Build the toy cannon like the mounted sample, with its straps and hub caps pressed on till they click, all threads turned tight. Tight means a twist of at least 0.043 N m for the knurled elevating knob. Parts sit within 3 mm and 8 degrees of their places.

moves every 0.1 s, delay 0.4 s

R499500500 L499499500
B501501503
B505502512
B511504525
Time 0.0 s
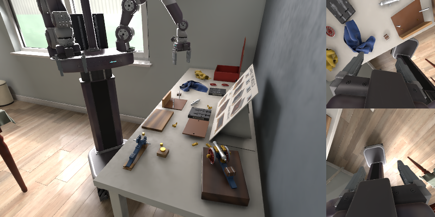C528 R391566467499600500412499453094e366457505 L530578560501600500411500454094e484468562

B517506537
R501500498 B521509548
B525511558
B528512566
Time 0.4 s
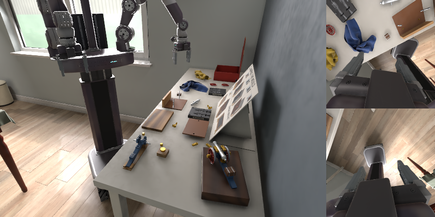C528 R394566467499600500413499451094e367457504 L530578562501600500412500452094e485468562

B531513573
B533515578
B534515579
B535515580
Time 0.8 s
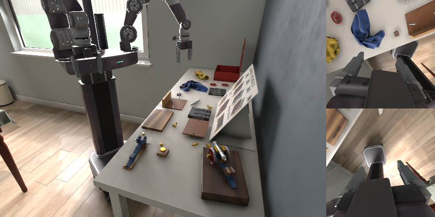C528 R415566462499600500421499439094e381457496 L536578576501600500421500439094e490468569

B534515578
B532514575
B529513569
B526511562
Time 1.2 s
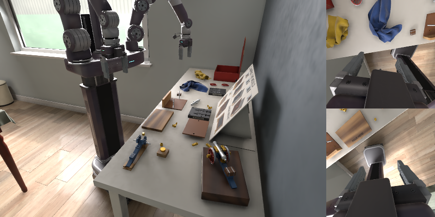C528 R448566460499600500437499422094e406457487 L540578599500600500436500423094e496468582

B522510552
B518508542
B513505530
B508502517
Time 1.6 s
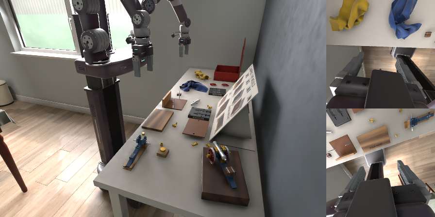C528 R479566466499600500455499411094e433457483 L539578621500600500454500411094e500468595

hold
hold
hold
hold
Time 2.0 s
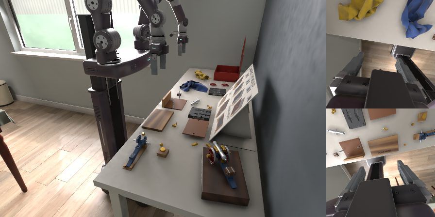C528 R494566472499600499465499406094e448457484 L536579633500600500464500407094e500468604

hold
hold
hold
hold
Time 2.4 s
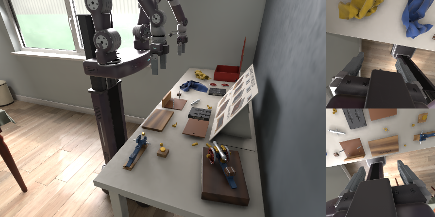C528 R494566472500600499465499406094e450457484 L535578633501600500465500406094e500468604

R500505490500495500500 L501504486500496500500
R501512481500490500492 L505509471500491500492
R503518472500486500500 L508513459500487500500
R504520467500483499494 L510515453500484500494
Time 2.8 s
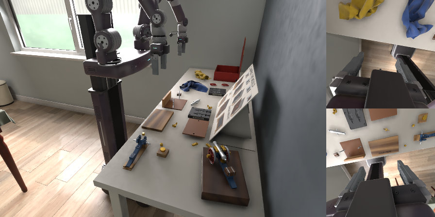C528 R494566472499600499466499406094e450457484 L536578633500600500465500406094e500468604

R504521466500482499500 L509517450500483500500
R503521466499481499494 L509517450500483500494
R503521466499481500500 L509516450500484499500
R503521466499482500494 L509516450499484499494
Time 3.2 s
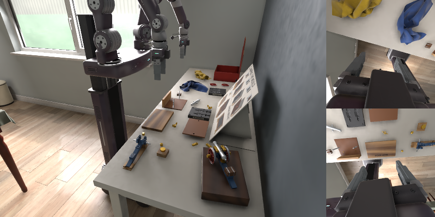C528 R495571464499600500480500402080e455459480 L538583621500600500478500402080e503469600

R503521466499482499500 L509517450499483500500
R503521466499481499494 L509517450499483500494
R503521467499481499500 L509517450499483499500
R503521467499482499493 L510517450499483499494
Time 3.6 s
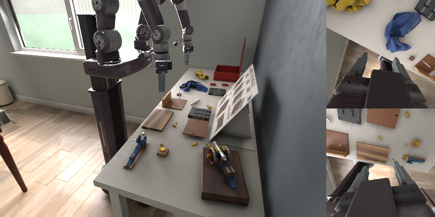C528 R497581450499600501507501400068e463465471 L543590600500600501502501400068e510471591

R503521467499482500500 L510517451499484499500
R503521467499481500494 L510517450499484500495
R503521466499481499500 L510517450499483500500
R503521467499482499494 L510517451499483499494
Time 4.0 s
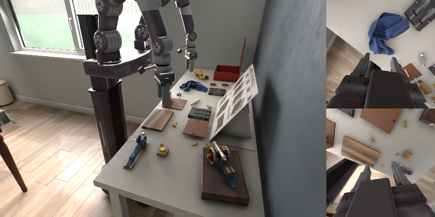C528 R498590437500600501534501406055e469472460 L547598579500600501527501404056e517476579

R503520467499482500500 L510517451499483499500
R504520467498482500494 L510517451499483499494
R504520467498481499500 L510517450499483499500
R503520469499482499497 L510516452499484499497
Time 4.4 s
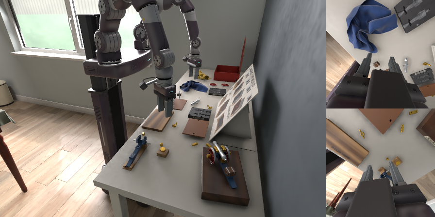C528 R500599423500600501557501418043e474481450 L552605558499600501549501413045e523483566

R503516474499485499500 L508514460499487500500
R502512480499488500500 L506511469499490500500
R501506490 L504506483499494499500
hold
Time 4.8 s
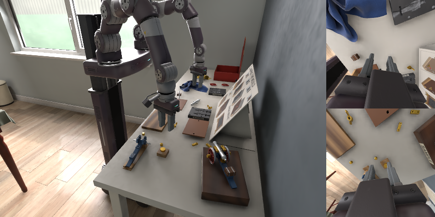C528 R501608409500600501577500436034e476492440 L556613538500600501569501427036e526492552

hold
L499499502499500500500
hold
R500499500
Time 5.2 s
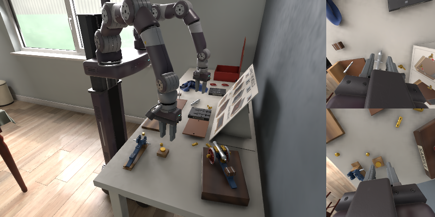C528 R502613402500600500585500447034e477499434 L558617526500600501577501436036e527499543

hold
hold
R499498502 L499498502
R499497502
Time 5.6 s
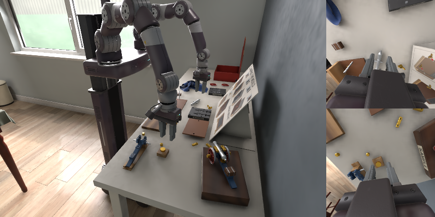C528 R502613402500600500585500447034e477499435 L558616527500600500577500436036e527499544

hold
hold
R499499501
hold
R495504499
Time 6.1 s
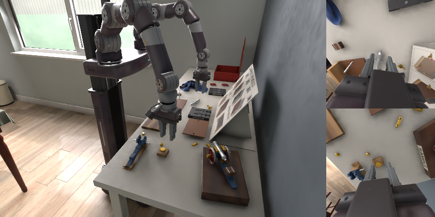C528 R502612402500600500585500447034e477499435 L558616527500600500577500436036e527499544

R488513494
R485522492
R486528492
R490526495
R495520499
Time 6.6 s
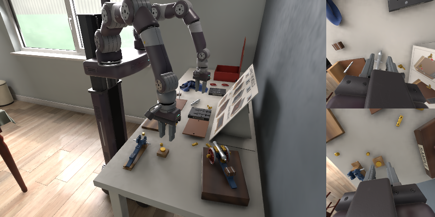C528 R501614401500600500585500447034e476499434 L558616527500600500577500436036e527499544

R499512501
hold
hold
hold
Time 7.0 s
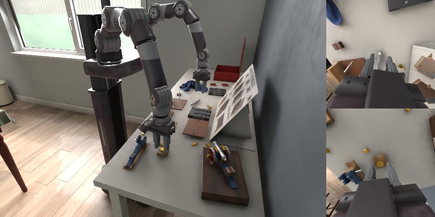C528 R496625398500600501585500447034e475508429 L558616527500600500577500436036e527499544

R499499501
R499499501500499500466
hold
hold
hold
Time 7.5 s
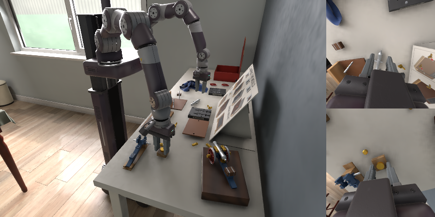C528 R496627398500600500585500447034e476511429 L558616527500600500577500436036e527499544

R500495501 L499499500
R500490501 L497500498500501500500
R498482501 L497500497500502500500
R496474502500498500500
R487468501500495500500 L499499500
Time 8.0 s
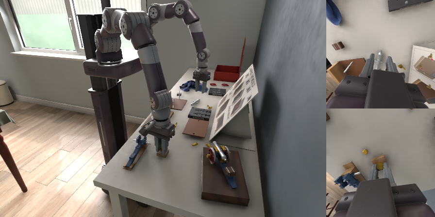C528 R496627398500600500585500448019e475511429 L558616527500600500577500436036e527499544

R473467502500492500500
R459472502500491500500
R451479502500490500500
R455490502500491501500
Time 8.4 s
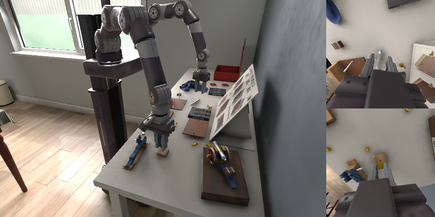C528 R495621398500600500586500449019e474505430 L557616525500600500576500435036e526499543

R467502502500494501500
R480508502500497501500
hold
R497501501500499500500
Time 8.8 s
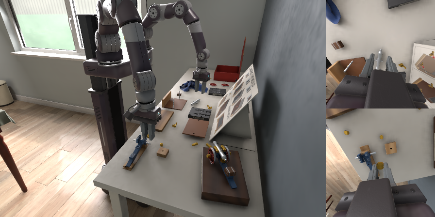C528 R481609399501600500592499460019e464493431 L557616525500600500576500435036e526499543

hold
R499499501500500500500
R499504502 L498505500
R498514504500499501500 L496516497
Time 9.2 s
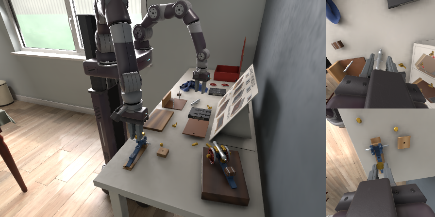C528 R471611399500600500594500465019e459492430 L557616525500600500576500435036e526499543

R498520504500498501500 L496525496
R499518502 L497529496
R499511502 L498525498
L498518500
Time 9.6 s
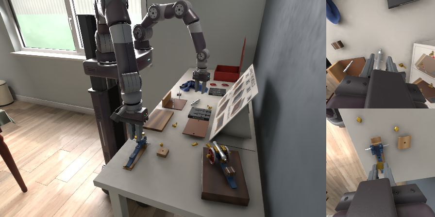C528 R471612399500600500594500465019e459493429 L557617525500600500576500435036e526500543

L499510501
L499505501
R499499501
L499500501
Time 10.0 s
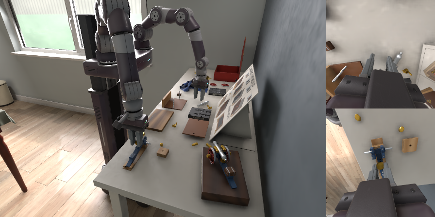C528 R471619400499600500594501467019e460499427 L556628523500600501576501435036e529509540

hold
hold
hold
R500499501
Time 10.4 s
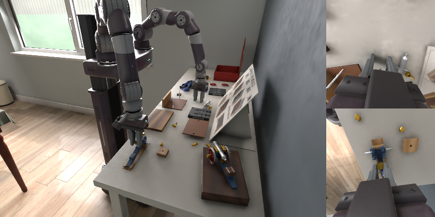C528 R470619400499600500594501467019e460499427 L556632523500600500576500435036e529512539

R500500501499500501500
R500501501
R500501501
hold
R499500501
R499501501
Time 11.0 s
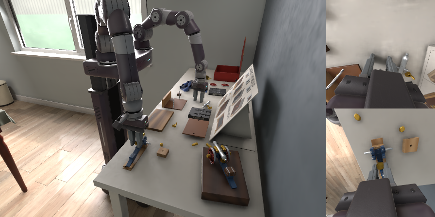C528 R470620400499600500594501467019e460499427 L556632523500600500576500435036e529512539

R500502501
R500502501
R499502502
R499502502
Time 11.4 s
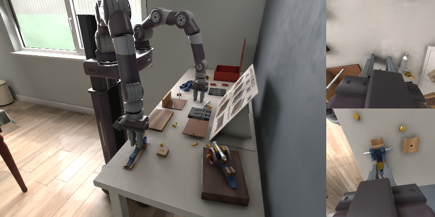C528 R471620400498600499594501467019e461500427 L556632523500600500576500435036e529512539

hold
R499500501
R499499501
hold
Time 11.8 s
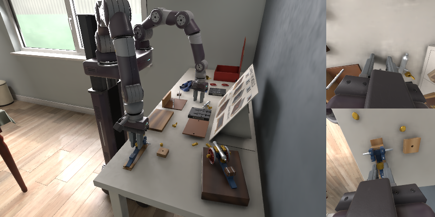C528 R471622400498600499594501467019e461501426 L556632523500600500576500435036e529512539

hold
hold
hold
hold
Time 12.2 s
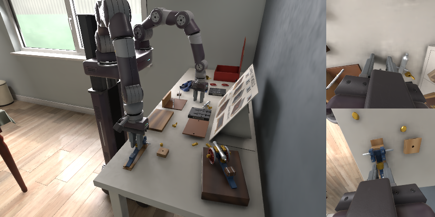C528 R471622400499600499594501467019e461501426 L556632523500600500576500435036e529512539

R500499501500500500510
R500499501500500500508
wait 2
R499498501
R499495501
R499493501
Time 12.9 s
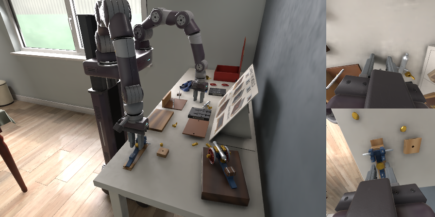C528 R471622400499600500594501467027e461501426 L556632523500600500576500435036e529512539

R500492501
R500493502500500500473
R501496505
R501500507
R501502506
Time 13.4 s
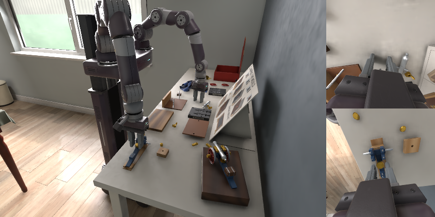C528 R471621400499600500594501467027e461500427 L556632523500600500576500435036e529512539

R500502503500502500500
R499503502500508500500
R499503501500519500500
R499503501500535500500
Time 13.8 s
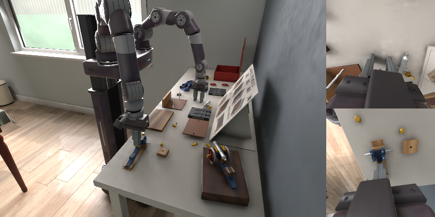C528 R471620401499600500594501467000e461499428 L556632523500600500576500435036e529512539

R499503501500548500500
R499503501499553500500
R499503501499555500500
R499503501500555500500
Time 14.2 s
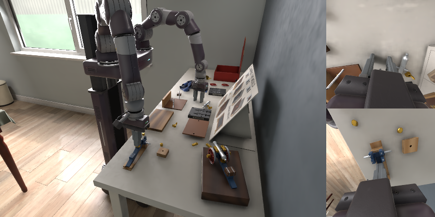C528 R471621402499600500589501455000e461499427 L556632523500600500576500435036e529512539

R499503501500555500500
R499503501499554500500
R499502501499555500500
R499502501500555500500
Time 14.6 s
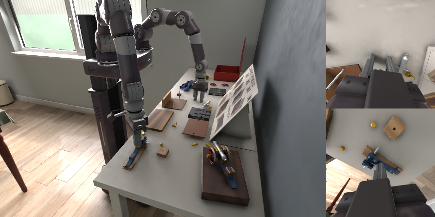C528 R471621402499600499538500407000e461500428 L556632523500600500576500435036e529512539

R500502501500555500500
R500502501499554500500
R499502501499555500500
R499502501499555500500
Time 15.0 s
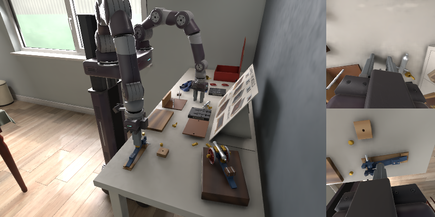C528 R471621402499600500461499408000e461500428 L556632523500600500576500435036e529512539

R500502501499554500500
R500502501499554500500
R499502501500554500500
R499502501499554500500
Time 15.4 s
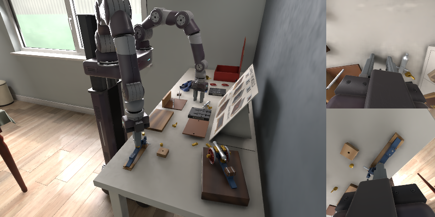C528 R471621402498600500407498463000e461500428 L556632523500600500576500435036e529512539

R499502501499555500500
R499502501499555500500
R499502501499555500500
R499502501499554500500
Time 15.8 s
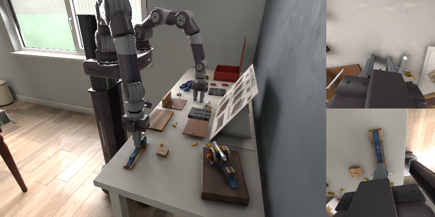C528 R471621402498600500408498539000e461500428 L556632523500600500576500435036e529512539

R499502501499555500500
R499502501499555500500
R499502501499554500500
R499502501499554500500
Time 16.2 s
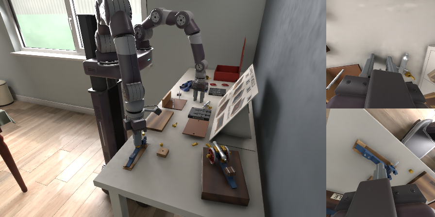C528 R471621402498600500462499592000e461500428 L556632523500600500576500435036e529512539

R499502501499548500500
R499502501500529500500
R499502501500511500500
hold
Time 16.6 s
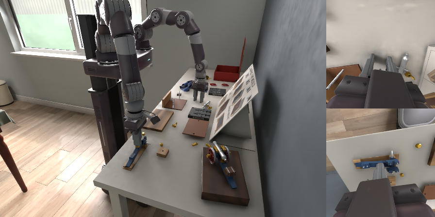C528 R471621402498600500538501592000e461500429 L556632523500600500576500435036e529512539

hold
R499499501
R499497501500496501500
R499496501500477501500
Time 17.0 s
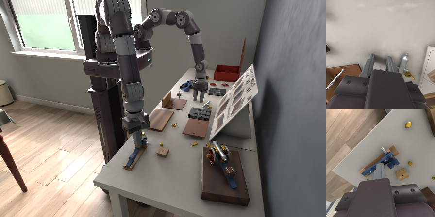C528 R471621402499600500575501566000e461500429 L556632523500600500576500435036e529512539

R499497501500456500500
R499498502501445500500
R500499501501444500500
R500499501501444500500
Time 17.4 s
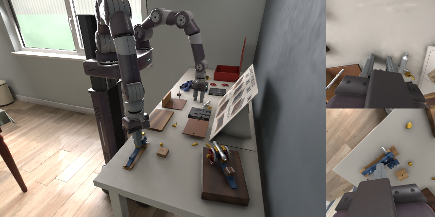C528 R471620402498600500571501570000e461500429 L556632523500600500576500435036e529512539

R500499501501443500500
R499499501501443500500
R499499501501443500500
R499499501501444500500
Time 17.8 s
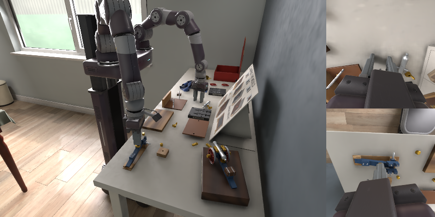C528 R471620402498600500502500600000e461500429 L556631523500600500576500435036e529512539

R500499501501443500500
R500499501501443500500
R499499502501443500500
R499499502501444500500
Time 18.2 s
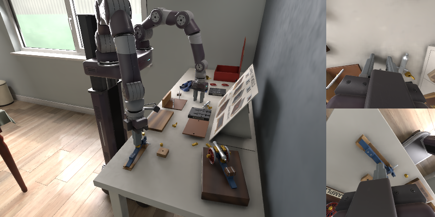C528 R471620402498600500428498569000e461500429 L556632523500600500576500435036e529512539

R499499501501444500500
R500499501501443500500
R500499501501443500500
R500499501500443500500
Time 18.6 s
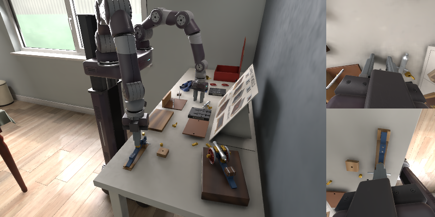C528 R471620402498600500400498494000e461499428 L556632523500600500576500435036e529512539

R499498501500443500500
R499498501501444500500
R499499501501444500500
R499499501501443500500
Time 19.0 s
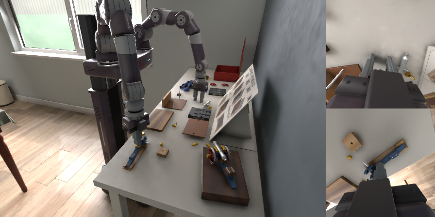C528 R471620402498600500437499423000e461499428 L556632523500600500576500435036e529512539

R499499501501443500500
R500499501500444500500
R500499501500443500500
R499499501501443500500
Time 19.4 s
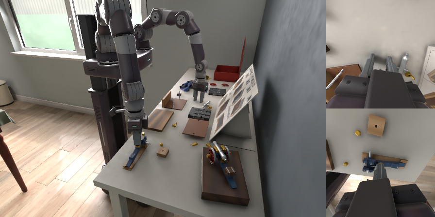C528 R471620402498600500514500401000e461499428 L556632523500600500576500435036e529512539

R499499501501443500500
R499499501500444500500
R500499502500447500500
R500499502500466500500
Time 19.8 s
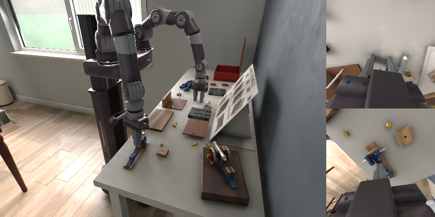C528 R471620402498600500582502443000e461499428 L556632523500600500576500435036e529512539

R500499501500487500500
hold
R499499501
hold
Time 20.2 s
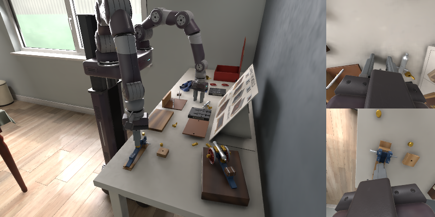C528 R471620402498600500599502516000e461499428 L556632523500600500576500435036e529512539

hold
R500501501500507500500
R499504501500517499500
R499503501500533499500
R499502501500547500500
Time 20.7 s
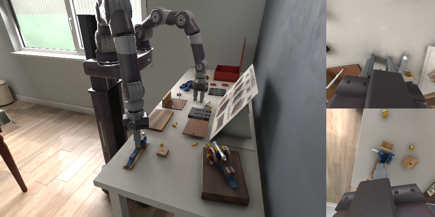C528 R471620402498600500598502520000e461499428 L556632523500600500576500435036e529512539

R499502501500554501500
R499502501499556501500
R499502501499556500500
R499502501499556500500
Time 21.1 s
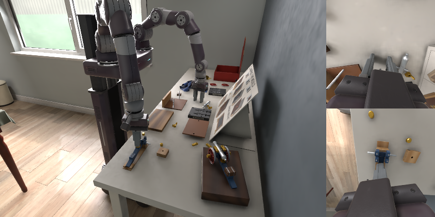C528 R471621402499600500599501487000e461500427 L556632523500600500576500435036e529512539

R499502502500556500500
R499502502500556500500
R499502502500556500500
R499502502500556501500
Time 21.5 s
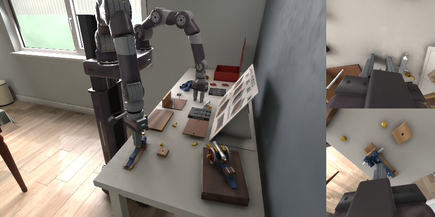C528 R471621402499600500559501420000e461500427 L556632523500600500576500435036e529512539

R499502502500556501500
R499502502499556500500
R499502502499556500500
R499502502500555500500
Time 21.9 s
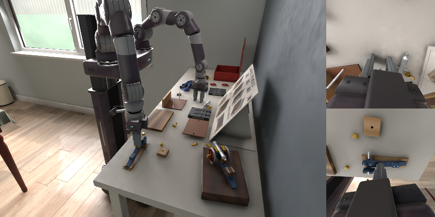C528 R471621402499600500483500401000e461500428 L556632523500600500576500435036e529512539

R499502501500556500500
R499502501500556500500
R499502501499556500500
R499501502499556500500
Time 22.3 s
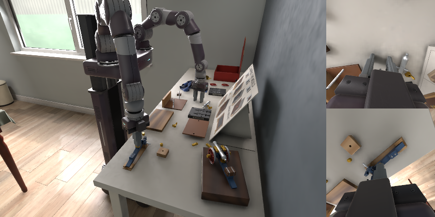C528 R471621402499600500417499444000e461500428 L556632523500600500576500435036e529512539

R499501501500556500500
R499501501500556500500
R499501501499556500500
R499501501499556500500
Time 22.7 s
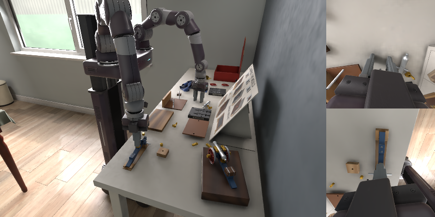C528 R471621402499600500402499520000e461500428 L556632523500600500576500435036e529512539

R499501501499556500500
R499501501499556500500
R499501501499556500500
R499501501500556500500
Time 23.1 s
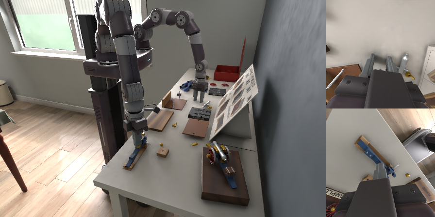C528 R471621402499600500447499585000e461500428 L556632523500600500576500435036e529512539

R499501501500556500500
R499501502499552500500
R499501502499533501500
R499501502500514501500
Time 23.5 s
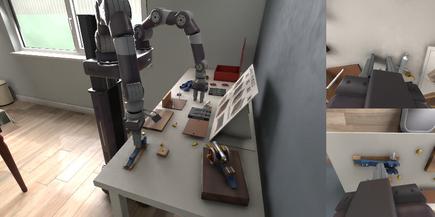C528 R471621402499600500524500597000e461500428 L556632523500600500576500435036e529512539

hold
hold
R499498501
R499496501500496500500
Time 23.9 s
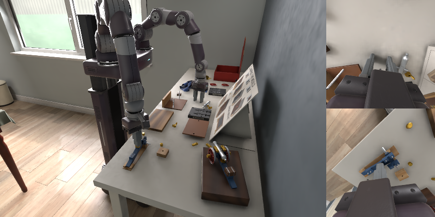C528 R471621402498600500574501567000e461500428 L556632523500600500576500435036e529512539

R500496501500477500500
R500497501501456500500
R499498501501445500500
R499499501501444499500
R499499502500443499500
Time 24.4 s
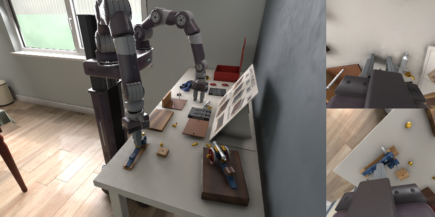C528 R471620402498600500574501567000e461500429 L556632523500600500576500435036e529512539

R499499502500443500500
R499499501501443500500
R500499501501443500500
R500499501501444500500
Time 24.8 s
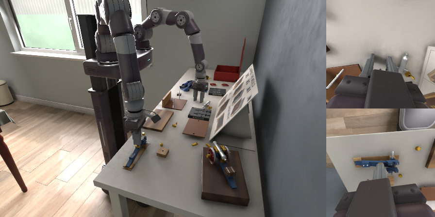C528 R471620402498600500512500599000e461499428 L556632523500600500576500435036e529512539

R500499501500444500500
R499499501500443500500
R499499501501443500500
R499499501501443500500
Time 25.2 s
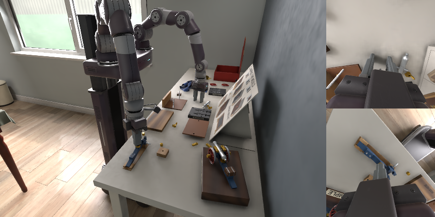C528 R471620402499600500435499576000e461499428 L556632523500600500576500435036e529512539

R500499501501444500500
R500499501500444500500
R500499501500443500500
R499498501501443500500
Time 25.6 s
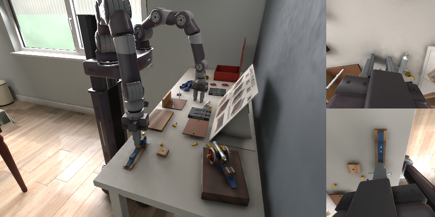C528 R471620402498600500400498504000e461499428 L556632523500600500576500435036e529512539

R499498502501443500500
R499499502500444500500
R500499501500444500500
R500499501501443500500
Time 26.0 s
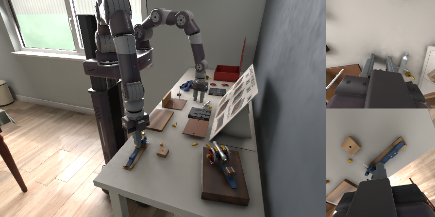C528 R471620402498600500429499430000e461499428 L556632523500600500576500435036e529512539

R499499501501443500500
R499499501500443500500
R499499501500443500500
R500499501501444500500
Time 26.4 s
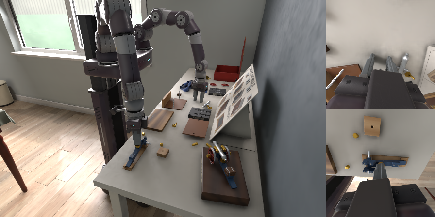C528 R471620402498600500503500400000e461499428 L556632523500600500576500435036e529512539

R500499501501443500500
R499499501500443500500
R499499501500447499500
R499499501500466499500
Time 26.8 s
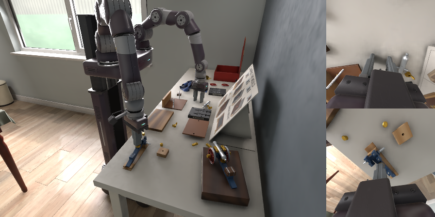C528 R471620402498600500575501434000e461499428 L556632523500600500576500435036e529512539

R499499501500487500500
hold
hold
R500501502500508500500
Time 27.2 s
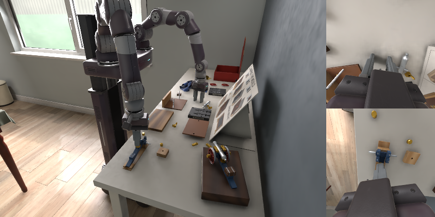C528 R471620402498600500600502509000e461499428 L556632523500600500576500435036e529512539

R500504502500518500500
R500503501500533500500
R500502501499547500500
R499502501499554500500
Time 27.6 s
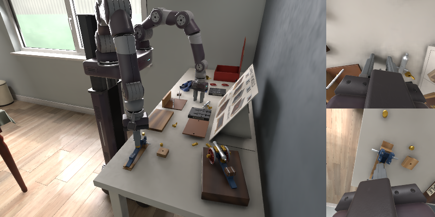C528 R471620402498600500598502520000e461499428 L556632523500600500576500435036e529512539

R499502501499556500500
R499502501500556500500
R499501501500556500500
R499501501500556500500
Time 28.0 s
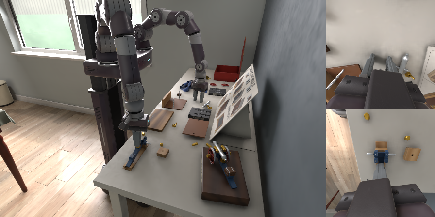C528 R471621402499600500597501477000e461500427 L556632523500600500576500435036e529512539

R499501501499556501500
R499501501499556501500
R499501502500556500500
R499501502500556500500
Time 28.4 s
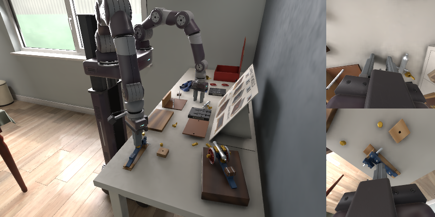C528 R471621402499600500551501414000e461500427 L556632523500600500576500435036e529512539

R499501502500556500500
R499501502499556500500
R499501502500556500500
R499501502500556500500
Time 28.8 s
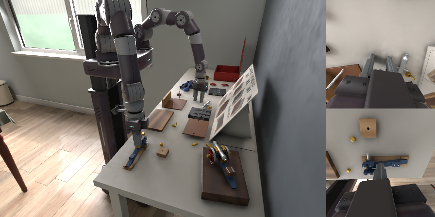C528 R472621402499600500473500404000e461500428 L556632523500600500576500435036e529512539

R499501502500556500500
R499501502500556500500
R499501502500556500500
R499501502500556501500
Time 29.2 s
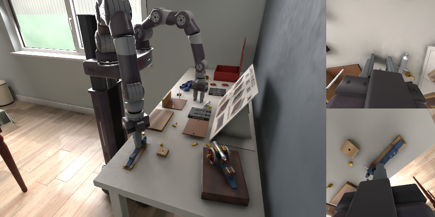C528 R471621402499600500412499453000e461500428 L556632523500600500576500435036e529512539

R499501502500556501500
R499501502499556500500
R500501502499555500500
R500501502499556500500
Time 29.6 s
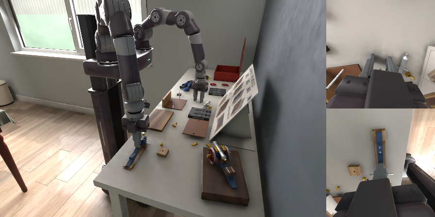C528 R471621402499600500405499531000e461500428 L556632523500600500576500435036e529512539

R500501502500556500500
R500501502500556500500
R500501502499556500500
R500501502499556500500
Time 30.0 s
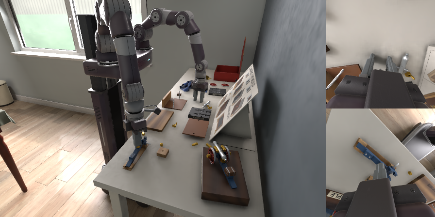C528 R471621402499600500456499590000e461500428 L556632523500600500576500435036e529512539

R500501502499552500500
R499501501500534500500
hold
hold
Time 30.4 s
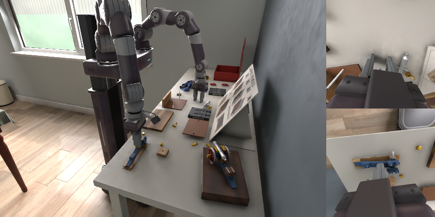C528 R471621402499600500534500594000e461500428 L556632523500600500576500435036e529512539

hold
R500498501
R500496501500497500500
R500496501500479500500
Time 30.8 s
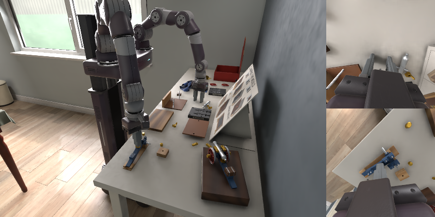C528 R471621402499600500575501566000e461501428 L556632523500600500576500435036e529512539

R499497501500460500500
R499498501500450500500
R499499501500449500500
R499499502501448500500
R500499502501448500500
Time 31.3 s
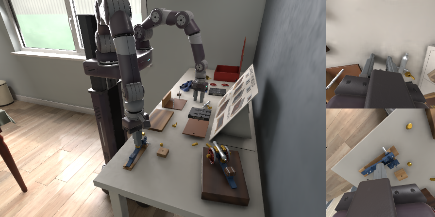C528 R471620402499600501567500574000e461500429 L556632523500600500576500435036e529512539

R500499501501448500500
R499499501500449500500
R499499501500448500500
R499499501501448500500
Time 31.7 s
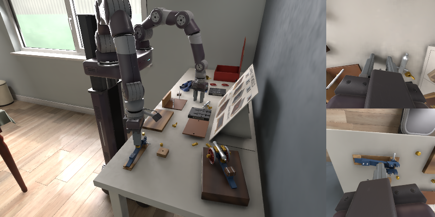C528 R471620402498600500499500600000e461500429 L556632523500600500576500435036e529512539

R500499501501448500500
R500499501501448500500
R500499501501448500500
R499499501501449500500
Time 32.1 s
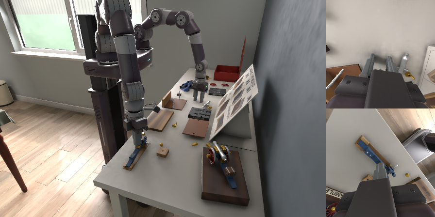C528 R471620402498600500431499573000e461499428 L556632523500600500576500435036e529512539

R499499501500449499500
R499499501500449499500
R499498501500448500500
R500499501500451500500
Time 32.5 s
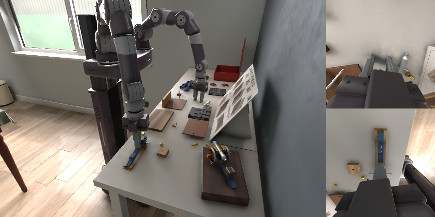C528 R471620402498600501400498505000e461500428 L556632523500600500576500435036e529512539

R500502502500469500500
R499504502
R499505501
R499507501500500500500
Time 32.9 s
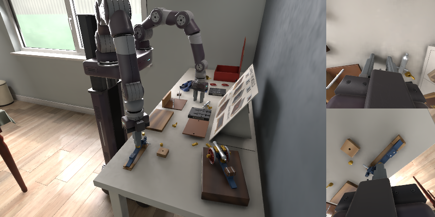C528 R471620402499600500423499436000e461499428 L556632523500600500576500435036e529512539

hold
hold
hold
R499507501500522501500
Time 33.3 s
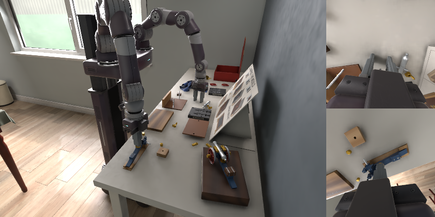C528 R471621402499600500443499418000e461500428 L556631523500600500576500435036e529512539

R499507501500543500500
R499507501500552500500
R499507501500552500500
R499507501500553500500
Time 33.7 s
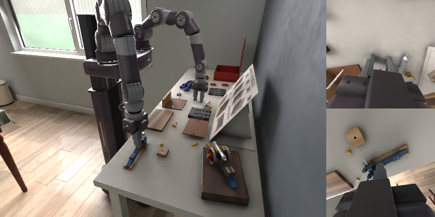C528 R471621402499600500444499417000e461500427 L556632524500600500576500435036e529512539

R499507501500553500500
R498507501500553500500
R498507501500553500500
R498507501500553500500
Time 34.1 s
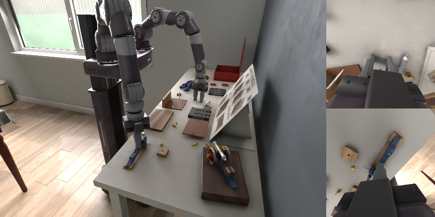C528 R472621402499600500405499469000e461501428 L556632524500600500576500435036e529512539

R498507501500553501500
R498507502500553501500
R498507502499553500500
R498507502499553500500
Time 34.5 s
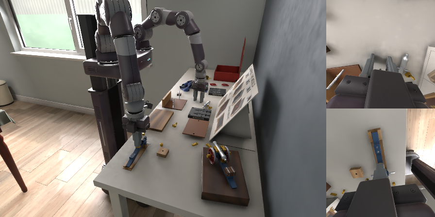C528 R472621402499600500409499542000e461501428 L556632524500600500576500435036e529512539

R499500500500500500500
hold
R500500500
hold
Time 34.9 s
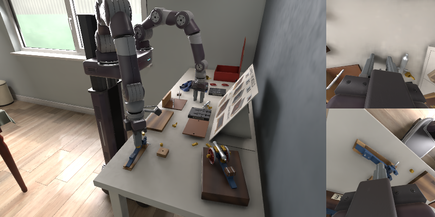C528 R472621402499600500463500593000e461501428 L556632524500600500576500435036e529512539

hold
R499499501
R499496501 L500494501
R499491501 L500488501
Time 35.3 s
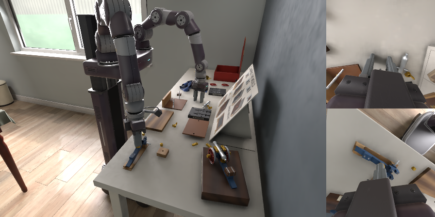C528 R472621401499600500462499593000e461500428 L556632523500600500576500435036e529512539

R499486501 L501479501500499500500
R499483502 L505473500500497500500
R500480501 L521473495500495500500
R500479501 L534478491500494500500
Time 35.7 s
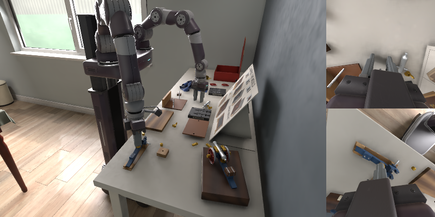C528 R472620401499600500462500593000e461500428 L556630523500600500576500435036e529511539

R500486501 L536485491500494500500
R500494501 L530491493500495500500
L517496496
L505498499
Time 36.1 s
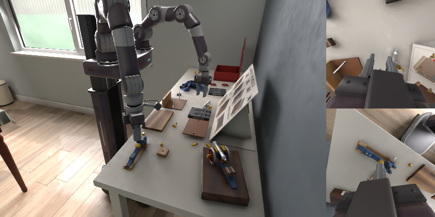C528 R471613401499600500463500593000e460495430 L562620522500600500579500439036e528504541

hold
hold
L498510497
L498521493500501500500
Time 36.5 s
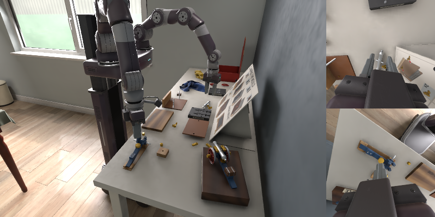C528 R472611401499600500463500593000e459492432 L572617519500600500583500444036e531508541

L497528493
L498528495499501500500
L498523498499501499500
L498515501
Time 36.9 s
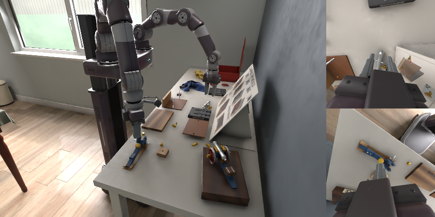C528 R471611401499600500463500593000e459492432 L571619518500600500582500443036e531509541

L499508502
L500504501
hold
hold
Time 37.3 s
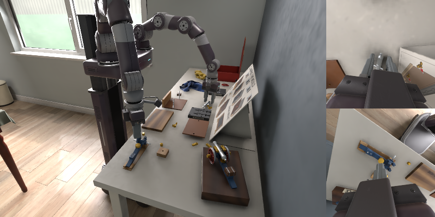C528 R472611401499600500463500593000e459492432 L571630515500600500582500442036e532518538

hold
L499499502500500500464
hold
hold
hold
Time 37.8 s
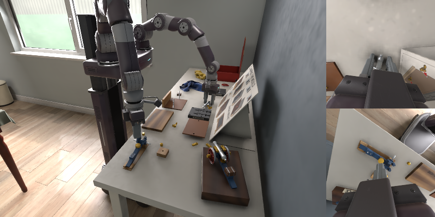C528 R472611401499600500463500593000e459492432 L571632515500600500582500442036e533521538

R505498506500499500500 L499496501
R515496515500496500500 L499491501
R525496526500494500510 L500482501500499500500
R532497535500492500507 L500473502500498500500
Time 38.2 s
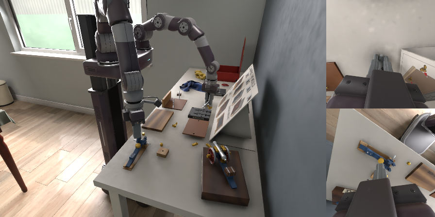C528 R472611401499600500463500593000e459492432 L571632516500600500582500442016e533521538

R535499541500491499500 L502469511500495500500
R535499544500491499505 L504471527500491501500
R533500546500491499507 L506478541500489501500
R532499547500490499500 L507487550500489500500
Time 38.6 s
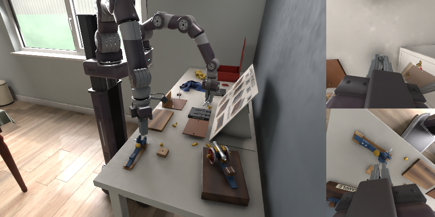C528 R479610408498600500457499590010e463491435 L571627516501600500582500443016e532517538

R530500548501490499504 L507494553500488500500
R528500549501490500500 L507495554500488500500
R526500550501491500503 L508495553500488500500
R524500551501491499500 L508495553500488500500
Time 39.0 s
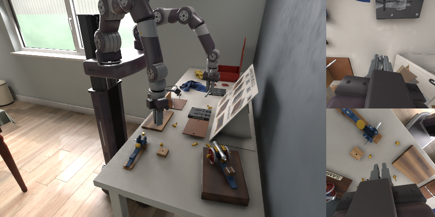C528 R494610426499600499445500584011e474489445 L573617528500600500589500454016e532507545

R522500551501491499504 L507496548501490500500
R521499551501490499500 L505496540501491500500
R520500552501490499503 L503497526501494500500
R519500553501491499500 L501498512
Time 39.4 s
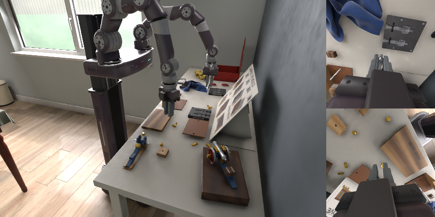C528 R506610446499600499434500575018e483489458 L577615550500600499595499470016e535502558

R518500553501491499503
R516500553501490500500 L499499500500500500500
R514500554501490500504
R513500554501491499500
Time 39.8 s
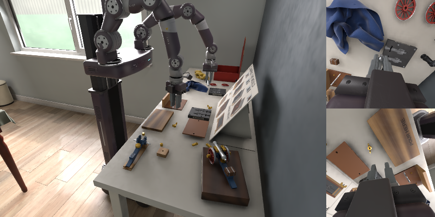C528 R515611467499600499424500565025e489489473 L579614564500600500598500480016e536501568

R511500554501491499503
R510500555502491500500 L499498499
R508499555502490500504
R507499555501490499500
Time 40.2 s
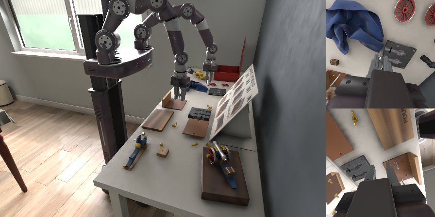C528 R522611489499600498416500554032e493490488 L579614565500600500598500480016e536501569

R503500555501490499503
R500500555501491500500
R497500555501491500503
R495500555501491500500
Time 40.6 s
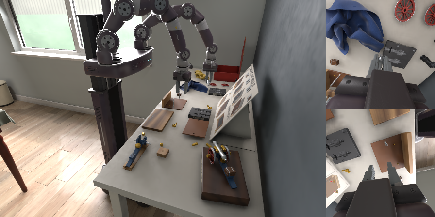C528 R527611512500600499409500542039e493493503 L579614565500600500598500480016e536501569

R494505547502492500500
R495513532502494500500
R497514517501496500500
R499508506
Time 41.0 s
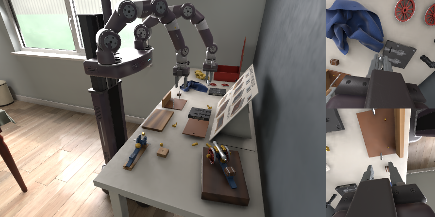C528 R527611535500600498405500530045e492496517 L579614565500600500598500480016e536501569

hold
hold
hold
hold
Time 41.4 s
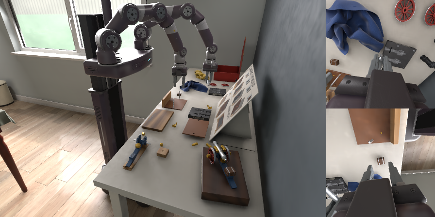C528 R526616547500600499403500522045e491502525 L579614565500600500598500480016e536501569

hold
R499499499 L499499498
L498498498
hold
R498499499
hold
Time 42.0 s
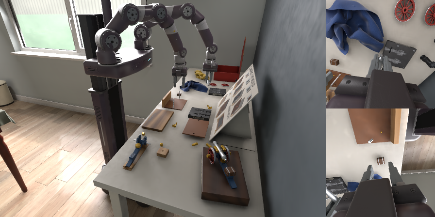C528 R526616547500600500403500522045e491503526 L579614565500600500598500480016e536501569

R499501500
R499511501
R499522503 L499499499
R500528503
R500527502
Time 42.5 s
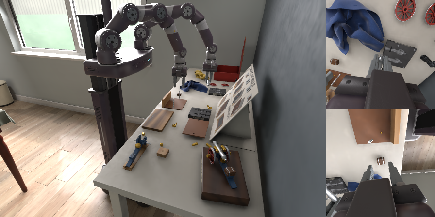C528 R526616547500600500403500522045e491503525 L579614564500600500598500480016e536501569

R499522501
R498515500
R499507499
R499501499
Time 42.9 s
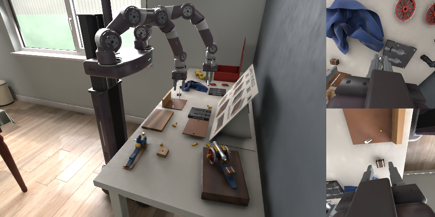C528 R526624548500600500403500522045e492510527 L579614564500600500598500480016e536501568

hold
hold
R499499500500500499460
R499499500500500499460
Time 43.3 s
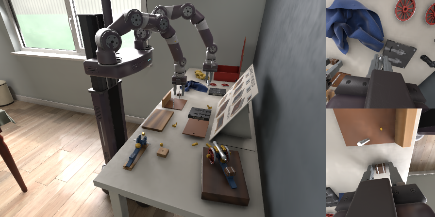C528 R526631548500600500403500522045e494516528 L579614564500600500598500480016e536501568

R498499499500500500463
hold
R499496499
R499490500
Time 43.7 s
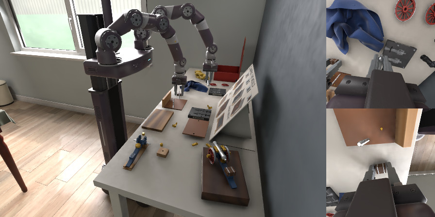C528 R527631548500600500403500522027e494516528 L579614564500600500598500480016e536501568

R499479499
R499467496500499500500
R499460487500498500500
R500457474500497500500
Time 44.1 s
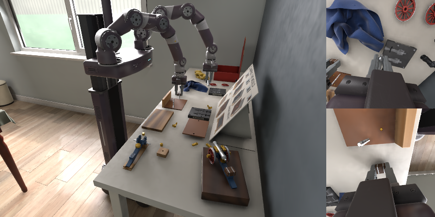C528 R526630548500600500403500522027e494515528 L579614564500600500598500480016e536501568

R500464461500496500500
R501477450500496501500
R501488443499496501500
R501495440499496500500
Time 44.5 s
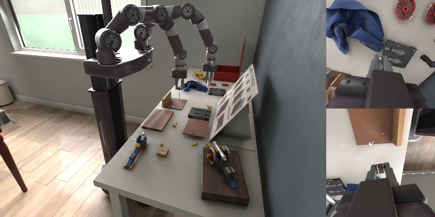C528 R526617545501600500402501520027e491505525 L579614564500600500598500480016e536501568

R500498440499495500500 L496498494500503500500
R500499440499495500500 L489497485500507500500
R500498440499496500500 L483496474500512500500
R500498440499496499500 L478496466499516500500
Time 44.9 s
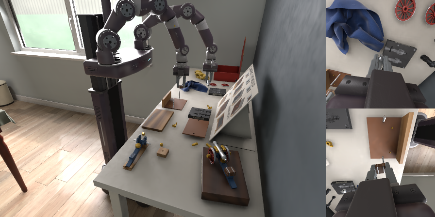C528 R527608524500600501401500515027e491493513 L579614564500600500598500480016e536501568

R500499439499496500500 L476497463499518500500
R501499440499496500500 L476497462500518500500
R501498440499496500500 L476497462500518500500
R501498440499495499500 L475497462499519501500
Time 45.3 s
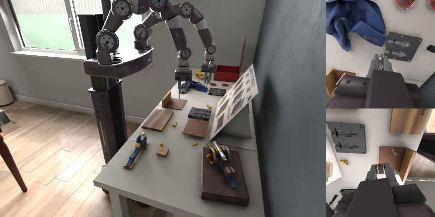C528 R527608500500600501400500508027e493490498 L574613557500600500595500468016e535500565

R501498440499495500500 L476496462499519501500
R500499440499496500500 L475496462499519501500
R500499441499496500500 L476496463499518500500
R500499441499496500500 L476497463500518500500
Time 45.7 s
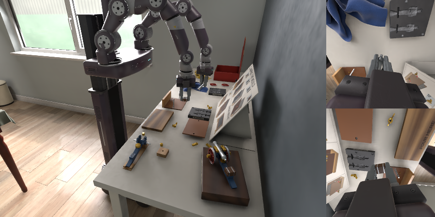C528 R528608475500600501400500502027e493490482 L565613541501600500583500444016e530497554

R500501447499496500500 L476497462500518500500
R500505459499497500500 L476497462499519501500
R500506475499498500500 L476497463499519501500
R500503489 L476497464499518501500
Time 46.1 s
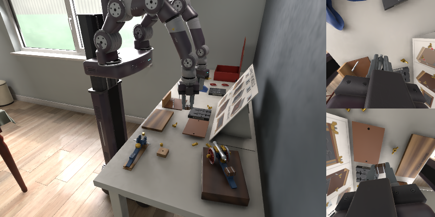C528 R528607451500600501400500496027e492492467 L555611525501600500565500424016e524495544

L477497463499518500500
L477497463499518500500
L479497466500517500500
L483497473500514501500
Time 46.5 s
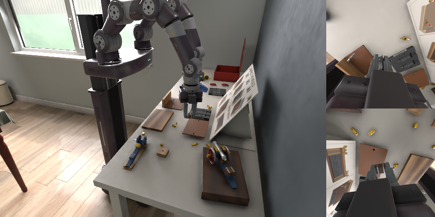C528 R528609436500600501400500492027e491496457 L545611509500600500542500409016e517494534

L488498482499516501500
L495498492499523500500
L498499499499533500500
L499499502500542500500
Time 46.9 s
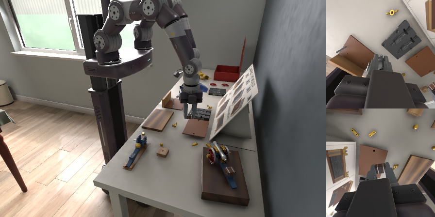C528 R528609435500600500400500492027e491497456 L536610494501600500519500402016e510496526

L500499502500548500500
L500498501500551501500
L500499501500547501500
L499499501500539500500
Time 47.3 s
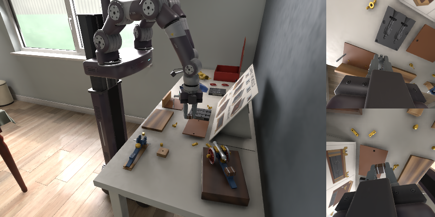C528 R528609435500600500400500492027e491497456 L534610490500600500479500402016e508496523

L499499502500526500500
L499498501500512500500
hold
L499499501
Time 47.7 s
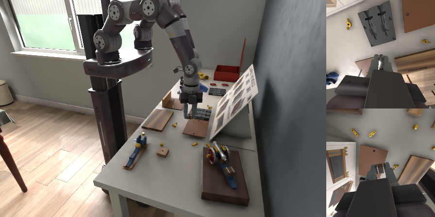C528 R528609435500600500400500492027e491497456 L534610490500600500422500438016e508496523

L499499502500500500500
hold
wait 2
R499498503 L500499502
hold
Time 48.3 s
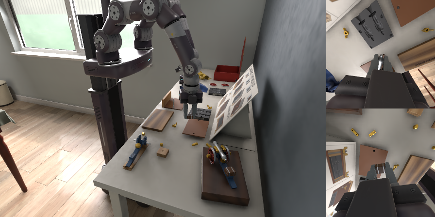C528 R528609435500600500400500492027e491497456 L534610490500600500412500452016e508496523

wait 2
R500499501
B501499494
B503497485
B506496473
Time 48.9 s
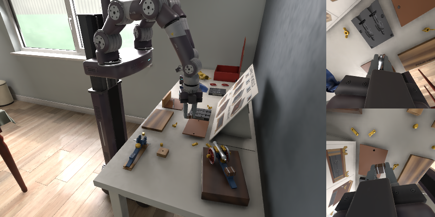C528 R528609436500600500400500492027e491497457 L534610491500600500412500452016e508496523

B508494462
B509492452
B511490443
B513489435
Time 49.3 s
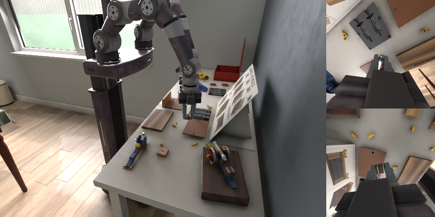C528 R526609433500600500400500495027e490497455 L533609487500600500411500454016e508496521

B514488428
B514487423
B515486420
B516486419
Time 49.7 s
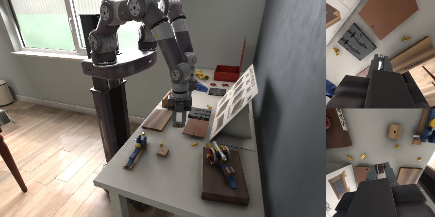C528 R512609415500600500400500510027e481497444 L528610468500600500405500468016e508496507

B516486419
L500499502 B515486419
B515486423
B514487428
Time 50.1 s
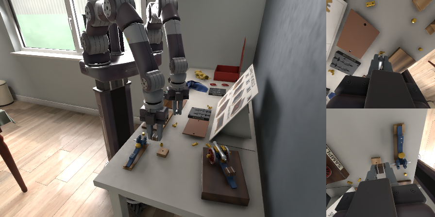C528 R486609394500600500405500532027e463497429 L513610442500600500400500490016e503496485

B513489434
B511490442
B509492451
B508494461
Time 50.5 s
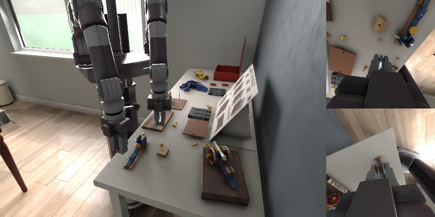C528 R455609378500600500415500553027e441497418 L493610419500600500401500513016e493496463

B506496471
B503497483
hold
hold
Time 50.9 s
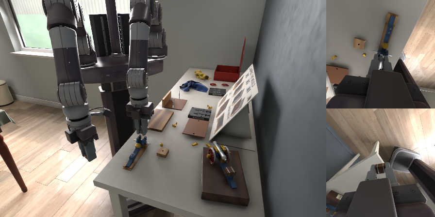C528 R432610371500600501425500566027e423497413 L476610405500600500404500529016e482496448

hold
hold
hold
hold
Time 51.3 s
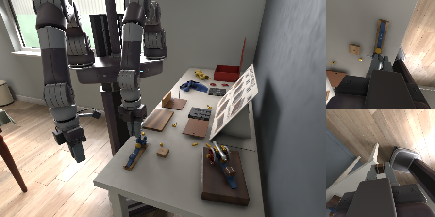C528 R426609370500600500428500569027e417497412 L471610403500600500406500533016e478496444

hold
hold
L504509500499501500500
L507519499499502500500
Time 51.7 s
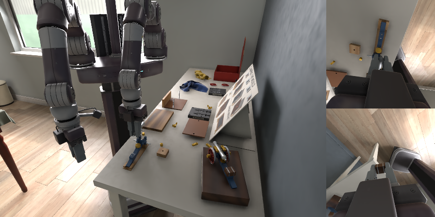C528 R426609371500600500428500569027e417497412 L471610403500600500406500533016e478496444

L506521499
L503514500
L501507501
hold
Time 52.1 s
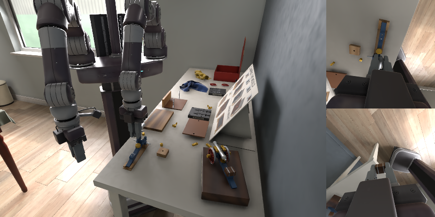C528 R426609371500600500428500569027e417497412 L472612402500600500406500534016e478497443

hold
hold
hold
L500499500499500501500
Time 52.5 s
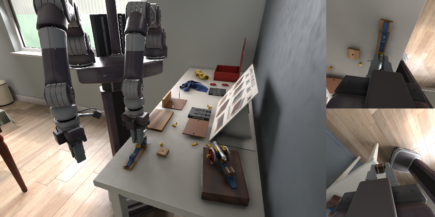C528 R426609371500600500428500569027e417497412 L473618402500600499406500535016e479503441

L500499499
hold
L500500501499500500500
L500501501
hold
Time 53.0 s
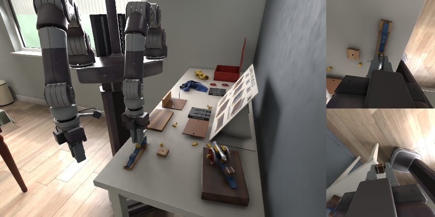C528 R426609371500600500428500569027e417497412 L473618402499600499406500535016e479503441

L501501501
L501502501
L500502501
L500499501
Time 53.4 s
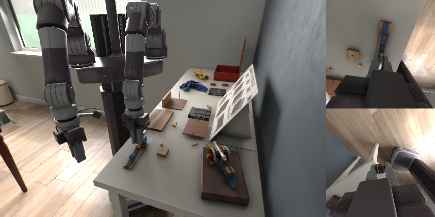C528 R426609371500600500428500569027e417497412 L473619401499600498406500535016e479503441

hold
hold
hold
hold
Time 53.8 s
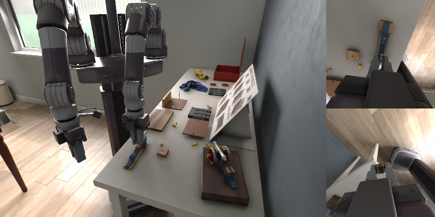C528 R426609371500600500428500569027e417497412 L473619401500600498406500535016e479504441

hold
hold
hold
L500499502
hold
hold
L500500501
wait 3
L501499501
hold
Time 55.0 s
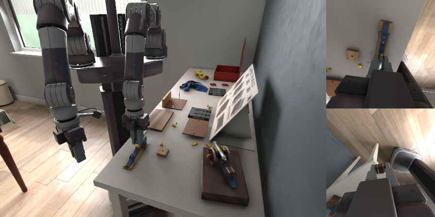C528 R426609371500600500428500569027e417497412 L473619401499600498406500535016e479504441

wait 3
L500500502
hold
L500500501
L500501501
hold
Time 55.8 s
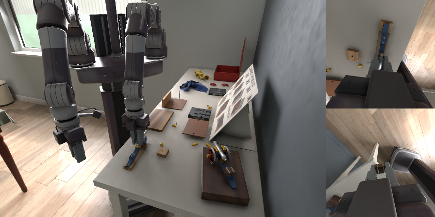C528 R426609371500600500428500569027e417497412 L473619401499600498406500535016e479504441

hold
L500501501
hold
L500498501
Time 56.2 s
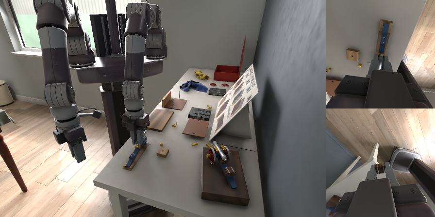C528 R426609371500600500428500569027e417497412 L473619402500600498406500535016e479504441

L501498501
L501499501500500500500
hold
hold
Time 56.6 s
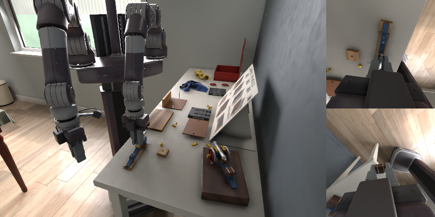C528 R426609371500600500428500569027e417497412 L473620401500600498406500535016e479504441

hold
L500499501500500500510
L500499501500500500509
hold
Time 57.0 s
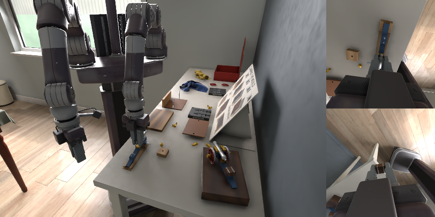C528 R426609371500600500428500569027e417497412 L473620401500600498406500535016e479504441

hold
L501496502
L501491502
L502483501500501500500
L505474501500503500500
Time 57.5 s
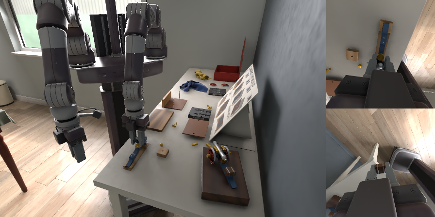C528 R426609371500600500428500569027e417497412 L473620401500600498406500535025e479504441

R507500505500498500500 L518474502500505500503
R520502510500495500500 L536483504501506500500
R533504516500491500500 L548493506501507500500
R543506520500488500500 L554498506501507500500
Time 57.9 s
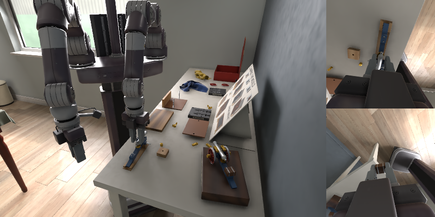C528 R426609371500600500428500569027e417497412 L473616402500600498406500535025e479501442

R547506522500487500500 L554500506500508500505
R548506523500487499500 L554500506500508500500
R548506523500487499500 L553500506500508499503
R548507523500487499500 L553500506500507499500
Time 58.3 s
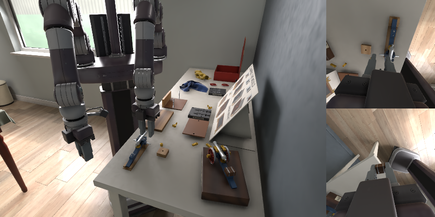C528 R433611374500600501423500564027e422497413 L486609403499600499410500543028e487495444

R543506521500489499500 L554500505500507499503
R536504517500491499500 L554500505501508499500
R524503511500494499500 L553501505501508499500
R510501505500497499500 L552500505500507499500
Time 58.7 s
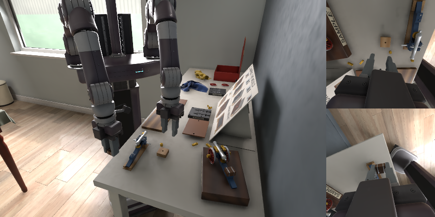C528 R453614382499600500412499548027e435500418 L508609405499600499415499553036e501495445

R501499502 L548500505500507499504
L539500504500506499500
L526500503
L512499502500501499500
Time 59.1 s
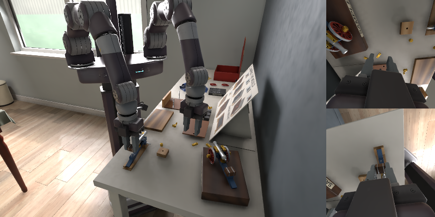C528 R468616389499600500407499536027e444503422 L531609406499600500421499562039e515498447

hold
L499499500
hold
hold
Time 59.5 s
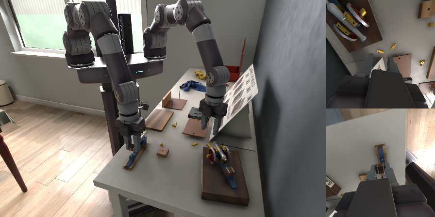C528 R469617389500600500406500535027e444503422 L548609408499600500427499568043e524501449

hold
R498499500 L497499499
hold
hold
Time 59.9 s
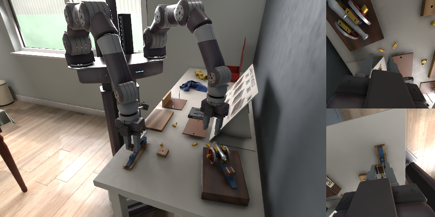C528 R469617389500600500406500535027e444503422 L548610408499600500427499568043e525501449

R499499500
hold
R499500501
R496505501499499500500
R494510501499499501500
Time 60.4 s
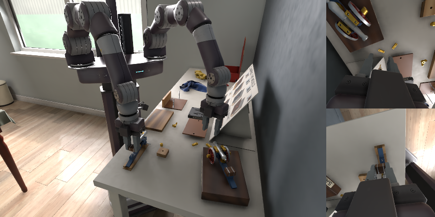C528 R468617389500600500406500535027e444503422 L548610408499600500427499568043e524502449

R495511500
R497508500
R498504501
R499501501
hold
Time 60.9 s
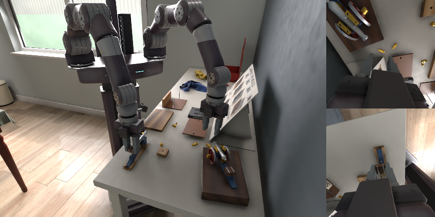C528 R467619389499600500406500534027e444505422 L548610408499600500427499568043e524502449

hold
hold
hold
R499500500
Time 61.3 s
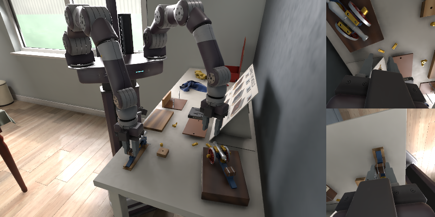C528 R467622389499600500406499534027e444507421 L548610408499600500427499568043e524502449

R499501501
R499501501
hold
R499500500
R499502501
R499503501
hold
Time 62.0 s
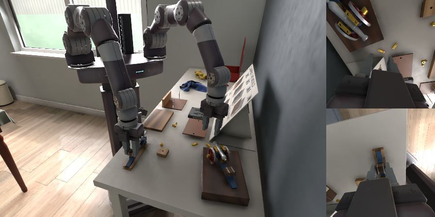C528 R467622389499600500406499534027e445507421 L548610408499600500427499568043e524502449

R500500500
R500500500
R499500501
hold
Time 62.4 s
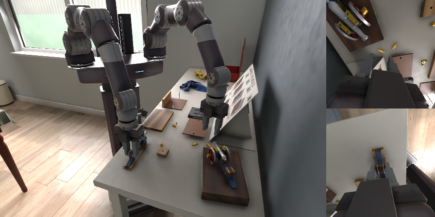C528 R467623389499600500406499534027e445508421 L548610408499600500427499568043e524502449

hold
hold
R499500501500500500510
R499500501500500500508
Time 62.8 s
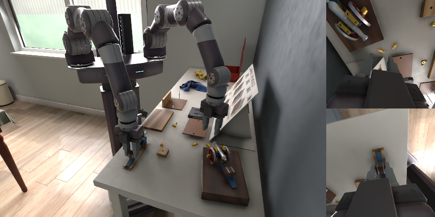C528 R467624389499600500406499534027e445509420 L548610408499600500427499568043e524502449

hold
hold
R499496500 L499499502500498500500
R499491500 L498499503500494499500
R499485501 L498498504500490499500
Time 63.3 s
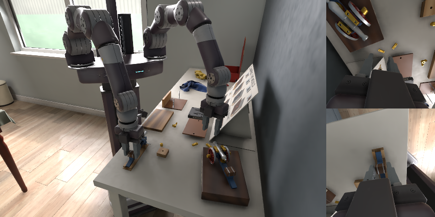C528 R467624389499600500406499534035e445509420 L548610408499600500427499568043e524502449

R497479504 L497498504500488500500
R492475510 L497499505500487500495
R483476521 L498499504500489500500
R478481527 L498498503500486500500
R479487526 L499498502500478500500
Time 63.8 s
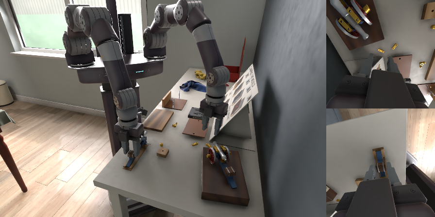C528 R467621389499600500406499534035e444506421 L548609408500600500422500562043e524501449

R485493518 L499499501500468499500
R493497509 L499500500500458499500
L499500500500451500500
R499500501 L500499500500449500500
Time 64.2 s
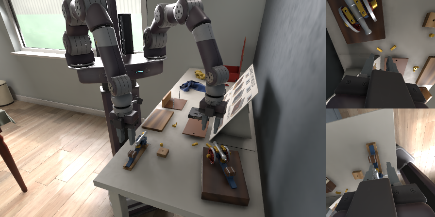C528 R461612396500600499406500534035e440495426 L547609410500600500411500546038e524500450

L500498501500449499500
L499498501500449499500
L498499501500449500500
L499499501500449500500
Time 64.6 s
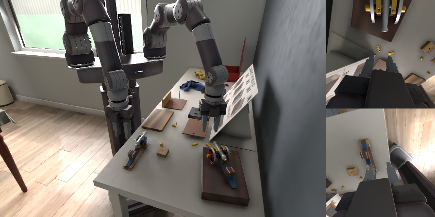C528 R458610401499600500406500534035e439492428 L547610410500600500400500490038e524500450

L500499501500449500500
L499499500500449499500
L499499501500448499500
L499499501500448499500
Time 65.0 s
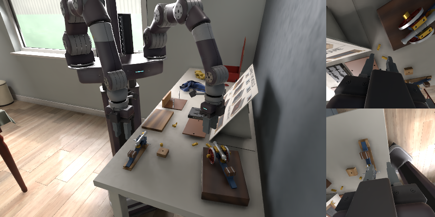C528 R458610401499600500406499534035e439492428 L547609410500600500433500426038e524500450

L499499501500453500500
L499499500500462500500
L499499501500474500500
L499499501
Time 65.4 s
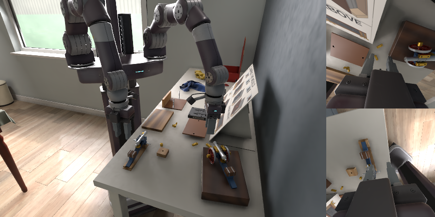C528 R458610401499600500406499534035e439492428 L547609410500600500501500400038e524500450

L499499501500497500500
hold
hold
L499510501
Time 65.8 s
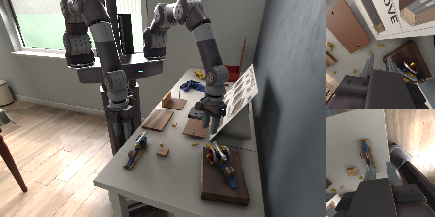C528 R458610401499600500406499534035e439492428 L547609410500600500554501416038e524500450

L500522501
L500529501499500499500
L500530501
L500530501
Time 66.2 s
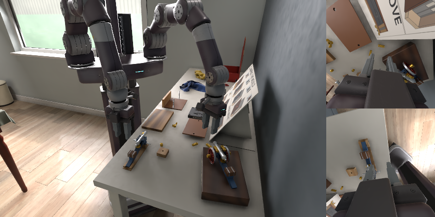C528 R458610401499600500406499534035e439492428 L547609410500600501557501418038e524500450

L500528501
L499521501
L499514501
L499508500
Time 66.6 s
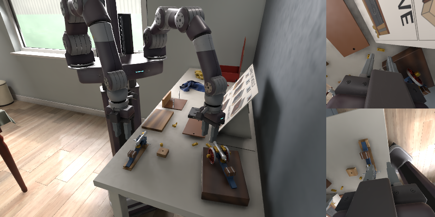C528 R458610401499600500406499534035e439492428 L547621410500600500557500418038e525509448

L499505501500501500500
hold
hold
hold
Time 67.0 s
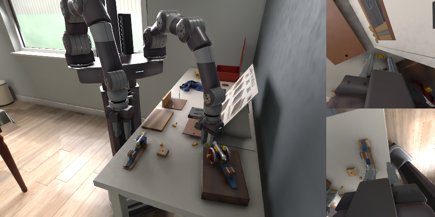C528 R458610401499600500406499534035e439492428 L548630410500600500557500418038e526517446

L499499501500500500463
hold
hold
hold
R491499497500502500500 L500496500
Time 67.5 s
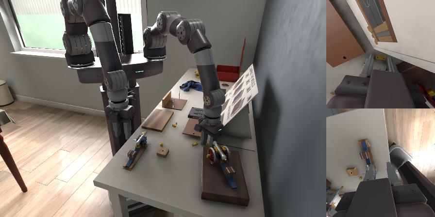C528 R458610401499600500406499534035e439492428 L547632410500600500556500417038e527518446

R478499490500507500500 L500491500
R464499483500512500500 L498482500500501500500
R453499478500515500500 L494473501500504500500
R448500476500517500500 L485468501500508500500
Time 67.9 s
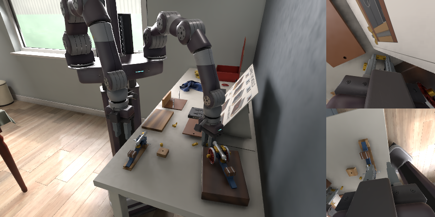C528 R458610401499600500406499534035e439492428 L547632410500600500556500417026e527518446

R447500476500518500500 L471468502500513500500
R452499478500516501500 L458475502500516500500
R459499481499513501500 L450485502500517500500
R472499487499509501500 L447492502501517500500
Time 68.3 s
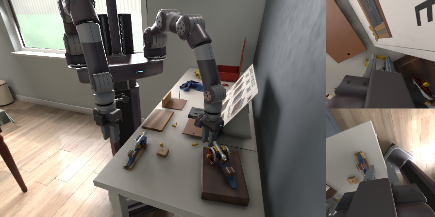C528 R445610395499600500412499548035e430491423 L547625410500600500554500416026e526512447

R487499494 L446495502501518501500
L446495503500518501500
L446494503500517501500
L446494502500517501500
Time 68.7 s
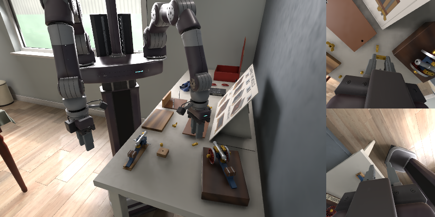C528 R425610386500600501425499566035e418492417 L532615410501600499535499406026e516501447

L446495502500517501500
L446495502500517501500
L446494502500517501500
L448496502500517501500
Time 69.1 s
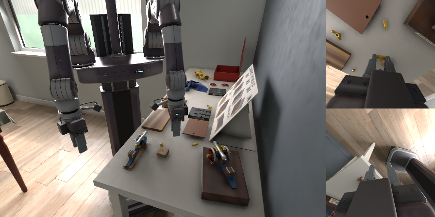C528 R422610384499600500428499569035e416492417 L509613410501600499511499401026e501496446

L450499502500516501500
L461506502500513501500
L479514502500510501500
L492514501500506501500
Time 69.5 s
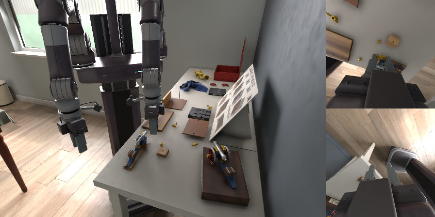C528 R422610384499600500428499569035e416492417 L487611411501600499486499401026e487493447

R501499501500501500500 L499507500
L500501501
hold
hold
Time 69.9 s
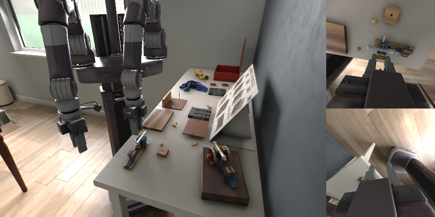C528 R422610384499600500427499569035e416492417 L471613412500600499467500405026e477496446

hold
hold
R502499501 L502500501
hold
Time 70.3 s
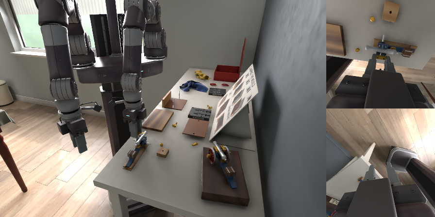C528 R422610384499600500428499570035e416492417 L470615411500600499465499406026e477497446

L501499502
hold
hold
hold
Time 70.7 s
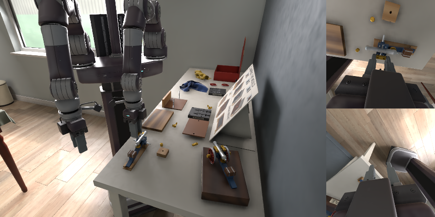C528 R422610384499600500428499570035e416492417 L471616411500600499466499406026e477497445

L501500501500500499500
L501501500499500499500
L500502500
hold
L500501502
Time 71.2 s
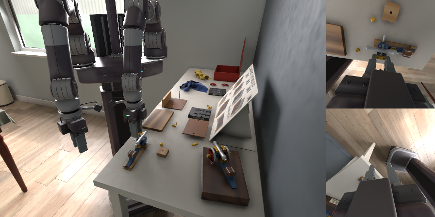C528 R422610384499600500428499569035e416492417 L471616412500600499466499406026e477497446

hold
L501501501
L501502501
hold
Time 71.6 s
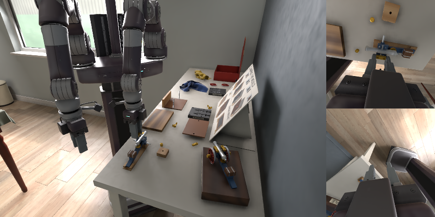C528 R422610384499600500428499569035e416492417 L471616411501600498466499406026e477498445

L500501501
hold
L500500501
hold
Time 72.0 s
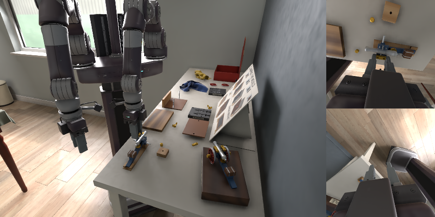C528 R422610384499600500428499569035e416492417 L471617411501600499466499406026e477499445

hold
L501501501
hold
L501502501
L500503501
hold
L501504501
L501505501
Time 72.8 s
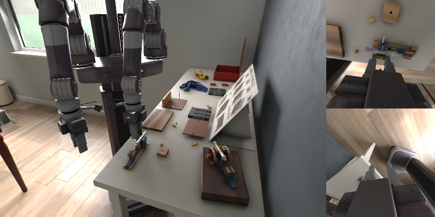C528 R422610384499600500428499569035e416492417 L471618411501600498466499406026e477499445

L501505501
hold
hold
L501502501
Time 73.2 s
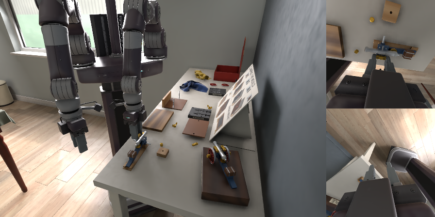C528 R422610384499600500428499569035e416492416 L471618411501600498466499406027e476499445

L501500501500500500510
L501499501500500500508
L500499501
hold
R498499501500499500500 L500498502
R487500496500498500500 L500493501
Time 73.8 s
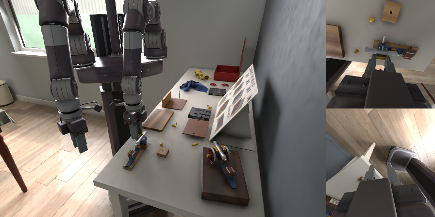C528 R422610384499600500428499569035e416492416 L471618411501600499466499406037e477500445

R474500490500496500500 L501487501499502499500
R461501485500494500500 L504480501499506496500
R454501483500493500503 L509474502499510493508
R451501482499493500500 L520469503499513490500
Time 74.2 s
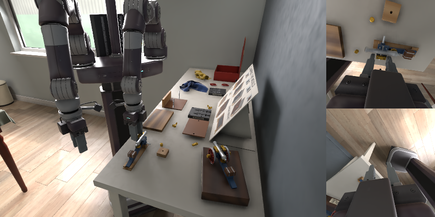C528 R422610384499600500428499569035e416492416 L471618411501600499466499406034e477499445

R451501481499493500500 L532468505500514488507
R451501481500492501500 L541469507500514486500
R451501481500492501500 L543471507500513485506
R451501481499493501500 L543471506500512484500
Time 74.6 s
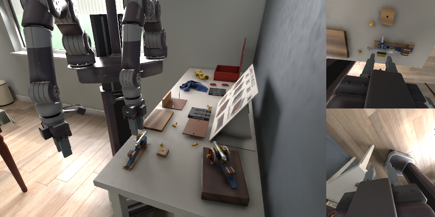C528 R407611378500600501423499563037e406494413 L473610411506600497458500409042e476493448

R451501481499493501500 L542471506500511483506
R451501482499492501503 L542471506500511483500
R451501481499492501500 L542471505500511482506
R451501481499493500500 L541471505499511482500
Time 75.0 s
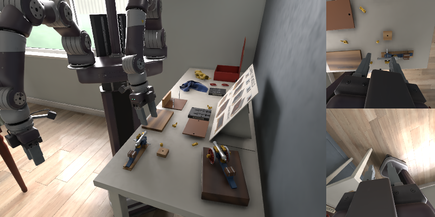C528 R387612370500600501416500554038e393498410 L487598413523597493442508419055e480484455

R453501482500493500500 L541471506499510482506
R460501485500494501500 L541470506498509482500
R469500488499495501500 L540471505498509482503
R483499494 L535475504498507484500e507494511
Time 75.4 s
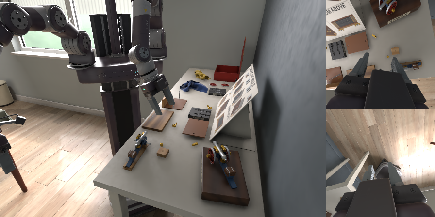C528 R366613362500600500411500545041e381505408 L504586415543589488433523430067e483478462

R495499499 L527480504500507487500e505496507
Re500502500 L516488503508512489500e503496501
L507495503518519490500
L502498501527527489500
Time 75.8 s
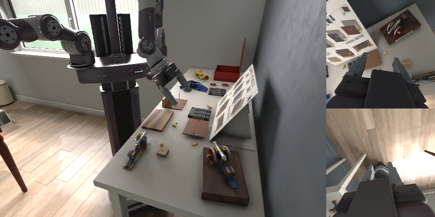C528 R349613355501600501407500537041e372515406 L521574417561576478431538439076e487474470

L501500501534534487500
L501500501537537486500
L501499502537537486500
L500499502537537486500
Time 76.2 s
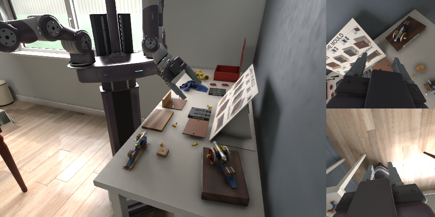C528 R348613355500600500407500536041e371516406 L528569418568568474428555457076e488472471

L500499501538537485500
L501499501538538485500
L501500502537538486500
L501500502537537486500
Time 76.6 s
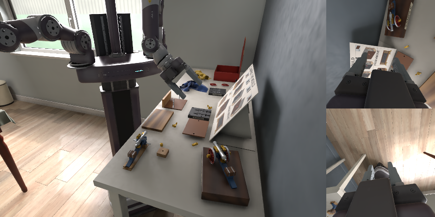C528 R347614355500600500407500536041e371516406 L528569418568568474438573528076e488470469

L501499501536536486500
L500499501531531488500
L500499501524524491500
L501500502514514495500
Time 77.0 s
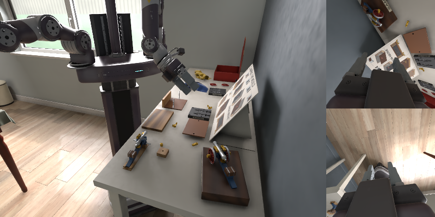C528 R347614355500600500407500537041e371516406 L528569418568568474484549586076e488469467

L501500502505505498500
hold
hold
B500502502
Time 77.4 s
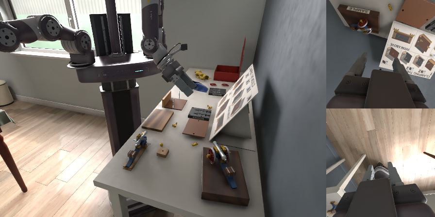C528 R347613355500600500407500537041e371516406 L528569418568568474531505595076e488468465

B498507510
R501498501 B496514521
B495521532
B493529543
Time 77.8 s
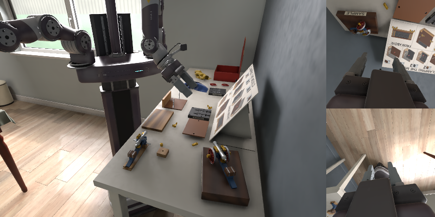C528 R348613355500600500407500537041e371516406 L528569418569568474536500593076e488468465

B490536552
B488541561
B487545568
B486549574
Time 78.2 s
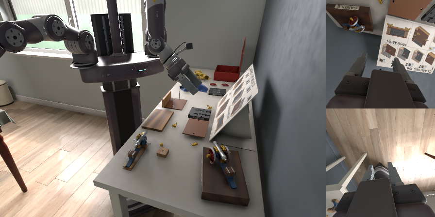C528 R360614353501600500405500531041e381515406 L536569426570568478530500595076e495468471

B485552578
B484554581
L500499502 B483555583
B483554581
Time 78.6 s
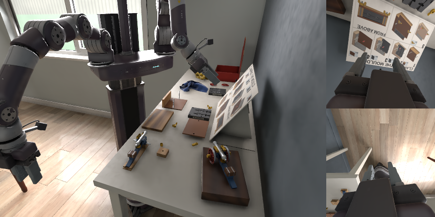C528 R401613352500600500401500515041e413515408 L563569454573568490514500599076e514468492

B484554580
B485551576
B486547571
B488542564
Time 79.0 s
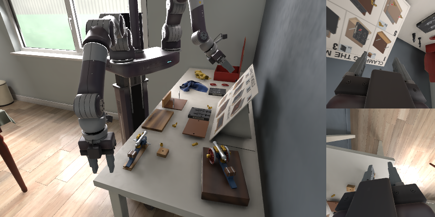C528 R456613363500600500400500491041e454515420 L590569500573568507490500600076e533468525

B490537556
B492531546
B494525537
B496517526
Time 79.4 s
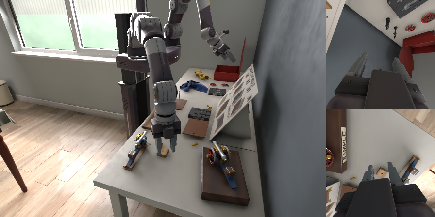C528 R505613385500600500405500469041e490516440 L605569548569568523468500595076e543468560

B497510514
hold
hold
hold
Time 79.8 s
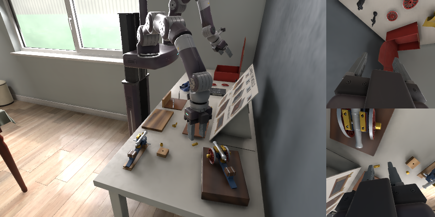C528 R532613404500600500410500456041e511516456 L608569580566568533455500589076e546468582

hold
hold
hold
hold
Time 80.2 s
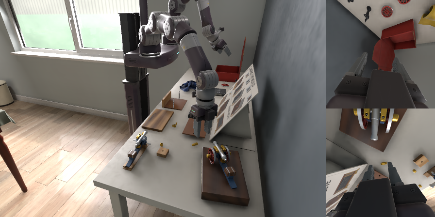C528 R537613408500600500411500454041e514516460 L608569585565568534453500588076e546468587

hold
hold
hold
R496508505
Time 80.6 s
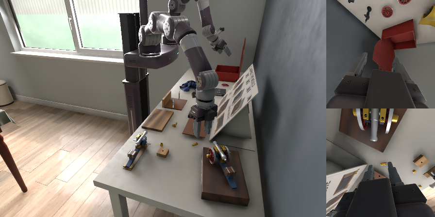C528 R537613408500600500411500454041e514516460 L608569585565568534453500588076e546468587

R493517508
R491523509
R492524508
R493525507
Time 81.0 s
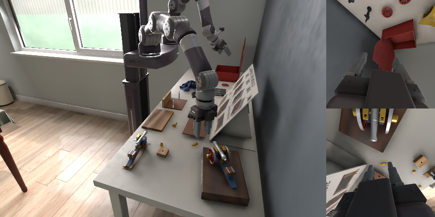C528 R537613408500600500411500454041e514516459 L608569585565568534453500588076e546468587

R496523505
R498518503
R499512502
R499506501
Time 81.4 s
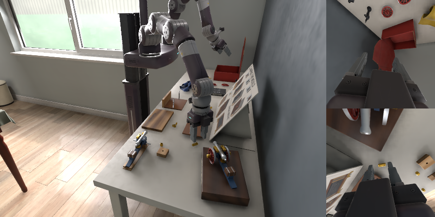C528 R534623411500600500411500454041e513520459 L608569585565568534453500588076e546468587

R499503501
hold
R500499501
hold
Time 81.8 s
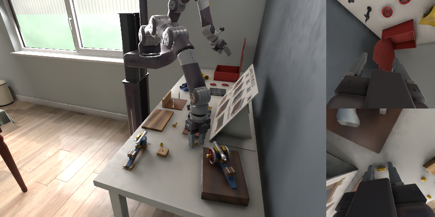C528 R533631412500600500411500454041e513526458 L608569585565568534453500588076e546468587

hold
R500499501500500500460
hold
hold
hold
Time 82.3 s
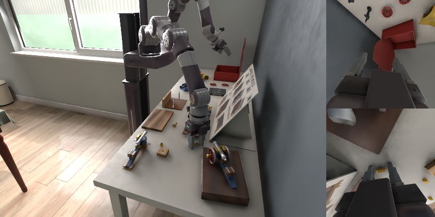C528 R533632412500600500411500454041e513527458 L608569585565568534453500588076e546468587

R499498501 L499502502
R499493501 L499514503502503500500
R498486501500499500500 L500529504504506501500
R494476501500494500500 L500542504505508501500
R485470501500489500500 L499550504504509501500
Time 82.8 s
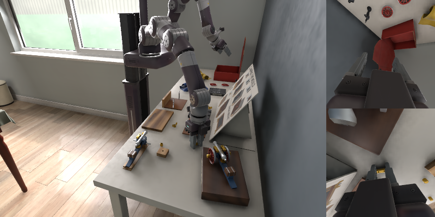C528 R533632412500600500411500454026e513527458 L608569585565568534453500588076e546468587

R469473499500485500500 L499554504501510501500
R454480497500482500500 L498554504499509501500
R446484497500481501500 L497554504497508501500
R444485496500480501500 L498552503496508500500
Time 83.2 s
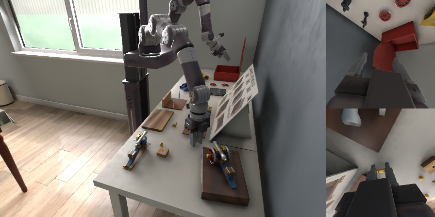C528 R532627412500600500413500451026e512522459 L609580586566567534459495591076e552476582

R444486497500480501500 L499545502495507500500
R444486497500481501500 L499535502495505499500
R445487497500481501500 L499519502496503499500
R446488497500481501500
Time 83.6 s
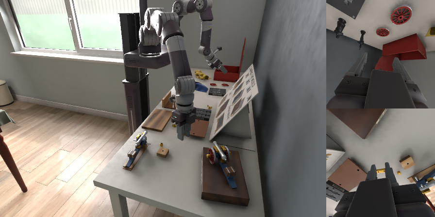C528 R516618410501600500427500431026e502511458 L608603587569568526471494595076e562495578

R456495498500484501500
R469503499500489500500
R484505500 L500500501
hold
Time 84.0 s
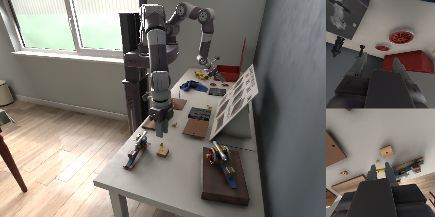C528 R493613409500600500449500414026e489505457 L608618588571568517477499597076e567509578

R499499502
hold
R499499501
hold
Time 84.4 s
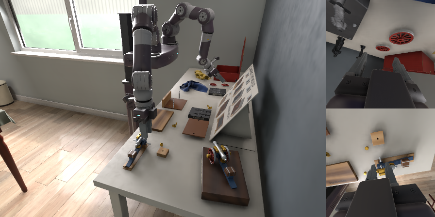C528 R480613408501600500464501407026e481506457 L608618588571568516478500598076e567510579

R499502501500499501500 L505503503
R499507502500498502500e501503498 L514511508e505511513
R500508503500499502500 L522518512
L525520512
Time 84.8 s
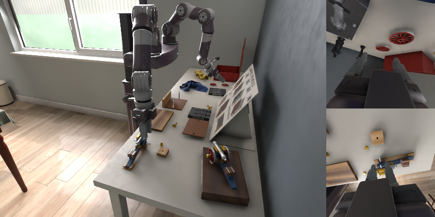C528 R479613408500600500464500407026e481506457 L608618588571568516478500598076e567510579

L520517509
L512511505
L506506502
L504504502
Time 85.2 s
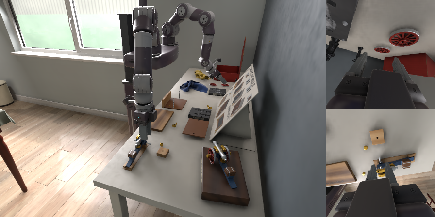C528 R479616409498600501466500406026e481507456 L614622590571568516478500597076e569514583

R499499501 L504503502
hold
hold
hold
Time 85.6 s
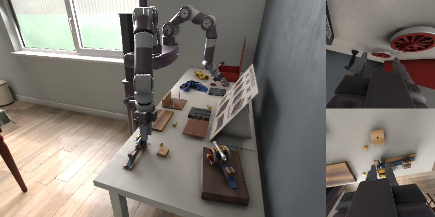C528 R479616409498600500466500406026e481507456 L620628593571568516478500598076e573520586

hold
hold
R500500501
R500501501e500502498 Le495501502
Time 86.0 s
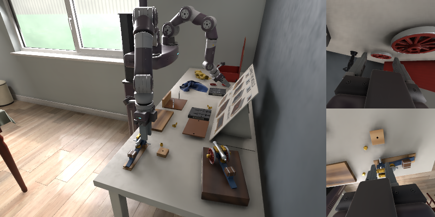C528 R479616409498600500466500406026e481508456 L621629593571568516478500598076e574521587

hold
R499500501
R499500501
R500501501
R500501501
R499501501
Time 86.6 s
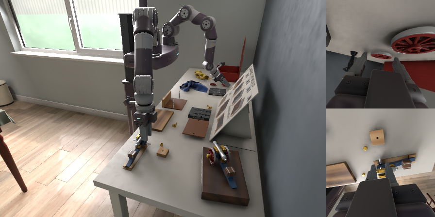C528 R479617408498600500466500406026e481508455 L621629593571568516478500598076e573521587

R499501501
hold
R499500501
hold
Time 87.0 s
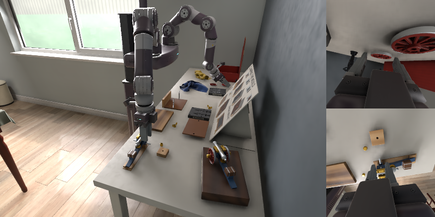C528 R479617408498600500466500406026e481509455 L621629593571568516478500598076e573521587

hold
R500500501 L499500501500500500460
R500501501 L499499501500500500460
R499502501 L500499501500500500460
L500499501500500500490
R499503501 L500499500500500500490
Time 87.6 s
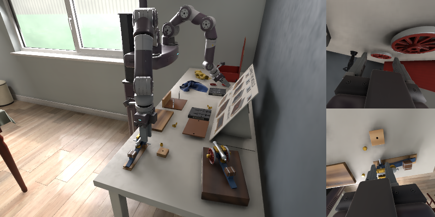C528 R479618408498600500466500406026e481509455 L621629593571568516478500598076e573521587

R499504501 L499499500500500500490
hold
R499505501
hold
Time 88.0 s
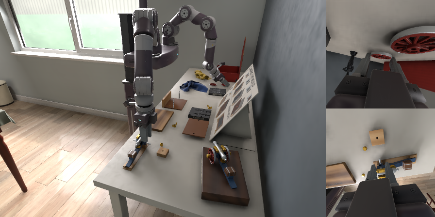C528 R479618408498600500466500406026e481509455 L621629593571568516478500598057e573521587

hold
R499504501
hold
hold
hold
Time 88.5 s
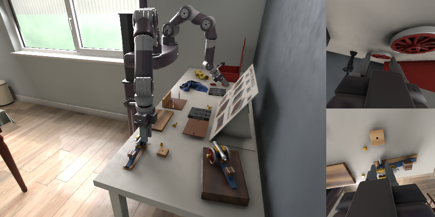C528 R479618408498600500466500406026e481510454 L621629593571568516478500597057e573521587

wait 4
R499502502
R499499502500499500510
R499499502500499500508
R499498501500500500500
L499499501
L499498501
R500492502 L500494501
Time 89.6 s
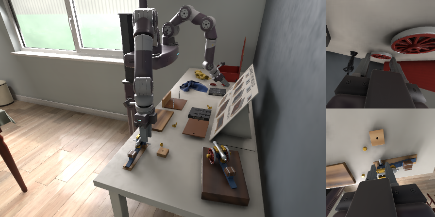C528 R479618409498600500466500406034e481509455 L621629593571568517478499598057e573521587

R500485502500501500500 L499488501
R502475506501505499500 L496479504499498498500
R504468513503510497503 L490472508498497497500
R509472526505514496500 L476475517499495499500e484476506
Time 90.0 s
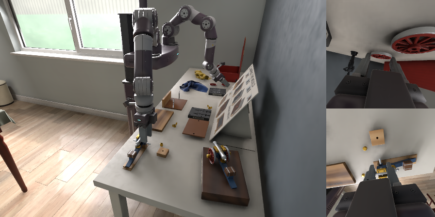C528 R479618409498600500466500406034e481509455 L621628593571568517478500597057e572521587

R514482538507516496503 L464481526500494501500e477480510
R517492545509516497500 L457486531501493502500e473484512
R518498547511516497500 L456489532502492502500e471487513
R519502548512516497500e506497511 L456490532502492502500e470489513
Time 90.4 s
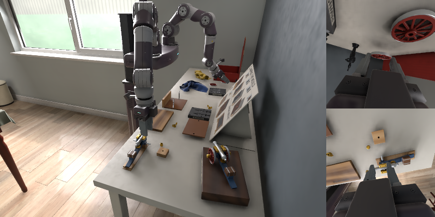C528 R480609411500600502459502409035e481501458 L619621594572567517476501597057e570513588

R519502547513516498504 L457490531501493501500e476490511
R520501547513515499500 L462491527500494500500
R520500548513514500500 L471492521500495499500
R521502549514514501500 L484497513
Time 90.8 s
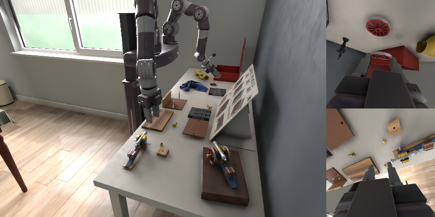C528 R487605428506599513440514421038e483493462 L603614605569568524467500594057e560506593

R522501549514514502504
R522501550514513503500 L500500502500499500500
R523501551515512503503
R524501553515511505500
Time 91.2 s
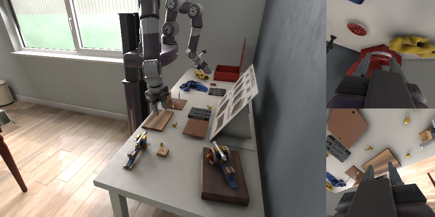C528 R495605447512595528425527440042e486491465 L587610616567568530459500591057e552502596

R524501554515510506500
R525501554514508508500
R526501554513506509504
R526501554512503510500
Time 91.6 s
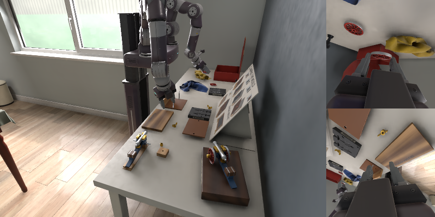C528 R505606467515589544414533461049e492491467 L586610617566568531458500591057e552502597

R526502552510501510503
R527502552508499510500
R527502551506497509500
R528502550503496509500
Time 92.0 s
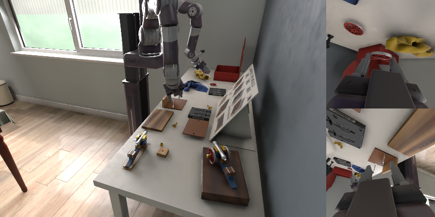C528 R516607489511580558407529478053e504494470 L586610617566568531458500591057e552502597

R529502548501496508505 L499499501
R530502548500496506500
R531502546500496505500
R534502545499498504500
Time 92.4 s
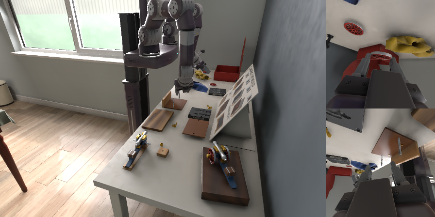C528 R527608509498574567404516479056e522497479 L586610617566568531458500591057e552502597

R536502544499500503505
R537502542499501501500
R539503541499503500500
R541503541499505500500
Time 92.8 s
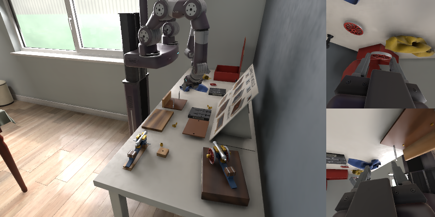C528 R540609528485573567404506473061e538499496 L586610617566568531458500591057e552502596

R542502540500507500504
R542502540501508499500
R541502540502509499503
R542501541503510499500
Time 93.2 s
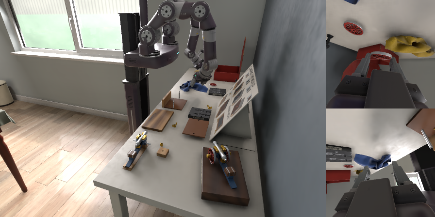C528 R556611546483574565404501473066e547502513 L586610617566568531458500591057e552502596

R542501541504510500500
R542502540505511500500
R539503537506511500500
R529510528505509499500
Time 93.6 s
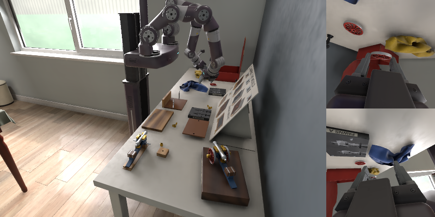C528 R573612562489574566401500483073e551506526 L586610617566568531458500591057e552502597

R518516517503506499503
R508512508
R502504502
hold
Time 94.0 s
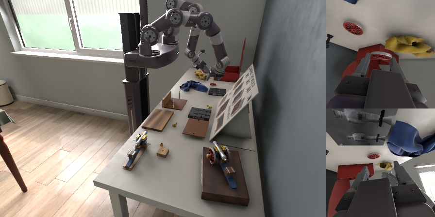C528 R591613578498570571400499498073e555515535 L586610617566568531458500591057e552502597

hold
hold
hold
hold
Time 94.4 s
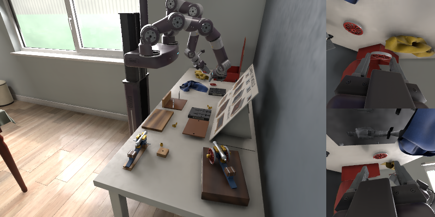C528 R596618583502568573400500503076e556521537 L586610617566568531458500591057e552502597

hold
R499499499
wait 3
R499508509
R499516520
R498521526
R498520525500501500500
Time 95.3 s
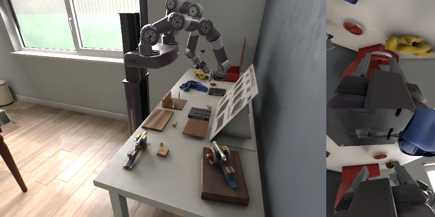C528 R596618583502568573400500503076e556521537 L586610617566568531458500591057e552502597

R499515518
R499509511
R499506507
R499505505
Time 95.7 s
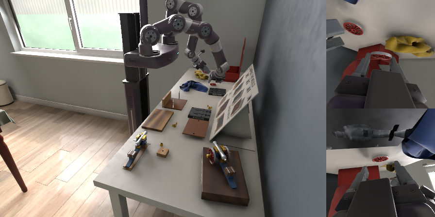C528 R596624589502568573400500503076e556527541 L586610617566568531458500591057e552502597

R499502503
hold
hold
hold
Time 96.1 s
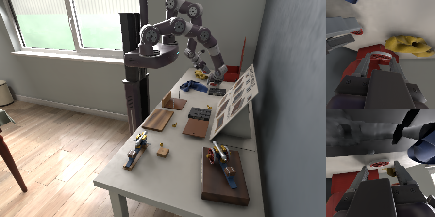C528 R596629595503569573400500504076e556533545 L586610617566568531458500591057e552502597

R499499499500500500460
R499499499500500500460
R499499499500500500460
R499499500500500500490
R499496500500500500490
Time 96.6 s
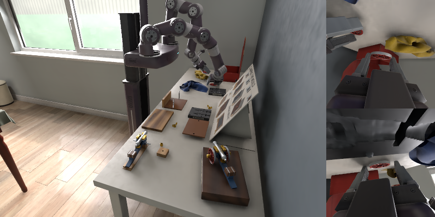C528 R596630596503568573400500504076e555534546 L586610617566568531458500591057e552502597

R499490500501500499490
R497481498
R494471496500499499500
R487464493500499499500
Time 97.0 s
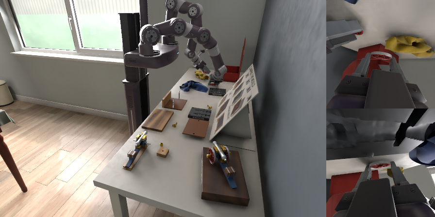C528 R596630596503569573400500504057e555534546 L586610617566568531458500591057e552502597

R476460487500499500500
R471464484
R473470485500500502500
R480480489
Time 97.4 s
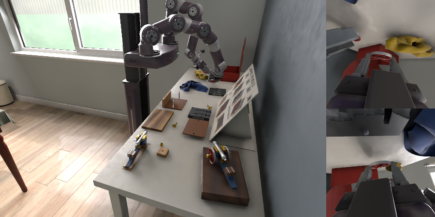C528 R595621595504568573400501504057e555527545 L586610617566568531458500591057e552502597

R490490495
hold
hold
hold
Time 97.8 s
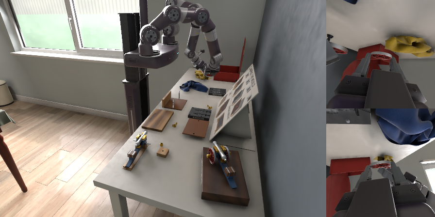C528 R584607589504568573400501504057e551509542 L586610617566568531458500591057e552502597

B500499498
B501496492
B502492482
B503487472
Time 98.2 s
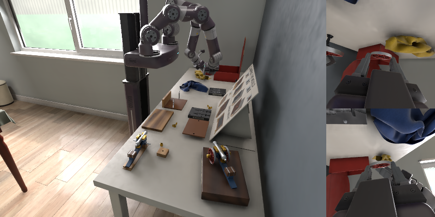C528 R583606589503568573400500504057e550506541 L586610617566568531458500591057e552502597

B504482463
B506478454
B506475446
B506471439
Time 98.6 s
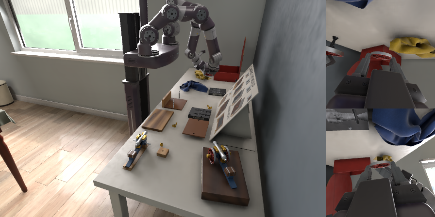C528 R583606584505568573400500507057e549506538 L587610612567568528461500592057e552502593

B507468433
B508466427
B507464423
B507461419
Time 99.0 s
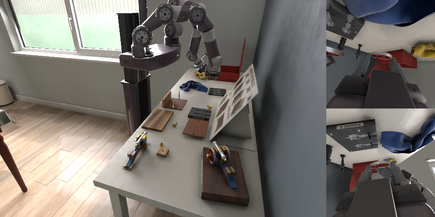C528 R582606559515568572402500521057e542506521 L590610586571568519474500597057e552502575

B508460417
B508460416
B508460415
B507461417
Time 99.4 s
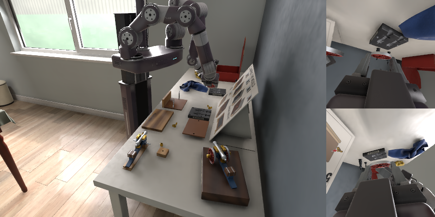C528 R573606523530568567409500542057e526506496 L587610548573568503496500600057e547502547

B507462419
B507464423
B507466427
B507469433
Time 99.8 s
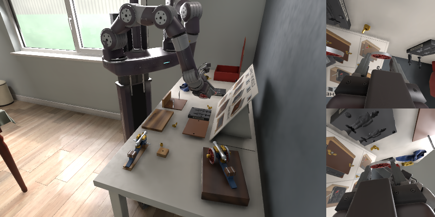C528 R553606486546568557422500563057e501506471 L573610507572568485520500598057e535502515

B507472440
B506475447
B505479455
B504483464
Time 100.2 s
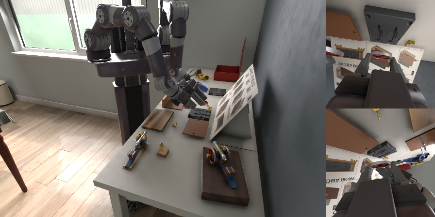C528 R528606458557568546438500578057e474506454 L552610474567568470541500591057e516502490

B503487473
B502492483
B501497492
hold
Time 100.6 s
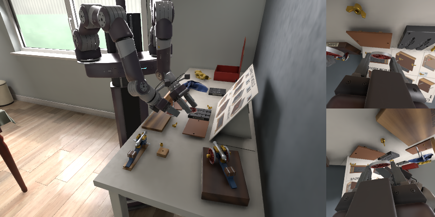C528 R509606442563568537450500587057e453506446 L534610454562568460554500584057e500502474

hold
hold
hold
hold
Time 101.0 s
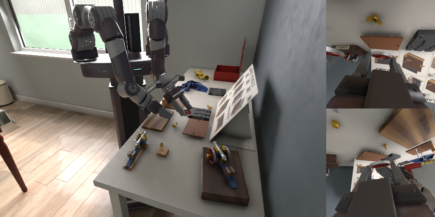C528 R502606438565568534454500589057e445506444 L529610449560568458558500581057e494502469

R488500495496501498500 L495499497500498504500
R476500489491501496500 L492500492501496509500
R466501484486502495500 L488501488502494514500
R462502482484502496500 L486501486502494517500
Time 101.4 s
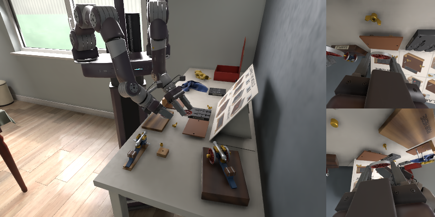C528 R503606438565568534454500589057e445506444 L529610450560568458558500581057e494502470

R460502481483502497500 L484501484502493518500
R461502481482502498500 L484501484503493518500
R462502482482502500500 L484501484504494518500
R463502482482501501500 L485500484503494518500
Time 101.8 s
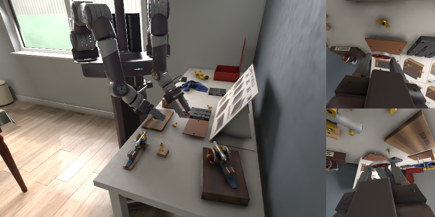C528 R493607433569569522456515589057e439504443 L526611446551577463552506585057e495498470

R465502483482501502500 L485500484503494518500
R466502484482501504500 L484500484504495518500
R466502484483501505500 L484500484504495519500
R468502485484500505500 L484500484504496519500
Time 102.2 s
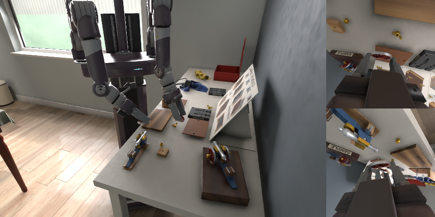C528 R477608426571570503459538583057e428502442 L519612438533590471541515590057e498493469

R474504488486500505500 L484500483505496518500
R482505492488498505500 L483499483505497518500
R491504495486490506500 L484499483506498519500
R498501499481481507500 L484499483506499519500
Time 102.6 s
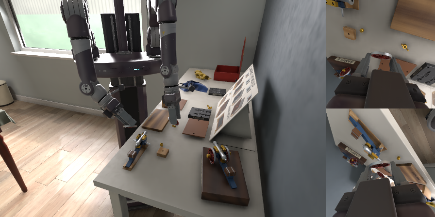C528 R463609419568572485457555571057e419501444 L513612431510597478529519594057e502491467

R500499501474472509500 L483499484506499518500
R500498502469465512500 L483498483506500518500
R499498501467462513500 L483497483507501518500
R500499501466462513500 L483498483508503518500
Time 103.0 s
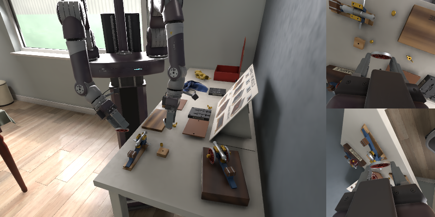C528 R456611415564573477446565554057e415502446 L506612424484598486521517596057e507492460

R500499501466462512500 L482498481509505517500
R500499501466461512500e498502504 L482498480509506516500
R499499501466461513500e499501501 L482498480509508514500e502521488
R499500501466463513500 L482499481508510513500
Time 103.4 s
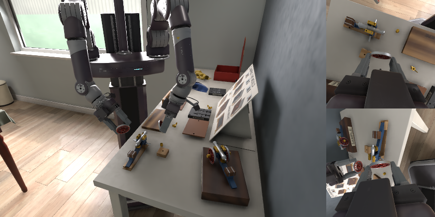C528 R456611415564573477423563490057e414503450 L499611416460591496518512598057e512497453

R499499501471468510500e499502503 L485499485507509511500
R500499502478475508500 L489499489506507508500
R500499501487486505500e501500498 L494499494503504504500
R500499501495495502500
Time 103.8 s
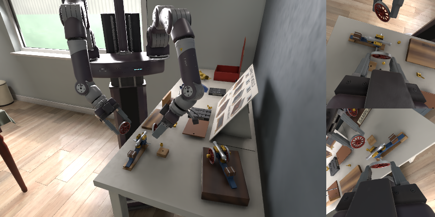C528 R456611415564573477440528425057e413504453 L492610408442580513526504596057e513509444

R500498501499499500500 L499499501
hold
R499499501
L500499501
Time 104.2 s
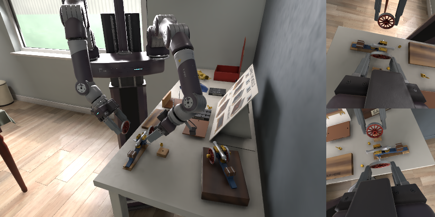C528 R456611415564573476464500407057e412505455 L488610404436573524535500594057e512521439

R501506501 L501505501
R503517501 L503517501
R505527501500500501500 L505526501
R506531501e510525487 L505531502499500500500
R506527501500500501500 L503527502
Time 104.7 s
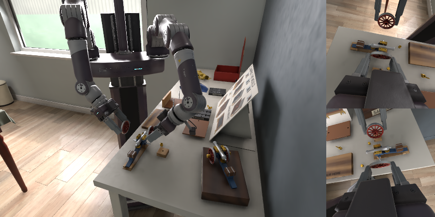C528 R456611415564573476465500406057e412504454 L488610404436573524535500594057e512521439

R505518500 L499519503
R503509500 L498509503
R501503502
R500500502 L499500501
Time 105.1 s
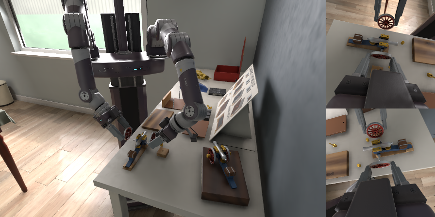C528 R459621415563574477465500406057e415513451 L490620404436573524535500594057e514531439

hold
hold
R500499500500499500500 L498499501
R502500500500499501500 L497499502
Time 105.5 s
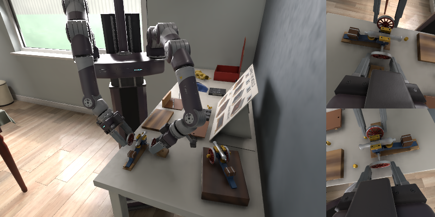C528 R460626415563574477465500406057e417518449 L489626404436573523535500594057e514535439

R503500500500499501500 L496499502
L497499502
R502498500 L498499502
L498499502
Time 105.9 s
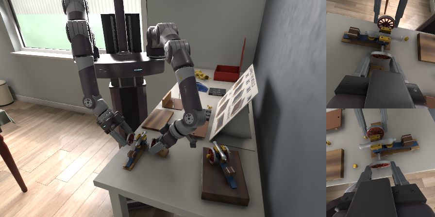C528 R460626415563574477466500406057e417518449 L489626404436573523535500594057e513536439

R502499499 L497499502
R503499499 L495499503
R504499499 L495499503
R505499500 L495499503
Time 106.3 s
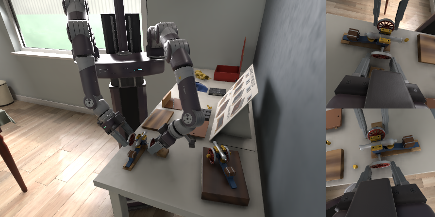C528 R462627415562575478467500406057e418518449 L488626405436573523535500594057e513535439

R505499500 L495499502
R505499500 L495499503
R504499499 L494499503
R504499499 L494499503
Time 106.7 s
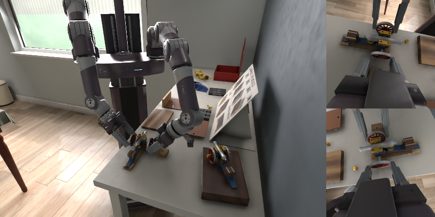C528 R463627414562575478466500406057e419518449 L487626405436573523535500594057e512534438

R504498500 L495499502
R503498500 L496499502
R502499500
hold
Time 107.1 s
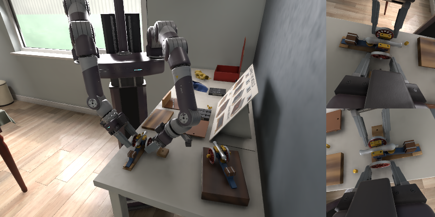C528 R465627413562575478466500406057e420519449 L485626406436573523535500594057e511533438

hold
hold
hold
R500499502500500500513 L498499501500500500513
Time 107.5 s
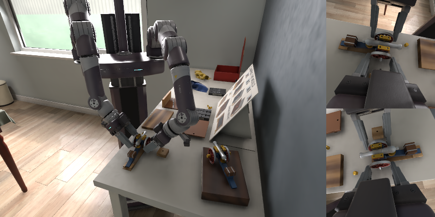C528 R467627413562575478466500406057e421519449 L483626407436573523535500594057e510533438

hold
R499499501 L499499501
hold
R499498501 L501499501
R495496503 L504496499
R491492504 L508492498
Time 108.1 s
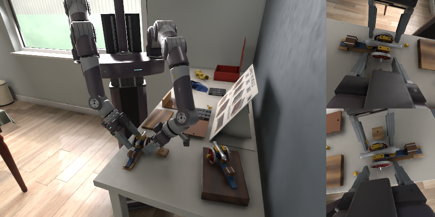C528 R467627413562575478466500406070e421519449 L483626407436573524535500594070e510533438

R490482504 L509481497
R491473504501501499495 L508471498
R494469509506503495500 L506465499
R496472516511506492483 L503467500499502501500
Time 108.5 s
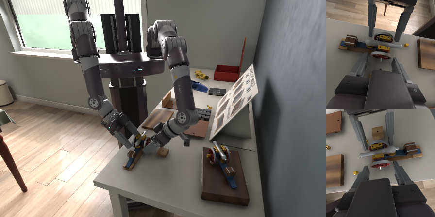C528 R466626413562575478466500406070e421518449 L484626406436573523535500594070e510533438

R497486523514506492500 L501479500492510503500
R498501527516505493488e498501492 L500492500483520506500
R498509529517505494500e501507487 L500499500474530510500e499504502
R498510528517505495493e500509488 L500500501469536512500
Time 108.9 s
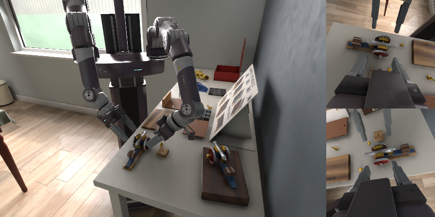C528 R462617415564574479464504407065e417510451 L487616405436573523535501594070e512525439

R498509524514503496500e499510493 L500500502466539513500e500503501
R498505519512504496500 L499498501465540513500
R499502511516511497500 L499498501465540513500
R499501504522519498500 L499499501464540513500
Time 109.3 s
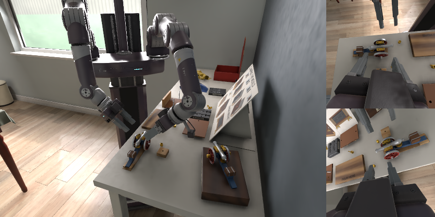C528 R462615426570571488458527413039e416507449 L488610405436573524557524579070e512521440

R500500501530527499500 L500500501465540514500e500506503
R500500501537534498500 L500499501465540513500
R500499500540537498500 L500499501465540513500
R499499500541538498500 L499499501466539513500
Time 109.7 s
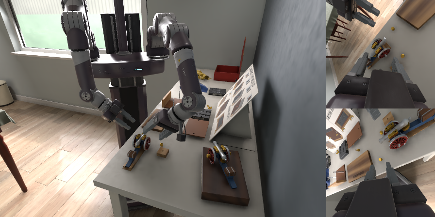C528 R461618433573568496452547426032e416510447 L488610405436573524577562516070e512521440

R499499501541538498500 L499499501471534511500
R500500501541538498500 L501499501476527509492
R500499501541538498500 L506501503483518507500
R500499500540538498500 L513504505489511506480
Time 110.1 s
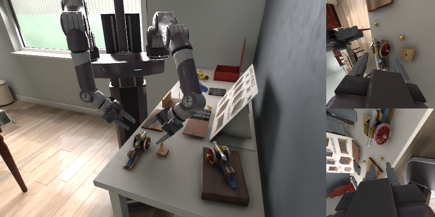C528 R461618433573568497432572485032e417510443 L488611405436573523551563442070e512522441

R500499500540538498500 L519506507490508506500
R500500501540537498500 L523507507488509506488
R500500501534532498500 L524507507486510506500
R499499501526524498500 L523507507486509506488
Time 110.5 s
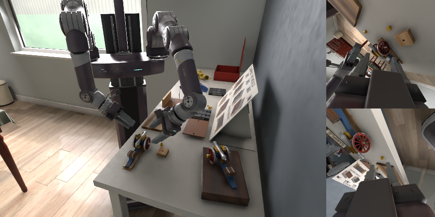C528 R461618433573568497447559561032e418510439 L489611405436573523514540410062e513524442

R499499501515514499500 L522507508486509506500
L522507507486509505497
L518506506488507504500
L513504504491505503500
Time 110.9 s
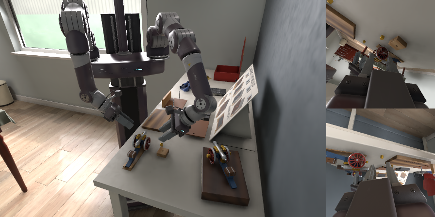C528 R461618433573568497492513599032e419510436 L498614407432571519498525403038e519527444

L506501503495503501500
L502500502498501500500
L499499501
hold
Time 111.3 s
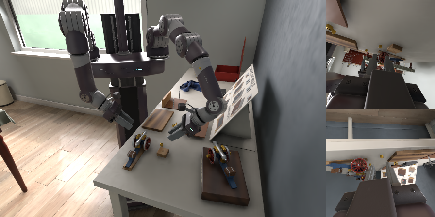C528 R461618433573568497505500600032e419510435 L507617410429569514485505401023e526531448

hold
hold
R508505502 L491504503
R516511503 L483510505
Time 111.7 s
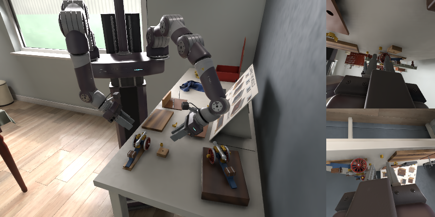C528 R461618433573568497505500600032e419510435 L509618410428568513482500402023e527532448

R521514504 L479513505
R521514503 L479514505
R520515503 L479514505
R518515502 L481513505
R512510501 L487509503
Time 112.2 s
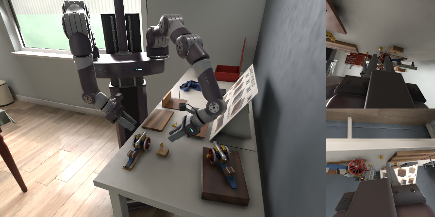C528 R465620434573568497504500600032e423512436 L506620411428568513482500402023e526532448

R506505501e504505500 L493505502e496508502
R504503501e506505497 L495504502
R504504501e505505498 L494503502e498503501
L496502501
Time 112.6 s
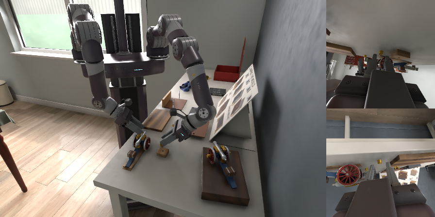C528 R473627434573568497505500600032e431519438 L497626413428568513482500402023e521535447

hold
hold
R500499501
R500499501500500500468 L499499501500500500477
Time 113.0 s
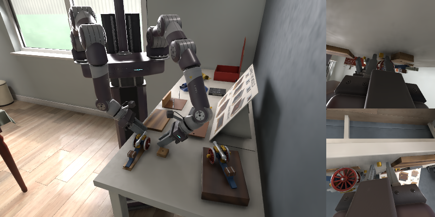C528 R476629434573568497505500600032e434521438 L495629413428568513482500402023e520537448

hold
hold
hold
L499498501
R499493501 L499493501
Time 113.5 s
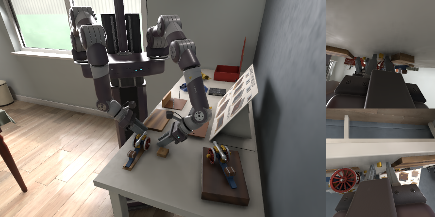C528 R477629434573568497505500600027e434521438 L495629413428568513482500402015e520537447

R499486501 L499488501501499500500
R499479500500498500500 L499485501505497499500
R498475501499495501500 L499483500509495498500
R498480501497490503500 L497481496513493496500
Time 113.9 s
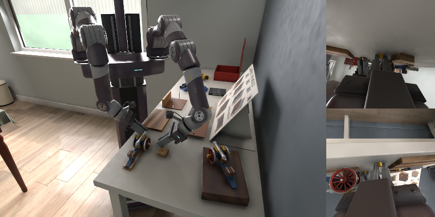C528 R477629434573568497505500600012e434521438 L495629413428568513482500402012e520537447

R498489501495486504500 L496480493514493495500
R499496501496490503500 L497487495509495496500
L498495498
R499499501500499500500
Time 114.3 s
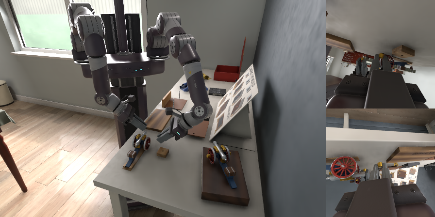C528 R476621434572569499500502600012e433513439 L494622413429568515488509401012e519532447

hold
hold
R499497501497493502500 L496494493506497497500
R498495502494486504500 L493489485511494493500
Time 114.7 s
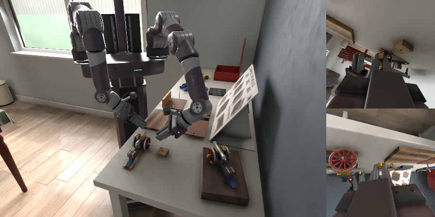C528 R476619434569572504488506599012e432509439 L493618411431570519494521402012e517528446

R497494501492483506500 L492489484510494493500
R497494501492483506500 L493492488508494494500
R497495501492483506500 L496496494512488494500
R497495501492483506500 L498498499517481493500
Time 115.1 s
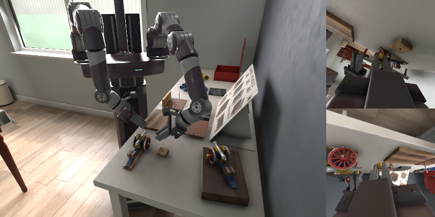C528 R476619434568573507481508598012e432509439 L493617409432571520498526403012e517528445

R496496501492484506500 L499499501523473492500
R496496501491484506500 L500499501528467490500
R496496500491484506500 L500499501531464488500
R496495499491484506500 L499499501532464488500
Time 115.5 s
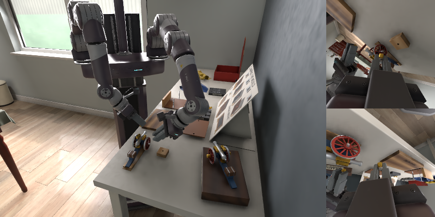C528 R474617434558580514457516589012e433504440 L491614404436573523515542410012e513528442

R496495499490484506500 L499499501532464488500
R496495499490484506500 L499499501532464488500
R495496499490484506500 L500499501531464488500
R495497499490484506500 L499499501532464488500
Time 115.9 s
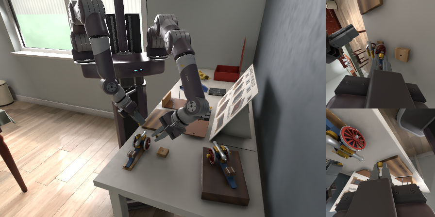C528 R473615434548587516436522574012e435500442 L491615405436573523557566451012e514527441

R495497498490484506500 L499499501532463488500
R495496498490484506500 L499499501532464488500
R495496498490484506500 L500499501531464488500
R495496497490485505500 L499499502531465488500
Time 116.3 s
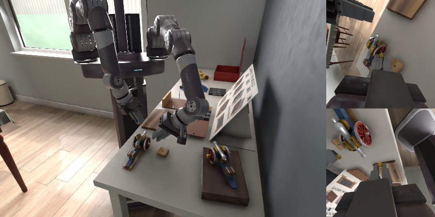C528 R471614433536592513419525553012e437495444 L491615404436573523577562518012e514526441

R494497497490484505500 L499498501527469490500
R494497496490484505500 L499499501521476492500
R494497496490484506500 L499499501512486496500
R494498497490484505500
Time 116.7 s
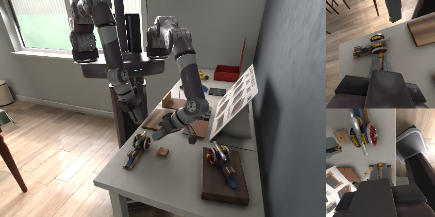C528 R470612431526596506407523528012e440492447 L491615405436573523558526577012e514526440

R494498496490484505500
R494497495490484505500
R493498495490484504500
R493499495490484504500
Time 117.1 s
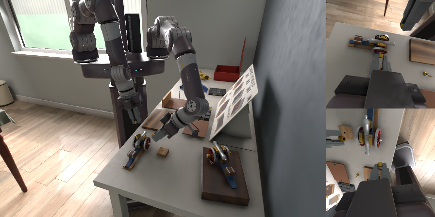C528 R467611429518598498402518503012e441490450 L491614405436573523534500594012e514525440

R494498496490484504500
R494499496490484504500
R494499495490483504500
R494499495491483503500
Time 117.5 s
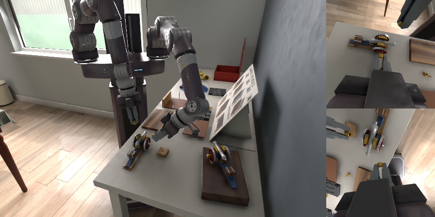C528 R465611427514598487403511477012e443488451 L491614405435573523534500594012e514525440

R494499494491483503500
R493499494491483502500
R494499494491483501500
R494499495491483500500
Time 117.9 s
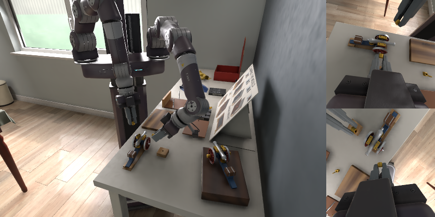C528 R463610425512596477412500453012e443488453 L491614405435573523534500594012e514525440

R494499494491483499500
R494499493492483497500
R494499493494483494500
R495499493495484491500
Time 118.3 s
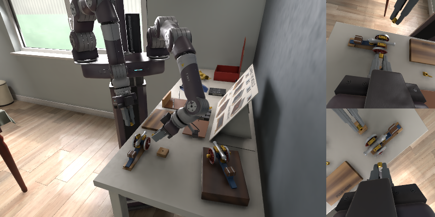C528 R461610422517593468426491433012e441489453 L491614405436573523534501594012e514525440

R495501494496485488500
R496502495498486487500
R497503497500487485500
R498504498501488485500
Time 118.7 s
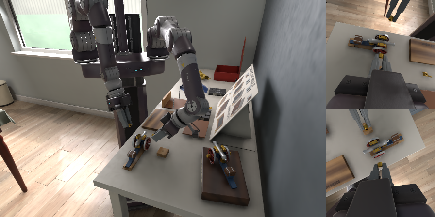C528 R459610419531588465444487418012e436491451 L491614405435573523534501594012e514525440

R498509500501491487500
R498512500501494492500
R499509500501497496500
L500499501
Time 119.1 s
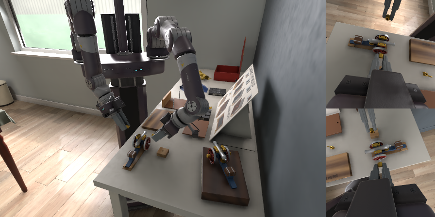C528 R458611417554579472459495409012e426496442 L491614405436573523534501594012e514525440

hold
hold
R501509501499500500500 L499509501
R503518500 L499519500500500499500
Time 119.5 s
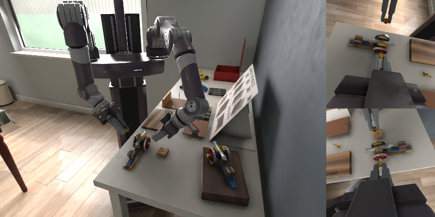C528 R458615416564573477466501406012e420504435 L491614404436573523534500594012e514525440

R504523499499501499500 L499523500
R505521499 L498520500
R505515500 L497515501499500500500
R504509500 L496510502
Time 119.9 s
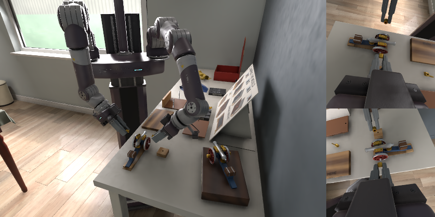C528 R458618416564573477466500406012e420505434 L490617405436573523534500594012e514526439

R502504500
L498500502
hold
hold
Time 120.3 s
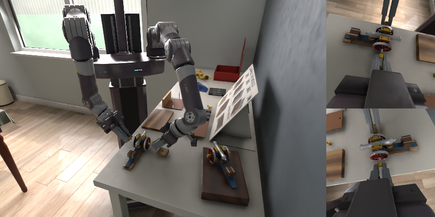C528 R461626415565572476465500406012e423515432 L490625404436573523534500594012e514534439

hold
R501500500 L498500501
R502500500 L497500502
R502500500 L496500502500500501500
R502499500
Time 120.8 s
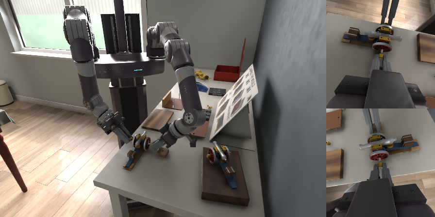C528 R461626415565572476465500406012e423516432 L489626405436573523534501594012e513535439

R502499500 L498499502
L498499502
R501499500 L497499502
R502499500 L497499502
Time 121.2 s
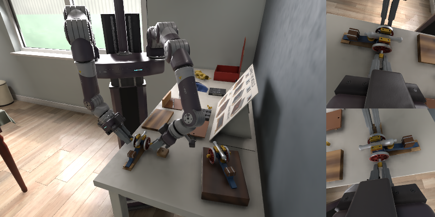C528 R462627415565572476465500406012e424516432 L488626405435573523534501594012e513535439

R502499500500500500500 L497499502
R502499500
L498499502
hold
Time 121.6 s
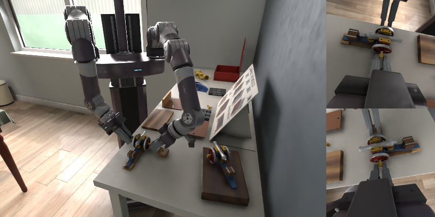C528 R463627414564573476465500406012e425516432 L488626405435573523534501594012e513535439

hold
hold
hold
hold
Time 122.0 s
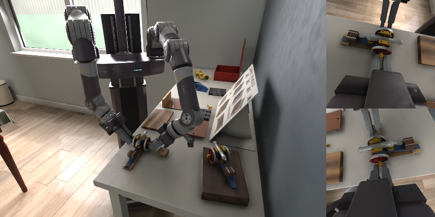C528 R464627414564573476465500406012e425516433 L487626405435573523534501594012e512535439

L499499502
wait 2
R501499501 L498499502
R502499500 L497499502
R502499500 L496499502
R502498500 L496499502
R503498500 L495499503
L494499503
R505498499 L493499503
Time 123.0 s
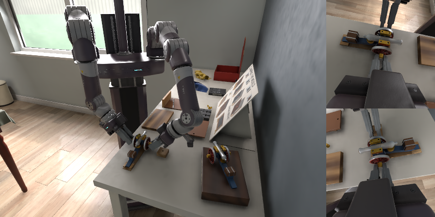C528 R464627414564573476465500406012e426516433 L487626406435573523534501594012e512534439

L493499504
R506498498
R506498498
hold
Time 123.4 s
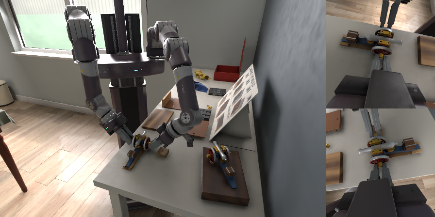C528 R464627414564573476465500406012e426516433 L486626406436573523534501594012e512534439

L492500504
hold
R505498498 L494500503
R503498499
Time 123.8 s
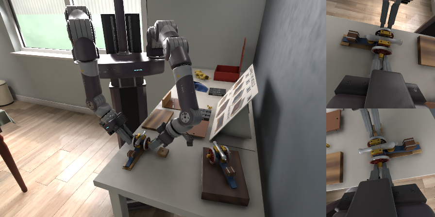C528 R464627414563574476465500406012e426516433 L486626406436574522534501594012e512533439

R502498499 L496500502501500501500
R501498499 L498499502
R500498500 L499499501
L500499501
hold
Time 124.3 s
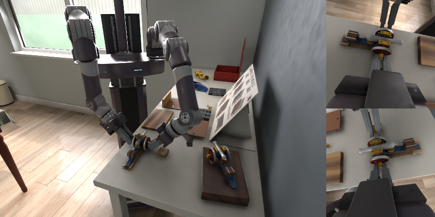C528 R464627414564573476465500406012e426516433 L486626406436573523534501594012e512534439

hold
hold
R499499501500500500510 L500499501500500500510
R499499501500500500509 L500499501500500500509
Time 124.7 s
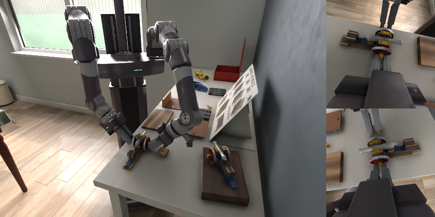C528 R464627414564573476465500406012e426516433 L486626406436573523534500594012e512534439

hold
hold
hold
hold
hold
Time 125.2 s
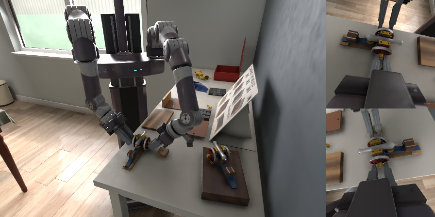C528 R464627414564573476465500406021e426516433 L486626406435573523534500594012e512535439

hold
hold
L499498501
hold
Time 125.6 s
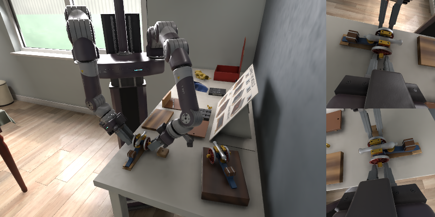C528 R464627414564573476465500406021e426516433 L486626406436573523534500594021e512535439

L499499501
hold
R498499501 L501499500
R495499502 L504499499
R492499503 L507499498
R492499503 L507499498
R494499503 L506499498
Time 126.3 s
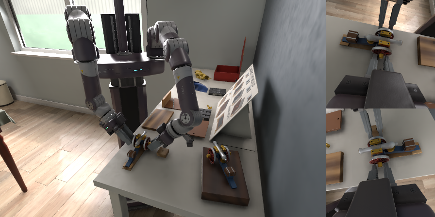C528 R464627414564573476465500406021e426516433 L486626406436573523534500594021e512534439

R497499502499500500500
L500499501
hold
hold
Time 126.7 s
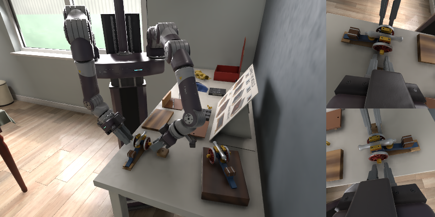C528 R461627415564573476465500406021e424516432 L489626405436573523534500594021e513536439

R499499501500500500479 L499499501500501500479
hold
hold
L500499501
R500500501 L499499501
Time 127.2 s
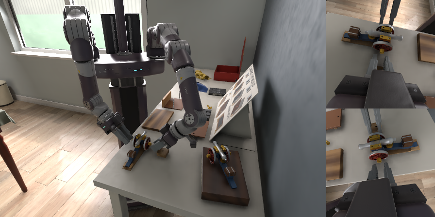C528 R461627415564573476465499406021e423516432 L490626404436573523534500594021e514536439

R502500500 L498499502
R503499499 L496499502
R503499499 L496499502
R503498499 L496499503
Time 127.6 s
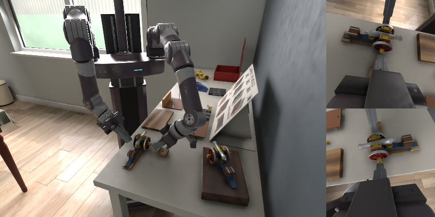C528 R461627415564573476465499406000e423516432 L490626405436573524535500594000e514537439

R504498498 L495500503
R505498497 L494501504
R506498496 L493501505
R507498495 L491501505500500501500
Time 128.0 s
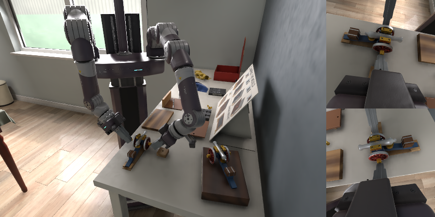C528 R462627415564573476465499406000e424516432 L489626405436573524535500594000e513536439

R509497495 L490501506
R509497495 L489501506
hold
hold
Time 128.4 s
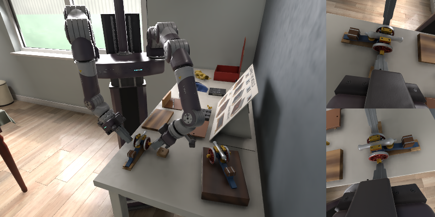C528 R462627415563574476465500406000e424516432 L489626405436574523535501594000e513535439

hold
R509496494 L490503508
L489503509
R510496493
L489502509
R511496492498500497500 L488503509
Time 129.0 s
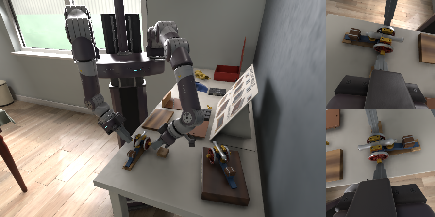C528 R462627415562575477465500406000e425515433 L488626404437574522535502594000e513534439

L488503509
R511495493
hold
R511496493
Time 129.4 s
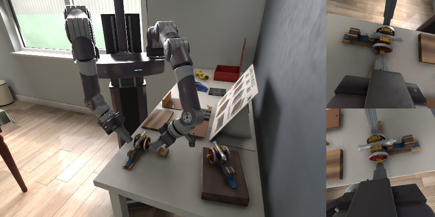C528 R462627415562575477465500406000e425515433 L488626405437574522534502594000e513534439

hold
hold
R512497492 L487502509
hold
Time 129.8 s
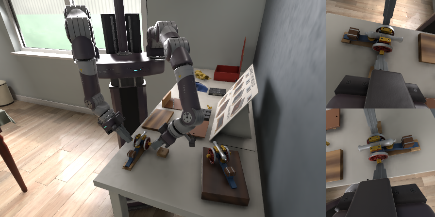C528 R462627415562575477465501406000e425514433 L489626405437575522534502594000e513534439

L486502509
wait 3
R511496492 L488503508
R509496494 L490502507
R508497495 L491501506
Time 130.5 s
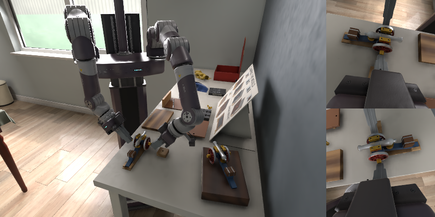C528 R462627415562575477465501406000e425515433 L489626405437575521534502594000e513533439

R506498497 L493501505
R504498497 L494501504
R503499498 L496500503
R501500500 L497500502
R499499501 L500499501
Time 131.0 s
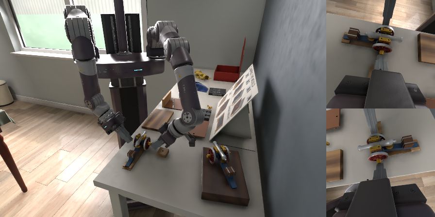C528 R462627415562575477465500406000e425515433 L489626405437574522535502594000e513534439

R495497503 L504496499
R491492505 L508491498
R490481504 L509481498
R491469503500500500538e489471511 L508470498500500500538
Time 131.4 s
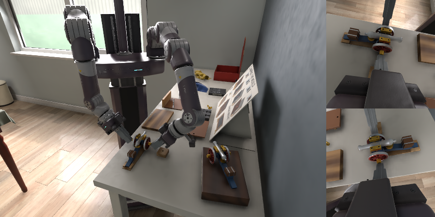C528 R462627415564573476465500406000e424516432 L489626405436573523535501594000e513535439

R493458503e489460517 L505457499e502487500
R496450503501500500540 L503449500501500500540
R498454502501500500540 L501453501500500500536
R499464500500500500530 L500464501
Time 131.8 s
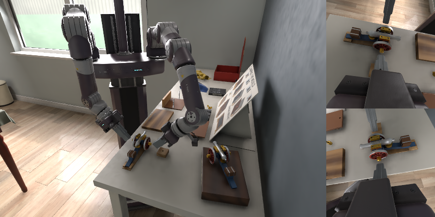C528 R459623416564573476465499406000e422512433 L491623404436573523535501594000e515533439

R500480500 L499480500500500500500
R500492500 L499492501
hold
L500499501
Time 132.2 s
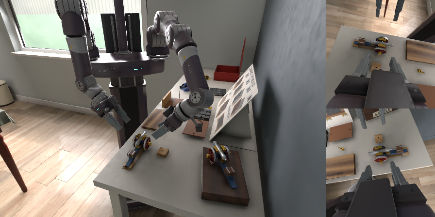C528 R457605417564573476465500406067e418494440 L493604403436573523535501594070e515520442

hold
hold
hold
hold
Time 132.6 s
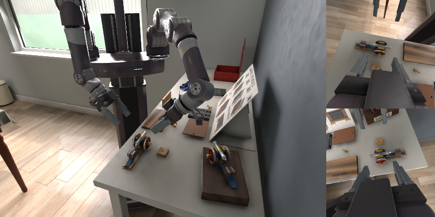C528 R457600416564573476465500406070e417490442 L493599403436573523534501594070e514516443

hold
hold
hold
hold
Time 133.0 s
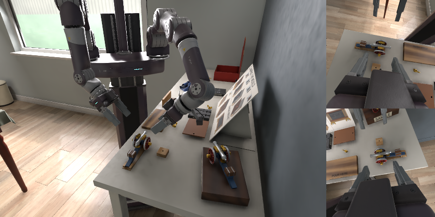C528 R457600417564573476465500406070e417490442 L493599403436573523535501594070e514516443

hold
hold
hold
hold
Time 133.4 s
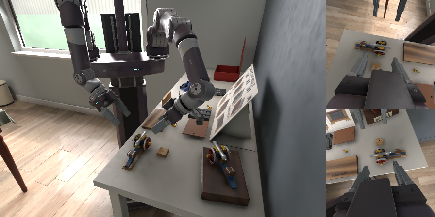C528 R457600417564573476465500406070e417490442 L493599403436573523535501594070e514516443

done
